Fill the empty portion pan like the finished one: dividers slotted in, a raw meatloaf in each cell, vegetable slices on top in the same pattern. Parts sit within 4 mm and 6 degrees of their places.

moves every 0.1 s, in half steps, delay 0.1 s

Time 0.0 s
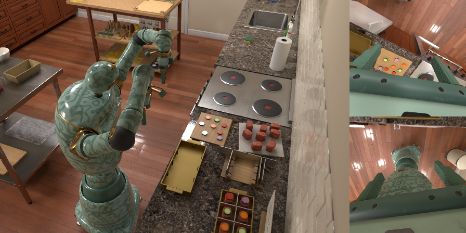C541 R471711490500600500492500400110e456680424 L489711570499600500508500600110e455681628

hold
B500501498
B501505492
B501509483
R500500503 L500500503 B502514475
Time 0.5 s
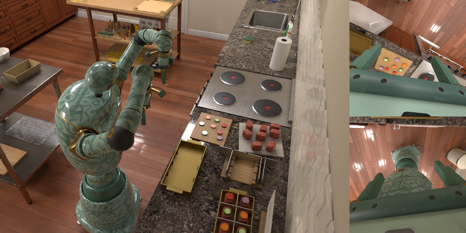C541 R470711490500600500490500400110e455680424 L490711570499600501510499599110e456681628

B502519467
B503523460
B504527452
B505530446
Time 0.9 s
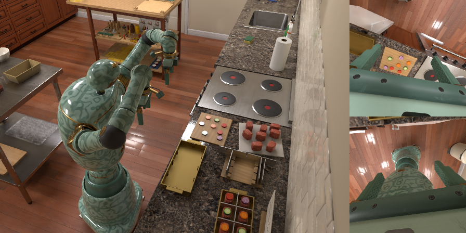C541 R469711490500600500480500402110e448680426 L497711568499600501520500598110e467681629

B506534439
B506537433
B507540429
B507541426
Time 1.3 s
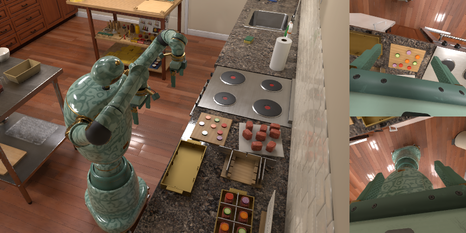C541 R466711491500600500461500408110e434680431 L508711561499600501539500592110e490681627

B508543422
B508545419
B508546419
B508547417
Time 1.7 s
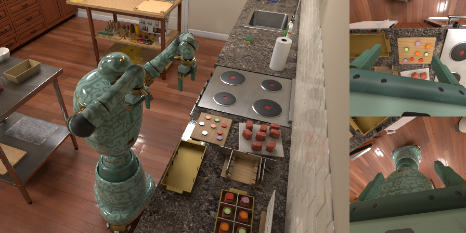C541 R463711492500600500441500419110e418680441 L520711550500600501559500581110e517681619

B508546418
B508545418
B508544420
B508544421
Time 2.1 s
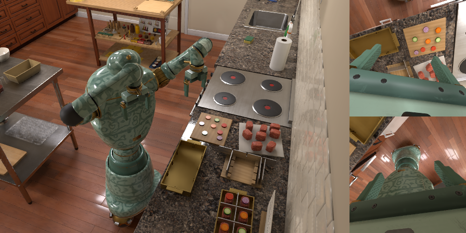C541 R459711494500600500423500436110e403680456 L530711537500600501577500563110e544681604

B508542426
B507540430
B506536435
B505533441
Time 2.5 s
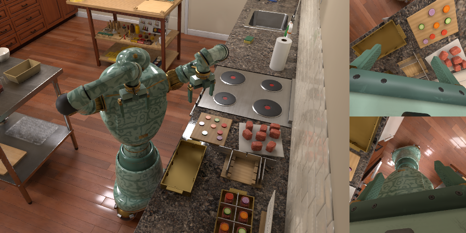C541 R458711497500600500411500455110e394680472 L536711523500600501589500545110e565681585

B505530447
B504526454
B503522460
B502517469
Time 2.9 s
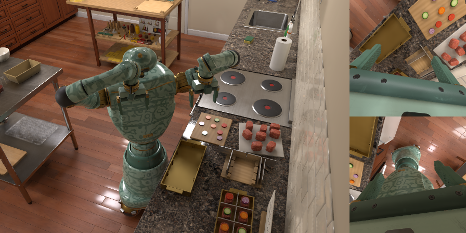C541 R457711498500600500405500469110e390680485 L538711512500600501595500531110e576681568

B502513476
B501509485
B500504493
hold
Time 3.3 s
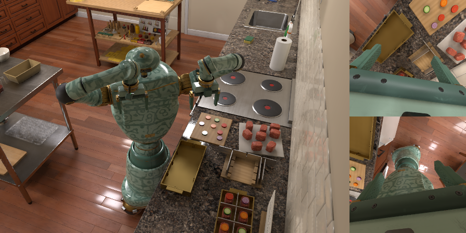C541 R456711499500600500403500475110e388680491 L538711508500600501597500525110e581681560

hold
hold
hold
hold
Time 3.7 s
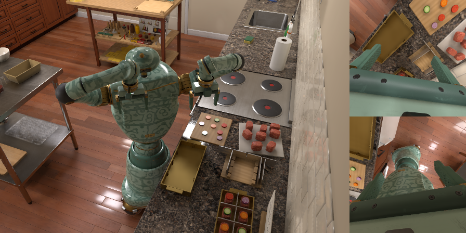C541 R456711499500600500403500475110e388680491 L537711508500600501597500525110e581681560

hold
L523500497500490500460
L544500492500478500460
L548500490500468500460
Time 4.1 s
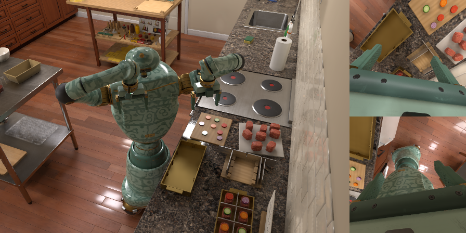C541 R455711499500600500403500475110e388680491 L541711507500600501596500530093e581681560

L541498492500462500460
L534498493500460500460
L534500493499460499487
L535500492500462500500
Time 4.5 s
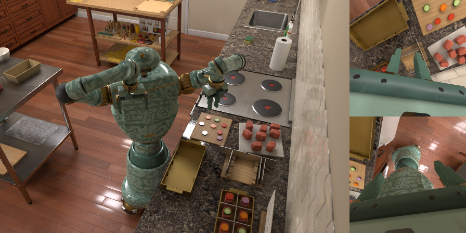C541 R456711499500600500403500475110e388680491 L549711505500600501584500555026e583683563

L535500492500462500500
L534498493500462500500
L534498493501462499500
L535500495500462497500
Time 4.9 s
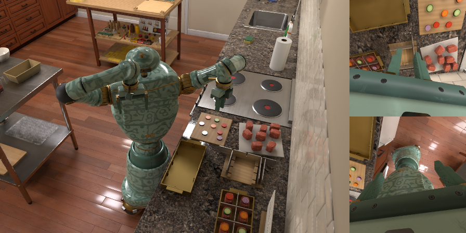C541 R456711499500600500403500475110e388680491 L557711504499600501565500576026e584684564

L534500493499462499500
L535500492500460500500
L535498492500460500500
L534500493500462500500
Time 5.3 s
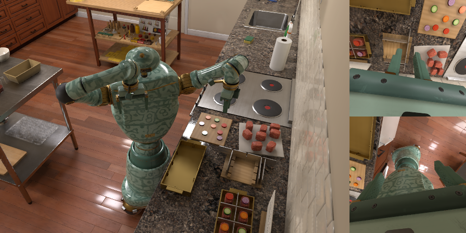C541 R456711499500600500403500475110e388680491 L564711502499600501539500592026e585685564

L534500493500462500500
L534500493499462499500
L534498493499462499500
L535498495500462500500
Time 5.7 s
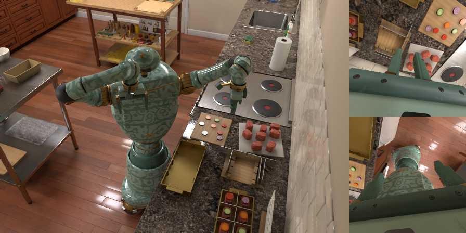C541 R456711499500600500403500475110e388680491 L572711500499600500512500599026e586685564

L537498493500460500500
L535500492501460499500
L534500493501462499500
L534500493499462499500
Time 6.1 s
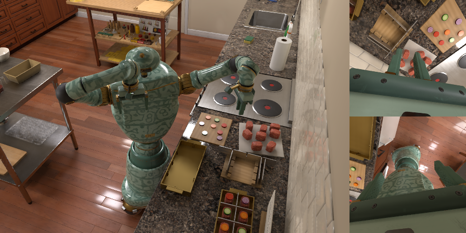C541 R456711499500600500403500475110e388680491 L579711498499600501482499598026e585686564

L534500493499462499500
L534500493500462500500
L534500493500462500500
L534500493499462499500
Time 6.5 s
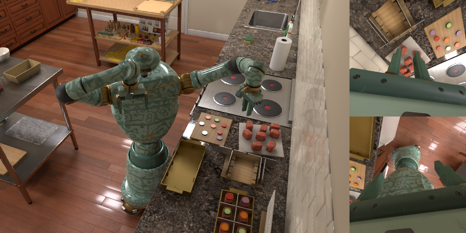C541 R456711499500600500403500475110e388680491 L587711497499600500455499589026e585686562

L534502493499460499500
L534504493500460500500
L534508493501462499500
L534510493501462499500
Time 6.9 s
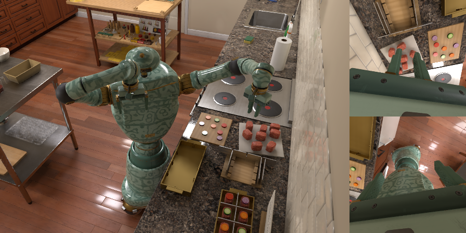C541 R456711499500600500403500475110e388680491 L594712495499600500431499572026e585687560

L531514493499462499500
L525520496499462499500
L520526497500462500500
L513530498500462500500
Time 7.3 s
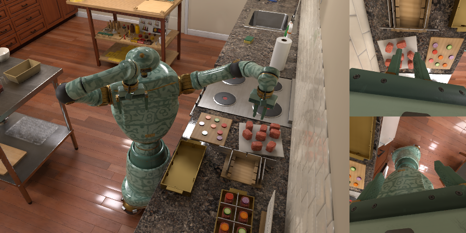C541 R456711499500600500403500475110e388680491 L601716493500600500413500549026e586689558

L506534500499460499500
L500534503499460499500
L499534501500462500500
L499534501500462500500e517534502
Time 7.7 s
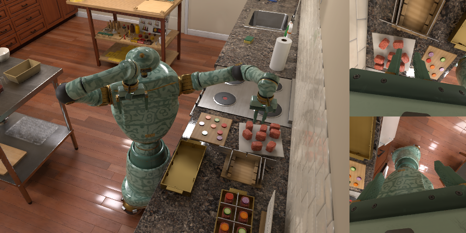C541 R456711499500600500403500475110e388680491 L602723493500600500402500522026e589695559

L499534501500462500500
L500536500499460501500
L500534500500462500500
L499534501500462500500
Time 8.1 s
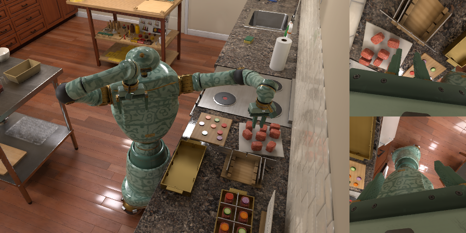C541 R456711499500600500403500475110e388680491 L602731493500600500400500493026e593702560

L499534501500462500500
L500536503500460500500
L500534503500460500500
L500534500499462501500
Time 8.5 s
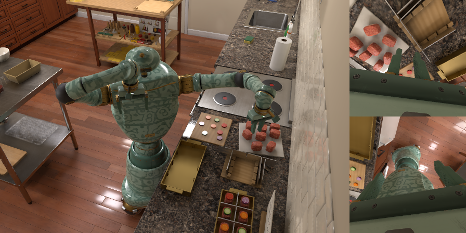C541 R456711499500600500403500475110e388680491 L602739493500600500407500464026e595707561

L500534500500462500500
L499534501500462500500
L499534501500462500500
L499534501499462499500
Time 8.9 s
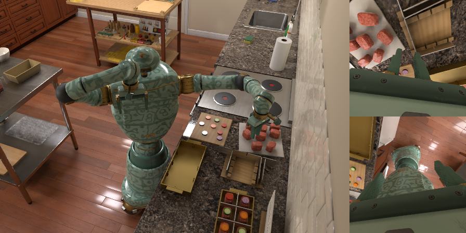C541 R456711499500600500403500475110e388680491 L602746493500600500421500439026e596712562

L501534501500460500500
L501534501500460500500
L499536501500462500500
L499536501500462500500
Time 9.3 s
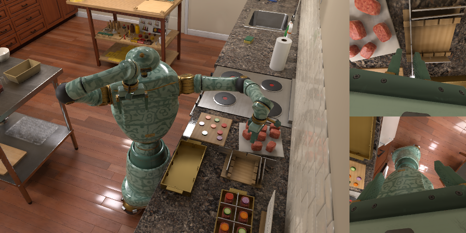C541 R456711499500600500403500475110e388680491 L602754493500600500442501419026e597717563

L499536501499462501500
L499542501499468501500
L500544500499476499500
L500526500
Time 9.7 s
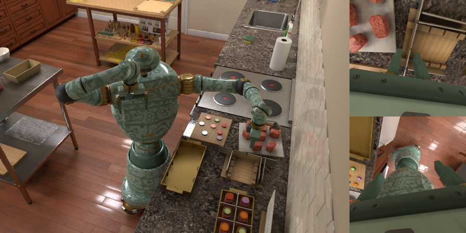C541 R456711499500600500403500475110e388680491 L602763493500600500464500407026e598721564

L499508501500496500500
hold
hold
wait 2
L498516496500502500500
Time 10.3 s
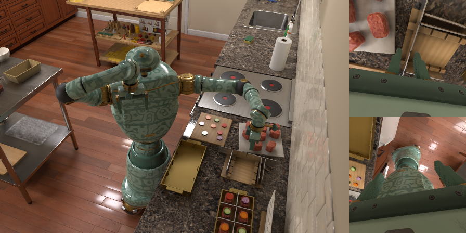C541 R456711499500600500403500475110e388680491 L602765493500600500468500405026e598723564

L495532490500504500500
L494536489500504500500
L494532492500504500500
L496530496
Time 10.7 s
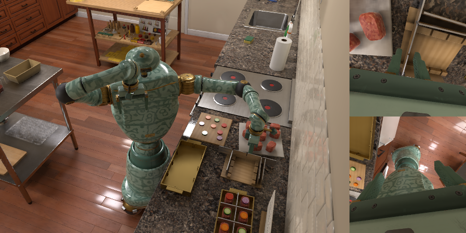C541 R456711499500600500403500475110e388680491 L601771491500600500466500406026e598725563

L499530499
L499532501
L499530501
L500518500
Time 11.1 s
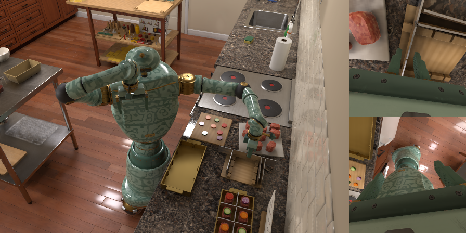C541 R456711499500600500403500475110e388680491 L600778491500600500465500406026e598727563

hold
L499498501
hold
L500498503499500499474
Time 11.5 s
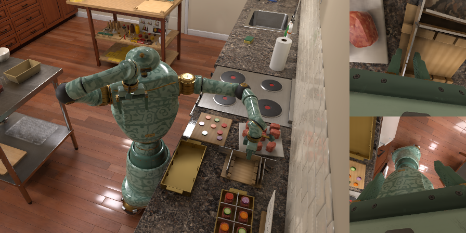C541 R456711499500600500403500475110e388680491 L600780491500600500465500406026e598728563

hold
hold
hold
L500494500
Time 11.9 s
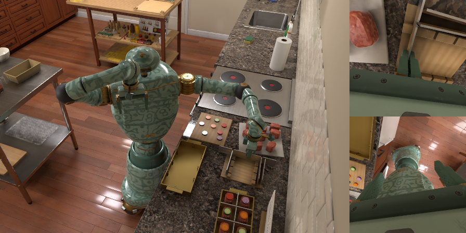C541 R456711499500600500403500475110e388680491 L600780491500600500465500406002e598728564

L500470500
L499440499
L497414500
L493408499501502501500
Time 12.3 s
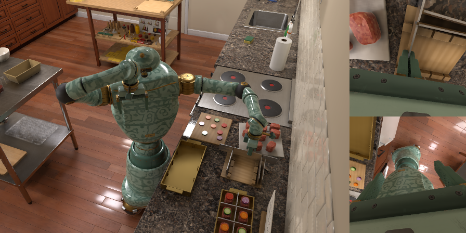C541 R456711499500600500403500475110e388680491 L601774491500600500465500406002e598726563

L474428495501508501500
L453454491500516500500
L436476486500526500500
L429488485500534500500
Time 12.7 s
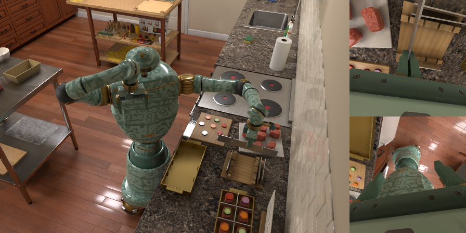C541 R456711499499600500403500475110e388680491 L595759490500600500459500409002e597720560

L426496482500538500500
L427498484500538500500
L425498484500538503500
L426498485500538503500
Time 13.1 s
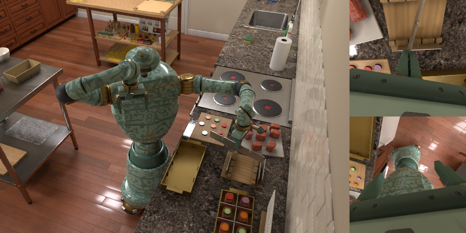C541 R456711499499600500403500475110e388680491 L580758486501600500436501423002e595719555

L426498485500538500500
L426498485500538500500
L425498484499538501500
L425498484499538501500
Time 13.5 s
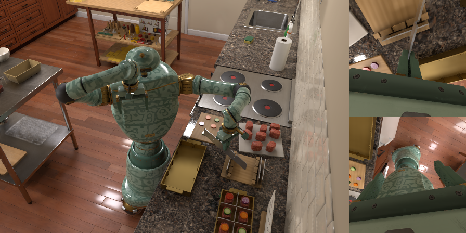C541 R456711499499600500403500475110e388680491 L564757483501600500417501444002e592718547

L426498485500538500500
L426498485500538500500
L426498485500538500500
L426498485499538501500
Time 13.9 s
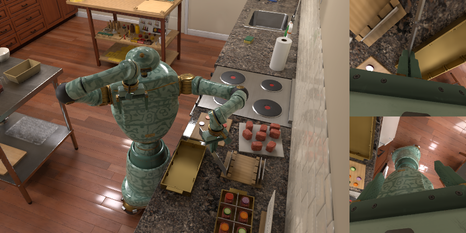C541 R456711499499600500403500475110e388680491 L548758479501600500405501470002e587717538

L426498485499538501500
L426500485501536501500
L425500484500538500500
L426502485500538500500
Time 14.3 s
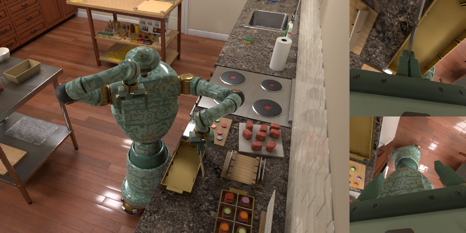C541 R456711499499600500403500475110e388680491 L532758476500600500400500498002e579716529

L432510488499536501500
L440522487499534501500
L463534493500524500500
L483540498500512500500
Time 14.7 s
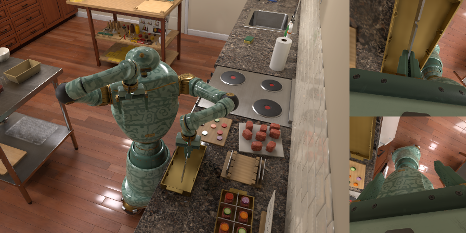C541 R456711499500600500403500475110e388680491 L518760472500600500403500525002e571716521

L496526502
L500508503
hold
hold
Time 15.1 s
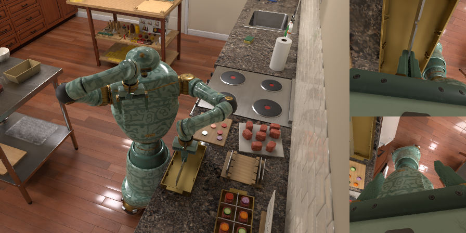C541 R456711499500600500403500475110e388680491 L516766472500600500405500531002e570719519

hold
hold
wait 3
L503500511503504500500
L505502521507506498500
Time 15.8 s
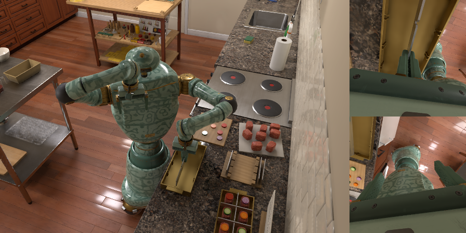C541 R456711499500600500403500475110e388680491 L516766472500600500405500531002e570719519

L505508518508504497500
L502516507506502497500
L499522501
L499520501
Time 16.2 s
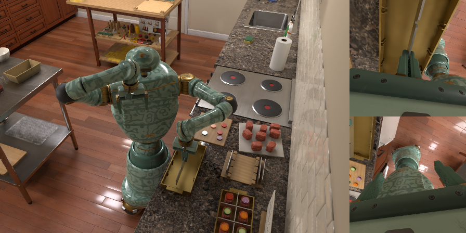C541 R456711499500600500403500475110e388680491 L516769475502600505406500534002e570719520

L499516499
L498512496
L497514497
L499518501
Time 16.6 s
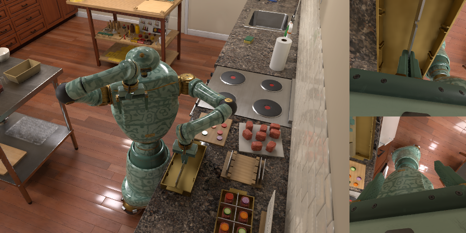C541 R456711499500600500403500475110e388680491 L516773474502600505406500533002e570721519

L500522503496500502500
L502524504492500503500
L502524504
L500522503
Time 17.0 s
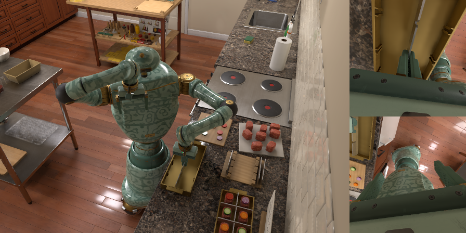C541 R456711499500600500403500475110e388680491 L516778475501600501406500534002e572725520

L500512500
hold
L500500503500500500500
hold
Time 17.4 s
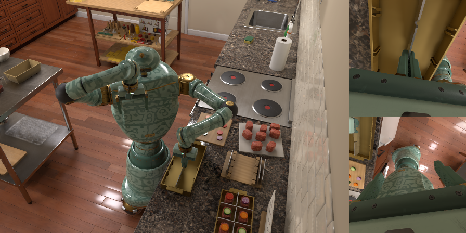C541 R456711499500600500403500475110e388680491 L516780475500600500406500534002e572727520

hold
L500500500500500500524
hold
hold
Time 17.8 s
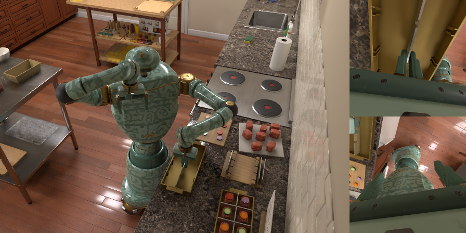C541 R456711499500600500403500475110e388680491 L516780475500600500406500534023e572727521

hold
L500494503
L500470503
L501444501
L513436501
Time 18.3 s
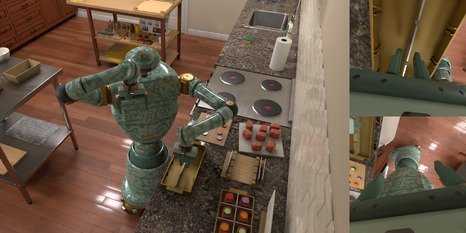C541 R456711499500600500403500475110e388680491 L516778475500600500406500534026e572726521

L531444502
L565464501
L592480502500502500500
L606492504
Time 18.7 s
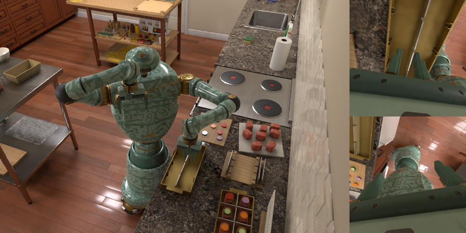C541 R456711499500600500403500475110e388680491 L524767475500600500406500534026e576719525

L609498504500502500500
L610498503
L609498504500502497500
L609502504500502497500
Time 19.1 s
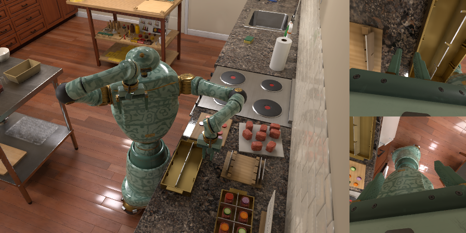C541 R456711499500600500403500475110e388680491 L547766475499600500406499535026e586718536

L602504503
L582512503500502500500
L557516504
L528512502
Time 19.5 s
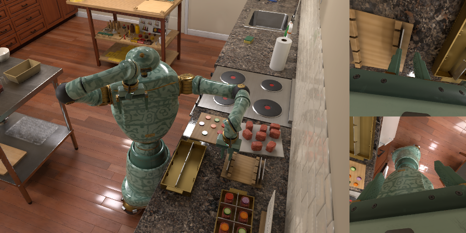C541 R456711499500600500403500475110e388680491 L568767476499600500407499536026e591718545

hold
hold
hold
hold
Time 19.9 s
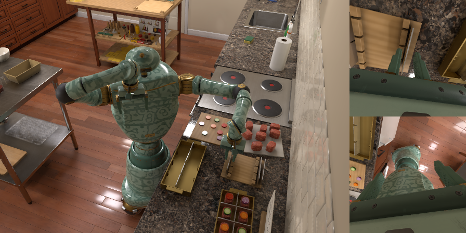C541 R456711499500600500403500475110e388680491 L572769476500600500407500537026e591719546

hold
hold
L497498500
hold
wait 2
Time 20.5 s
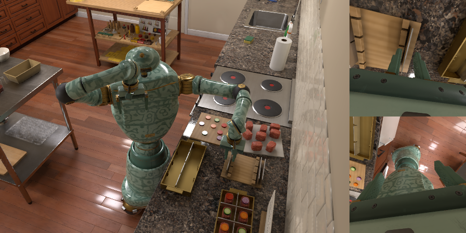C541 R456711499500600500403500475110e388680491 L571768476500600500407500537026e591719546

L500520503
L502542504
L502552504
L500548503
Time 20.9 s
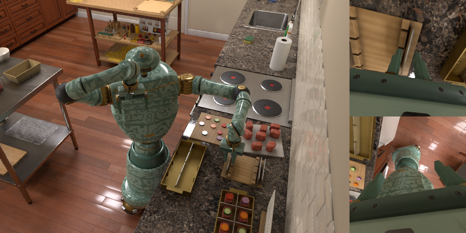C541 R456711499500600500403500475110e388680491 L572774476500600500407500537026e592721546

L500530503
hold
L500500500
hold
hold
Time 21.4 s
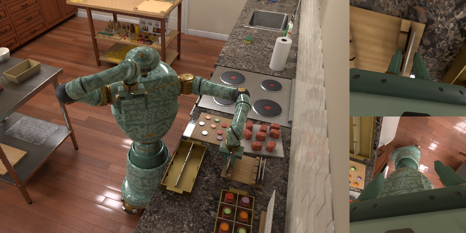C541 R456711499500600500403500475110e388680491 L572780477500600500407500537026e592724546

hold
L499498501500500500474
hold
hold
hold
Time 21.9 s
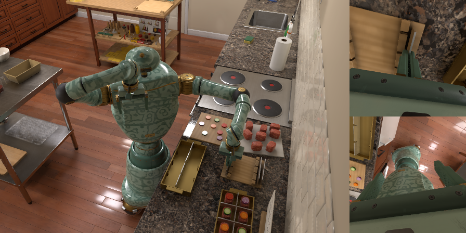C541 R456711499500600500403500475110e388680491 L571780477500600500407500537002e592724546

L500482500
L500452500
L496430499
L487426499
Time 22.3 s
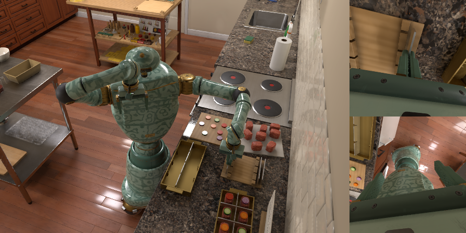C541 R456711499500600500403500475110e388680491 L572775476500600500407500537002e592722546

L473440496501510499500
L457462490501526499500
L447482489500536500500
L445492489499538501500
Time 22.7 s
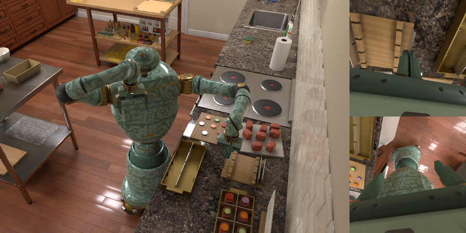C541 R456711499500600500403500475110e388680491 L566763475500600500411500545002e590716543

L445496489499538501500
L446498487500538500500
L445498489500538500500
L445498489500540500500
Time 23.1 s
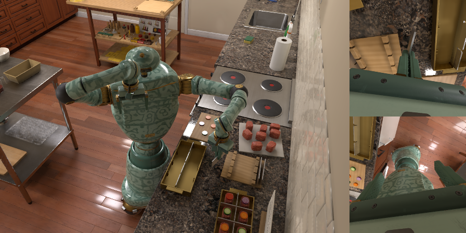C541 R456711499499600500403500475110e388680491 L555762473500600500427500569002e586714537

L445498489500540500500
L445498489500538500500
L445498489499538501500
L445500489499538501500
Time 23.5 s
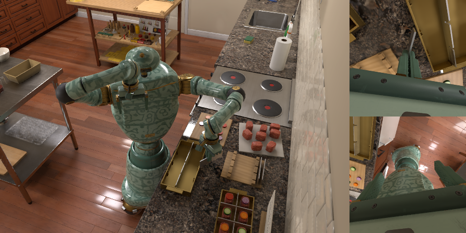C541 R456711499500600500403500475110e388680491 L543762470501600500450500587002e581713531

L447500489500538500500
L447498489500538500500
L445498489500540500500
L445498489500540500500
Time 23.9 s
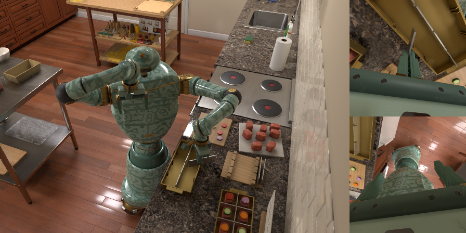C541 R456711499500600500403500475110e388680491 L531762467500600500477500597002e574711525

L445498489500538500500
L445498489499538501500
L445500489499538501500
L447504489500538500500
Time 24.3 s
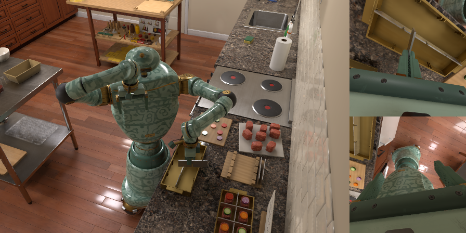C541 R456711499500600500403500475110e388680491 L519762465500600500507500600002e567710519

L449510490500534500500
L456520491500524500500
L470520494499514501500
L486510498499506501500
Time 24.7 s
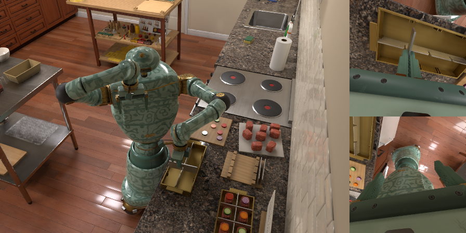C541 R456711499500600500403500475110e388680491 L508765462500600500531499595002e559711514

hold
hold
hold
L501500501
L501502501500500497500
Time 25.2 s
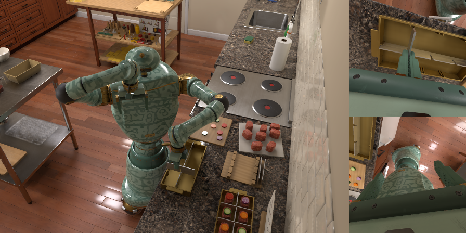C541 R456711499500600500403500475110e388680491 L507766462500600500533500594002e558712513

L501508501498500487500
L500516500497500480500
L499522501495500485500
L499524501
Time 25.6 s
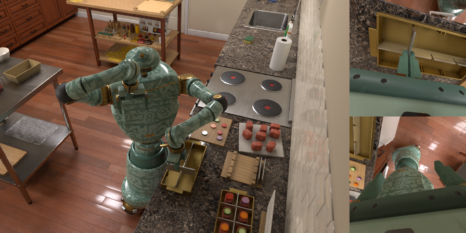C541 R456711499500600500403500475110e388680491 L507768461507600499533499594002e555711512

L497518503
L494510503
L496510502501500501500
L500514503502500504500
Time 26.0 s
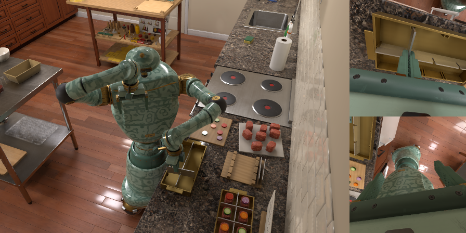C541 R456711499500600500403500475110e388680491 L506772462510599498533499594002e555712511

L504520501505500513500
L506524500506500517500
L504526498503500511500
L501526501502500504500
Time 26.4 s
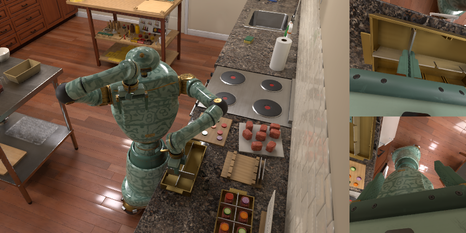C541 R456711499500600500403500475110e388680491 L507777462503600501533499594002e557717512

L501516501
hold
hold
hold
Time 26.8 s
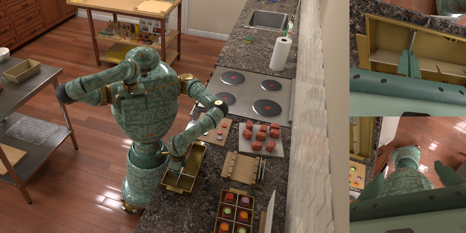C541 R456711499500600500403500475110e388680491 L507780461500600501533499594002e558719512

L500502500500500500511
hold
hold
hold
L500482503
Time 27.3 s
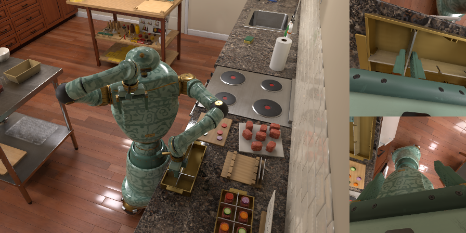C541 R456711499500600500403500475110e388680491 L507780461500600501533499594013e558719512

L500452503
L504438501500492500500
L514444502500478500500e507478507
L521460504500468500500
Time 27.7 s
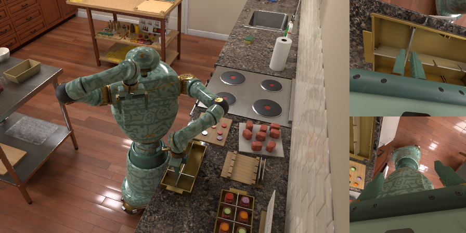C541 R456711499500600500403500475110e388680491 L507773462500600501531499595013e558715512

L526476502500464500500
L527486504500462500500
L526492505500462500500
L527496506500462500500
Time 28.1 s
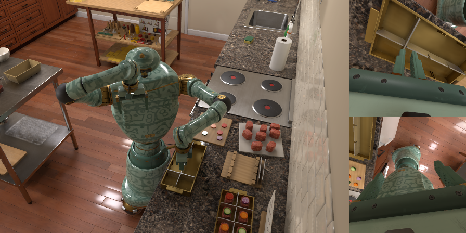C541 R456711499500600500403500475110e388680491 L513767462500600501506499600013e562713515

L528498505500462500500
L530498503500462500500
L530498503500462500500
L527498504500462500500
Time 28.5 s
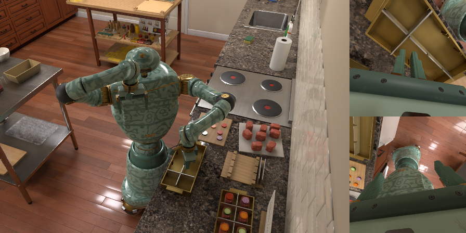C541 R456711499500600500403500475110e388680491 L519766463500600501477499597013e566714517

L527500504500460500500
L528500505500462500500
L528498505500462500500
L528498505501462499500
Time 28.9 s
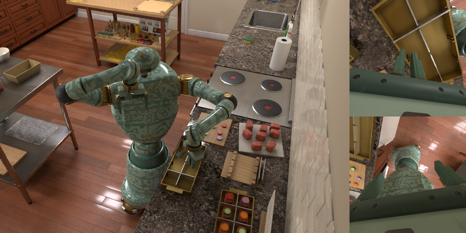C541 R456711499500600500403500475110e388680491 L525766463499600500450499587013e570715520

L528500505501462499500
L528500505500462500500
L530498503500462500500
L528498505500462500500
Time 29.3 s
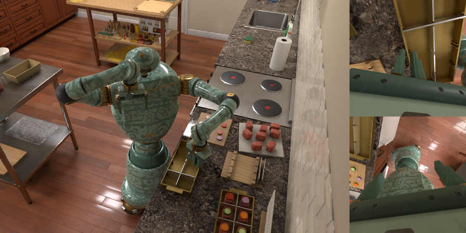C541 R456711499500600500403500475110e388680491 L531766464499600501427499568013e573716523

L527498504500462500500
L527500504500462500500
L530500503500460500500
L528500505500460500500
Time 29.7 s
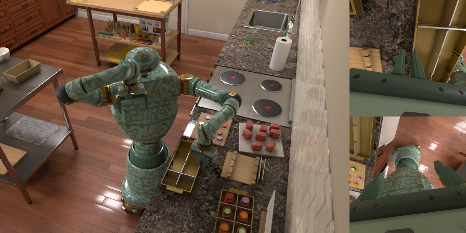C541 R456711499500600500403500475110e388680491 L537766465499600500411499545013e576717525

L528498505500462500500
L528498505500462500500
L528500505500462500500
L528500505501462499500
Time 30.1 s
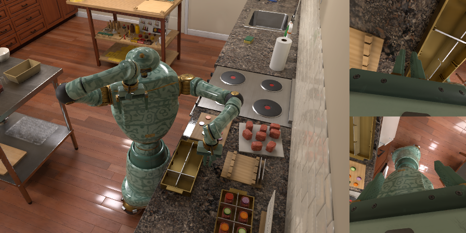C541 R456711499500600500403500475110e388680491 L543766466499600500401499517013e580718528

L527498504500462497500
L527498504499464499500
L528498505500462500500
L528498505500462500500
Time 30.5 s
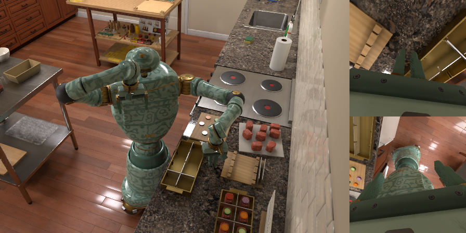C541 R456711499500600500403500475110e388680491 L549766466500600500401500488013e582719531

L528500505500462500500
L528500505500462500500
L528500505500462500500
L530498503500462500500
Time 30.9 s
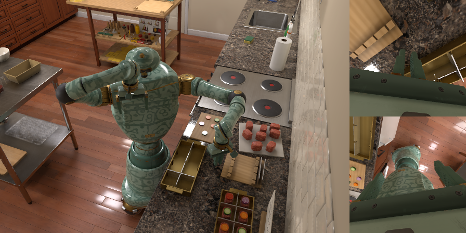C541 R456711499500600500403500475110e388680491 L556766467499600500408499460013e584720533

L530498503500462500500
L527498504500462500500
L528500505500462500500
L528500505501462499500
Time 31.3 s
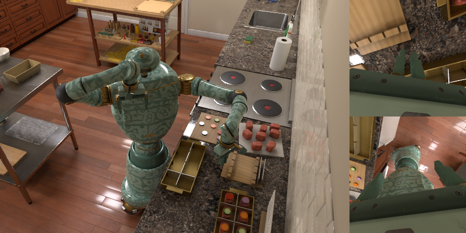C541 R456711499500600500403500475110e388680491 L562766468499600499424499436013e586721536

L528498505501462499500
L528498505499462499500e507512510
L528500505500462500500
L528500505500462500500
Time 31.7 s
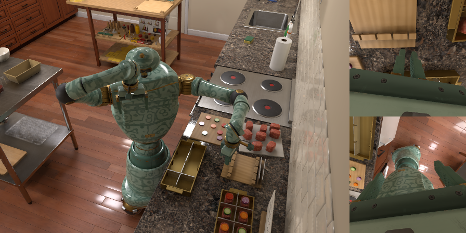C541 R456711499500600500403500475110e388680491 L568766468500600499445499416013e587722538

L527500504500462500500
L527500504500462500500
L528498505500462500500
L528498505500462500500
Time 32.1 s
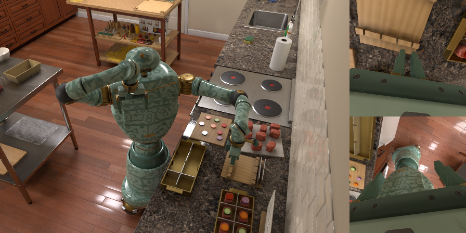C541 R456711499500600500403500475110e388680491 L574766469500600500471500404013e588724539

L528498505500462500500
L528500505501460499500
L528500505501462499500
L528498505499462499500
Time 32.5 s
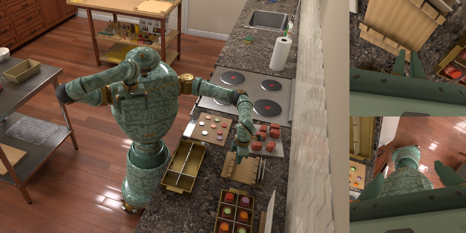C541 R456711499500600500403500475110e388680491 L581766470500600500501500400013e589724541

L528498505499462499500
L528500505500462500500
L528500505500462500500
L528498505500462500500
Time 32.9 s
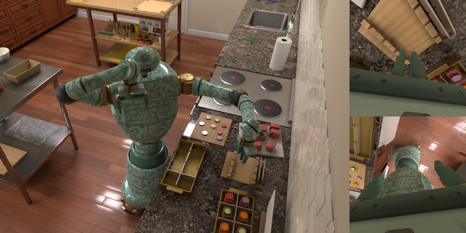C541 R456711499500600500403500475110e388680491 L587766470500600500529500404013e590725542

L526498505500462500500
L526498505500462500500
L528500505500462500500
L528500505500462500500
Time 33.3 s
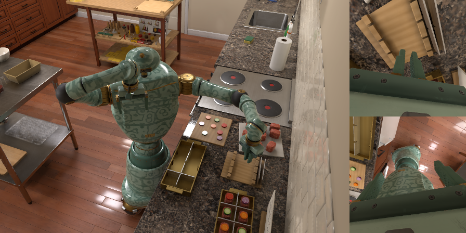C541 R456711499500600500403500475110e388680491 L593766471500600500555500417013e590725542

L528500505500462500500
L528498505500462500500
L527500504500462500500
L527500504501462499500
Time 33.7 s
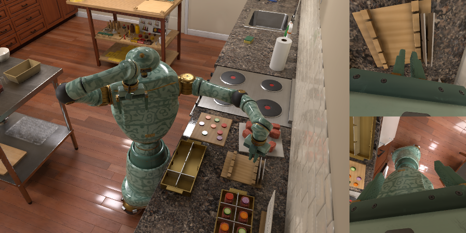C541 R456711499500600500403500475110e388680491 L599766472500600500577500436013e590726543

L528500505501462499500
L533502506499464499500
L538506506499470499500
L533506506500480500500
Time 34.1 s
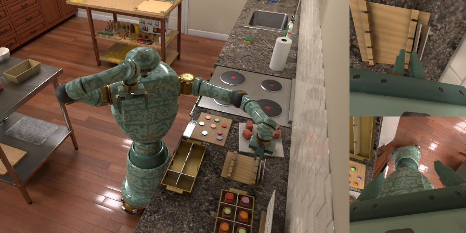C541 R456711499500600500403500475110e388680491 L606766473500600500592500460013e590726542

hold
hold
hold
L501498501
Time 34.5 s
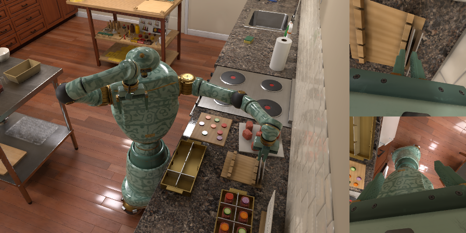C541 R456711499500600500403500475110e388680491 L610767473500600500595500468013e590726542

hold
hold
L503510514
L511520527
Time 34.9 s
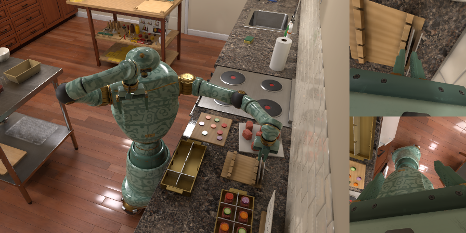C541 R456711499500600500403500475110e388680491 L610767473500600500595500468013e590726542

L514524532
L511524529
L506524517
L503524506
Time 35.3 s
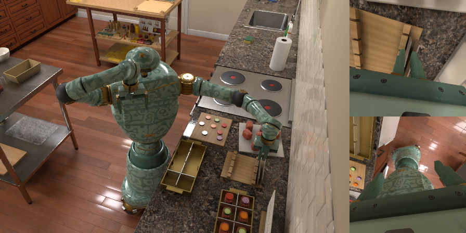C541 R456711499500600500403500475110e388680491 L612772479500600500595500468013e593729548

L499522501
L499520501
L499512501
hold
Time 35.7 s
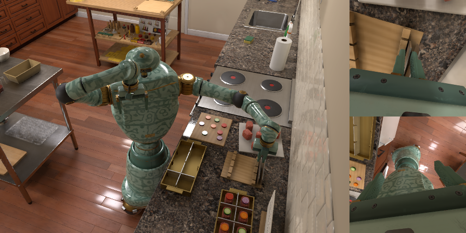C541 R456711499500600500403500475110e388680491 L613777480500600500595500468013e594732549

L500498500
hold
L500498500500500500487
hold
hold
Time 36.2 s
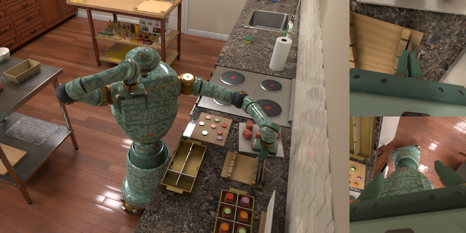C541 R456711499500600500403500475110e388680491 L613778480500600500595500468002e594732549

hold
L499494501
L499470501
L499442501
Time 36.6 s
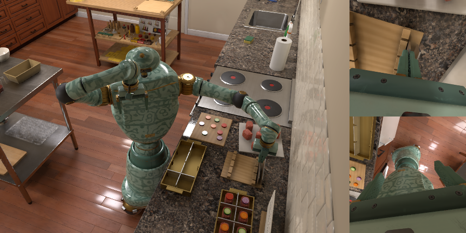C541 R456711499500600500403500475110e388680491 L613777480500600500595500468002e593732549

L494424500
L484424499500502500500
L465442497500512500500
L445466497500524500500
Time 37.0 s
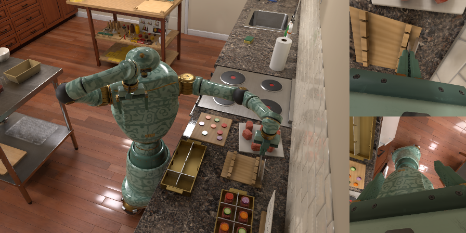C541 R456711499500600500403500475110e388680491 L610762479500600500594500467002e593725548

L435486496500532500500
L433494495500538500500e500494503
L433498495500538500500e500494500
L432498496499538501500
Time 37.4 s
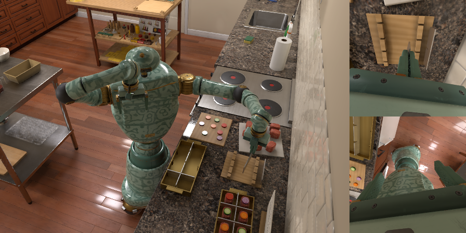C541 R456711499499600500403500475110e388680491 L597759478501600500583499444002e593723549

L431500495500538503500
L432496493500538503500
L433498495500538500500
L432498496500538500500
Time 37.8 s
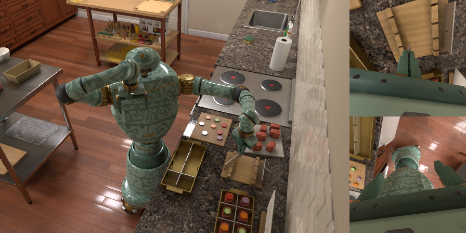C541 R456711499500600500403500475110e388680491 L582759477500600500564500423002e593722547

L432498496501538501500
L433498495501538501500
L433498495499538501500
L432500496499536501500
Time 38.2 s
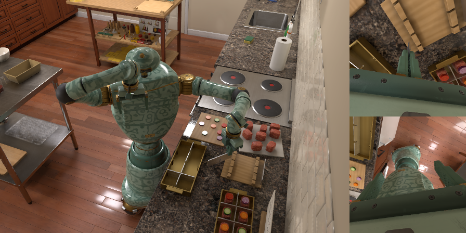C541 R456711499500600500403500475110e388680491 L568759476501600500539500408002e590722543

L432500496500536500500
L433498495500538500500
L433498495499538501500
L432498496499538501500
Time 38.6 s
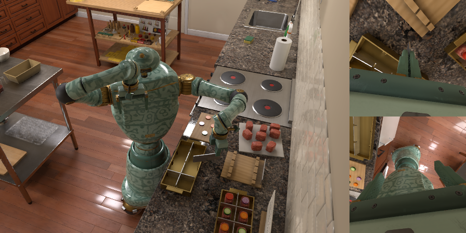C541 R456711499500600500403500475110e388680491 L553759475501600500512500401002e587721538

L432498496500538500500
L432500496500538500500
L433504495501536501500
L438510496501536501500
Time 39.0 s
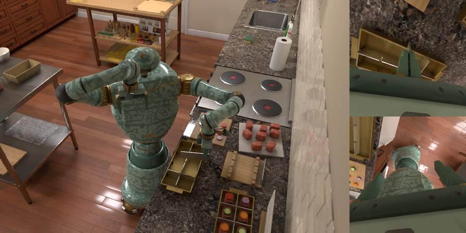C541 R456711499500600500403500475110e388680491 L539759474501600500483500401002e582720531

L450522497499526501500
L466530498499514501500
L483520500
L494506500500502500500
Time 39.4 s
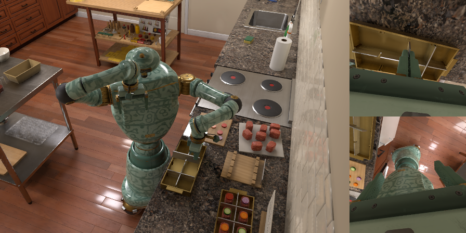C541 R456711499500600500403500475110e388680491 L529764473500600500467500406002e578723526

L499498501
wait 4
L501498501
hold
hold
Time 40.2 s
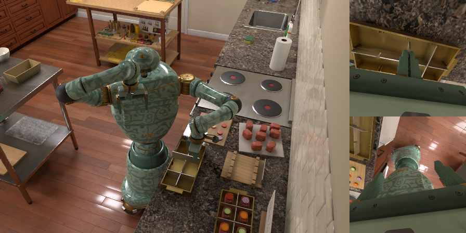C541 R456711499500600500403500475110e388680491 L529765473500600500467500406002e578723525

hold
L500510503503500511500
L500522503508500521500
L501528501506500517500
L500526500
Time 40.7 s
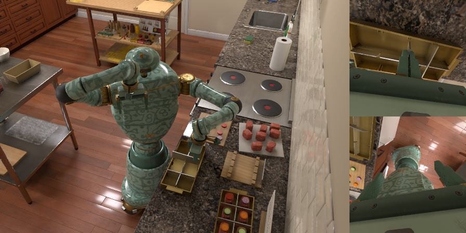C541 R456711499500600500403500475110e388680491 L529767474493600503467500406002e579726527

L503516500
L504508501
L503510500499500499500
L499514501498500496500
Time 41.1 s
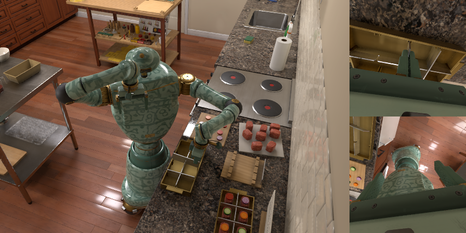C541 R456711499500600500403500475110e388680491 L530771473490599503467500406002e580729527

L496516502497500489500
L494518503494500483500
L494522503495500487500
L497524503
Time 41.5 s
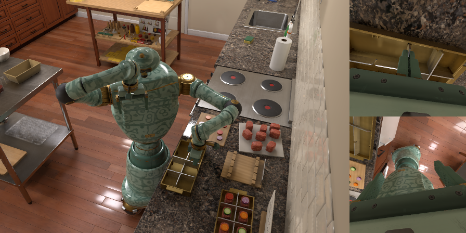C541 R456711499500600500403500475110e388680491 L529775473498600501467500406002e579730526

L499516501
hold
hold
L501502501500500500524
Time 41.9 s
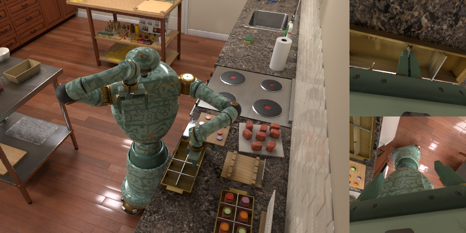C541 R456711499500600500403500475110e388680491 L529778474500600500467500406002e578731526

hold
L499500501
hold
L499482501
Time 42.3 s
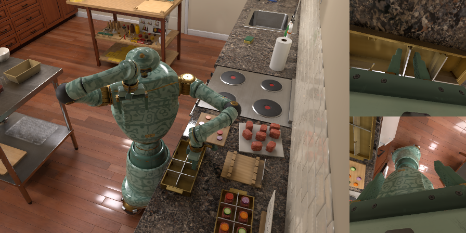C541 R456711499500600500403500475110e388680491 L529778474500600500467500406026e578731526

L500456500
L511444500500496500500
L528448499500488500500
L548464499500478500500
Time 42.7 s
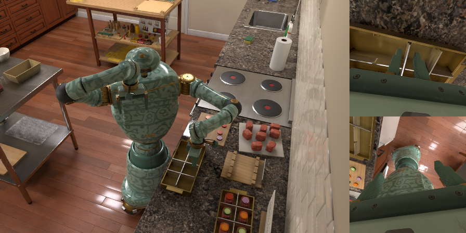C541 R456711499500600500403500475110e388680491 L530771474500600500468500405026e578727526

L562480498500468500500
L571490498500464500500
L569496500500462500500
L571500498500462500500
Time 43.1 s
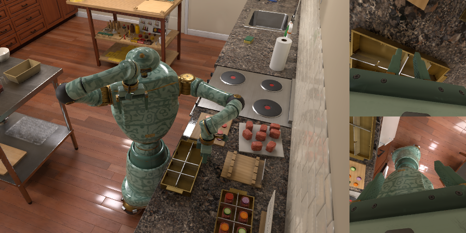C541 R456711499500600500403500475110e388680491 L542766473500600500488500401026e583724532

L571500498501464499500
L571500498501462499500
L569500500500462500500
L569500500499462499500
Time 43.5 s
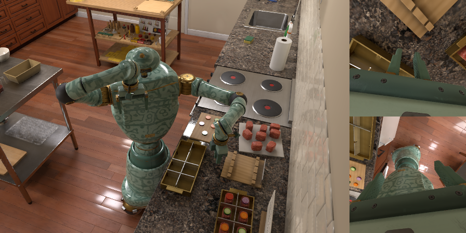C541 R456711499500600500403500475110e388680491 L557766472500600500517500401026e587725537

L571498498499462499500
L571498498500462500500
L569500500501464499500
L569500500500464497500
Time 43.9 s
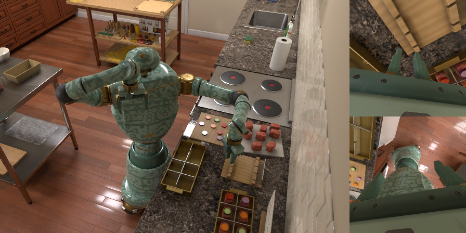C541 R456711499500600500403500475110e388680491 L572766472499600500544500410026e590725541

L571498498499462499500
L571498498500462500500
L569500500500464500500
L568500498501464499500
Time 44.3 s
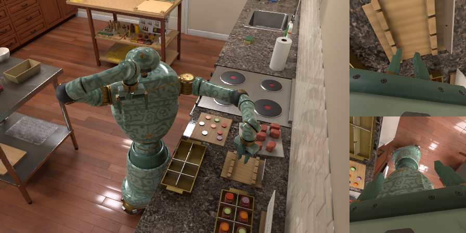C541 R456711499500600500403500475110e388680491 L588766471499600500567500426026e590725542

L569500500500462497500
L568500498499462499500
L569502500499462499500
L564508500501468499500
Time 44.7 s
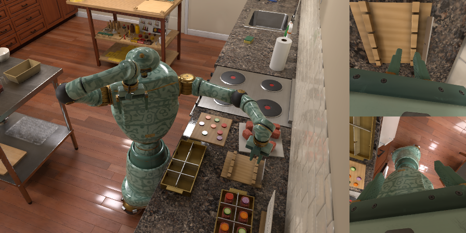C541 R456711499500600500403500475110e388680491 L603766471500600500585500448026e589724541

L554516499501476499500
L537514499499486499500
L517506500
hold
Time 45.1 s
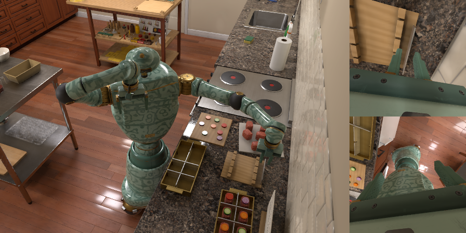C541 R456711499500600500403500475110e388680491 L614769470500600500594500465026e587725536

hold
hold
hold
L500520500
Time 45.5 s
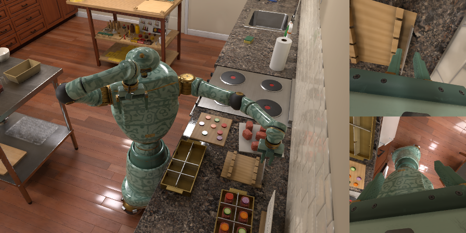C541 R456711499500600500403500475110e388680491 L615769470500600500594500465026e586725536

L499542499
L499552499
L499548501500500500500
L499528501
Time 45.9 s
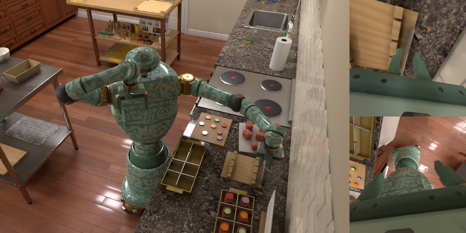C541 R456711499500600500403500475110e388680491 L615776470500600500594500465026e587729536

L499508501
hold
hold
L501498501500500500474
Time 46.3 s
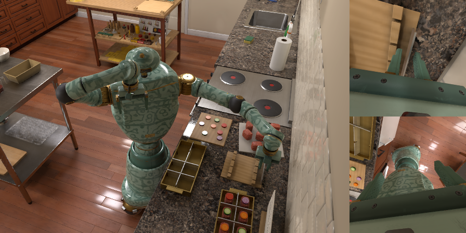C541 R456711499500600500403500475110e388680491 L615780470500600500594500465026e587731537

hold
hold
hold
L499494501
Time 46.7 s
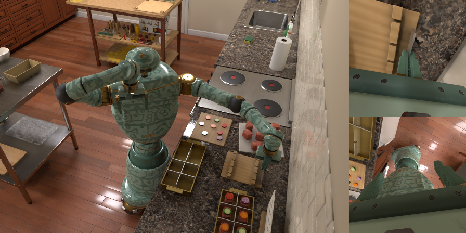C541 R456711499500600500403500475110e388680491 L615780470500600500594500465002e587731537

L499470501
L499444501
L493428502
L483428503500502500500
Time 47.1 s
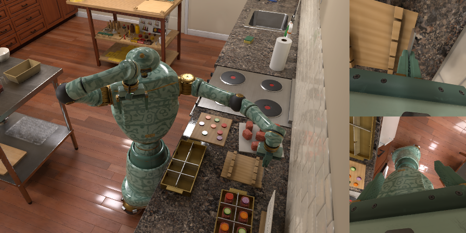C541 R456711499500600500403500475110e388680491 L615772470500600500594500465002e587728537

L463448509500514500500
L444468516500526500500
L434484520501532501500
L431494520501536501500
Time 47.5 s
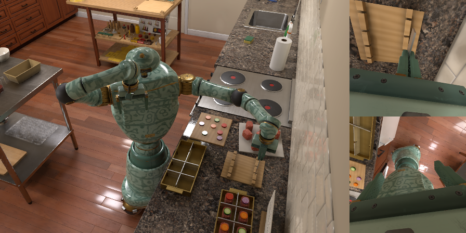C541 R456711499500600500403500475110e388680491 L606762472501600500588499453002e589722541

L430498519501538501500
L428500520500538503500
L428500520500536503500
L428500520500538500500
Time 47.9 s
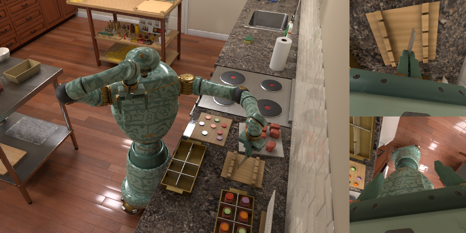C541 R456711499500600500403500475110e388680491 L591762476500600500572500431002e592723547

L428498518500538500500
L430498519500538503500
L430500519500538503500
L428500520501538501500
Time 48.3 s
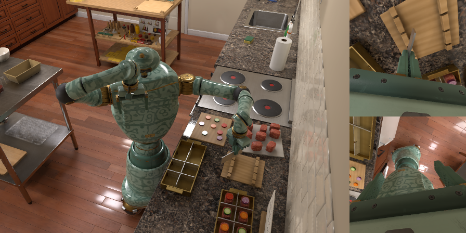C541 R456711499500600500403500475110e388680491 L576762481500600500550499414002e594724549

L428500520501538501500
L430498519500536500500
L430498519500536500500
L430498519501538501500
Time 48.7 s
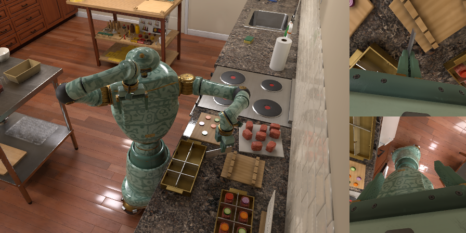C541 R456711499500600500403500475110e388680491 L561762485501600500525500403002e593724548

L430498519500538503500
L430498519499538501500
L430498519500536500500
L430500519501536501500
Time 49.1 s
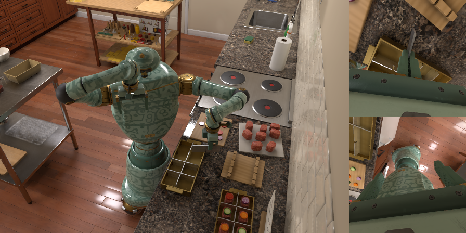C541 R456711499500600500403500475110e388680491 L546762489501600500496500400002e591724544

L430502519501536501500
L433506519500536500500
L444514516499526501500
L457522514500514503500
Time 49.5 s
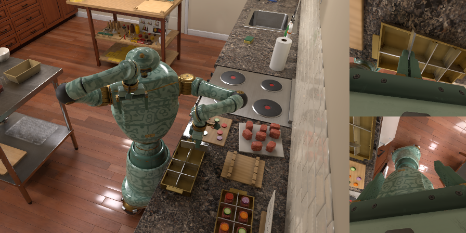C541 R456711499500600500403500475110e388680491 L531764493501600500470500405002e587723537

L478518509
L494506503500502500500
hold
hold
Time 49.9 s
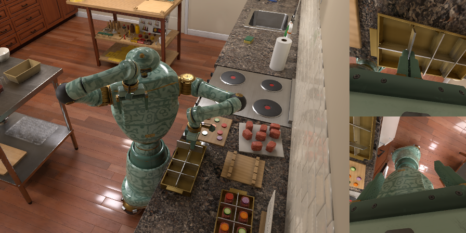C541 R456711499500600500403500475110e388680491 L527767494500600500466500406002e586726535

L503508500505500510500
L506518500508500518500
L506524500505500515500
L501524501
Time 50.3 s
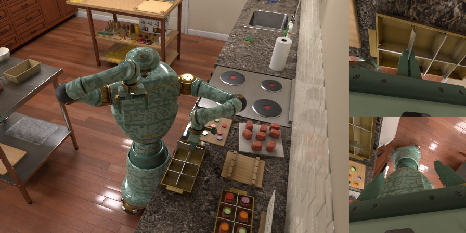C541 R456711499500600500403500475110e388680491 L528769494492600504466501406002e587728537

L501516501
L504510498
L503510500500500497500
L500516500498500496500
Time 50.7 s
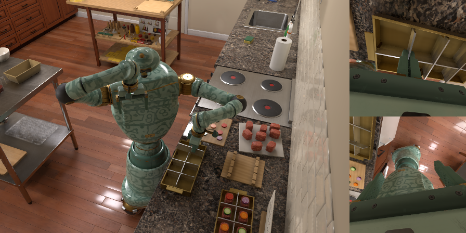C541 R456711499500600500403500475110e388680491 L528773494491600503466500406002e588731538

L497522500495500487500
L496524502494498483500
L497526503495498487500
L499526501498500496500
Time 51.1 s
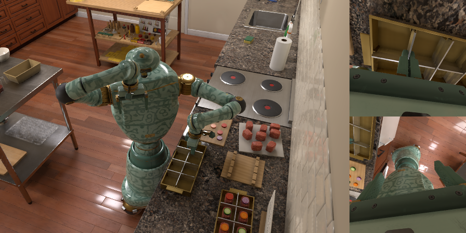C541 R456711499500600500403500475110e388680491 L528778494500600500467500406002e586732536

L500516500
hold
hold
hold
L500498503500500500524
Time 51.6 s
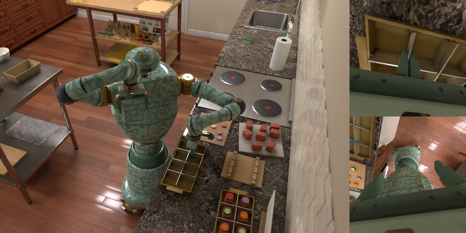C541 R456711499500600500403500475110e388680491 L528781494501600500467500406002e586733536

hold
hold
hold
L500484500
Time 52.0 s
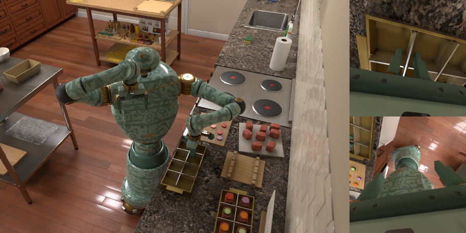C541 R456711499500600500403500475110e388680491 L528780494501600500467500406026e586733536

L500456500
L504440504500502500500
L516440509500506500500
L542454520500514500500
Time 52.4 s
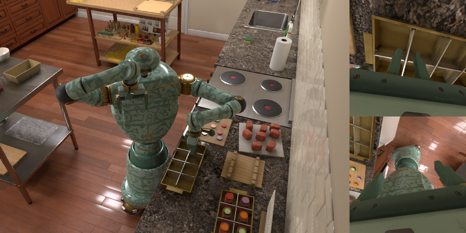C541 R456711499500600500403500475110e388680491 L528773494501600500466500406026e586729536

L570470533500522500500
L590486544500526500500
L596494550500528500500
L596498550501530499500
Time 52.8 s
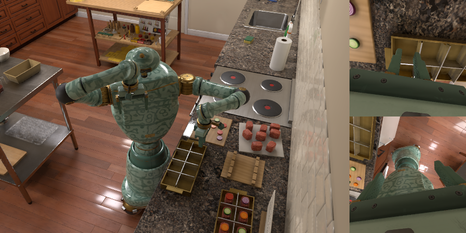C541 R456711499500600500403500475110e388680491 L542766500500600500453500412026e594724549

L598498548501528499500
L598500548501528499500
L599500550500528497500
L600500551500528497500
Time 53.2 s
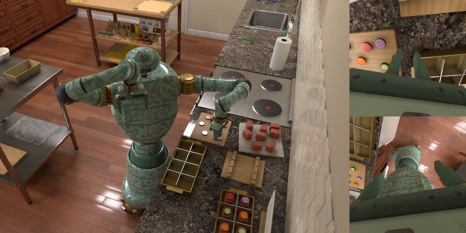C541 R456711499500600500403500475110e388680491 L562766511500600500435500424026e600724572

L600500548501528499500
L600500548501528499500
L599500550501528499500
L596504550501528499500
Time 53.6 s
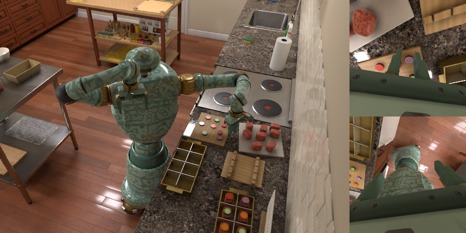C541 R456711499500600500403500475110e388680491 L583766521499600500421499439026e600726590

L593514547500528497500
L579524539500522497500
L550534526501514499500
L526532513501508499500
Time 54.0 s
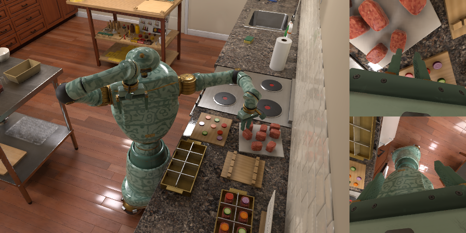C541 R456711499500600500403500475110e388680491 L602769530499600499410499455026e597728602

L510516504
hold
hold
hold
hold
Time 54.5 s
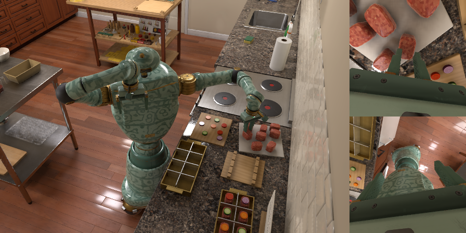C541 R456711499500600500403500475110e388680491 L606773532500600500409500459026e597728603

hold
L497498500
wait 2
L500500500
hold
L500500500500500500520
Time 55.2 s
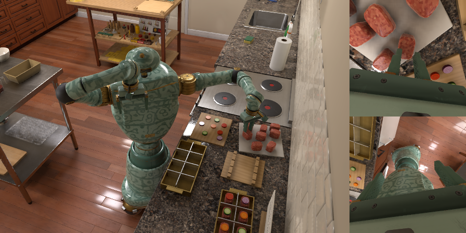C541 R456711499500600500403500475110e388680491 L605773532500600500409500459026e597728603

L504502501500498500500
L508506500500496500500
L506514500
L501522501
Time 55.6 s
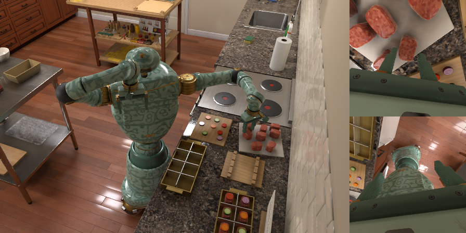C541 R456711499500600500403500475110e388680491 L607774532500600500410500457046e597728603

L500524503
L500520500
L500512500
hold
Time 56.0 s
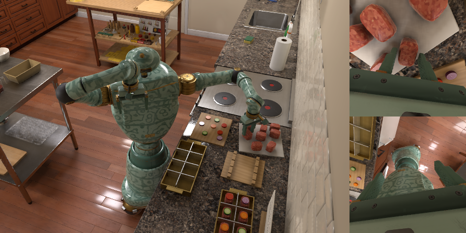C541 R456711499500600500403500475110e388680491 L607779532500600500410500457046e597728603

hold
hold
L500498500500500500489
hold
hold
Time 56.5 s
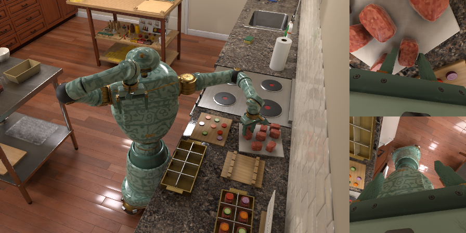C541 R456711499500600500403500475110e388680491 L607779532500600500410500457038e597728603

hold
L499484501
L499456501
L494434497
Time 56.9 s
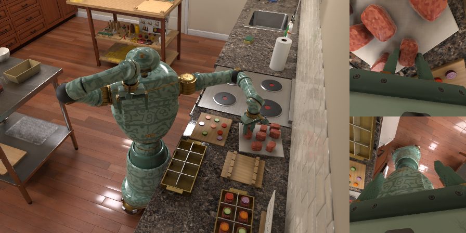C541 R456711499500600500403500475110e388680491 L607777532500600500410500457037e597728603

L488428492
L468440478500504500500
L444462461500510500500
L425480445500514500500
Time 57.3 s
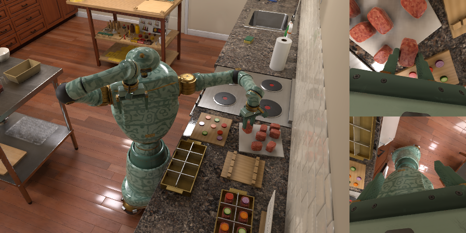C541 R456711499500600500403500475110e388680491 L602763528500600500409500459037e598727600

L415492439500518500500
L412498436500520500500e509492426
L409500436500520500500e505490419
L411500437499520501500e499488417
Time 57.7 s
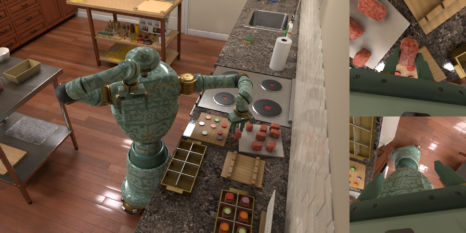C541 R456711499499600500403499475110e388680491 L584762515501600500404501472037e600726586

L411500437500520503500e493488411
L412498436499518501500
L412500436499518501500
L409500436499520501500
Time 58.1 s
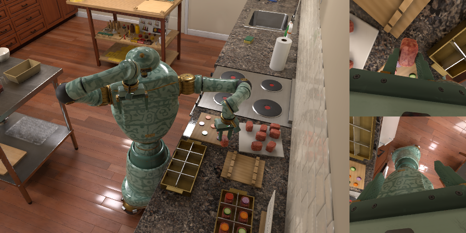C541 R456711499499600500403499475110e388680491 L565762502501600500401501486037e599723567

L411500437499520501500
L411500437499520501500
L409500436500520500500
L411500437500518500500
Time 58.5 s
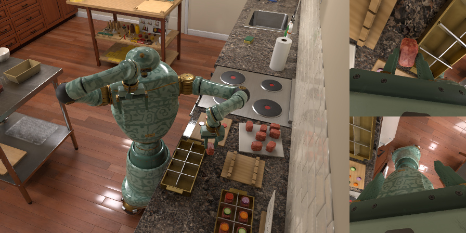C541 R456711499499600500403499475110e388680491 L546762488500600500400500500037e592722546

L412498436499518501500
L412498436499520501500
L412500436499520501500
L411500437499520501500
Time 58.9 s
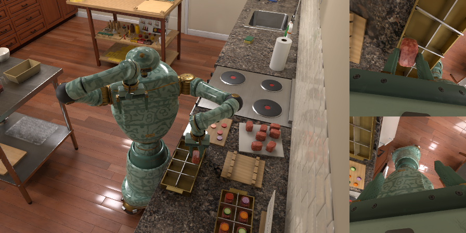C541 R456711499499600500403499475110e388680491 L527762474500600501401500515037e579721527

L412498439499520501500
L413500437497518500500
L416506437497518500500
L431516448497514500500
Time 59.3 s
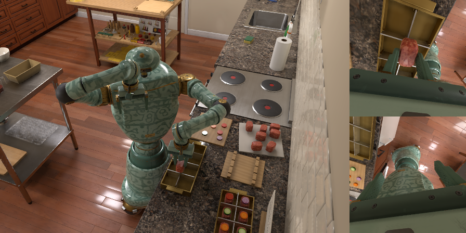C541 R456711499499600500403499475110e388680491 L508762461500600501404500529037e561719513

L454526464
L477526481499502501500
L493514493
hold
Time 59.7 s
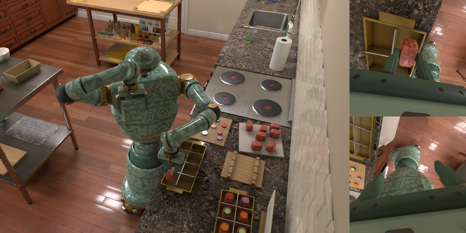C541 R456711499500600500403500475110e388680491 L499767454500600500406500533037e548721507

hold
hold
L503526500e500524497
L504552498501500499500e501540499
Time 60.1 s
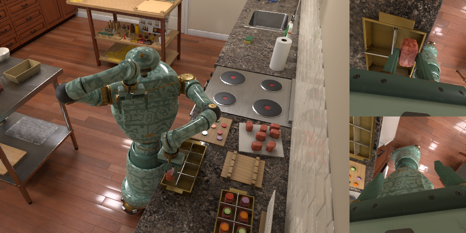C541 R456711499500600500403500475110e388680491 L499767454500600500406500533037e548721507

L503560500
L500552500
L500530503
hold
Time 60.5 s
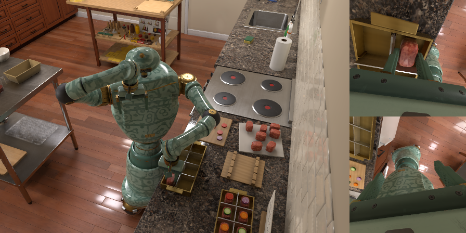C541 R456711499500600500403500475110e388680491 L500779454500600501406500533037e549729507

hold
hold
L500504500500500500506
hold
hold
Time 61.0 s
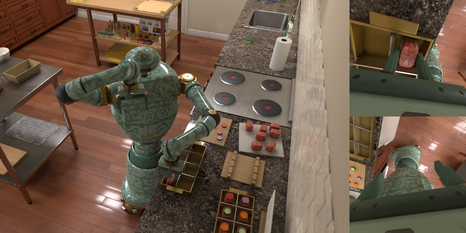C541 R456711499500600500403500475110e388680491 L500780454500600500406500534041e549730507

hold
L500492503
L500466503
L503442503
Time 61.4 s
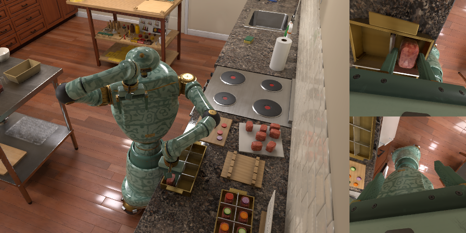C541 R456711499500600500403500475110e388680491 L500780454500600500406500534043e549730507

L512438511
L526446522500498500500
L549464541
L572480560500496500500
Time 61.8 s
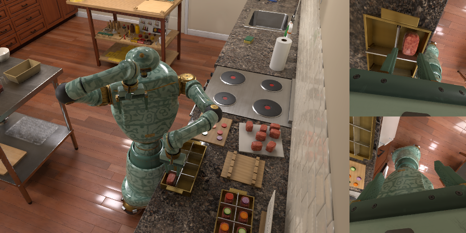C541 R456711499500600500403500475110e388680491 L502768456500600500406500533043e552722508

L583492570
L585496573501496501500
L584500571503494500500
L584500571501494499500e578508574
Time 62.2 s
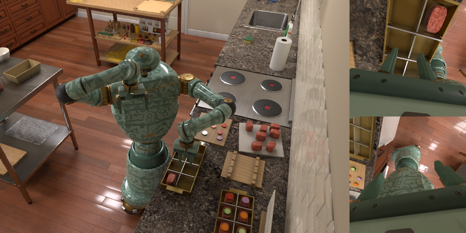C541 R456711499500600500403500475110e388680491 L519765470500600499405500531043e571722520

L584500571501496499500e571508579
L587500571501496499500e567506586
L587500571503496500500e560504590
L584500571503496500500e555504596
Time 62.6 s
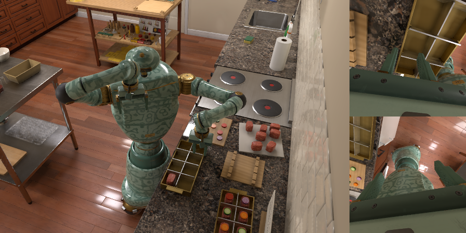C541 R456711499500600500403500475110e388680491 L537765485500600499404500527043e587723537

L585498573501496499500
L585498573501496499500
L587500571500494500500
L587500571
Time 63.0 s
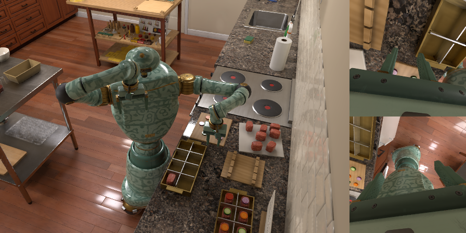C541 R456711499500600500403500475110e388680491 L555765500500600500403500524043e597724558

L587498571501496499500
L585498573501496499500
L584500571501494499500
L585500573
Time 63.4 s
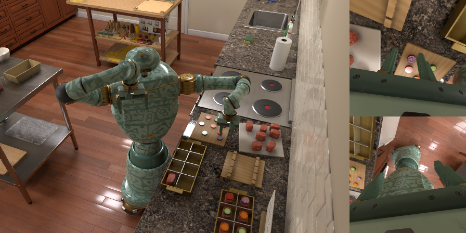C541 R456711499500600500403500475110e388680491 L573765515500600499402500521043e600725582

L587500574501496499500
L587500574501496499500
L588500573501494499500
L587502571e479510566
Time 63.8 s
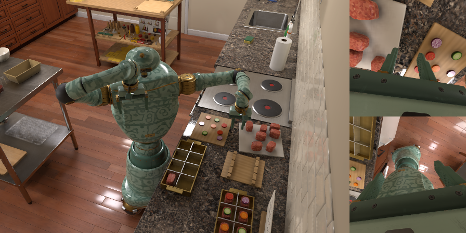C541 R456711499500600500403500475110e388680491 L591765531500600499402500518043e597727601

L583510570501496499500
L577520564501496499500
L556530548
L532536527501498499500
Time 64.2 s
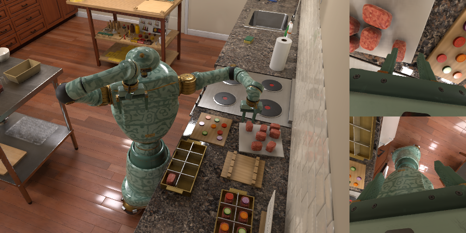C541 R456711499500600500403500475110e388680491 L609768545499600499401499514043e593729614

L513526512
hold
hold
hold
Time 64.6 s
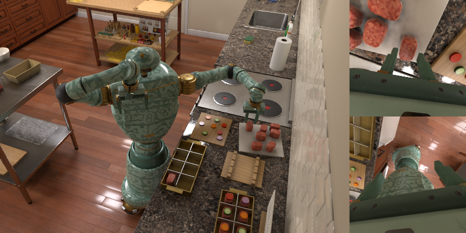C541 R456711499500600500403500475110e388680491 L613773549500600500401500513043e591729617

L499510499501498499503
L499520499501494499500
L500526500e500514500
L500524500e497512506
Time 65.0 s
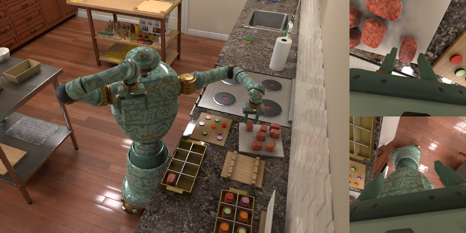C541 R456711499500600500403500475110e388680491 L613775548500600500401500512046e591729617

L500516500
hold
hold
hold
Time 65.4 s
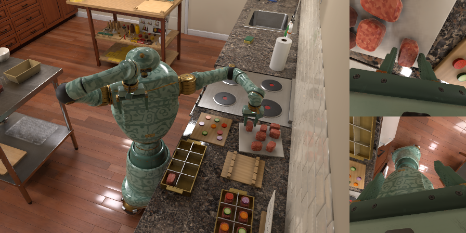C541 R456711499500600500403500475110e388680491 L613779548500600500401500511046e591731617

hold
L499498501499500499489
hold
hold
hold
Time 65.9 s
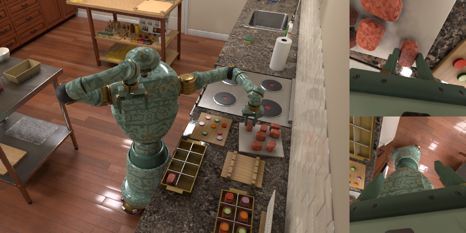C541 R456711499500600500403500475110e388680491 L613779548501600500401501511037e591731617

L500494500
L500468500
L499440499
L490428493
L481432482
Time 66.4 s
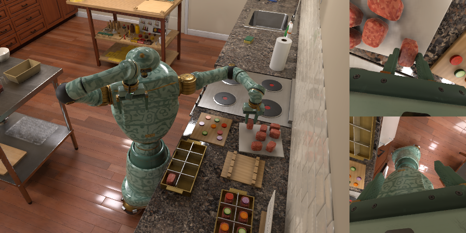C541 R456711499500600500403500475110e388680491 L613772548501600500401501511037e591729617

L459452459501502501500
L437472435500504503500
L426488421499506501500
L421496420500506500500
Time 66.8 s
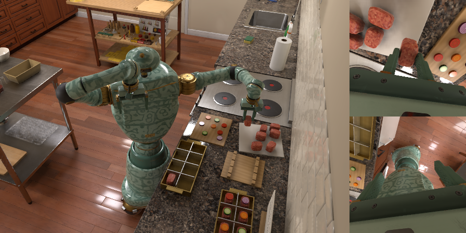C541 R456711499499600500403500475110e388680491 L605762540500600500401500512037e595727609

L420500419500506500500
L420500419499506501500
L420500419499506501500
L420500419499506501500e507488402
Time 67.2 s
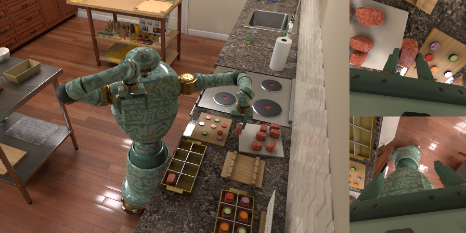C541 R456711499499600500403500475110e388680491 L588761523501600500401501517037e599726591

L420500419
L419498417499504501500
L420500419499506501500
L423498419499506501500
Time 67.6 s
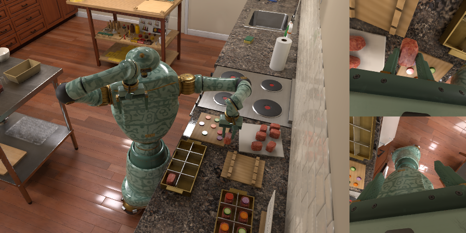C541 R456711499499600500403499475110e388680491 L571761505500600501402500520037e599724569

L421500420499506501500
L420500419499506499500
L420500419499506499500
L420500419499506501500
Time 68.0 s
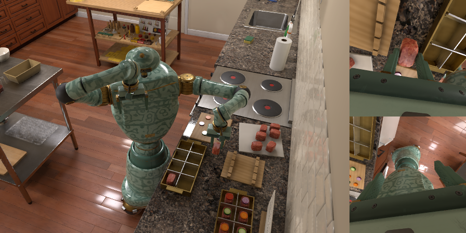C541 R456711499499600500403499475110e388680491 L554761488501600501403500525037e592723547

L421500420499506501500
L423498419497506500500
L421498417497506500500
L423500419
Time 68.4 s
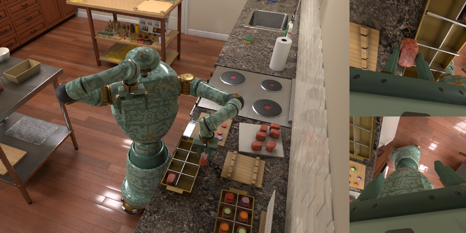C541 R456711499499600500403499475110e388680491 L537761470500600501404500529037e579722527

L424504420500504500500
L429508424499506499500
L446518443497504500500
L466526463
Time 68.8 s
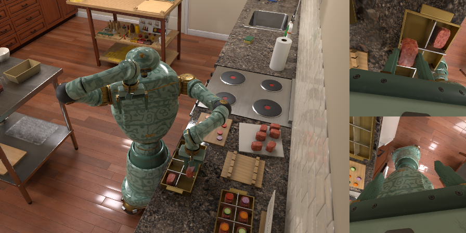C541 R456711499499600500403500475110e388680491 L521762453501600501405500532037e560720512

L487520482
hold
hold
hold
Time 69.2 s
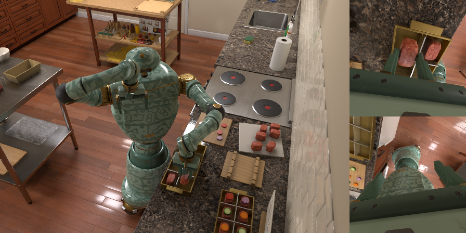C541 R456711499500600500403500475110e388680491 L516766448500600500406500533037e554722509

hold
hold
hold
L501498501
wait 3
L499514501e500518500
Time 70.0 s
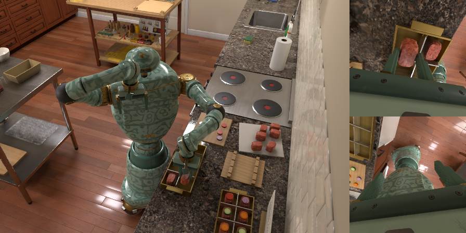C541 R456711499500600500403500475110e388680491 L516766448500600500406500533037e554722509

L499532501
L499544501
L500546500500502500500
L500540500
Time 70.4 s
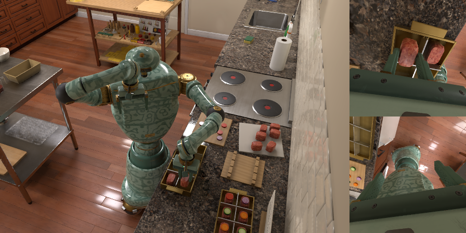C541 R456711499500600500403500475110e388680491 L516772448500600500406500533037e554727509

L500532503500500500500
L500516503
hold
hold
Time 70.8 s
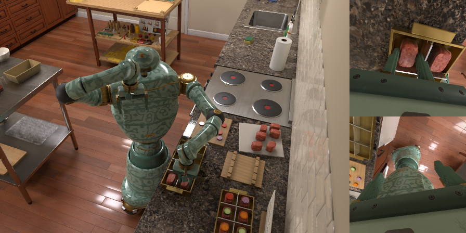C541 R456711499500600500403500475110e388680491 L516779448500600500406500534037e555731509

hold
L499504501500500500506
hold
hold
L500498500
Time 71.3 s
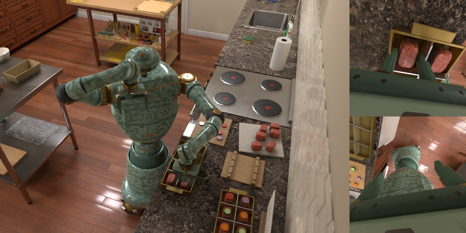C541 R456711499500600500403500475110e388680491 L516780448500600500406500534043e555731509

L500480500
L500452500
L507436507500502500500
L523440516500508500500
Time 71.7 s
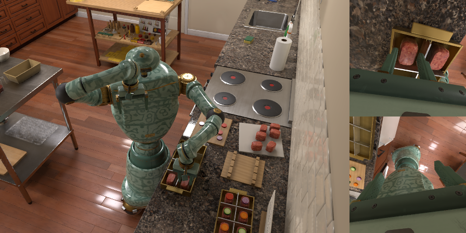C541 R456711499500600500403500475110e388680491 L516775448500600500406500534043e554729509

L549458530500518500500
L575476546500528500500
L591488556500534500500
L595494560501536499500e582498564
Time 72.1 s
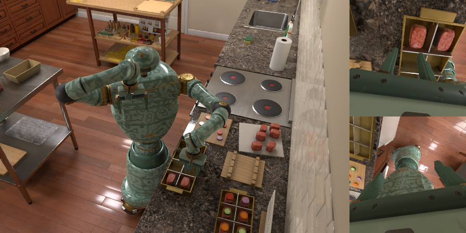C541 R456711499500600500403500475110e388680491 L526766454500600499411500545043e564722515

L598498560501538499500
L598500560501538499500
L598500560503536500500
L596500561503536500500
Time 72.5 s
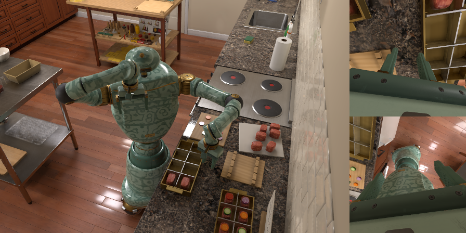C541 R456711499500600500403500475110e388680491 L546765467501600499427501568043e581722530

L596498561500538500500
L596498561500536500500
L599498561501536499500
L598500560501536499500
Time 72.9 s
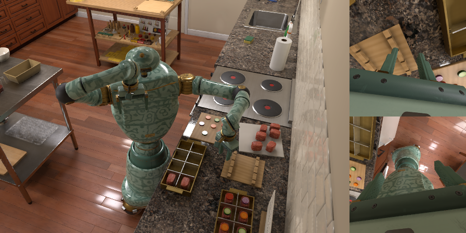C541 R456711499500600500403500475110e388680491 L567765480500600499448500585043e592720547

L595500560501536499500
L596498561501538499500
L596498561501538499500
L598500560501536499500
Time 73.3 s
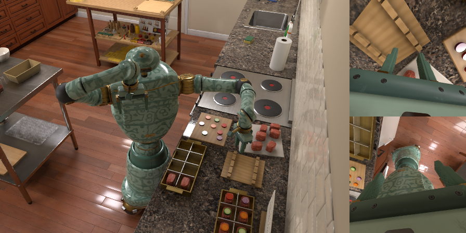C541 R456711499500600500403500475110e388680491 L588765492500600500473500596043e598720564

L595504560501536499500
L591514558501536499500
L573526548501528499500
L549536530501518499500
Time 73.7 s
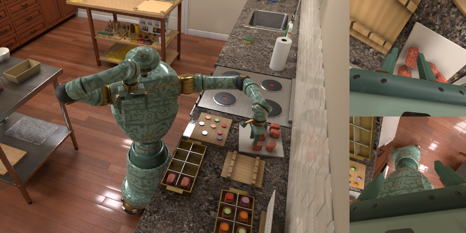C541 R456711499500600500403500475110e388680491 L608767505500600500500500600043e600722576

L523532514
L507516504
L501502501499502499500
hold
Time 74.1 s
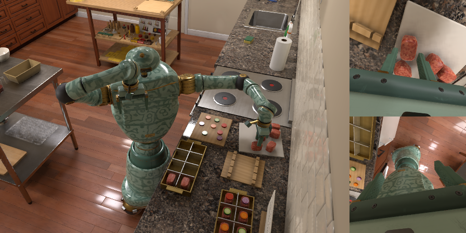C541 R456711499500600500403500475110e388680491 L615773509500600500508500600043e600724580

L499498501500500500500
L497500500500492500504
L496502502500482500500
L497508503500480500500
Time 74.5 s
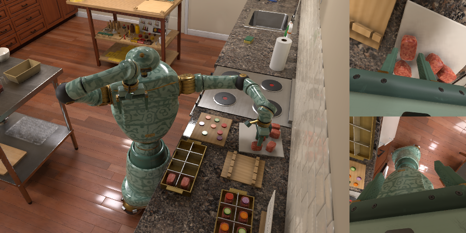C541 R456711499500600500403500475110e388680491 L615773509500600500507500600044e600724580

L499518501
L499524501
L499524501
L499516501
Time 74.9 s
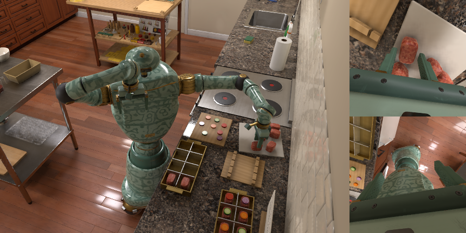C541 R456711499500600500403500475110e388680491 L615776509500600500498500600047e600725580

L500506500
L500500500
hold
hold
L499498501500500500488
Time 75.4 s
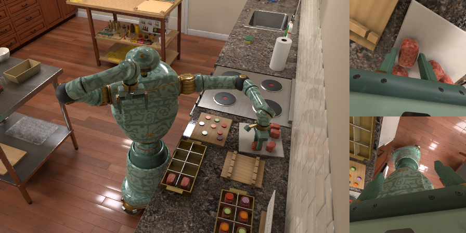C541 R456711499500600500403500475110e388680491 L615779509500600500498500600047e600726580

hold
hold
hold
L500482500
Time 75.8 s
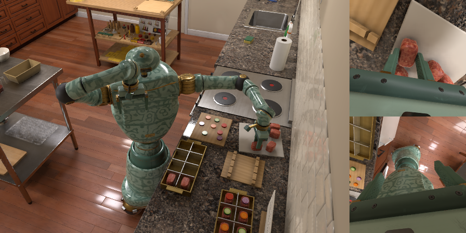C541 R456711499500600500403500475110e388680491 L615779509500600500498500600037e600726580

L500454500
L493432499
L484426496500498500500
L460440487500490500500
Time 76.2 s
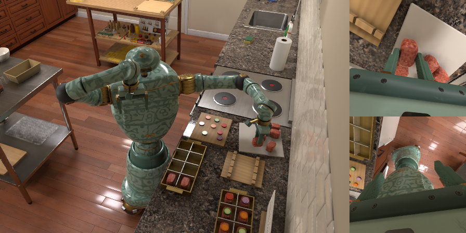C541 R456711499500600500403500475110e388680491 L614768509500600500498500600037e600724580

L430462475500480500500
L407480467500470500500
L396492465500466500500
L391498463499464501500
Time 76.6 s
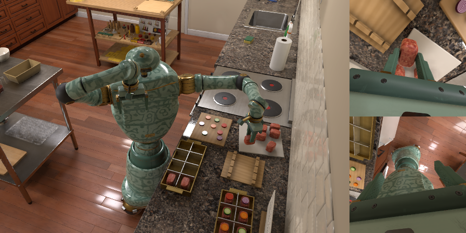C541 R456711499499600500403500475110e388680491 L598761504501600500481500598037e600721576

L391500463499464501500
L390500462500464503500
L390500462500466503500
L390500462499466501500e480494428
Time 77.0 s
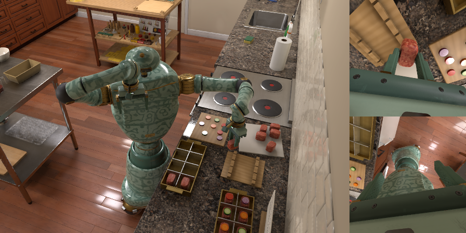C541 R456711499499600500403500475110e388680491 L575761496501600500456500590037e598721565

L391498463499464501500e475494427
L390498465499464501500
L389500463500464503500
L390500462500464503500
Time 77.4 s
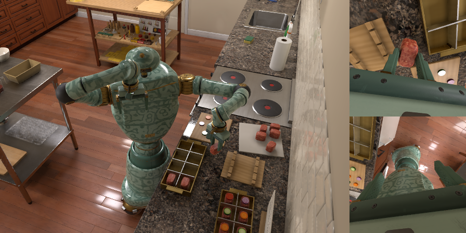C541 R456711499499600500403500475110e388680491 L552761488501600500434501575037e593720549

L391500463499466501500
L391500463499466501500
L391500463499464501500
L393500465499464501500
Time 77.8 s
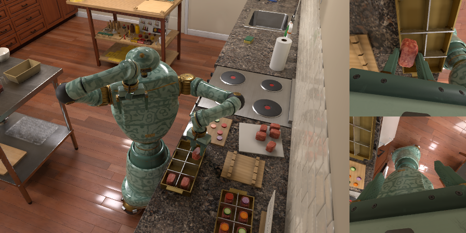C541 R456711499499600500403499475110e388680491 L529761480501600500416500555037e582721530

L393504465499466501500
L409512469499474501500
L437524479499484501500
L466526487
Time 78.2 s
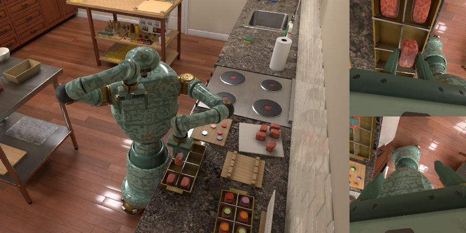C541 R456711499500600500403500475110e388680491 L508763473501600500406501535037e566723516

L487514496
L497502500500500500500
hold
hold
L503516500
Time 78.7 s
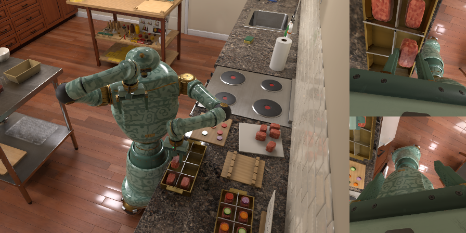C541 R456711499500600500403500475110e388680491 L505766472501600500406501533037e563725514

L504534501e504532501
L504546501e506538503
L501546501
L500542503
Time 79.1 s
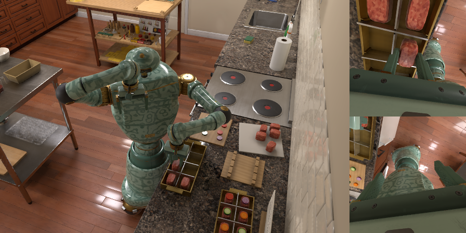C541 R456711499500600500403500475110e388680491 L506774472500600500406500533037e563730514

L500534503
L500518500
L500504500
hold
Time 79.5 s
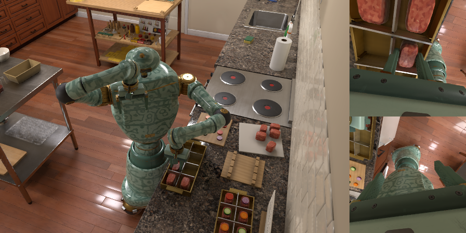C541 R456711500500600500403500475110e388680491 L506779472500600500406500534037e564734514

hold
L500504500500500500506
hold
hold
hold
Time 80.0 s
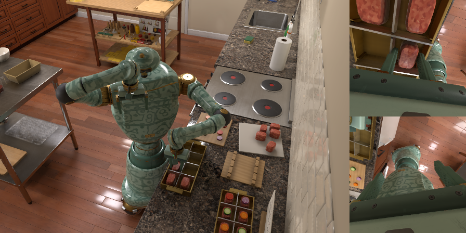C541 R456711499500600500403500475110e388680491 L506780472500600500406500534043e564735514

L499482501
L499456501
L507440504
L519440512
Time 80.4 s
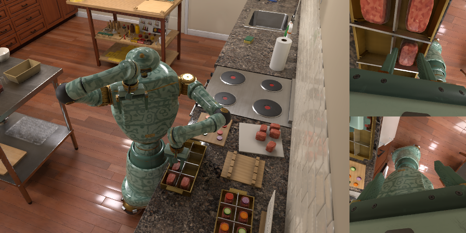C541 R456711499500600500403500475110e388680491 L506776472500600500406500534043e564732514

L542456523501502501500
L569474538501504501500
L588486547500506500500
L592494551
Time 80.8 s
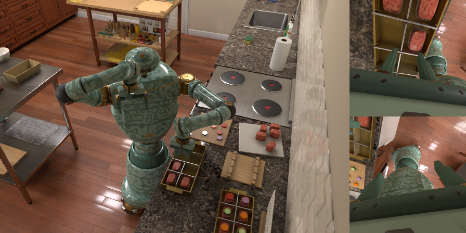C541 R456711499500600500403500475110e388680491 L515766476500600500406500535043e572726520

L593498553501504499500e569504576
L593500553501506499500
L595500554501506499500
L593500553501506499500
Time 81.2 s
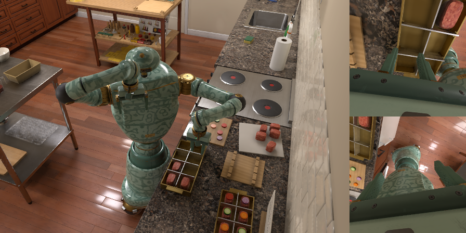C541 R456711499500600500403500475110e388680491 L535766487500600500408500539043e586726536

L593500553501506499500
L593500553501506499500
L593500553500506500500
L595500551500506500500
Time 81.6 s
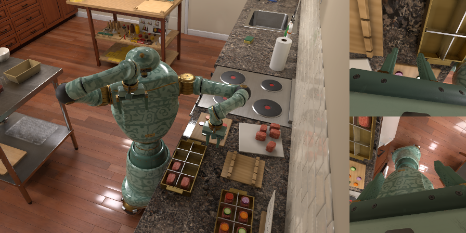C541 R456711499500600500403500475110e388680491 L555766499500600500410500543043e596725556

L596500553501504499500
L595498554501504499500
L593498553500506497500
L593500553500506497500
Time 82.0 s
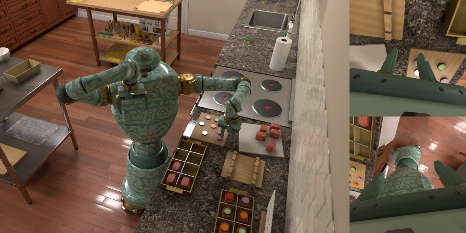C541 R456711499500600500403500475110e388680491 L575766510499600500411499546043e600725576

L593500553501506499500
L593500553
L593498553501504499500
L593498553501506499500
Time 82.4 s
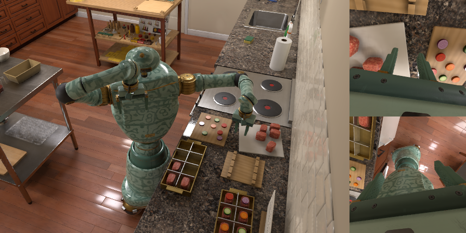C541 R456711499500600500403500475110e388680491 L595766521499600500413500550043e599726592

L593500553501506499500
L592500551501506499500
L589506551501506499500
L586514549500504497500
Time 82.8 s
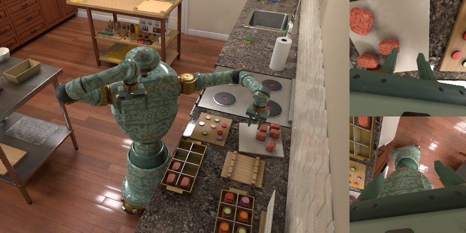C541 R456711499500600500403500475110e388680491 L615766532499600500416499554043e598727600

L570526539500504497500
L545534526e500508508
L522530512e499510504
L507514504
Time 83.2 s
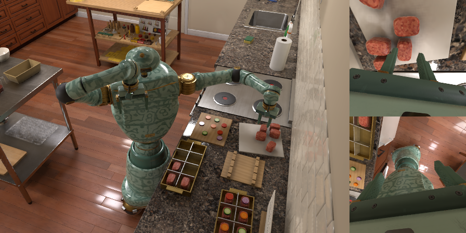C541 R456711499500600500403500475110e388680491 L630771540499600500417500556043e597727604

hold
L499498499
hold
L501500501500494500504
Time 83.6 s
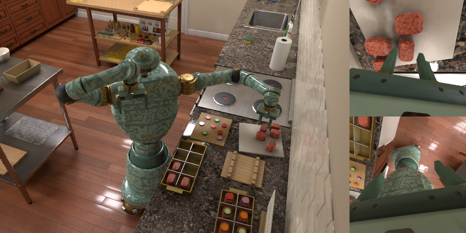C541 R456711499500600500403500475110e388680491 L631773541500600500417500556043e597728604

L504502504500484500500
L504502507500476500500
L504502507500474500500
L503506506500480500500
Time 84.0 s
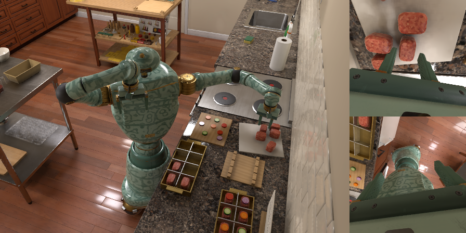C541 R456711499500600500403500475110e388680491 L632774541500600500412500547047e597728604

L501516501500490500500
L500522500
L500522500
L499516501
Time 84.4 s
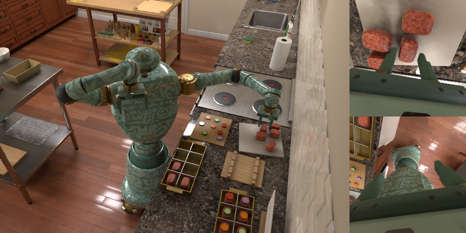C541 R456711499500600500403500475110e388680491 L632777542500600500408500539047e596728604

L499508501
hold
hold
L500498500500500500488
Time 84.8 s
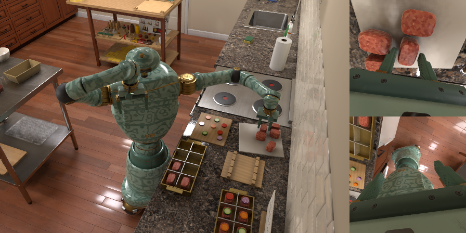C541 R456711499500600500403500475110e388680491 L632779542500600500408500539047e596728605

hold
hold
hold
L499494501
L499470501
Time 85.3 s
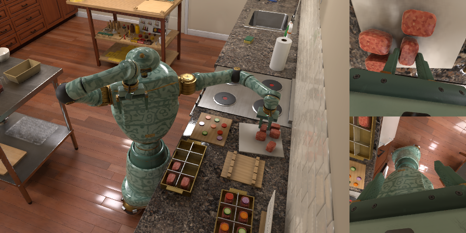C541 R456711499500600500403500475110e388680491 L632779542500600500408500539037e596728604

L497444500
L491430495
L481432488
L458450471
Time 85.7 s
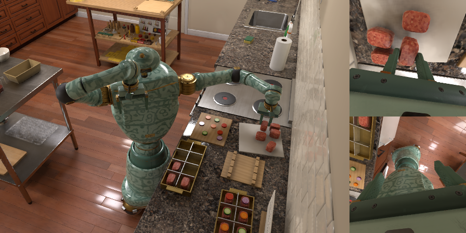C541 R456711499500600500403500475110e388680491 L631769541500600500408500539037e597727604

L434470454500498500500
L419486443
L411494440
L408498437
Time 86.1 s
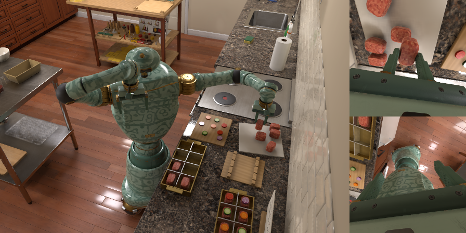C541 R456711499499600500403500475110e388680491 L619762533500600500407500538037e598726599

L408500437499498501500
L408500437
L408500437e507494440
L411498437499498501500e505490433
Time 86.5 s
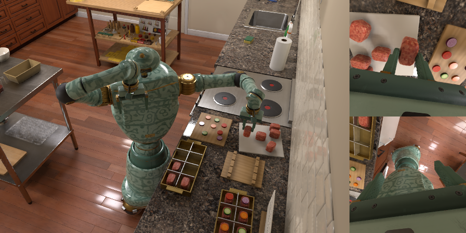C541 R456711499499600500403500475110e388680491 L599762519500600500407500537037e600727589

L409498439e499492425
L409500439e496494422
L409500439e492496421
L409498439499498501500
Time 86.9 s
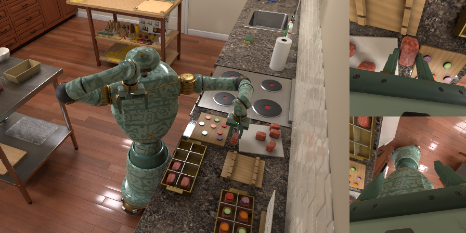C541 R456711499499600500403500475110e388680491 L580762506500600500407500536037e600725573

L409498439
L408498437
L409500439499498501500
L411500440
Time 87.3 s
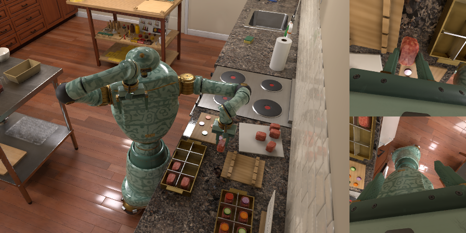C541 R456711499499600500403500475110e388680491 L561761493501600500406500535037e595725554

L409498439
L409498439
L409500439499498501500
L413504440
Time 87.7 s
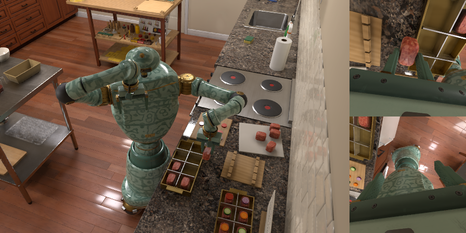C541 R456711499499600500403499475110e388680491 L541761480500600500406500534037e585724535

L419508446
L439518459
L462528473
L484520488e485522486
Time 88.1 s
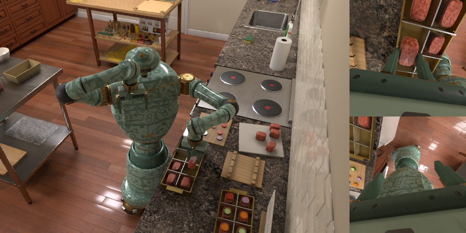C541 R456711499500600500403500475110e388680491 L525764469500600500406500534037e572725521

hold
hold
L501498501
L501502501
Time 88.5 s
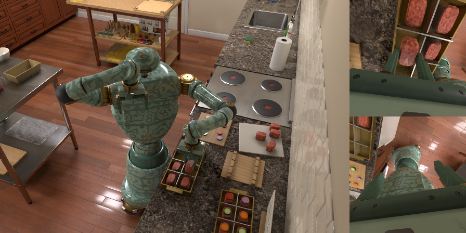C541 R456711499500600500403500475110e388680491 L522766467500600500406500534037e571728519

L501516501
L501532501
L500542503499498501500
L500546503
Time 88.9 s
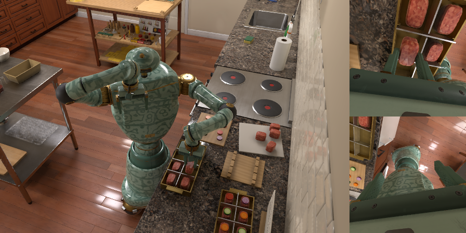C541 R456711499500600500403500475110e388680491 L523770467500600500406500534037e571730519

L501540501
L500532500
L499518501
hold
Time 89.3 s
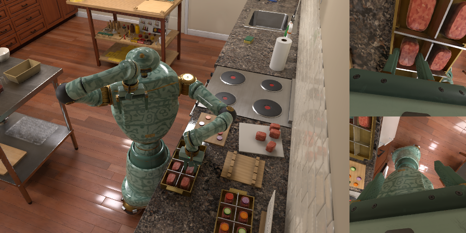C541 R456711499500600500403500475110e388680491 L523779467499600499406499533037e572736520

hold
L499504501501500499506
hold
hold
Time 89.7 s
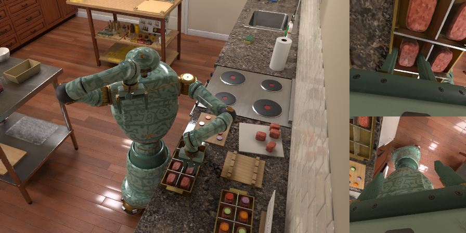C541 R456711499500600500403500475110e388680491 L523780467500600499406500533043e572736520

hold
L500492503
L500470500
L501446501
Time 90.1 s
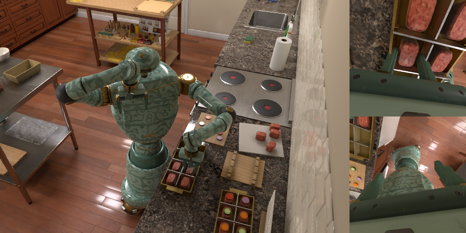C541 R456711499500600500403500475110e388680491 L523779467500600499406500533043e571736520

L512438508499496501500
L526444516501490501500
L550462531501478501500
L570480542500468500500
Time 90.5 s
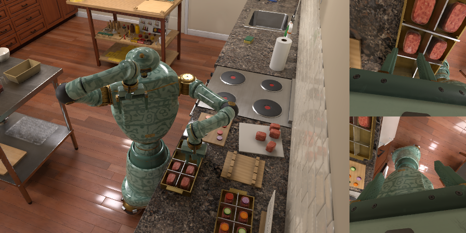C541 R456711499500600500403500475110e388680491 L527767469499600500404499528043e574729521

L581492549500464500500
L582496550501464499500e553510566
L585498550501462499500
L585500550501462499500
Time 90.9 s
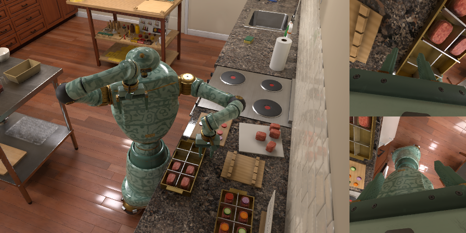C541 R456711499500600500403500475110e388680491 L544765480499600499400499501043e585729534

L582500550501464499500
L582500550501464499500
L582500550500464500500
L583498551500464500500
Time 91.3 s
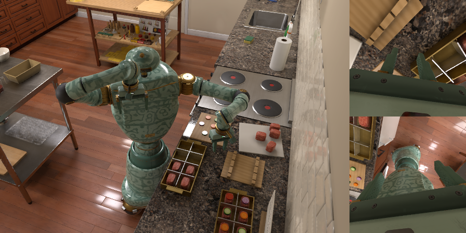C541 R456711499500600500403500475110e388680491 L562766490500600499404500473043e594730550

L583498551501464499500
L582498550501462499500
L582500550501462499500
L582500550501464499500
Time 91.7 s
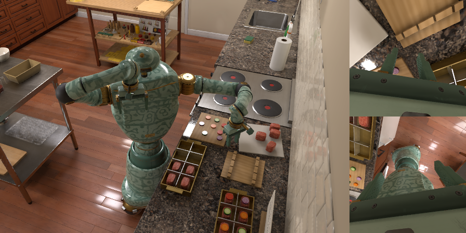C541 R456711499500600500403500475110e388680491 L580765501500600499415499448043e599729567

L582498550500464500500
L585498550500464500500
L583498551501464499500
L582500550501464499500
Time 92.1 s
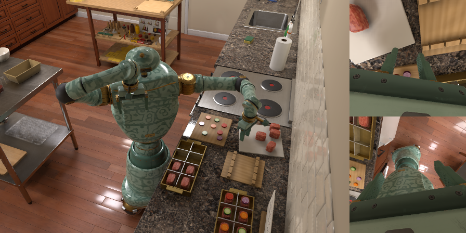C541 R456711499500600500403500475110e388680491 L598765511500600499432499427043e600728581

L581500549500464500500
L582502550500462500500
L578510549501464499500
L572520546501468499500
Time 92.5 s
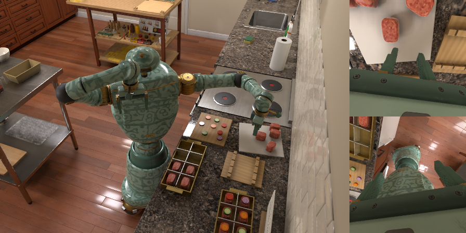C541 R456711499500600500403500475110e388680491 L616766522499600499455499411043e600727590

L552530533501476499500
L530536518501488499500
L513524507
L503506503499498499500
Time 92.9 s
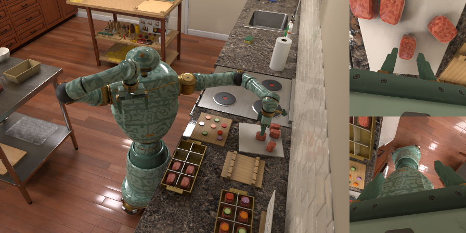C541 R456711499500600500403500475110e388680491 L625773528500600500468500405043e599727594

L499500501
hold
L500500500500500500504
L500508500500498500500
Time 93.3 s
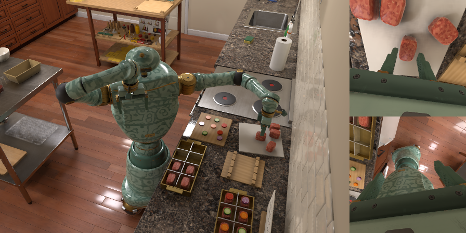C541 R456711499500600500403500475110e388680491 L626773528500600500469500405043e599726595

L499518501500494500500
L499526501
L499526501
L499516501
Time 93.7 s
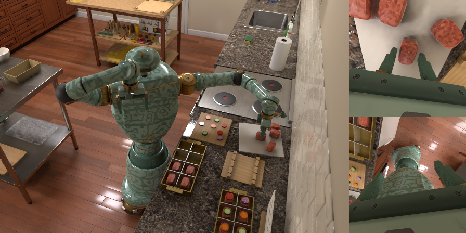C541 R456711499500600500403500475110e388680491 L625778528500600500472500404047e599727595

hold
L500498500
hold
L500498500500500500488
hold
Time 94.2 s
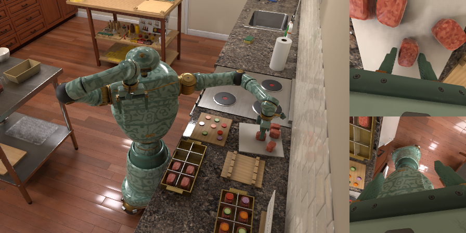C541 R456711499500600500403500475110e388680491 L625779528500600500472500404047e599727595

hold
hold
L499494501
L499468501
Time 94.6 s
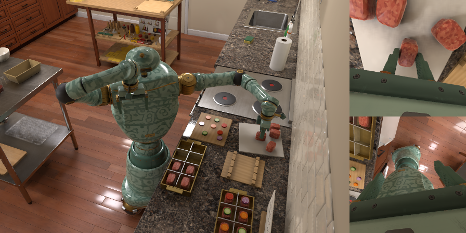C541 R456711499500600500403500475110e388680491 L625779528500600500472500404037e599727595

L497440500
L490428496500502500500
L477432492500504500500
L450450483500516500500
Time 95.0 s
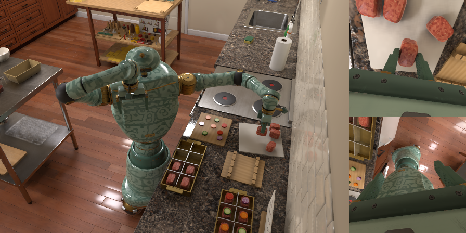C541 R456711499500600500403500475110e388680491 L624767527500600500471500404037e599726594

L427470475500528500500
L414486471500536500500
L409496469501538501500
L409500469501540501500
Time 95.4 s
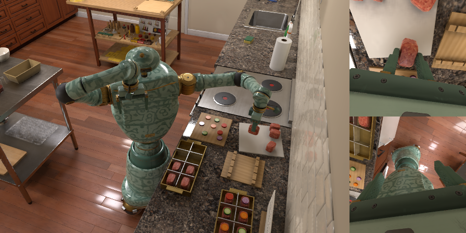C541 R456711499499600500403500475110e388680491 L608761522501600500451500413037e599726592

L407500470500540500500
L406500469499540501500
L406500469500538503500
L406500469500538503500e501502449
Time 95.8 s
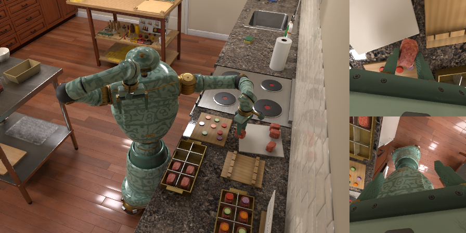C541 R456711499499600500403500475110e388680491 L589761516501600500428500431037e600728585

L406500469500540503500
L407498470500540500500
L407500470500538500500
L409500469499538501500
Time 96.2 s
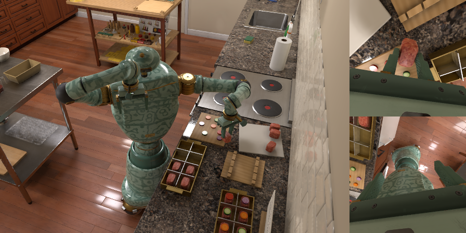C541 R456711499499600500403500475110e388680491 L569761509501600500411501455037e600729573

L409500469500540503500
L407498470500538503500
L407498470499538501500
L409498471500538500500
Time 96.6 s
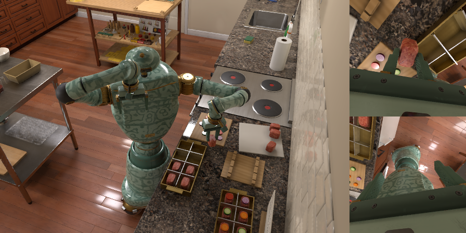C541 R456711499499600500403499475110e388680491 L549761502500600500402500482037e596730556

L407498470500540500500
L407498470499538501500
L407500470500538503500
L410502470500538503500
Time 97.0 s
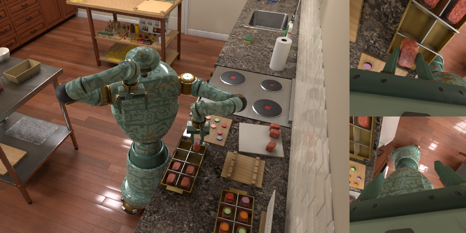C541 R456711499499600500403500475110e388680491 L530761496501600500401501511037e587729537

L414508471499536501500
L433520478499524501500
L456528486499512501500
L479520494
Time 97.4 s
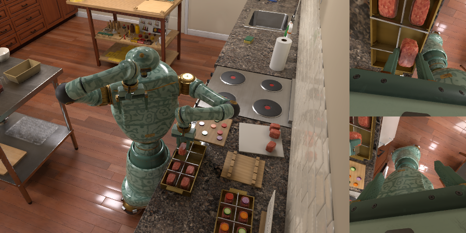C541 R456711499500600500403500475110e388680491 L513764490500600500406500533037e576729524

hold
hold
hold
L501518501
L503536500
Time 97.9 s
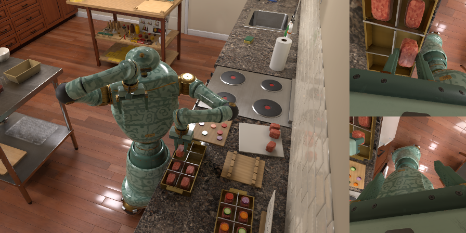C541 R456711499500600500403500475110e388680491 L512766490500600500406500533037e574731522

L503546500e502536504
L503546500e503536506
L501542501e500530506
L500532503
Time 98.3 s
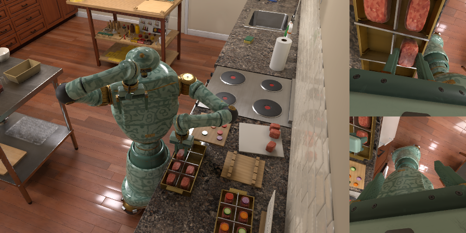C541 R456711499500600500403500475110e388680491 L512775489500600500406500534037e575737523

L500518503
L500506503501500499500
hold
hold
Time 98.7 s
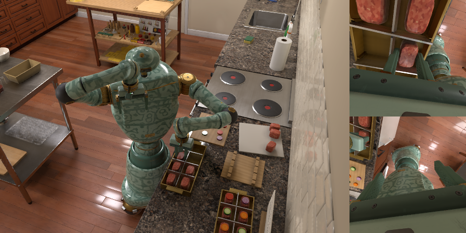C541 R456711499500600500403500475110e388680491 L512779490500600500406500534037e575740524

L500504500500500500506
hold
hold
L500498503
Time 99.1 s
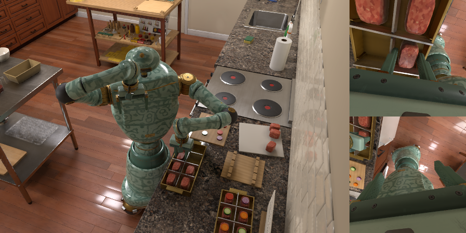C541 R456711499500600500403500475110e388680491 L512780489500600500406500534043e574740524

L500482503
L499454501
L507438501
L523442505500502500500
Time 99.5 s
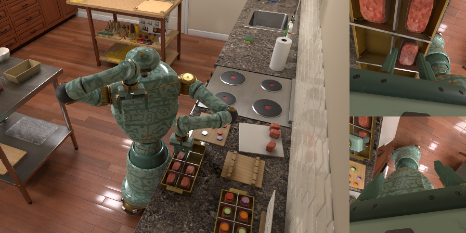C541 R456711499500600500403500475110e388680491 L512776490500600500406500534043e574737523

L550456509500506500500
L581474513500508500500
L601488516500510500500
L608496517500512500500
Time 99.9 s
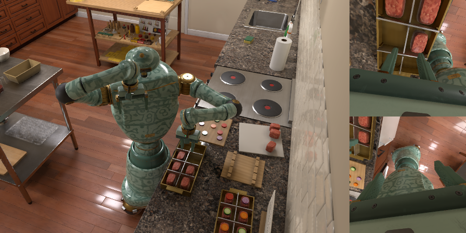C541 R456711499500600500403500475110e388680491 L523766491500600500407500537043e582730530

L608498517501512499500
L609498518501512499500
L609498518500512497500
L608498517500512497500
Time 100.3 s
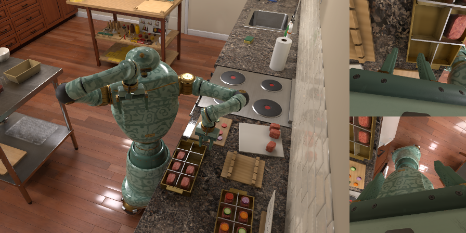C541 R456711499500600500403500475110e388680491 L546766495499600500411499545043e593727548

L607500518501512499500
L607500518500512500500
L609500518499512499500
L607500518500512497500
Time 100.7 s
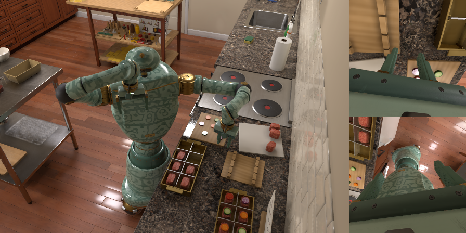C541 R456711499500600500403500475110e388680491 L569766498499600500415499553043e598726563

L608498517500512497500
L608498517501512499500
L608498517501512499500
L608500520500512497500
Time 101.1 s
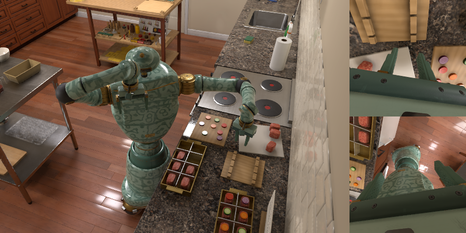C541 R456711499500600500403500475110e388680491 L593766502499600500420499560043e600725573

L607500518500512497500
L608500517501512499500
L604504516501512499500
L599514514500510497500
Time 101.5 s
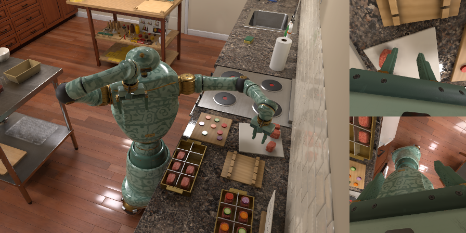C541 R456711499500600500403500475110e388680491 L616766506499600500426499568043e600725575

L581526513500508497500
L553536508500506497500
L526530502
L508514500
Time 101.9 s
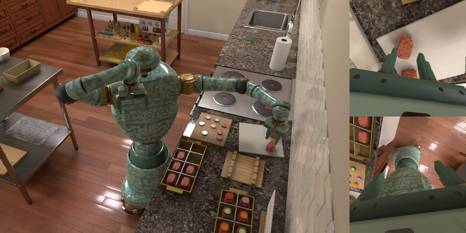C541 R456711499500600500403500475110e388680491 L633771509500600500431500572043e600725572

hold
L499500499500500500500
hold
hold
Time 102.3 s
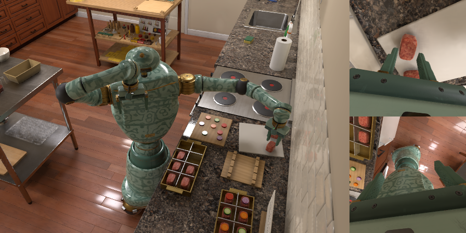C541 R456711499500600500403500475110e388680491 L635773508500600500431500572043e600726571

L497504497500496500504
L496512496500492500500
L497524497
L499530501
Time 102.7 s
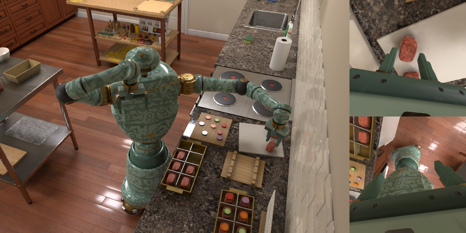C541 R456711499500600500403500475110e388680491 L634775508500600500429500570047e600727571

L499520501
hold
hold
hold
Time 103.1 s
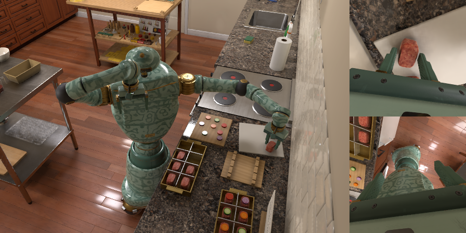C541 R456711499500600500403500475110e388680491 L634779508500600500428500570047e600728571

hold
L501498501500498500488
hold
hold
hold
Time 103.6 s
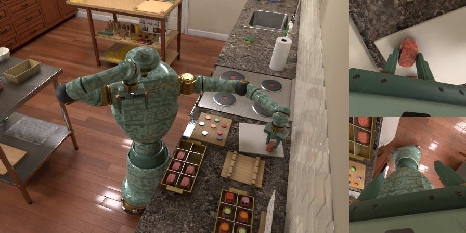C541 R456711499500600500403500475110e388680491 L634779508500600500428500569037e600728571

L499494501
L499468501
L497440500
L487426499
L472432501
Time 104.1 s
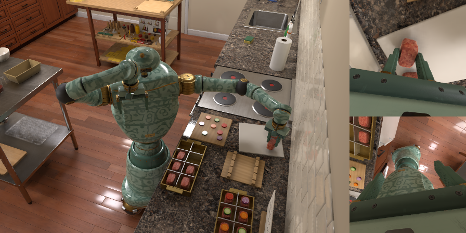C541 R456711499500600500403500475110e388680491 L634773508500600500428500569036e600726571

L442452500500496500500
L412470500499490501500
L394486499499488501500
L388496499500488500500
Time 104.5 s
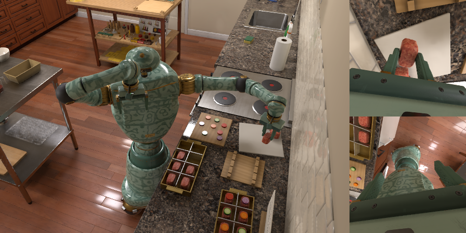C541 R456711499499600500403500475110e388680491 L622762508500600500426500567037e600724575

L384498498500488500500
L384500500500486503500
L383500499500486503500
L383500499500488503500
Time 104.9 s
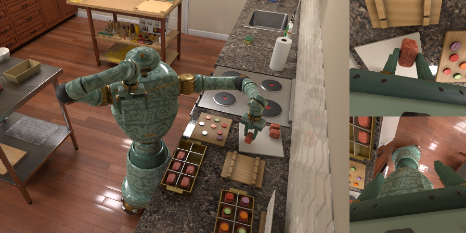C541 R456711499499600500403500475110e388680491 L598761508501600500420501559037e600725578

L384500498500488503500
L383500499500488503500
L383498499500488503500
L381500500500486503500
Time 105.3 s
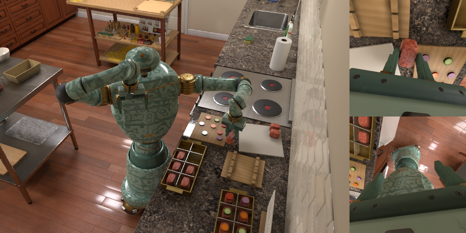C541 R456711499499600500403500475110e388680491 L574761507501600500415501552037e600725572

L383500499500486503500
L381500500500488503500
L380500499500488503500
L383500499500488503500
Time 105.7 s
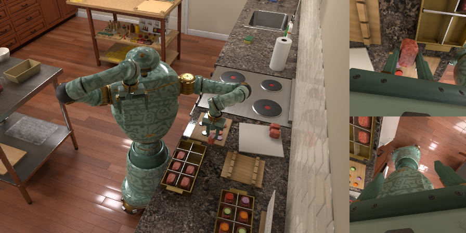C541 R456711499499600500403499475110e388680491 L549761507501600500410501544037e597726558

L383502499500488503500
L390508500500488503500
L414518501500492503500
L443528502501496501500
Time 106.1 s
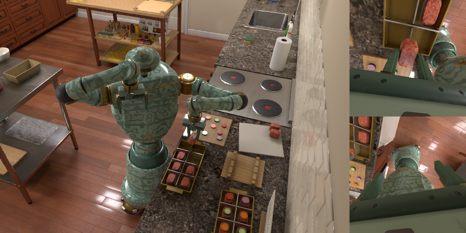C541 R456711499499600500403500475110e388680491 L526762507501600499406501535037e588728538

L472520501
L492508500
L499500501
hold
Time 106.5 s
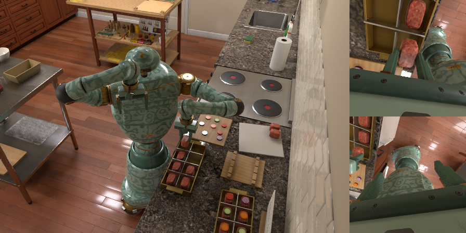C541 R456711499500600500403500475110e388680491 L518766507501600500406501534036e583731532

L499500501
L500516500
L501534501
L501544501
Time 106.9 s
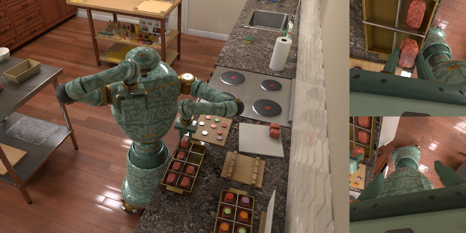C541 R456711499500600500403500475110e388680491 L518768507500600500406500534036e583732532

L501546501
L499542501
L499534501
L499518501
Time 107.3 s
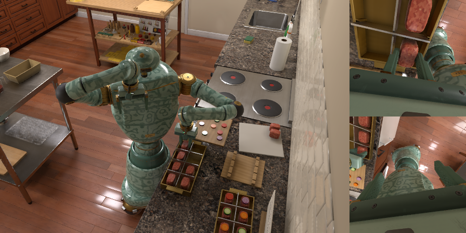C541 R456711499500600500403500475110e388680491 L518777507500600500406500534036e584738534

hold
hold
L500502500500500500506
hold
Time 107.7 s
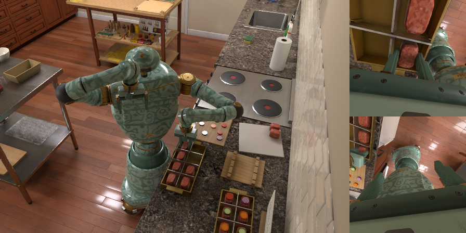C541 R456711499500600500403500475110e388680491 L518780507500600500406500534037e584739534

hold
hold
L500488503
L500472503
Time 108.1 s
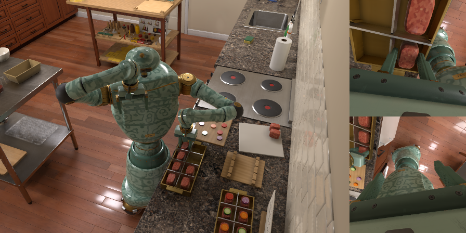C541 R456711499500600500403500475110e388680491 L518780507500600500406500534043e584739534

L499458501
L500452500
L500460500
L499480501
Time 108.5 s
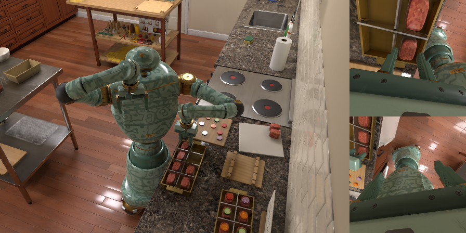C541 R456711499500600500403500475110e388680491 L519771507500600500406500533043e584735533

hold
hold
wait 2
R500494503 L500494500e504486504
R499478504e495472514 L499478501e503458511
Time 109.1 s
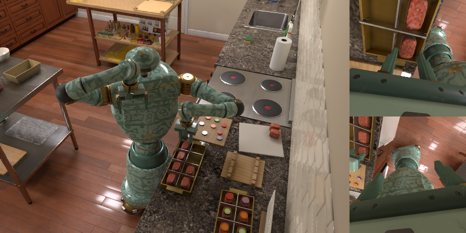C541 R456711499500600500403500475110e388680491 L518770507500600500406500534043e584733533

R499462504e492452523 L500462503e503434517
R497456506499500499500e492448523 L499456504e501426520
R499462501e495456517 L500462503e500436517
R501476496500500500500e499470510 L501476499e500456511
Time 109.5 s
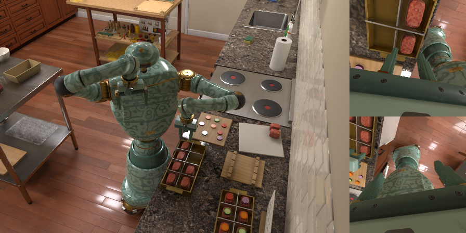C541 R455704500500600500403500475110e387672495 L518763508500600500406500534043e584721535

Re502488504 Le500478506
R501500499
R500500500
hold
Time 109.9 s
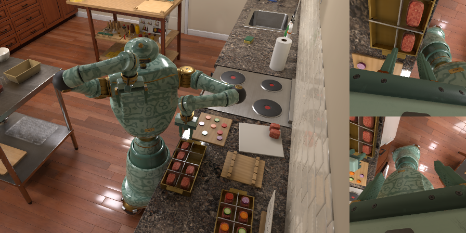C541 R456701499500600500403500475110e387668496 L519760507500600500406500533043e584715537

hold
L529498508499504501504
L561500517500508500500
L590500527500516500500
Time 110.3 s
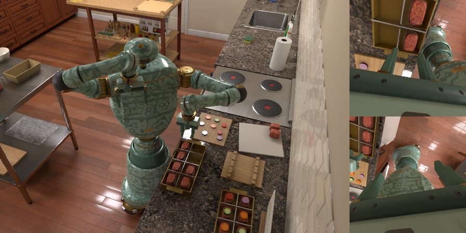C541 R456701499500600500403500475110e387668497 L523760508500600500406500535047e585715539

L603498531499526499500
L607498532499530499500
L608500534501530499500
L610500532501530499500
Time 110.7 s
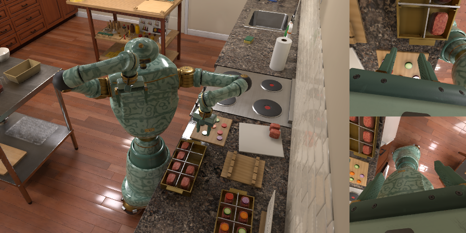C541 R456701499500600500403500475110e387668496 L544760515499600499415500552047e596714561

L611500534500530497500
L611500534500530497500
L610500532500530497500
L610500532500530497500
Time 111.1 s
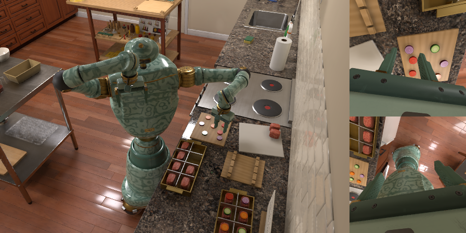C541 R456701499500600500403500475110e387668496 L567760521499600499428500570047e599715584

L611500534501530499500
L610500532503530497500
L610500532503530497500
L610498532500530497500
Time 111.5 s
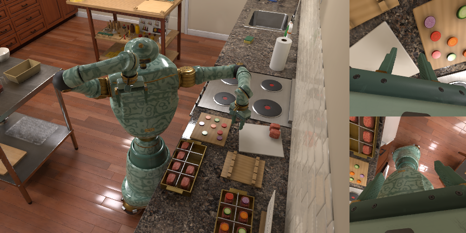C541 R456701499500600500403500475110e387668497 L591761528499600500446500584047e598717598

L608498534500530497500
L610500532501530499500
L610500532501528499500e502502504
L610500532501530499500e501502496
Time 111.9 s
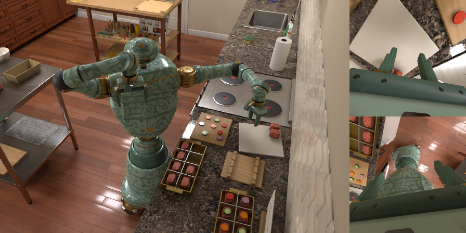C541 R456701500500600500403500475110e387668497 L614761535499600500466500594047e597718604

L610500532501530499500e504500487
L610502532500530497500e505498477
L606508531500530497500
L593520527501528499500
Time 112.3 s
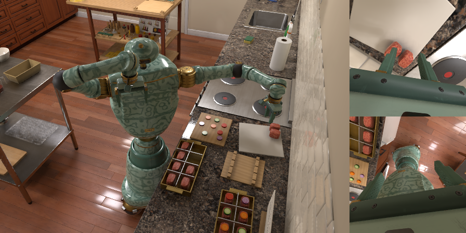C541 R456701499500600500403500475110e387668497 L637761542499600499487501599047e597718602

L576534522501524499500
L544544512501514496500
L518548504500508497500
L504530498
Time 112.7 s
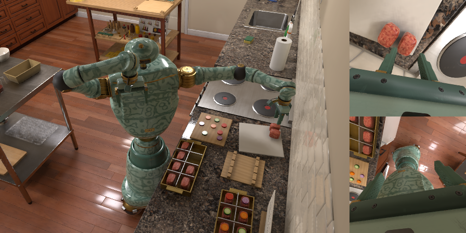C541 R456701499500600500403500475110e387668497 L651769546499600500501500600047e598718596

hold
hold
hold
hold
hold
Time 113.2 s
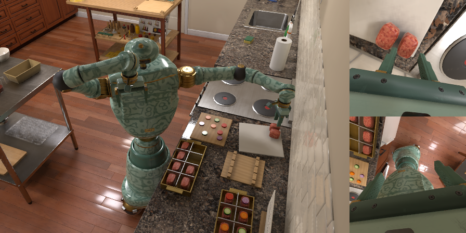C541 R456701499500600500403500475110e387668497 L651772545499600499502501600047e598718595

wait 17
L503502500501516499500e500500497
L504506496501530499500
Re500500503 L507506493500530494500e499496513
L504500496498518496500
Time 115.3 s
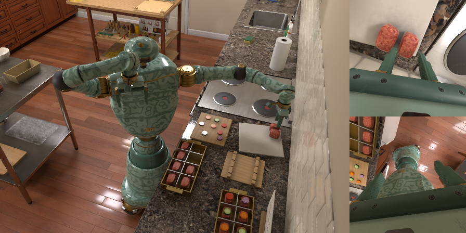C541 R456701499500600500403500475110e387667496 L652772544501600500516500599047e599717595

hold
Re503508506 L503496497e498442482
Re506522505 Le498462484
Re506518514 Le498470493
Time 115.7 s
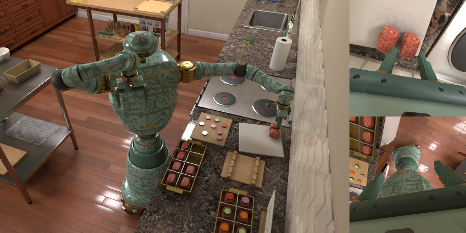C541 R456701500500600500403500475110e386666495 L651774544502600499521500598047e598712594

Re505510518 Le497472500
Re503512517 Le496478502
Re503512517 Le496488502
Re503512517 Le497492500
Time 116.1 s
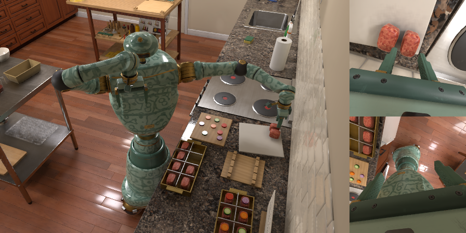C541 R456701500500600500403500475110e387666495 L652773544502600499521500598047e598709593

Re503512517 Le497494500
Re503512517 Le497494500
Re503512517 Le497494500
L497500500
L497500500
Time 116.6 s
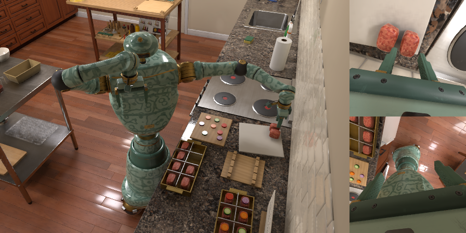C541 R456701499500600500403500475110e387666495 L652773544502600500521500598047e598709593

L497490500499498499500
L497482500
hold
L500496500
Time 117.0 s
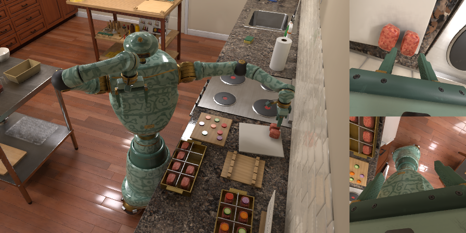C541 R456701499500600500403500475110e387666495 L652771544503600499520501598047e598710595

hold
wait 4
L497500500
hold
L499498501
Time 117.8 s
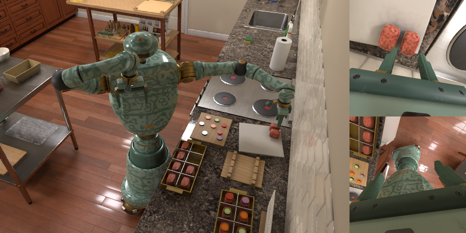C541 R456701499500600500403500475110e387666495 L652771544503600499520501598047e598710595

hold
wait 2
L499500499 B499501500
L497500494 B497502500
L497498489 B495503500
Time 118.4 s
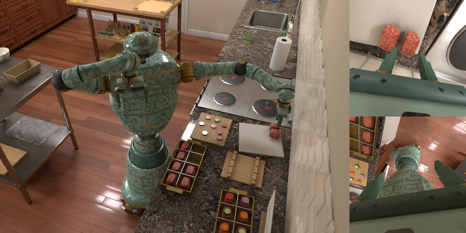C541 R456701500500600500403500475110e387666495 L652771544503600499520501598047e598710595

L495498485 B493504500
L492498482 B492505500
L491498478 B490506500
L491498475 B489507500
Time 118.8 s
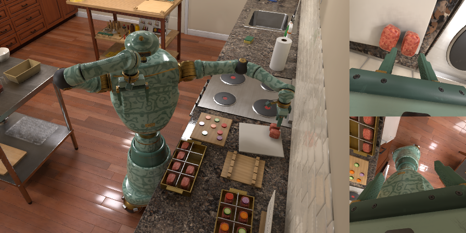C541 R457701503500600500403500475110e388666498 L651771544503600499520500598047e600708596

L491498472 B488508500
L489500471 B487509500
L491500472 B487508500
L491498472 B487508500
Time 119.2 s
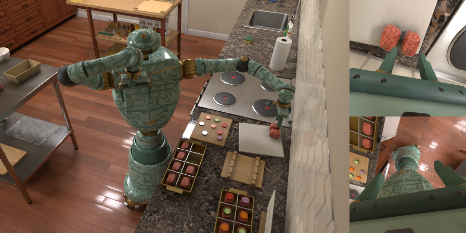C541 R459701509500600500403500475110e390666504 L652771544503600499520500598047e602705597

L489498471 B487508500
L489498471 B488508500
L492500476 B489507500
L492500479 B490507500
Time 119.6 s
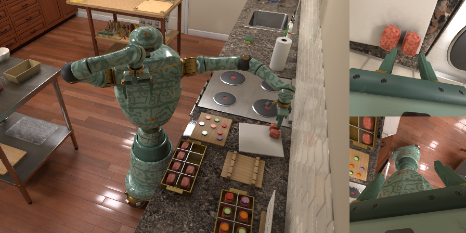C541 R461701515500600500403500475110e392666510 L652771544503600499520500598047e604703598

L491498480 B491506500
L494498483 B493504500
L497498489 B495503500
L497498492 B497502500
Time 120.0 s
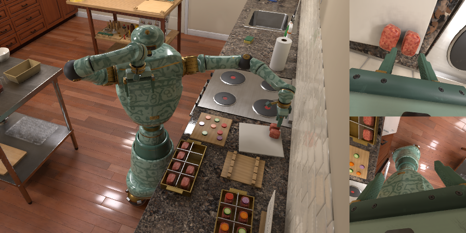C541 R463701519500600500403500475110e393666514 L652771544502600499520500598047e605703599

hold
hold
hold
L502510507500508503500e501520501
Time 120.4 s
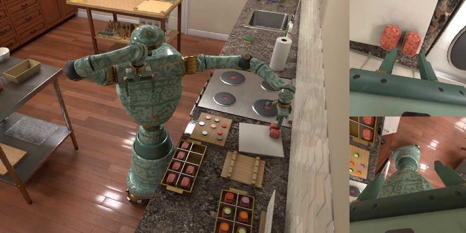C541 R463701520500600500403500475110e393666515 L652771544503600499520500598047e605702599

L506522514502516504500e504526498
Re500504500 L506518511502512504500e501518499
Le500502500
hold
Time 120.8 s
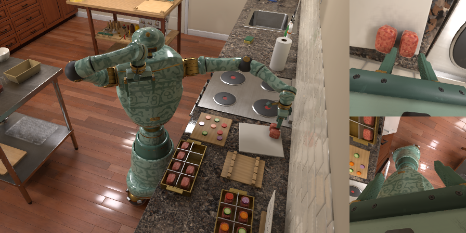C541 R463701520500600500403500475110e394668515 L653774545500600500527500596047e605706599

hold
L500512500e501518501
L500522500e503520500
L501526501e503516497
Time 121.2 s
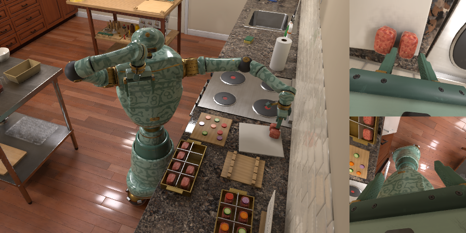C541 R463702520500600500403500475110e394668515 L652776545500600500527500596047e605707599

Re500498500 L500518500e501510496
L499512501
L499504501
hold
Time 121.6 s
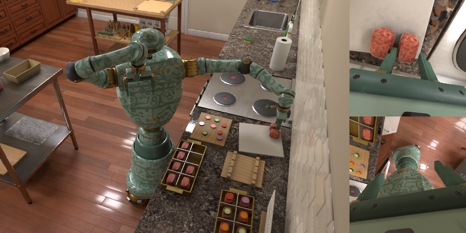C541 R463701520500600500403500475110e394668515 L653779545500600500527500596047e606710599

hold
L500498500501500499488
hold
hold
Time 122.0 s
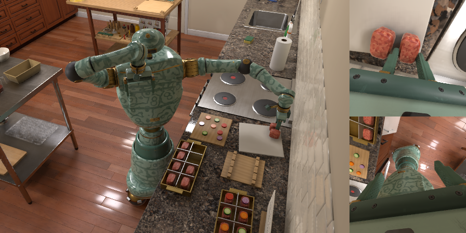C541 R463701520500600500403500475110e394668515 L653779545500600500527500596037e606710599

hold
L499494501
L499470501500496500500
Re500500500 L497442500500490500500e502496510
L490428496499488501500e500494511
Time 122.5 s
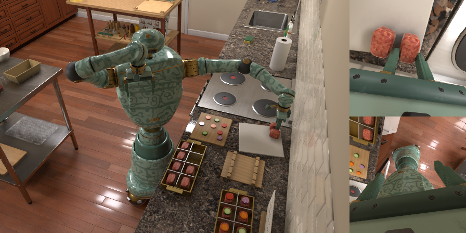C541 R463701520500600500403500475110e394668515 L653777545500600500526500597036e606709599

L479432491499488501500e500488508
L451450476500482500500e500490511
L423472463500476500500
L408488454500470500500
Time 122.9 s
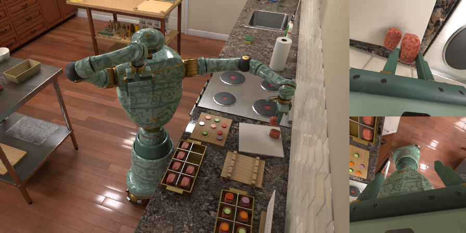C541 R463701520500600500403500475110e394668515 L647763543500600500515500599036e606708602

L402494452500466500500
L398498450499464501500
L398500450499464501500
L398500450500466503500
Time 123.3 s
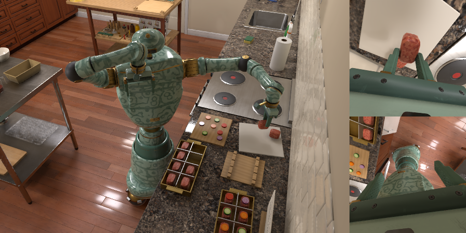C541 R463701520500600500403500475110e394668515 L627762533501600500491500600036e606707602

L398500450500466503500
L397502449499466501500
L398502450499466501500
L397500452497464503500e487484447
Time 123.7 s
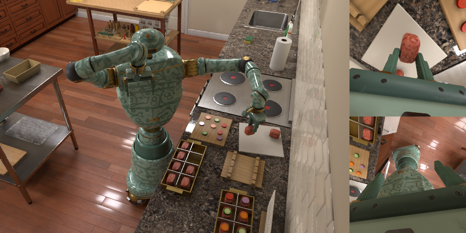C541 R463701520500600500403500475110e394668515 L606762522501600501466500594036e605705594

L395500451499464501500
L397500452499466501500
L395500451500466503500
L398500450500464503500
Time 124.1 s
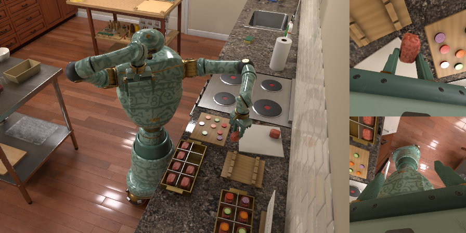C541 R463701520500600500403500475110e394669515 L584762512501600500443500582036e601702582

L398500450499464501500
L398500453499466501500
L398500453499466501500
L397500452499464501500
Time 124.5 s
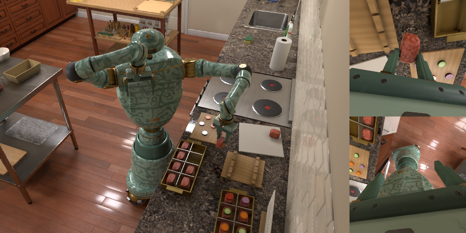C541 R463701520500600500403500475110e394669515 L563762501501600501423500564036e594701566

L398500450499464501500
L401504453499466501500
L408508457499470501500
L431520468499480501500
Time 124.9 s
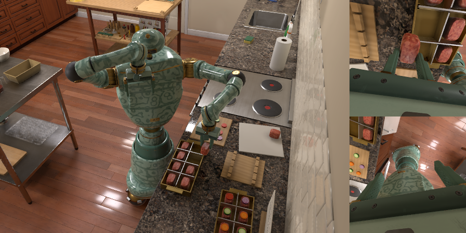C541 R463701520500600500403500475110e394669515 L541762491501600501409501542036e582702550

L456530480
L479520491499498501500
hold
L501498501
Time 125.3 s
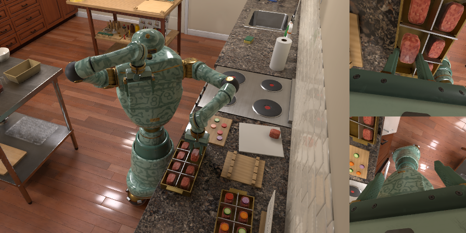C541 R463701520500600500403500475110e394669515 L530767486501600501406500533036e574705542

hold
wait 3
L501498501
hold
hold
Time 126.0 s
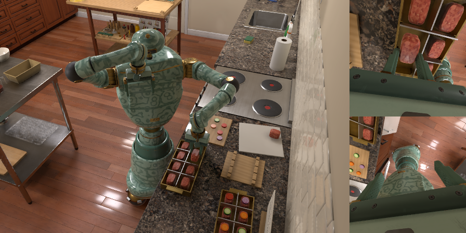C541 R463701520500600500403500475110e394669515 L531767486500600500406500533036e575705543

hold
L494514503e504516498
L493532504
L493544504
L496542502
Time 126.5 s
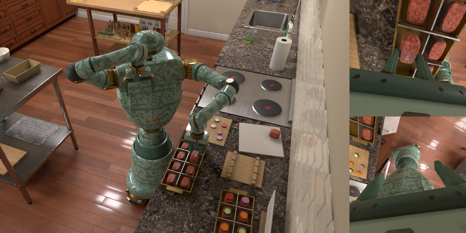C541 R463701520500600500403500475110e394670516 L530771486500600500406500533036e575709542

L496540504
L499532501
L501518501
L501506501
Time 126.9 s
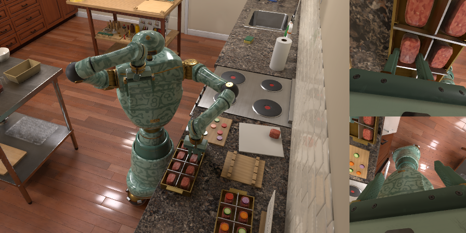C541 R463701520500600500403500475110e394669516 L529779486500600500406500533036e575713541

hold
hold
L501502501501500501506
hold
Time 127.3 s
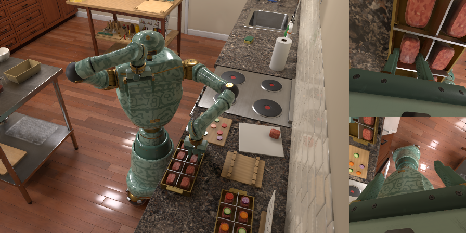C541 R463701520500600500403500475110e394669516 L529780486500600500406500533036e575714541

hold
hold
L499494501
L499468501
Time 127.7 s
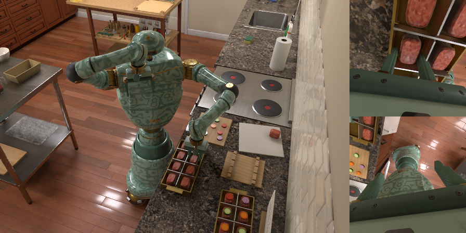C541 R463701520500600500403500475110e394669516 L530780486500600501406499533042e575714542

L501442501
L516436507501506499500
L531446513501512499500
L559464525501524499500
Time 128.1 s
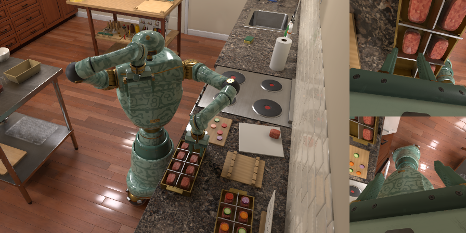C541 R463701520500600500403500475110e394669516 L532769487500600501407500536042e576708543

L580482535503534497500
L590494539504538498500
L593498538504538498500
L593498538504536496500
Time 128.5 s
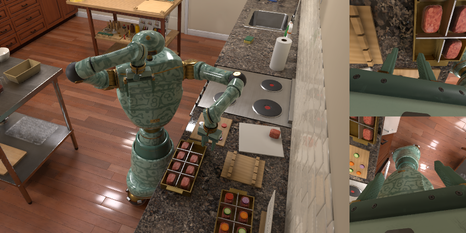C541 R463701520500600500403500475110e394669516 L549766494501600502418500558042e585704552

L593498538503538494500
L593500538504538496500
L593500538504538496500
L593498538503538494500
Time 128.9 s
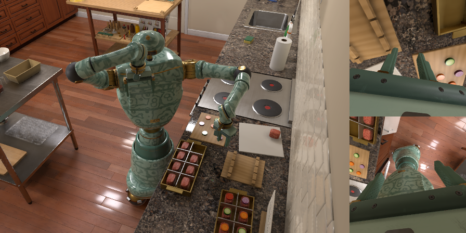C541 R463701520500600500403500475110e394669516 L569766502504600504438500578042e594703565

L593498538503538494500
L593498538503538494500
L593498538503538494500
L593498538503540494500
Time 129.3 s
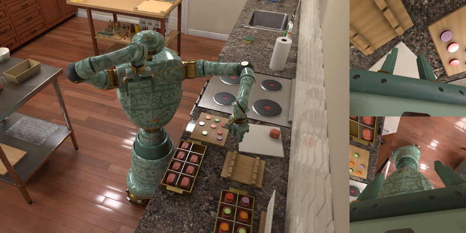C541 R463701520500600500403500475110e394669516 L589766510509600503462500593042e600703577

L593498538501540496500
L592500537501538496500
L592500537503538494500
L594498537503538494500
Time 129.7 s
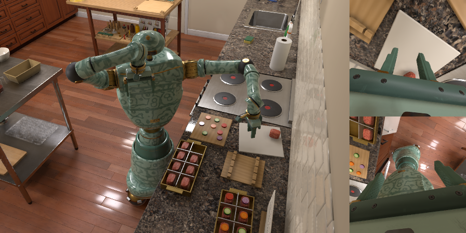C541 R463701520500600500403500475110e394669516 L609766518512599501490500600042e604705589

L593498538500538494500
L592498537500538494500
L592500537500538494500
L590504536500538494500
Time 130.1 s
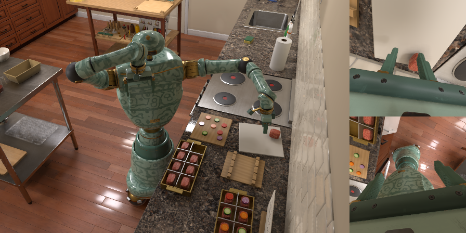C541 R463701520500600500403500475110e394669516 L629766526515599497519500598042e605708598

L584512533500536494500
L566522526501524496500
L543528519500514497500
L520520508
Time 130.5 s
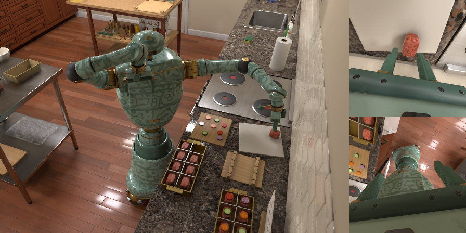C541 R463701520500600500403500475110e394669516 L645769533516599493540500592042e606711602

hold
hold
hold
hold
hold
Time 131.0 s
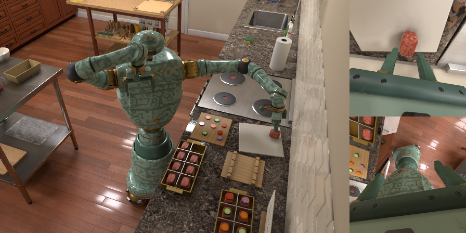C541 R463701520500600500403500475110e394669516 L647771533516598493541500591042e606712602

L497498500
hold
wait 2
L499514501500500500504
L499530501
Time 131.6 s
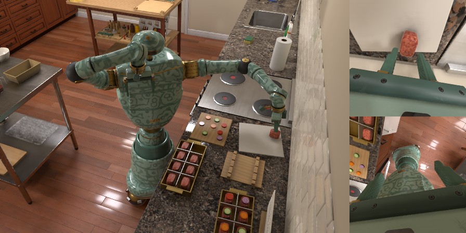C541 R463701520500600500403500475110e394669516 L647771533516598493541500591042e606712602

L499536501
L500532500
L500518500
hold
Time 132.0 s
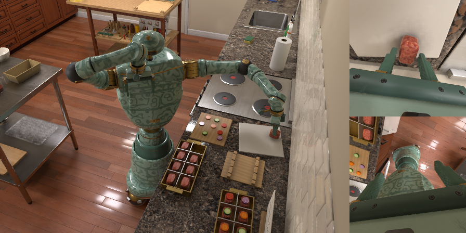C541 R463701520500600500403500475110e394669516 L646778533516598493541500591046e606713601

L499500501
hold
L500500500500500500488
L500498500
hold
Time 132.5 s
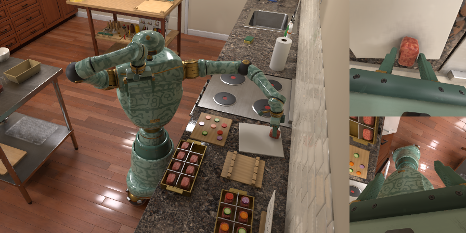C541 R463701520500600500403500475110e394669516 L647779533516598493541500591038e606713601

hold
L499494501
L499470501
L499444501
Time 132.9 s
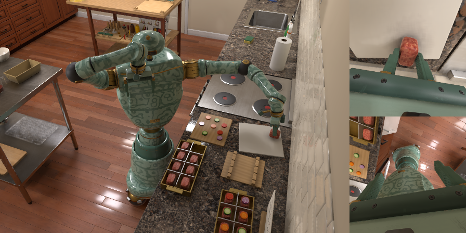C541 R463701520500600500403500475110e394669516 L646778533516598493541500591036e606713601

L493430499
L483432495500496500500
L460446487500486500500
L436466481500474500500
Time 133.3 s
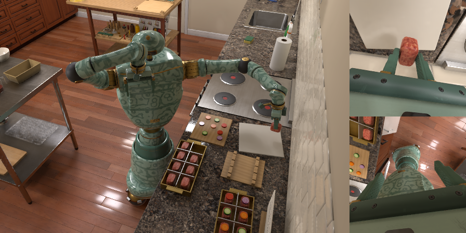C541 R463701520500600500403500475110e394669516 L644764532517598493539500592036e606711603

L423484477500468500500
L417494477500464500500
L417498477499464501500
L417500477499464501500
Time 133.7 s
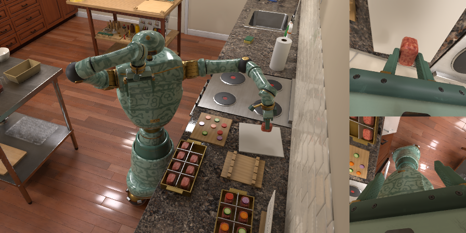C541 R463701520500600500403500475110e394669516 L627761527518598497515500599036e606709601

L417500477500464503500
L414498477500462503500e493482463
L416500478500462500500e492480462
L416498478500464500500
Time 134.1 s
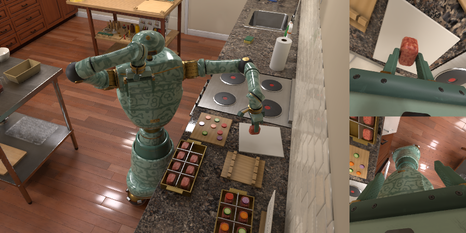C541 R463701520500600500403500475110e394669516 L610761523518598502488500599036e605706595

L417500477499464501500
L416498475499462501500
L416500478499464501500
L416498478499464501500
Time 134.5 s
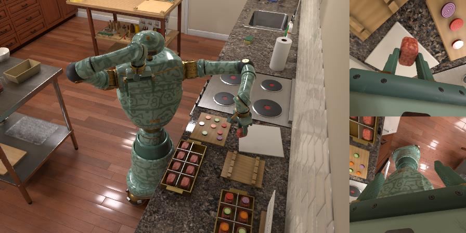C541 R463701520500600500403500475110e394669516 L592761518517598507461500592036e602703585

L416498478500462503500
L416500475500462503500
L416500475499464501500
L417498477500464500500
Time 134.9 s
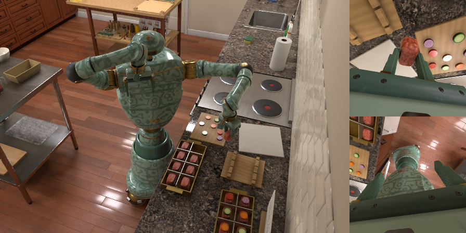C541 R463701520500600500403500475110e394669516 L574761513514598511437500578036e598702573

L416498478500464500500
L416498478499462501500
L416498478499462501500
L414500477499464501500
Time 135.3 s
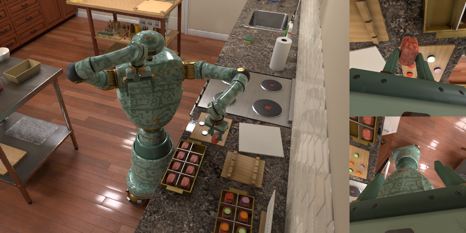C541 R463701520500600500403500475110e394669516 L556761508511598515418500558036e592703561

L416504478499466501500
L419508478501466501500
L439518483501476501500
L460526490499488501500
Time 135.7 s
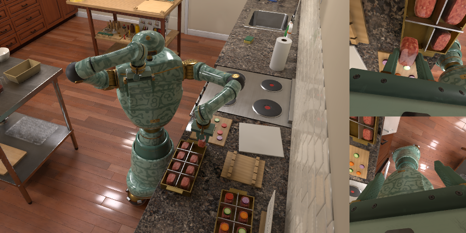C541 R463701520500600500403500475110e394669516 L538763503506598517407500536036e583706549

L482518496
hold
hold
L500498500
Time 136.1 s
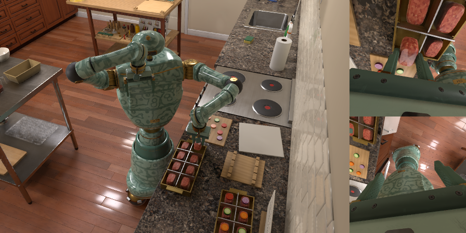C541 R463701520500600500403500475110e394669516 L535766502506598517406500533036e580709546

L500502500
L500516500
L500534500501500499500
L500544500
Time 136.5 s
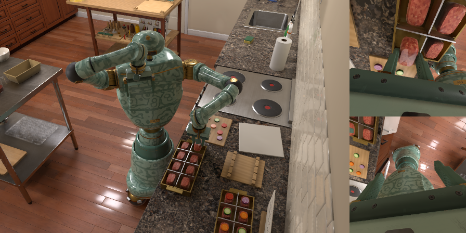C541 R463701520500600500403500475110e394669516 L535769501506598517406500533036e580710546

L500546500
L499542501
L500534503
L499518501
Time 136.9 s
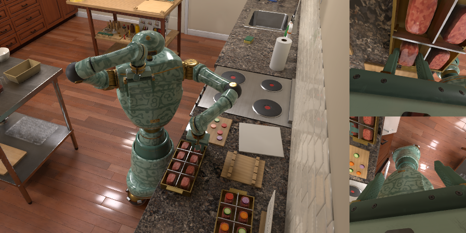C541 R463701520500600500403500475110e394669516 L535778501506598517406500533036e580715545

hold
hold
hold
L501502501500500500506
hold
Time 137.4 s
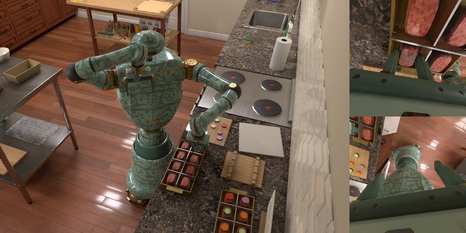C541 R463701520500600500403500475110e394669516 L535779501506598517406500533036e580716545

hold
hold
L499484501
L499458501
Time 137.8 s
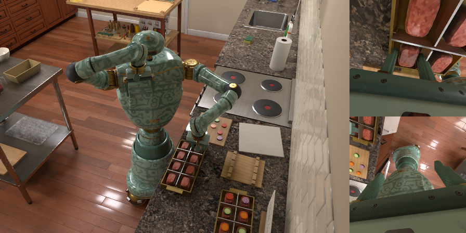C541 R463701520500600500403500475110e394669516 L535780501506598517406500533042e580717545

L500438500
L500428500
L499442501
L499472501
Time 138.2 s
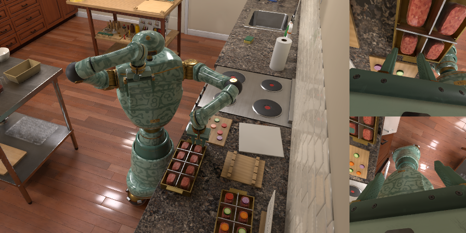C541 R463701520500600500403500475110e394669516 L535767501506598517406500533042e580710546

hold
L500498500
hold
R486506498500502500500
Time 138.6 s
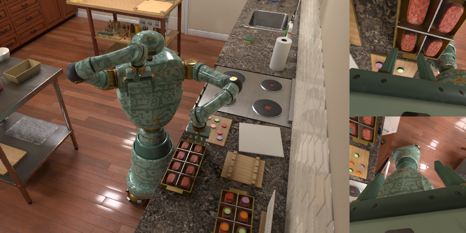C541 R463701520500600500403500475110e394669516 L535765501506598517406500533042e580708546

R463520490500508500500
R440534482500516500500
R422542475500526500500
R413546473500532500500
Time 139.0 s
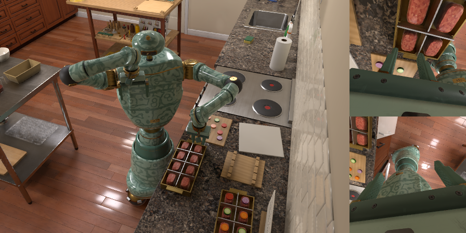C541 R453707517500600500401500484110e387673515 L535765501506598517406500533042e579708546

R410548473500532500500
R409550471500532500500
R410550473501532501500
R407550473500534503500
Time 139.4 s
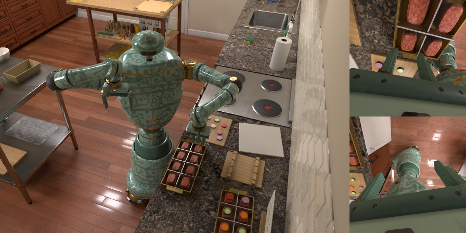C541 R434717510501600500400501508110e368684519 L535765501506598517406500533042e580708546

R409548471499534501500
R409548471499534501500
R410550473500532503500
R410550473500532503500
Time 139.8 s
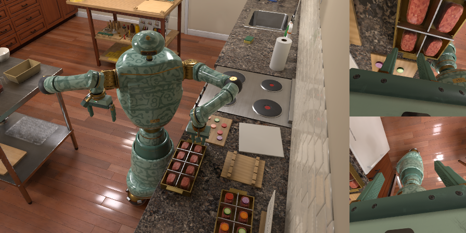C541 R415728504500600500405500533110e352695528 L535765501506598517406500533042e580708546

R409550471500534500500
R409548471500532500500
R410550473499532501500
R423546477500526503500
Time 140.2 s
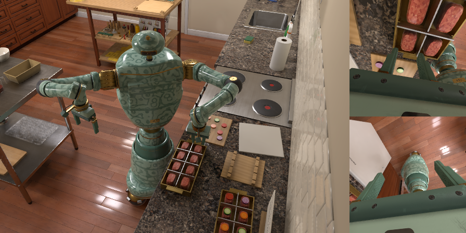C541 R395739498501600500416501554110e342706539 L535765501506598517406500533042e580708546

R441538480500518503500
R463526487499510501500
R484510493
hold
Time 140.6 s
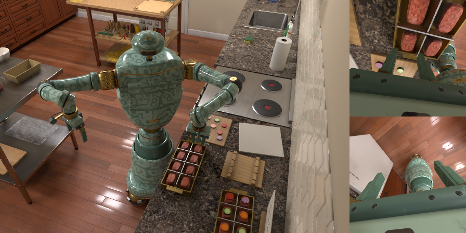C541 R385747494501600500423500564110e338713545 L535765501506598517406500533042e579708546

hold
hold
hold
hold
R501496501
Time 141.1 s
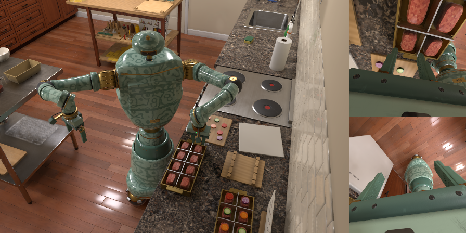C541 R384747494500600500423500564110e338713546 L535765501506598517406500533042e579708546

hold
hold
R499500501
hold
B501498502
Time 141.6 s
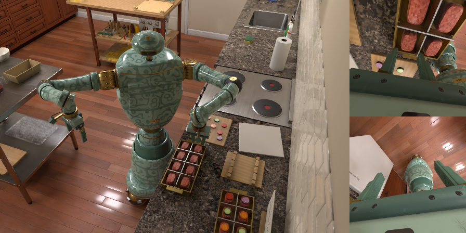C541 R385746494500600500423500564110e338713546 L535765501506598517406500533042e579708546

B504490508
B509479517
B514469526
B519460533
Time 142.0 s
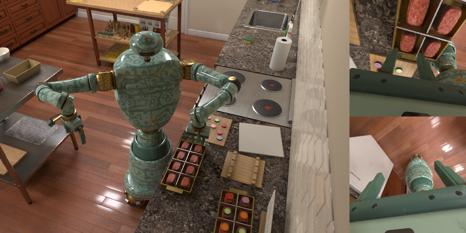C541 R384746488500600500421500561110e336713540 L534765500505598517404500529042e577708546

B522452539
B525447544
B527443547
B528442548
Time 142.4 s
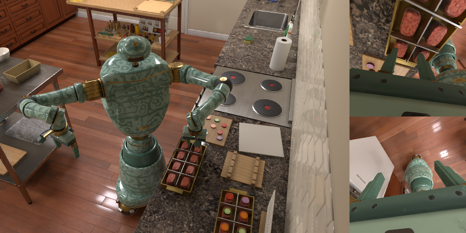C541 R381746464500600500414500551110e328713511 L528765494503598518402500518042e567708545

B528442548
B527444546
B524449542
B521456536
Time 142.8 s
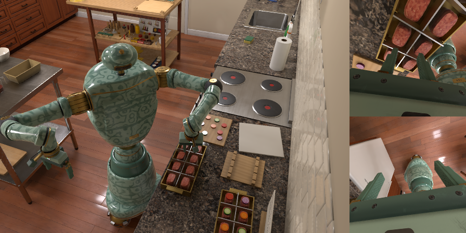C541 R381747434500600500408500538110e322713474 L522765485501598518400500504042e554708542

B517465529
B512474522
B507484514
hold
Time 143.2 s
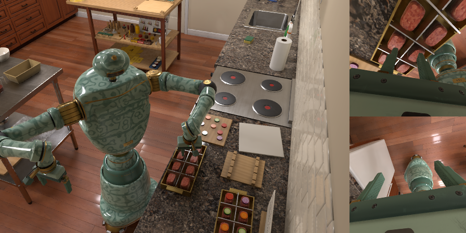C541 R383747418500600500405500531110e321713450 L520765480499598519400500495042e546708539

hold
hold
hold
hold
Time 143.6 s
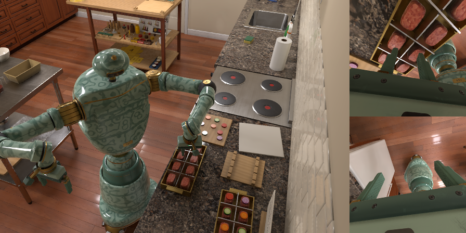C541 R384746418500600500405500530110e321713448 L520765481499598518400500495042e545708539

L519498521
L542498543497502500500
L561500561494504500500
L570500569493504499500
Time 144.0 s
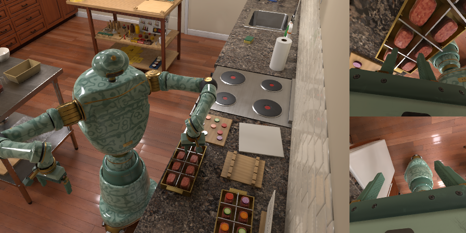C541 R384746418500600500405500530110e321713448 L526765486499599517400500496042e547707544

L574500570493504499500
L576498571493506499500
L574498573493506499500
L574500576493504499500
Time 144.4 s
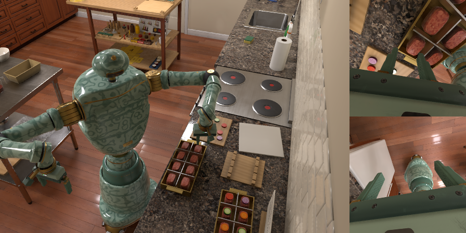C541 R384746418500600500405500530110e321713448 L542765502500599511400500500042e553708564

L576500574494504500500
L574502573494504500500
L573508572493506499500
L568518567493506499500
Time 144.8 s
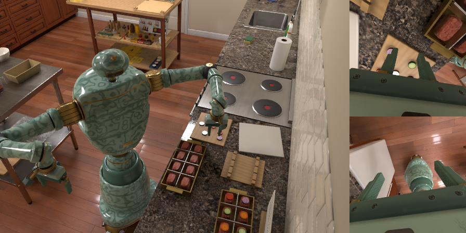C541 R384746418500600500405500530110e321713448 L558765517500600505400500503042e553710584

L551534551496504499500
L529546530497502500500
L513552512497502500500
L503548503
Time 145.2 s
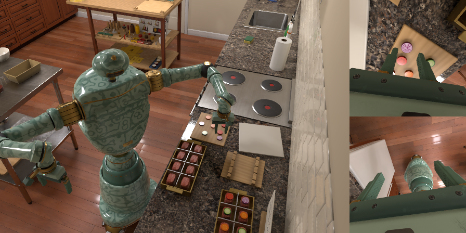C541 R384746418500600500405500530110e321713448 L567773526500600501400499506042e550714596

L499530501
L497510500499500499500
hold
hold
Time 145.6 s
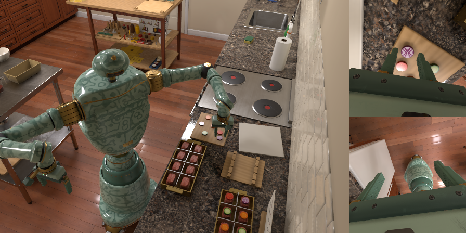C541 R384746418500600500405500530110e321713448 L567779526500600500400500507042e550716596

L500508506
L500518511
L500522508
L500520503
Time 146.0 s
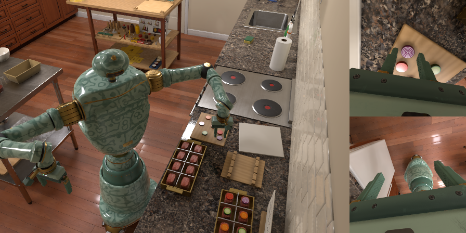C541 R384746418500600500405500530110e321713448 L567781528500600500400500507042e550717597

L499516499
L500512500
hold
L499500501
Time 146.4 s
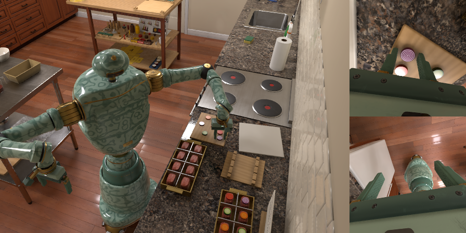C541 R384746418500600500405500530110e321713448 L567785528500600500400500507042e550718597

hold
hold
L500500500500500500485
hold
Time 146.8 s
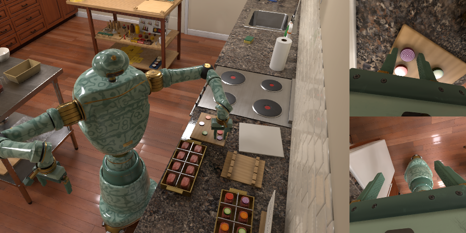C541 R384746418500600500405500530110e321713448 L567785528500600500400500507042e550718597

hold
hold
L500494500
L500470500
L497444497
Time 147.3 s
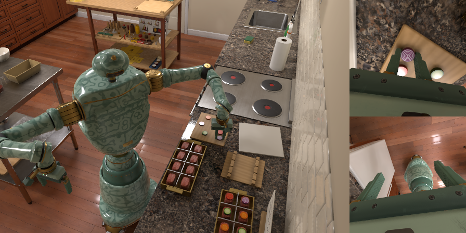C541 R384746418500600500405500530110e321713448 L567785528500600500400500507030e550718597

L486428492
L473426480
L455444463
L436468451e510480460
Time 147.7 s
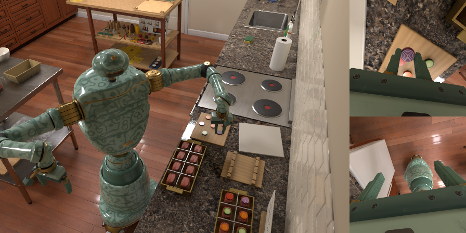C541 R384746418500600500405500530110e321713448 L564771526501600500400501507030e550714597

L423484441499500501500e510482452
L418494436e511488439
L416502437e509492432
L422506440
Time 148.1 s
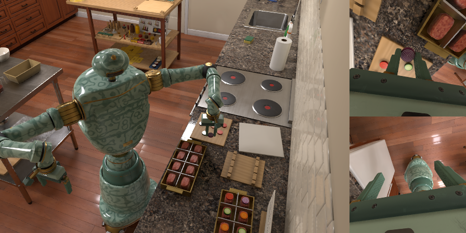C541 R384746418500600500405500530110e321713448 L549766514501600500400501507030e552711586

L439512454
L457520470
L478514485
hold
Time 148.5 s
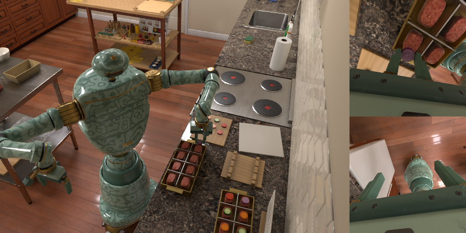C541 R384746418500600500405500530110e321713448 L536769504501600500400501506030e553711574

hold
hold
hold
hold
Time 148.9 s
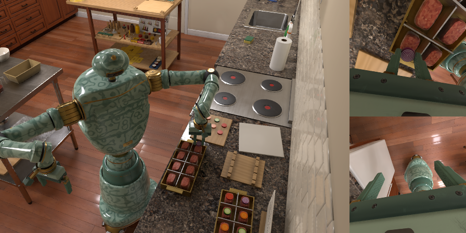C541 R384746418500600500405500530110e321713448 L535770503500600500400500507030e553711573

L501500501
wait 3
L497510494
L494520489501500501500
L494526492
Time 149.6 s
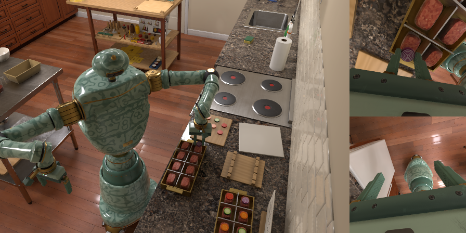C541 R384746418500600500405500530110e321713448 L535771502500600500400500507030e554712572

L496526496
L497516500
hold
hold
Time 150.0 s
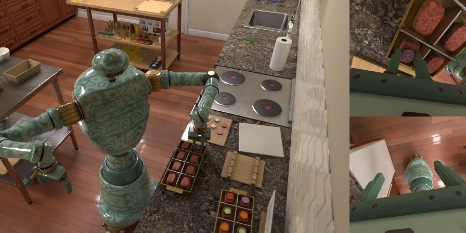C541 R384746418500600500405500530110e321713448 L534775501500600501400500507030e554714570

hold
L501500501500500500513
hold
hold
hold
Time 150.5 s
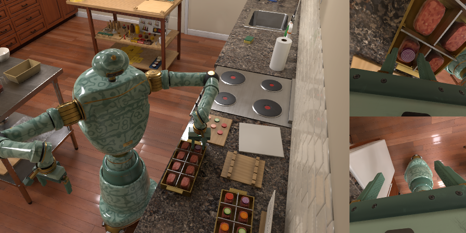C541 R384746418500600500405500530110e321713448 L534776501500600501400500507043e554714571

L500486503
L502464507
L508454527
L519462556
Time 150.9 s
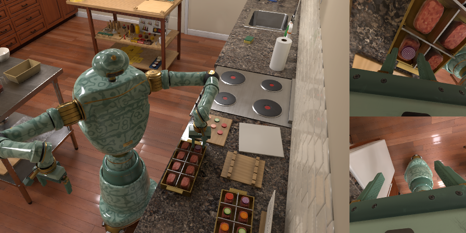C541 R384746418500600500405500530110e321713448 L535772502500600501400500507043e554713571

L529476583
L535490599500500500500
L537502604
L535510605
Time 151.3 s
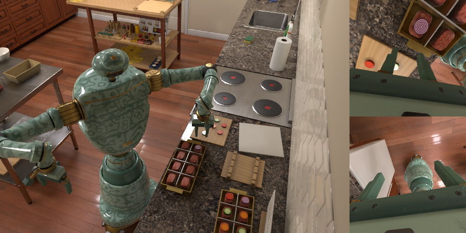C541 R384746418500600500405500530110e321713448 L540767518500600500400500507043e552712589

L529524588
L520542563
L512552536
L505556515
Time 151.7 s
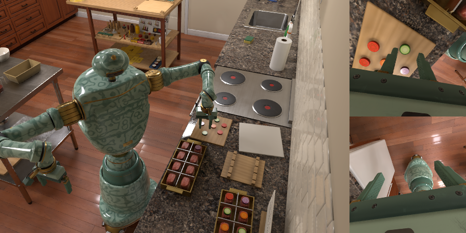C541 R384746418500600500405500530110e321713448 L546772536499600499400499507043e546717608

L502544504
L500520500
hold
hold
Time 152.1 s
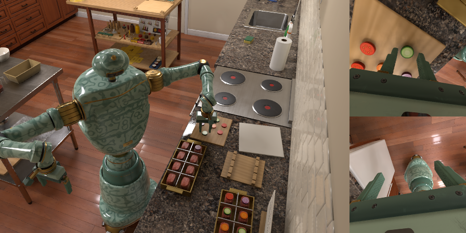C541 R384746418500600500405500530110e321713448 L547781537499600500400499507043e545718609

hold
hold
L500508503
L500516506
L500522506
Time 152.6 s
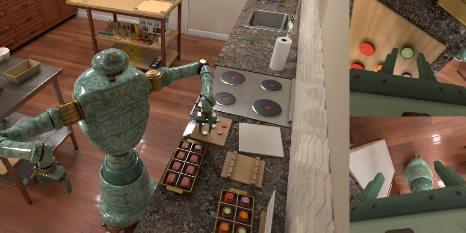C541 R384746418500600500405500530110e321713448 L547782538499600500400499507043e545718610

L500520503
L501512501
hold
hold
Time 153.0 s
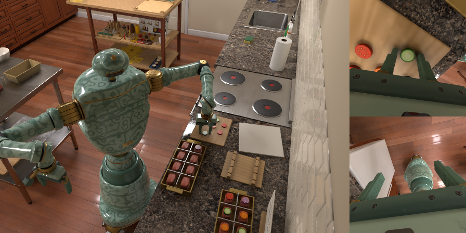C541 R384746418500600500405500530110e321713448 L547785538499600500400499507043e545719610

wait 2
L500496500501502499485
L500494500
L499496499499500499500
L497494500
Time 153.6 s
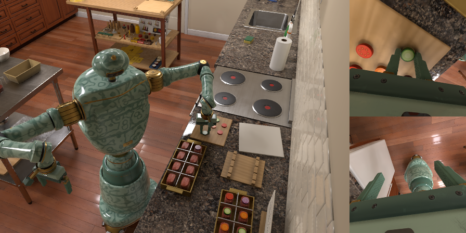C541 R384746418500600500405500530110e321713448 L547785538500600500400500508030e545719609

L499474501
L499450499
L491432489
L481428476
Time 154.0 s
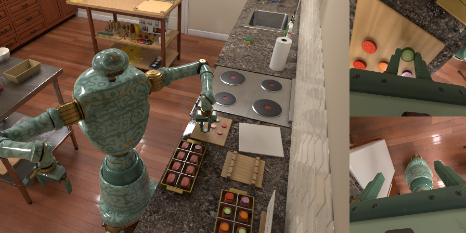C541 R384746418500600500405500530110e321713448 L547777538500600500400500507030e544718610

L468444456
L456464439e529476434
L447482425500500503500e529472414
L440494418
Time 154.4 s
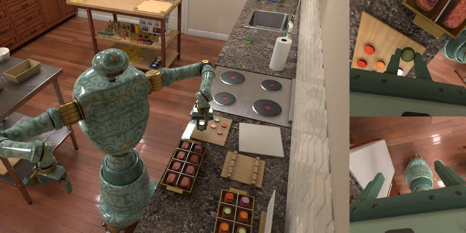C541 R384746418500600500405500530110e321713448 L539767527501600500400501507030e548715601

L437500418
L437502418
L438500417
L438500417
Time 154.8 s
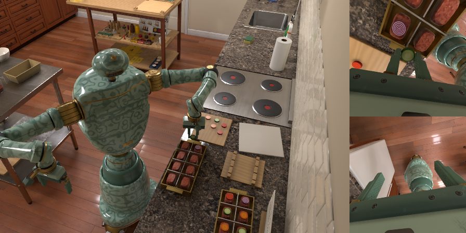C541 R384746418500600500405500530110e321713448 L526767510500600501400500507030e553711579

L440502418
L443508424
L456516442
L469524463
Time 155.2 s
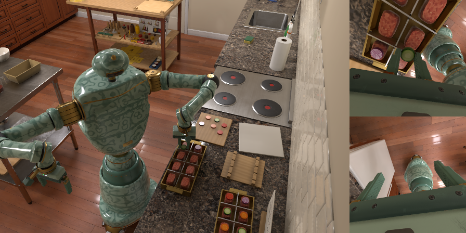C541 R384746418500600500405500530110e321713448 L514768493500600501400500507030e552710557

L485518483
hold
hold
hold
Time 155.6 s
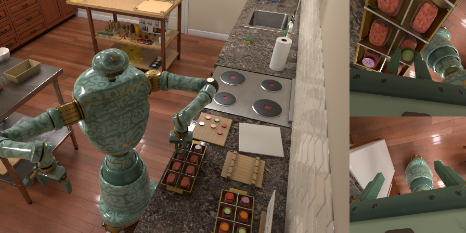C541 R384746418500600500405500530110e321713448 L511771490500600500400500507030e550712550

L503510500
L504520498
L503524500
L501520501
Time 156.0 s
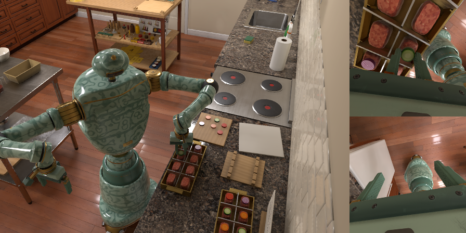C541 R384746418500600500405500530110e321713448 L512773489500600500400500507030e550713551

L501512501
hold
hold
L500498500501500501513
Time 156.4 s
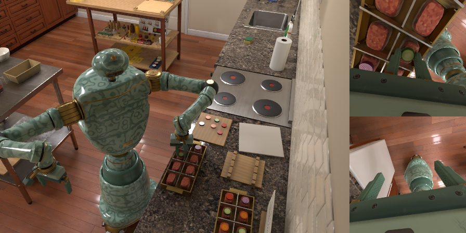C541 R384746418500600500405500530110e321713448 L512776489500600500400500507030e550715551

hold
hold
L499500501
L499496501
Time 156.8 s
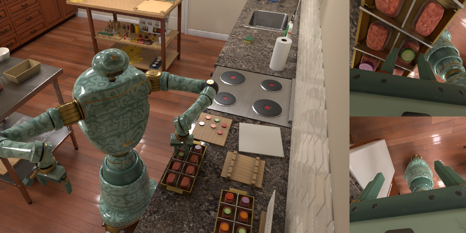C541 R384746418500600500405500530110e321713448 L512776489499600501400499507043e550715550

L504476504
L512456511
L533458532
L558470552
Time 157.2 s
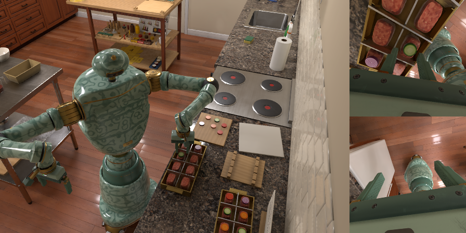C541 R384746418500600500405500530110e321713448 L514770491500600501400499507043e551712552

L575484566500500500500
L584494574
L586500575
L586500575
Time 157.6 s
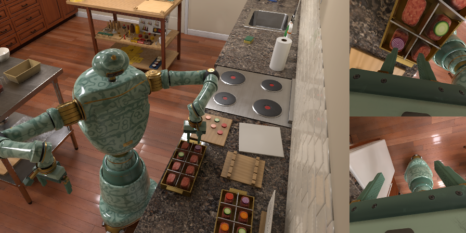C541 R384746418500600500405500530110e321713448 L530767505499600500400499507043e553711571

L586500575500500497500
L586500575
L587500577
L586502575
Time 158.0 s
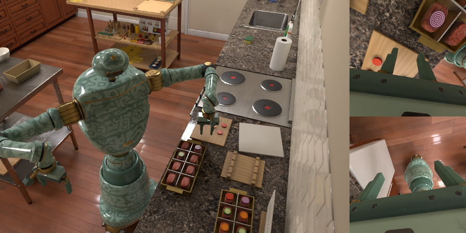C541 R384746418500600500405500530110e321713448 L548767521499600499400499507043e551713592

L587508574
L581516571
L561532555
L541548536
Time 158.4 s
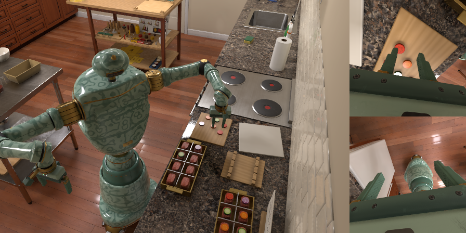C541 R384746418500600500405500530110e321713448 L566770536499600499400499507043e547716606

L520556516
L507554504
L500532500
L500510500
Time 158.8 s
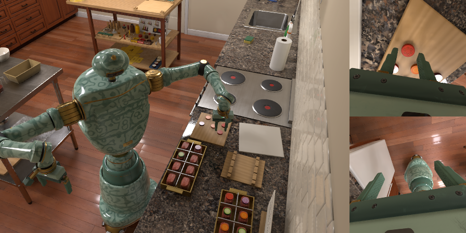C541 R384746418500600500405500530110e321713448 L569781539499600500400499507043e546718608

hold
hold
L497506500501500499500
L497514500
L499520499
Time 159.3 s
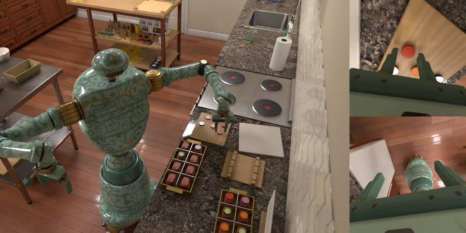C541 R384746418500600500405500530110e321713448 L569782539500600500400500507043e546718607

L500518500
L500512500
hold
hold
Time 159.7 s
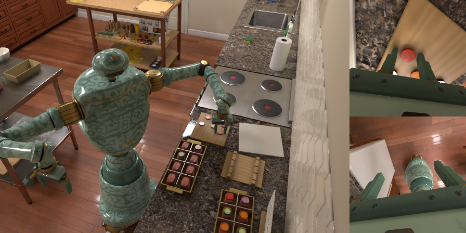C541 R384746418500600500405500530110e321713448 L569786539500600500400500507043e546719607

hold
L499498501500500500497
L499496501
L500496500500500500497
hold
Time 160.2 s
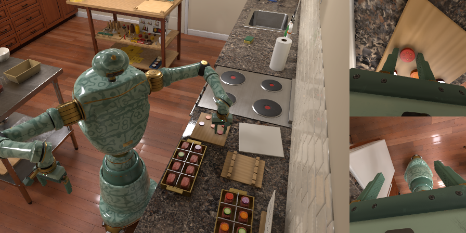C541 R384746418500600500405500530110e321713448 L569785539500600500400500507040e546719607

L500498500500500500497
hold
L499500501500500500497
hold
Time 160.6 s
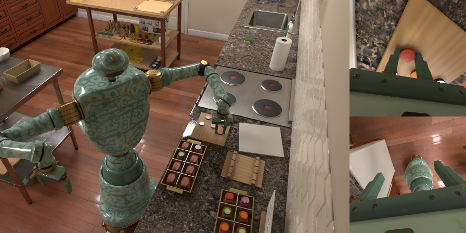C541 R384746418500600500405500530110e321713448 L569785539500600500400500507034e546719607

hold
L500500500
L500498500500500500497
L500498500500500500496
hold
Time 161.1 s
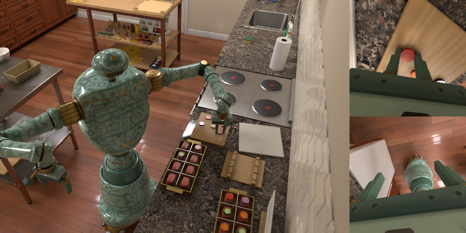C541 R384746418500600500405500530110e321713448 L569785539500600500400500507030e546719607

hold
hold
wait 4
L499474501
L497448500
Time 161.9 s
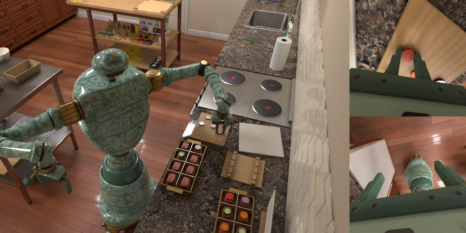C541 R384746418500600500405500530110e321713448 L569785539500600500400500507028e546718607

L488430492
L474428484
L454442470
Re500502500 L437464459e511482477
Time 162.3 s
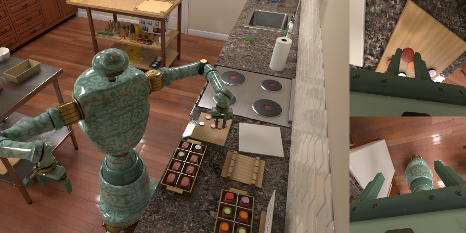C541 R384746418500600500405500530110e321713448 L566772537500600500400500507028e546717607

L424482453
L415492447499500501500
L411500446
L412502444
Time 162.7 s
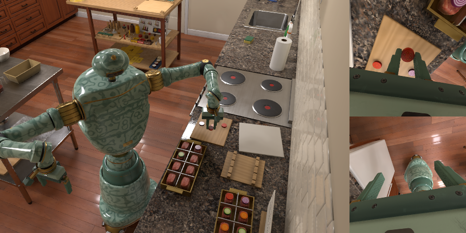C541 R384746418500600500405500530110e321713448 L551767528501600500400501507028e549713600

L411500443
L409500444e515484426
L411502446
L418508450
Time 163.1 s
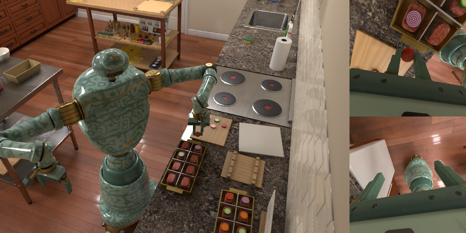C541 R384746418500600500405500530110e321713448 L532767516501600501400501507028e553711585

L438518461
L460524476
L480518489497500503500
hold
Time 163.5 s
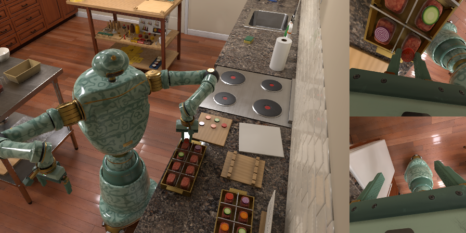C541 R384746418500600500405500530110e321713448 L519770508501600501400501507028e553711571

L500500500
L500500500500500500500
hold
L499510499
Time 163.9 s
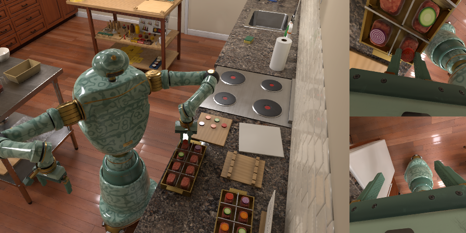C541 R384746418500600500405500530110e321713448 L518771507500600500400500507028e553712570

L500518497501500501500
L501522499
L500520500
L500512500
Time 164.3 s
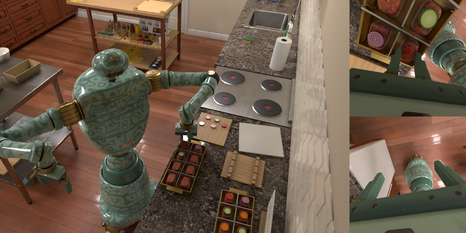C541 R384746418500600500405500530110e321713448 L518774507499600501400499507028e554713569

L500504500
hold
hold
L500498500500500500514
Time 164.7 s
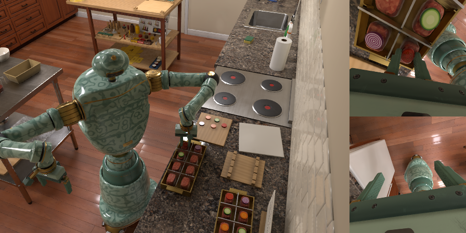C541 R384746418500600500405500530110e321713448 L518776507499600501400499507028e554714569

hold
hold
hold
L499496501
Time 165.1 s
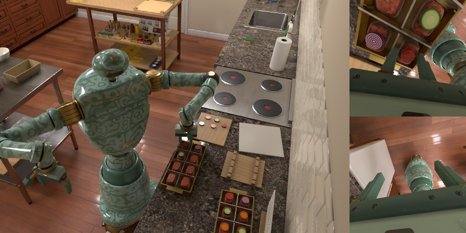C541 R384746418500600500405500530110e321713448 L518776507499600501400499507042e554714569

L502476504
L509456511
L529456533
L552468555
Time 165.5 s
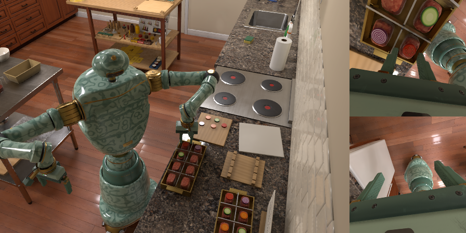C541 R384746418500600500405500530110e321713448 L520770508499600501400499507042e554712571

L567484572
L576494580501500499500
L577500581
L579500583
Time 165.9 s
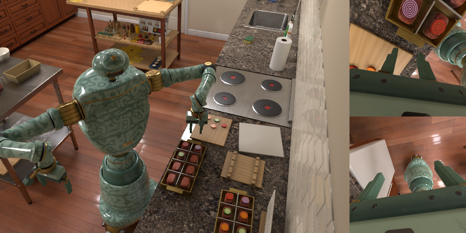C541 R384746418500600500405500530110e321713448 L534767524499600500400499507042e552712591

L577500584501500499500
L579502586
L576508583
L571516579
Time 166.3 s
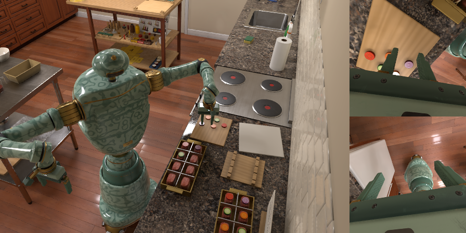C541 R384746418500600500405500530110e321713448 L550767541499600500400499507042e544717611

L557532562
L539546540
L520556519e490512510
L506554505500500497500
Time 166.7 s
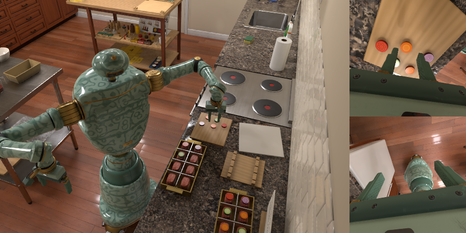C541 R384746418500600500405500530110e321713448 L561775552499600500400499507042e538720620

L501534501
L499510501
hold
hold
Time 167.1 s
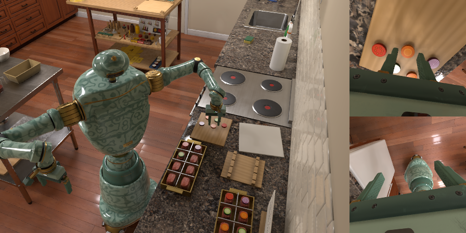C541 R384746418500600500405500530110e322714448 L561781552500600500400500507042e538721621

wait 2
L500506500
L500512500
L500518500
L499518501
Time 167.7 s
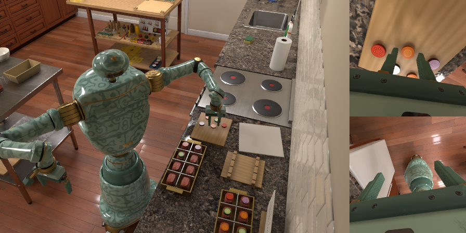C541 R384746418500600500405500530110e322714448 L561782552500600500400500507042e538721621

L499512501
hold
hold
hold
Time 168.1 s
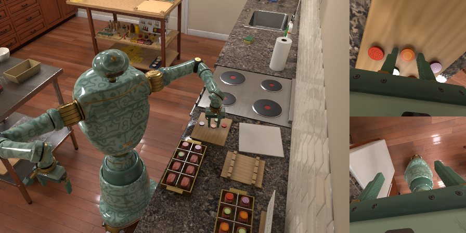C541 R384746418500600500405500530110e322714448 L561785552500600500400500507042e538721621

L500498500500500500486
hold
hold
hold
L500484500
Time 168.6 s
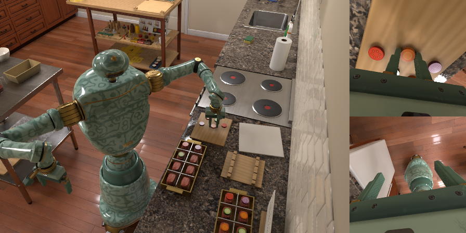C541 R384746418500600500405500530110e322714448 L561785552500600500400500507031e538721621

L500458500
L495434490
L488426478
L479436455
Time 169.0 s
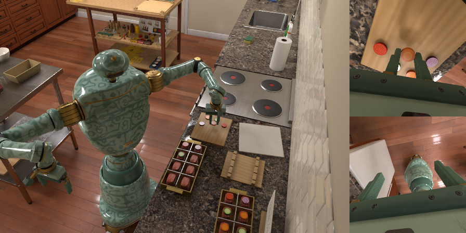C541 R384746418500600500405500530110e322714448 L561777551500600499400500507031e538721620

L468458432
L460480418e541476434
L455492408e542470421
L454498404e539470413
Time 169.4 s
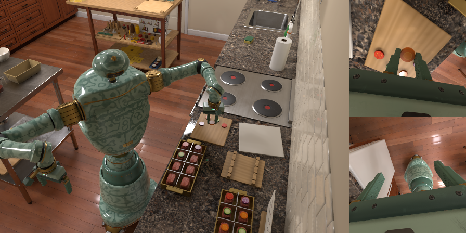C541 R384746418500600500405500530110e321713448 L555767538500600500400500507031e545717610

L452500402e533472404
L452500402
L452500402
L452500402497500503500
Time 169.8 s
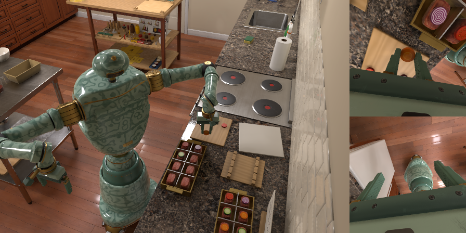C541 R384746418500600500405500530110e321713448 L545767518501600501400501507031e552711590

L452500402
L455502405
L455504405
L460510420
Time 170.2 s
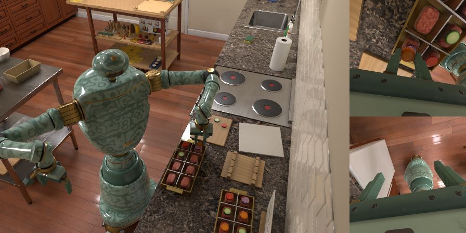C541 R384746418500600500405500530110e321713448 L535767497500600501400500507031e553709567

L470520441
L485520466
L495510487
L499502499
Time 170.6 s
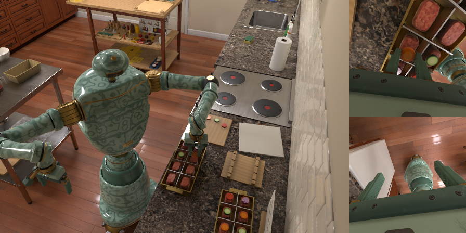C541 R384746418500600500405500530110e321713448 L529770484500600501400500507031e551710552

hold
hold
L500510500
L499522501
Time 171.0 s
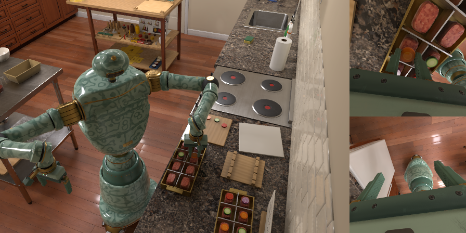C541 R384746418500600500405500530110e321713448 L528770484500600500400500507031e551711552

L499524501
L499522501
L500514500
hold
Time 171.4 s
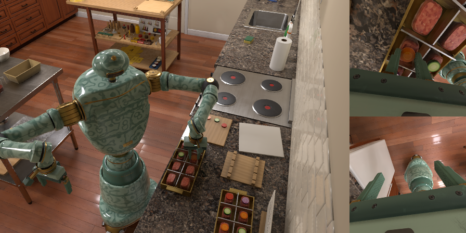C541 R384746418500600500405500530110e321713448 L528775484500600500400500507031e551713552

hold
hold
L499500501500500500511
hold
hold
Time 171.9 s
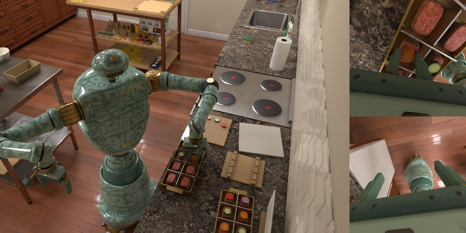C541 R384746418500600500405500530110e321713448 L528776484500600500400500507032e551714552

hold
L501496501
L502476504
L503454514
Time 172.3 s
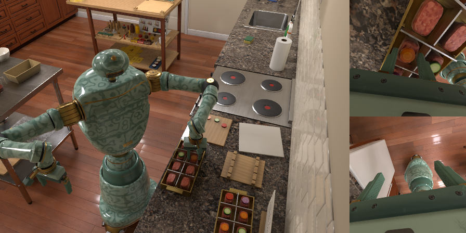C541 R384746418500600500405500530110e321713448 L528776484500600500400500507042e551714552

L508454544
L515468575
L521482597
L524494608
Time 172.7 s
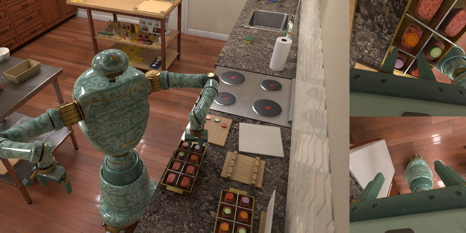C541 R384746418500600500405500530110e321713448 L530767492500600500400500507042e552710561

L524500611
L524500614501500499500
L524498614
L524500614
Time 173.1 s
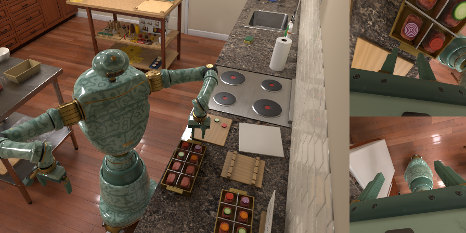C541 R384746418500600500405500530110e321713448 L535767515500600499400500507042e552711586

L524500614
L526502615
L524506614
L523516607503498500500
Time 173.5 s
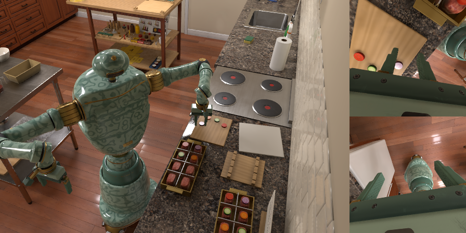C541 R384746418500600500405500530110e321713448 L540767539500600499400500507042e543717612

L518532583
Re500498500 L513548556e457522545
L506556528e477516522
L502554510e492510506
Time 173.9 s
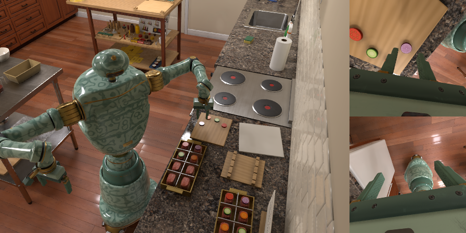C541 R384746418500600500405500530110e321713448 L544773557500600499400500506042e531724628

L500534503
hold
hold
hold
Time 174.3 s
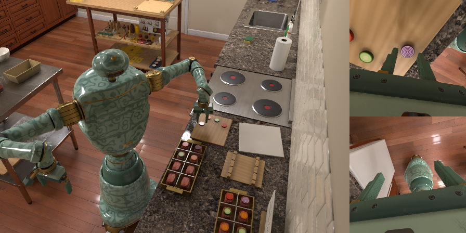C541 R384746418500600500405500530110e321713448 L544781558500600500400500506042e530725629

L500508500
L500516500
L500520500
L500518500
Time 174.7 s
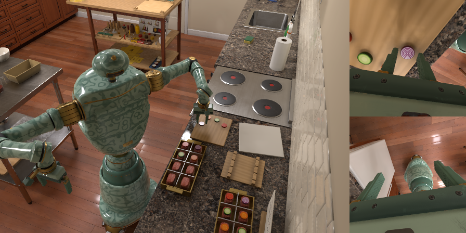C541 R384746418500600500405500530110e321713448 L544783558500600500400500506042e530725629

L500510500
hold
L499500501
hold
hold
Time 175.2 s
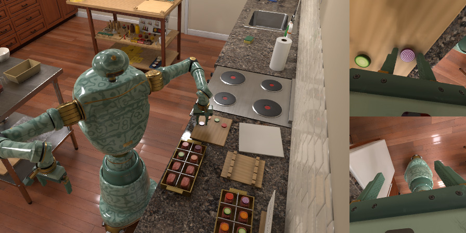C541 R384746418500600500405500530110e321713448 L544785558500600500400500506042e530725629

hold
L500500500500502500486
hold
hold
hold
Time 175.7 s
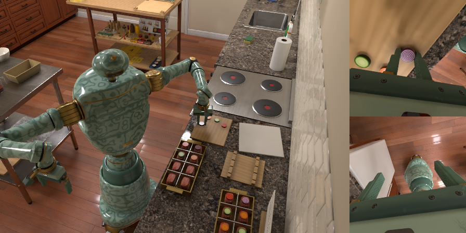C541 R384746418500600500405500530110e321713448 L544785558500600500400500507030e530725629

L500484500
L500454500
L495432490
L488422475
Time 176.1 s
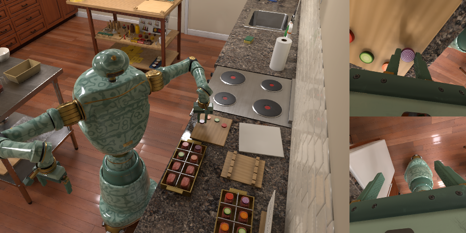C541 R384746418500600500405500530110e321713448 L544779558500600500400500507030e530724629

L480432454
L470456430
L461478411
L458492402
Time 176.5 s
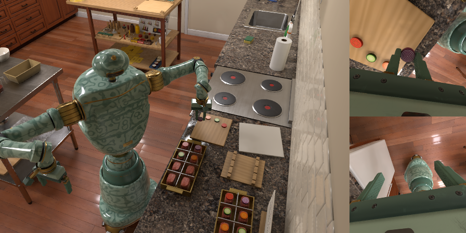C541 R384746418500600500405500530110e321713448 L539767546500600500400500507030e538720621

L455498399e555462392
L455500399e546462387
L453500398e535468384
L453500398497500500500e524478379
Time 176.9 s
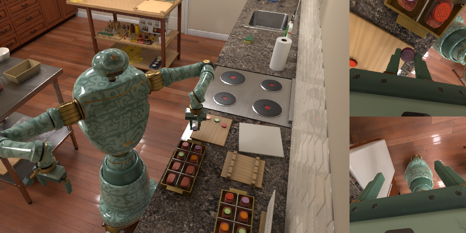C541 R384747418500600500405500530110e321713448 L530767525501600501400501507030e550712597

L455500397e512480379
L455502399
L453500398497500503500
L453500398
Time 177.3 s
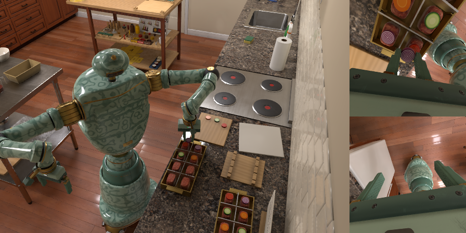C541 R384746418500600500405500530110e321713448 L521767504501600501400501507030e553708571

L456500398
L455500399
L455500399
L455500399
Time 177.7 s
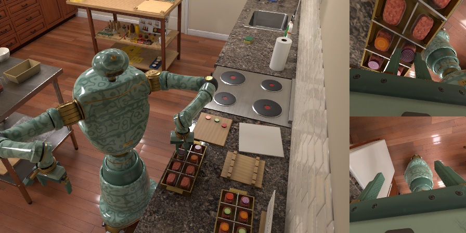C541 R384746418500600500405500530110e321713448 L511767482500600501400500507030e548707547

L456502401
L458504402
L464510416
L474520440
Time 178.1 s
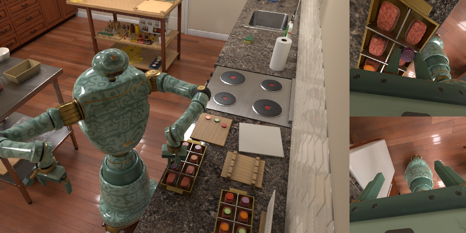C541 R384746418500600500405500530110e321713448 L502767461500600501400500507030e537708526

L485520464
L495510485
hold
hold
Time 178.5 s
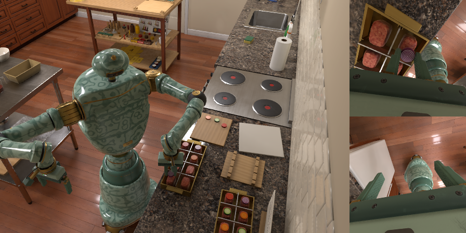C541 R384746418500600500405500530110e321713448 L499770454500600500400500507030e531710519

L503512500
L503522500
L504526501500500503500
L501522501
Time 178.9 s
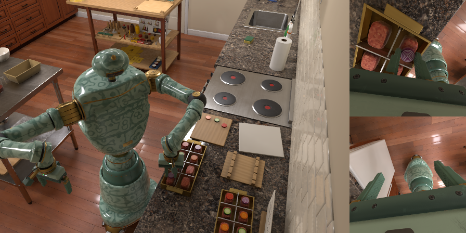C541 R384746418500600500405500530110e321713448 L499773454500600500400500507030e531711519

L501514501500500500500
L500504500
hold
hold
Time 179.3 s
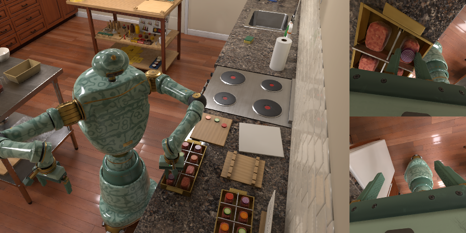C541 R384746418500600500405500530110e321713448 L500776454499600500400499507030e532713519

L499500501500500500512
hold
hold
L501498501
L501494501
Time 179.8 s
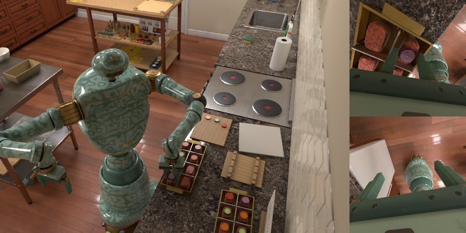C541 R384746418500600500405500530110e321713448 L500776454499600500400499507042e531713519

L502474504
L506456511
L521454533
L537466560
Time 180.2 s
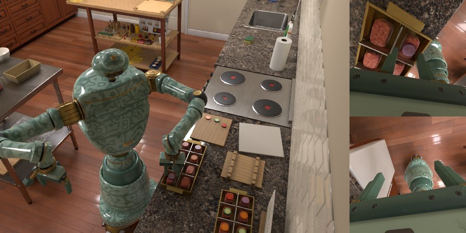C541 R384746418500600500405500530110e321713448 L501770456500600500400500507042e532710520

L549482579
L556494589
L558498593
L556500595
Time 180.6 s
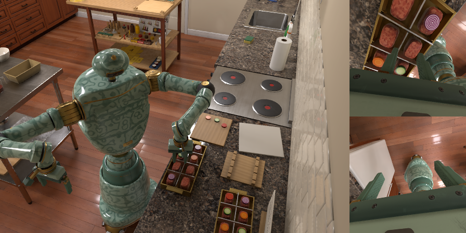C541 R384746418500600500405500530110e321713448 L511767473499600499400499507042e543707535

L556500595
L559500595
L561500596501500499500
L558500596
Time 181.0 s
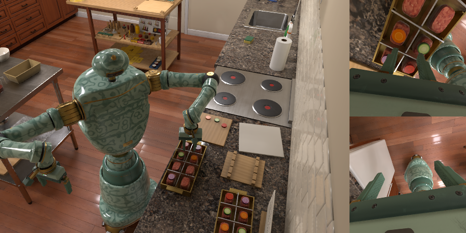C541 R384746418500600500405500530110e321713448 L524766493499600499400499507042e551707557

L556500595
L558500596
L558500596
L558500596
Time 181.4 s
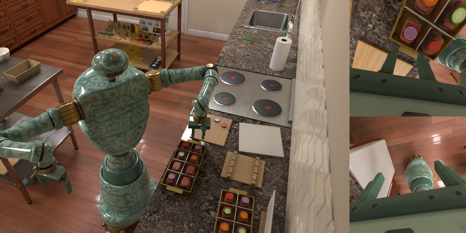C541 R384746418500600500405500530110e321713448 L536766513499600499400499507042e553709581

L559500597
L559502597503500497500
L559502597
L559500597
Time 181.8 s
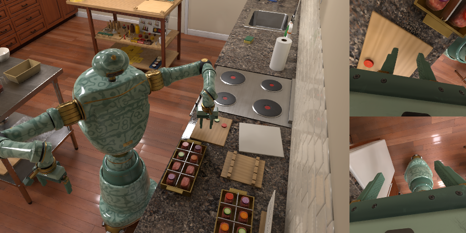C541 R384746418500600500405500530110e321713448 L548767533500600499400500507042e548714604

L559500597503498500500
L559502597
L558508596e455532556
L553518589e462528543
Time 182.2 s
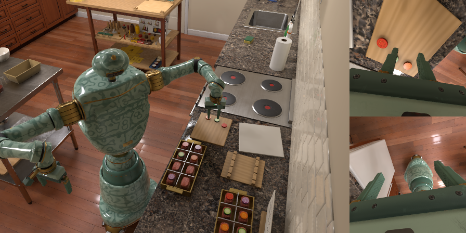C541 R384746418500600500405500530110e321713448 L560767553500600499400500507042e538720620

L541536567e470520532
L527550545e479510522
L512556522e489512509
L504552507
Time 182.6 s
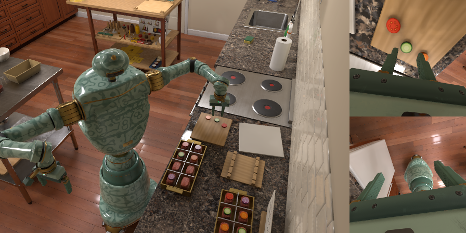C541 R384746418500600500405500530110e321713448 L568775566499600499400499507042e531725628

L501532501
L499512501501500499500
L499500501
hold
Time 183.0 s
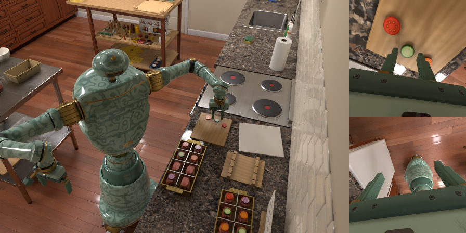C541 R384746418500600500405500530110e321713448 L568781566500600500400500507042e531726628

hold
L501506499
L501512499
L501516499
L500516500
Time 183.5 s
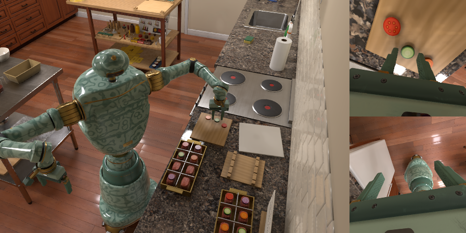C541 R384746418500600500405500530110e321713448 L568782566500600500400500506042e531726628

L500510500
hold
hold
hold
L499498501500500500486
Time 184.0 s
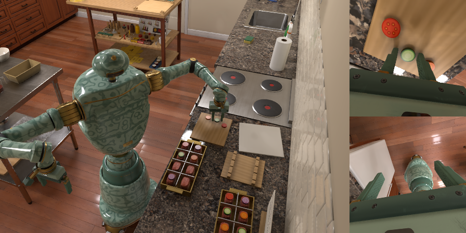C541 R384746418500600500405500530110e321713448 L568785565500600500400500506042e531726628

L499496501
L500496500
L500494500
L500472500
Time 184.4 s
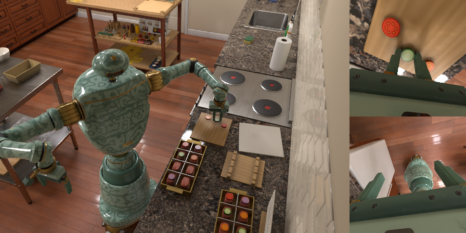C541 R384746418500600500405500530110e321713448 L568784565500600500400500506030e531726628

L497448497
L493430485
L485426469
L476444447
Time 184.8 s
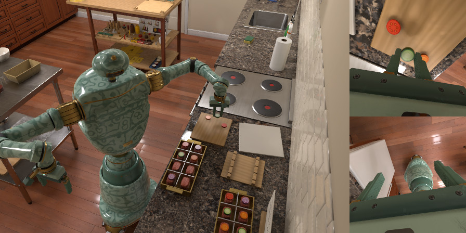C541 R384746418500600500405500530110e321713448 L567773563500600500400500507030e532724627

L467466427
L461484413499500501500
L456496404
L453500401
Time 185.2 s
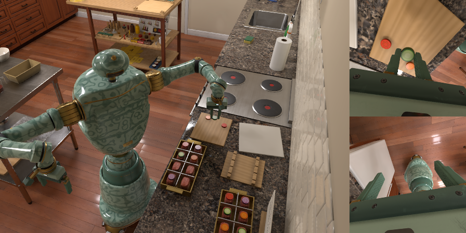C541 R384746418500600500405500530110e321713448 L560766547500600500400500507030e539720619

L453500401e542468421
L453500401e537466414
L453500401497502500500e533470410
L454502404e524478407
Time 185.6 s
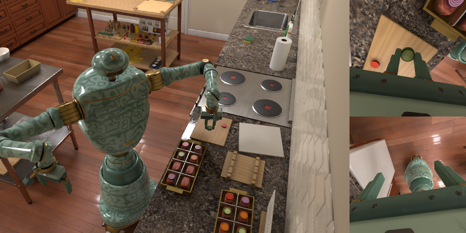C541 R384746418500600500405500530110e321713448 L550766526500600501400500507030e549713601

L456500404e519480402
L455498402e513484399
L454500404e506490398
L453500401e499490400
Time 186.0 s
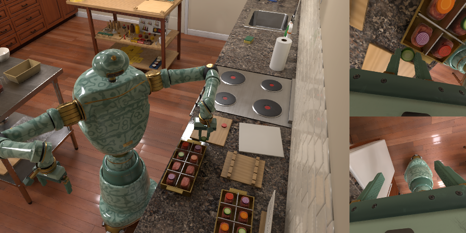C541 R384746418500600500405500530110e321713448 L540766506500600501400500507030e553708580

L453500401
L455500402
L456500404
L456502404
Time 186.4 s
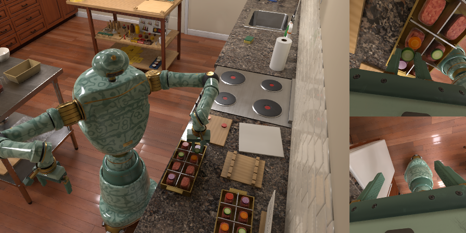C541 R384746418500600500405500530110e321713448 L531766485500600501400500507030e551707557

L458506411
L468516432
L480522457
L491516478
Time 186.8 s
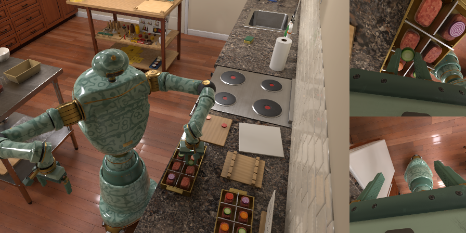C541 R384746418500600500405500530110e321713448 L523769468500600501400500507030e545708538

hold
L501500499499500501500
L501500501
hold
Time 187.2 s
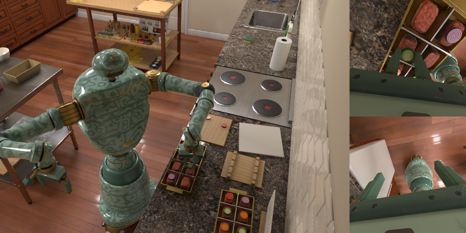C541 R384746418500600500405500530110e321713448 L522770466500600500400500507030e543709535

hold
L500510500
L500522500
L500526500
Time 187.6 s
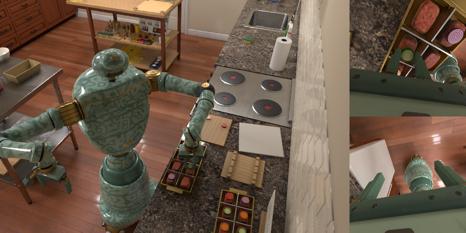C541 R384746418500600500405500530110e321713448 L522772466500600500400500507030e543710535

L500524500499500499500
L500514503
L500504503
hold
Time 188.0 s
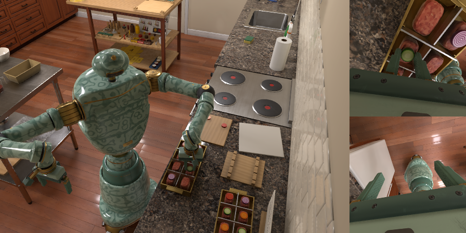C541 R384746418500600500405500530110e321713448 L522775466500600499400501507030e544712535

hold
L500502500500500500513
hold
hold
hold
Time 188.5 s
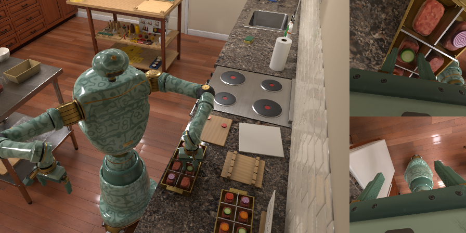C541 R384746418500600500405500530110e321713448 L522776466500600499400500507043e544712535

L500494503
L500474506
L503456514
L512456542
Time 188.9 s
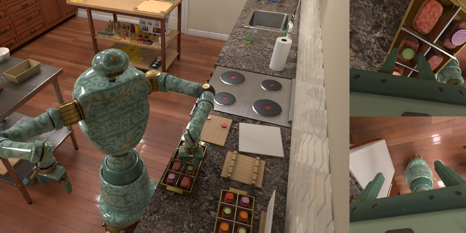C541 R384746418500600500405500530110e321713448 L522772467500600499400501507043e544711536

L522468570
L529482591
L533492602
L534500607
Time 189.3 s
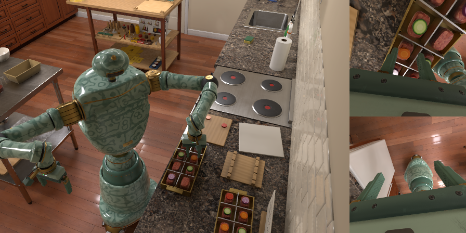C541 R384746418500600500405500530110e321713448 L527767482501600499400501507043e549707549

L533500608
L534500609
L534500609
L533500608
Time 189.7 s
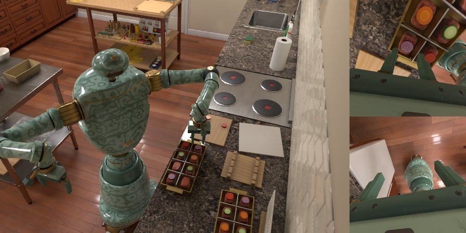C541 R384746418500600500405500530110e321713448 L535767505500600499400500507043e553708573

L534500609
L534500609503500500500
L534500609
L534502609
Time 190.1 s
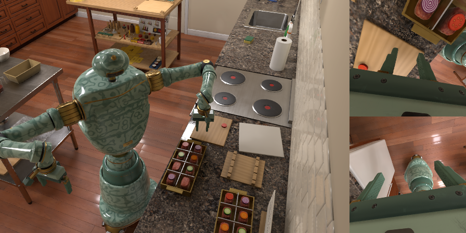C541 R384746418500600500405500530110e321713448 L542767528500600499400500507043e550712598

L534502609503498500500
L533500611
L534500609e434542584
L534506609e431540575
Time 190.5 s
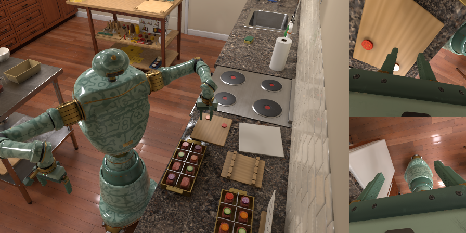C541 R384746418500600500405500530110e321713448 L549767551500600499400500507043e538720620

L531516604504500498500e432530566
L525532581
L517546555
L509554528
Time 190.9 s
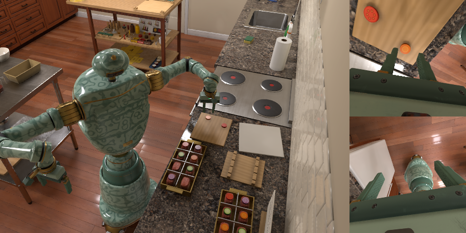C541 R384746418500600500405500530110e321713448 L554772569500600499400500507043e524727634

L503552511
L500534503
Le499510499
hold
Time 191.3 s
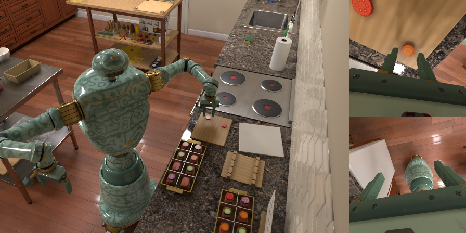C541 R384746418500600500405500530110e321713448 L555781572500600500400500507043e521728636

hold
L500506500
L500512497
L500516497
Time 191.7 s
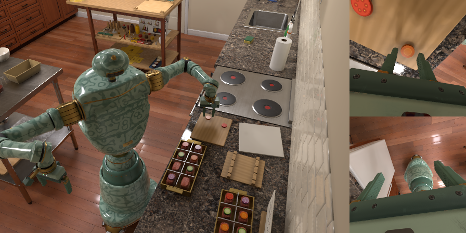C541 R384746418500600500405500530110e321713448 L555782572500600500400500507043e521730636

L501518499
L500512500
hold
hold
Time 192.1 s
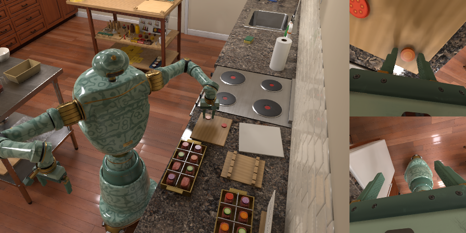C541 R384746418500600500405500530110e321713448 L555785571500600500400500507043e522730635

L500500500500500500485
hold
hold
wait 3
L499494501
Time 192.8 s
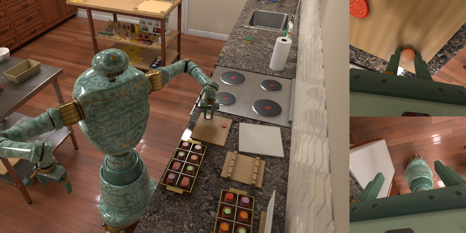C541 R384746418500600500405500530110e321713448 L555785571500600500400500507030e522730635

L500470500
L497444497
L491430483e517490488
L482428467
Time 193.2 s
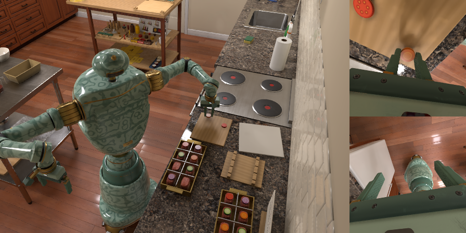C541 R384746418500600500405500530110e321713448 L555778571500600500400500507030e522728635

L473446444
L463470423499500501500
L456486409
L452496405
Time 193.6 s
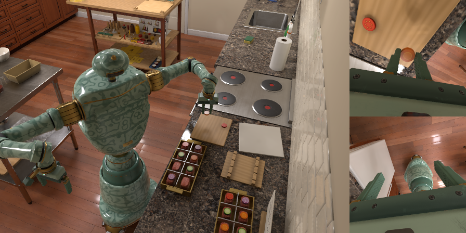C541 R384746418500600500405500530110e321713448 L550767560500600500400500507030e530725629

L451500401
L451500401
L451500404
L449500402e545456397
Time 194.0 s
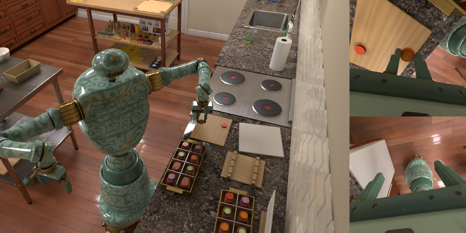C541 R384746418500600500405500530110e321713448 L540766540500600501400500507030e544717611

L449500402e537460389
L449500402e525468386
L451500401496500502500e515474385
L451500401e505482384
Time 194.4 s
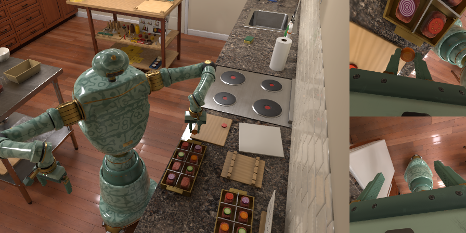C541 R384747418500600500405500530110e321713448 L529766519501600501400501506030e552708587

L451500404
L451500404
L451500404499500501500
L449502402
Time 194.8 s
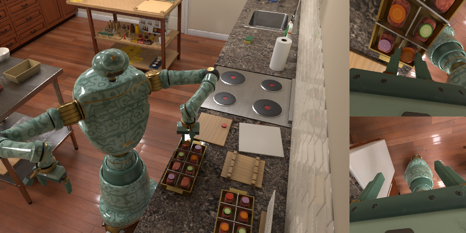C541 R384746418500600500405500530110e321713448 L519766499501600500400501506030e552705562

L451502404
L455506411
L464514430
L476520453
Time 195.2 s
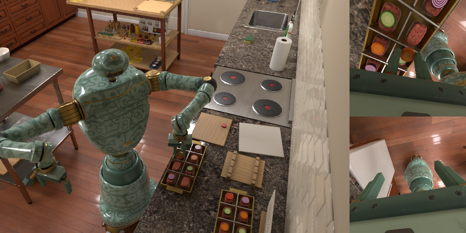C541 R384746418500600500405500530110e321713448 L509767478500600501400500507030e545705540

L488516475
L497506492
hold
hold
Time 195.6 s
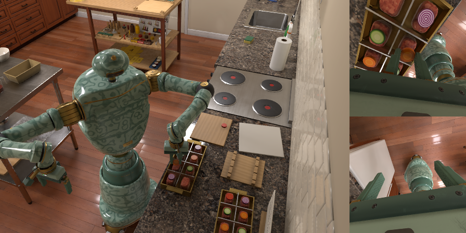C541 R384746418500600500405500530110e321713448 L505770472500600500400500506030e542707534

L501512501
L503524503500500503500
L503526503
L501524501
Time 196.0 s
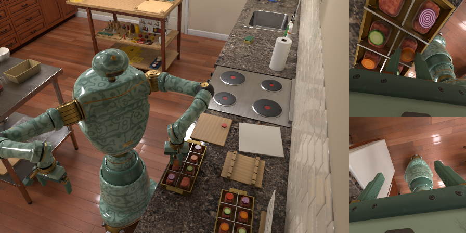C541 R384746418500600500405500530110e321713448 L506772472499600500400499506030e542709534

L500514500
hold
hold
L500502500500500500512
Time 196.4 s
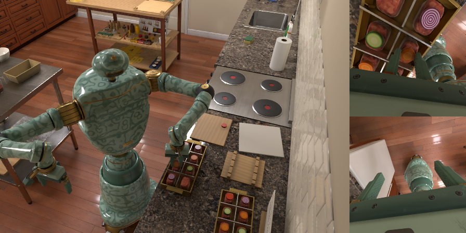C541 R384746418500600500405500530110e321713448 L506775472499600500400499506031e543710534

hold
hold
hold
L500494503
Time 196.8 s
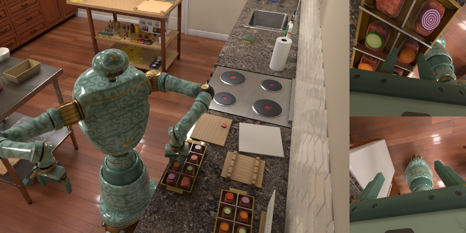C541 R384746418500600500405500530110e321713448 L506776472499600500400499506043e543711534

L503476506
L509456511
L528456532
L548468554
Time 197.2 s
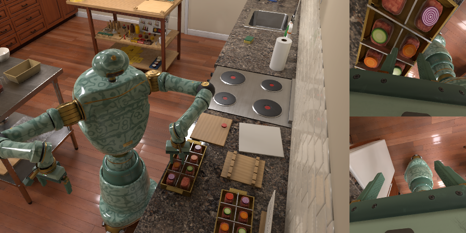C541 R384746418500600500405500530110e321713448 L507770474499600500400499507043e543708535

L563484573
L570494580
L573500583501500499500
L573500583
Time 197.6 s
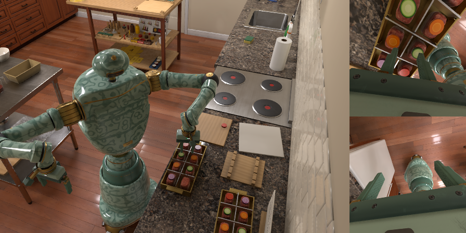C541 R384746418500600500405500530110e321713448 L521767489499600500400499506043e550706553

L573500583
L574500584501500499500
L574500584
L573500583
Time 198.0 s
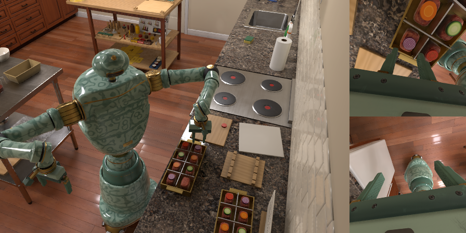C541 R384746418500600500405500530110e321713448 L537767507499600499400499507043e553707575

L573500586
L573500583
L572500584501500499500
L574500584
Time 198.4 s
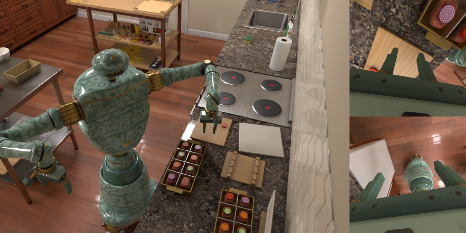C541 R384746418500600500405500530110e321713448 L552767524499600499400499507043e550711595

L574500584
L574500584
L573506586503500497500
L570516580
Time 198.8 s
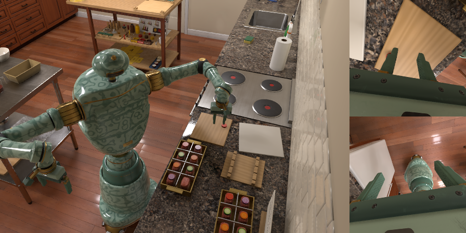C541 R384746418500600500405500530110e321713448 L567767542499600499400499507043e545716610

L554532562
L536546540
L518554519
L506550505
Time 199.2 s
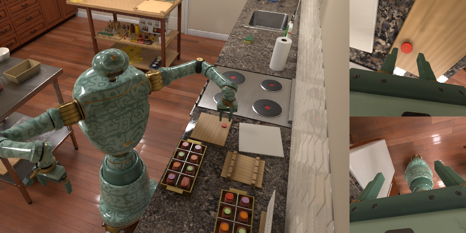C541 R384746418500600500405500530110e321713448 L577775553500600499400500507043e541719616

L501532501
hold
hold
L497498500
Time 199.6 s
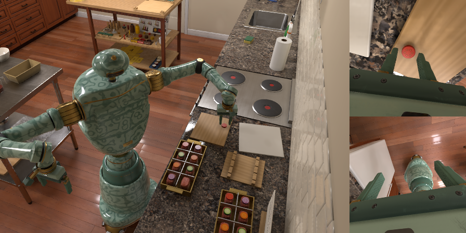C541 R384746418500600500405500530110e321713448 L578781554500600500400500507043e541720616

hold
L500500500
L499506501
L496514502
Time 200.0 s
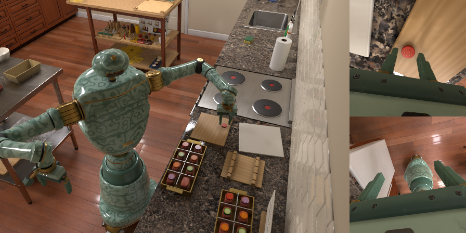C541 R384746418500600500405500530110e321713448 L578781553500600499400500507043e541720616

L497520500
L500520500
L500512500
hold
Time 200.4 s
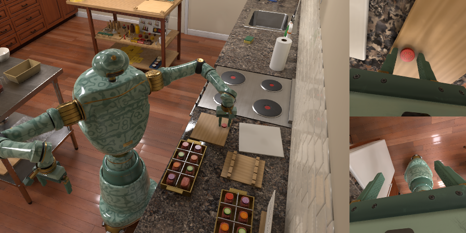C541 R384746418500600500405500530110e321713448 L577785553500600500400500507043e541720616

hold
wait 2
L500498500500500500497
L500496500500500500496
hold
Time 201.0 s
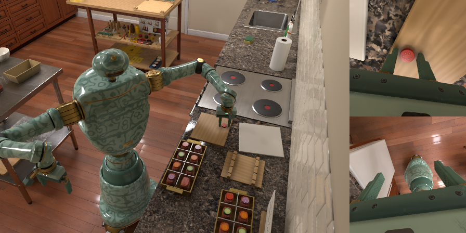C541 R384746418500600500405500530110e321713448 L577785553500600500400500507040e541720616

L500498500500500500497
hold
L499500501500500500497
hold
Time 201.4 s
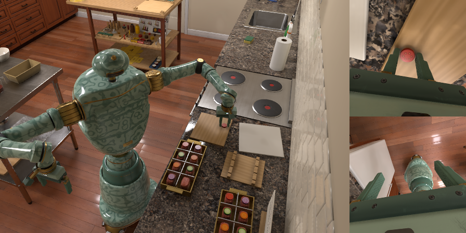C541 R384746418500600500405500530110e321713448 L577785553500600500400500507036e541720616

L499498501500500500497
L500498500
hold
hold
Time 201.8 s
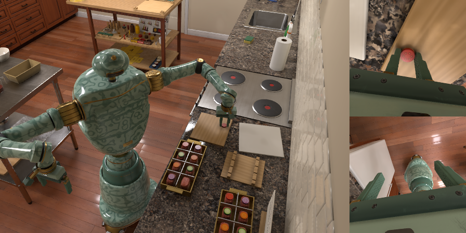C541 R384746418500600500405500530110e321713448 L577785553500600500400500507031e541720616

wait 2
L500498500500500500497
L500498500500500500496
L499498501500500500509
L499498501500500500497
hold
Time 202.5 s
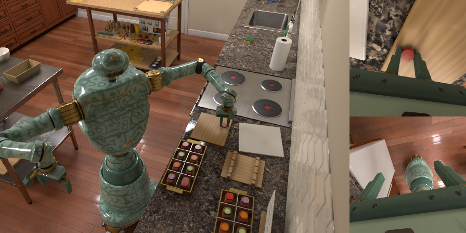C541 R384746418500600500405500530110e321713448 L577785553500600500400500507029e541720616

hold
L500500500500500500496
L500500500500500500509
L500500500500500500497
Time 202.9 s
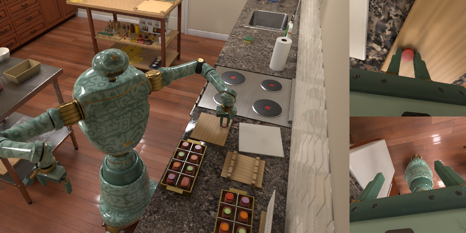C541 R384746418500600500405500530110e321713448 L577784553500600500400500507026e541720616

L500500500500500500496
L500500500500500500509
L499500501500500500497
hold
L500498503500500500509
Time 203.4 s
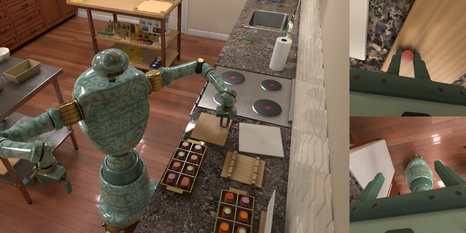C541 R384746418500600500405500530110e321713448 L577784553500600500400500507026e541720616

hold
L500500500
hold
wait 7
L499474499
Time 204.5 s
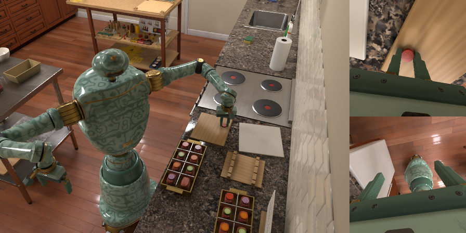C541 R384746418500600500405500530110e321713448 L577784553500600500400500507026e541720616

L497446497
L491430486
L482428472
L469444449
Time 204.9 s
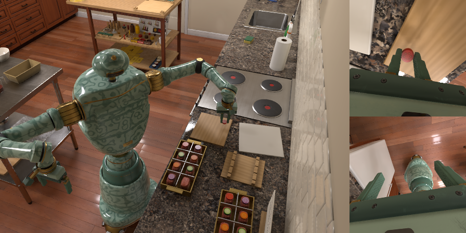C541 R384746418500600500405500530110e321713448 L576775552500600499400500507026e541719616

L458466428
L452486416
L448496409
L445500407e528478433
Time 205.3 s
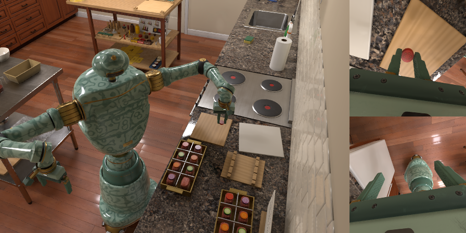C541 R384746418500600500405500530110e321713448 L568767538500600501400500507026e546716607

L445500407e523476426
L445498407497500500500e520480420
L445500407e516486419
L445500407
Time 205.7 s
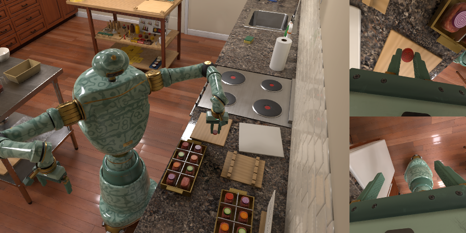C541 R384746418500600500405500530110e321713448 L557766518500600501400500507026e552711590

L447498408
L445498410
L444500408
L447500408
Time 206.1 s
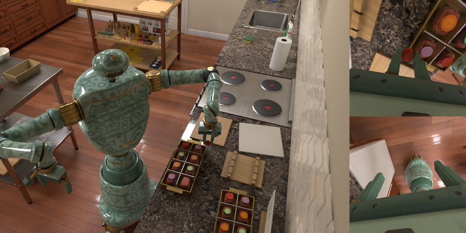C541 R384746418500600500405500530110e321713448 L545766498500600501400500507026e553709570

L445500407499500501500
L447498408
L447498408
L447500408
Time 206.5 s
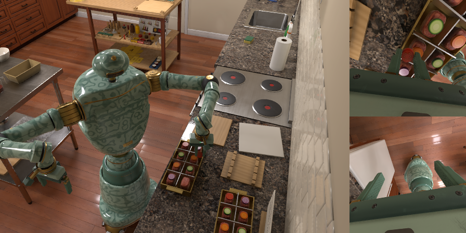C541 R384746418500600500405500530110e321713448 L533766479500600501400500506026e549709549

L448500409497500500500
L448502409
L451504415
L460514435
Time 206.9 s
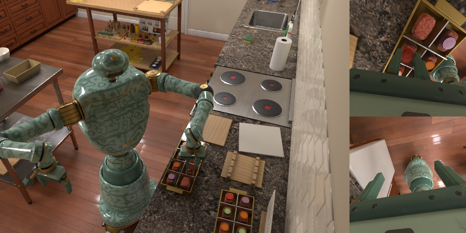C541 R384746418500600500405500530110e321713448 L522767459500600501400500506026e539709529

L475522457
L491516480
hold
hold
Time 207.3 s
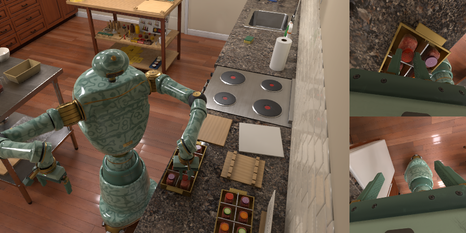C541 R384746418500600500405500530110e321713448 L516770448500600500400500507026e532712519

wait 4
L501498501
hold
hold
hold
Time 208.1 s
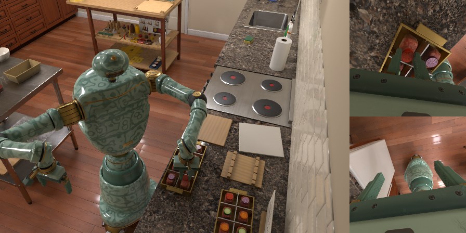C541 R384746418500600500405500530110e321713448 L516770448500600500400500507026e532712519

L499510499
L498522496
L499526499
L499522499
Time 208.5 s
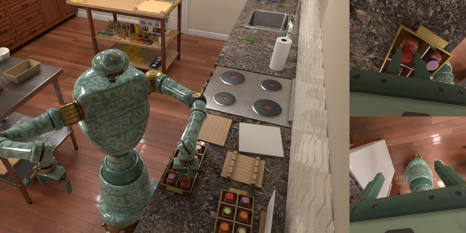C541 R384746418500600500405500530110e321713448 L516773448500600500400500506026e531713519

L500512500
L499506501501500499509
hold
L499502501500500500500
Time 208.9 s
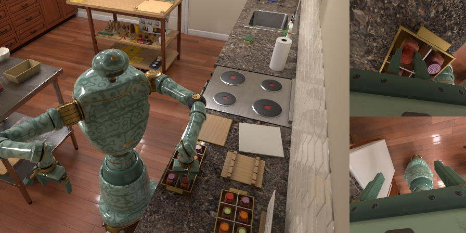C541 R384746418500600500405500530110e321713448 L516775448501600500400501506027e531714518

hold
L500500500
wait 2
L499500501500500500515
hold
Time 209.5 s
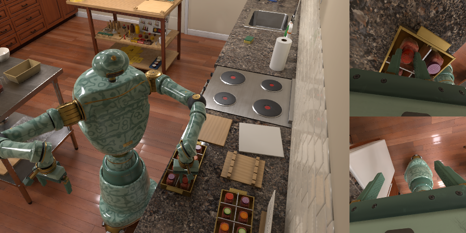C541 R384746418500600500405500530110e321713448 L516775448501600500400500506027e531715518

hold
hold
L500486500
L500464500
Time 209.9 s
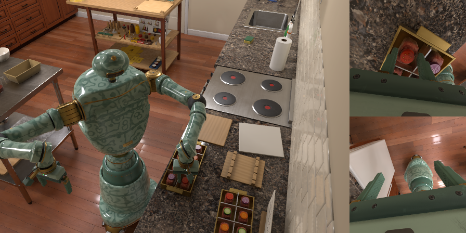C541 R384746418500600500405500530110e321713448 L516776448500600500400500506042e531715518

L500438500
L499420501
L500410500
L500406500
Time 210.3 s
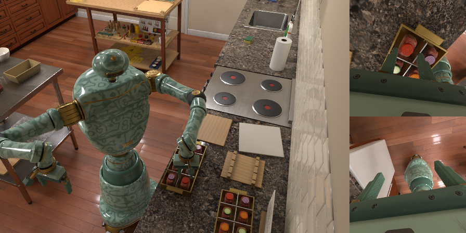C541 R384746418500600500405500530110e321713448 L516764448501600500400501506042e531708519

L500408503
L500412503
L500422500
L500440500
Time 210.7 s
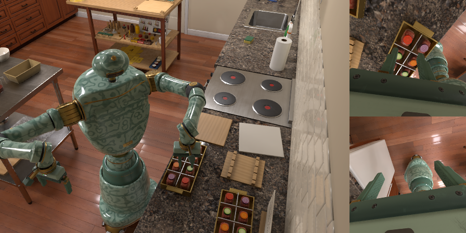C541 R384746418500600500405500530110e321713448 L516744448501600500400501506042e527696519

L500462500
L500484503
hold
hold
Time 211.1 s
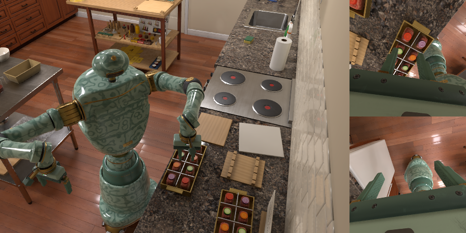C541 R384746418500600500405500530110e321713448 L516735448501600500400500506042e525691519

L500500500
hold
hold
hold
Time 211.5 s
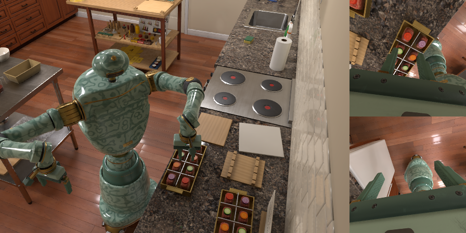C541 R384746418500600500405500530110e321713448 L516736448501600500400501506042e525691519

hold
hold
hold
hold
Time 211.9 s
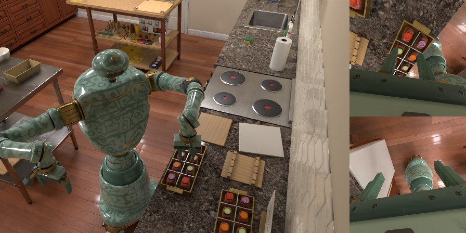C541 R384746418500600500405500530110e321713448 L516736448501600500400501506042e525691519

done
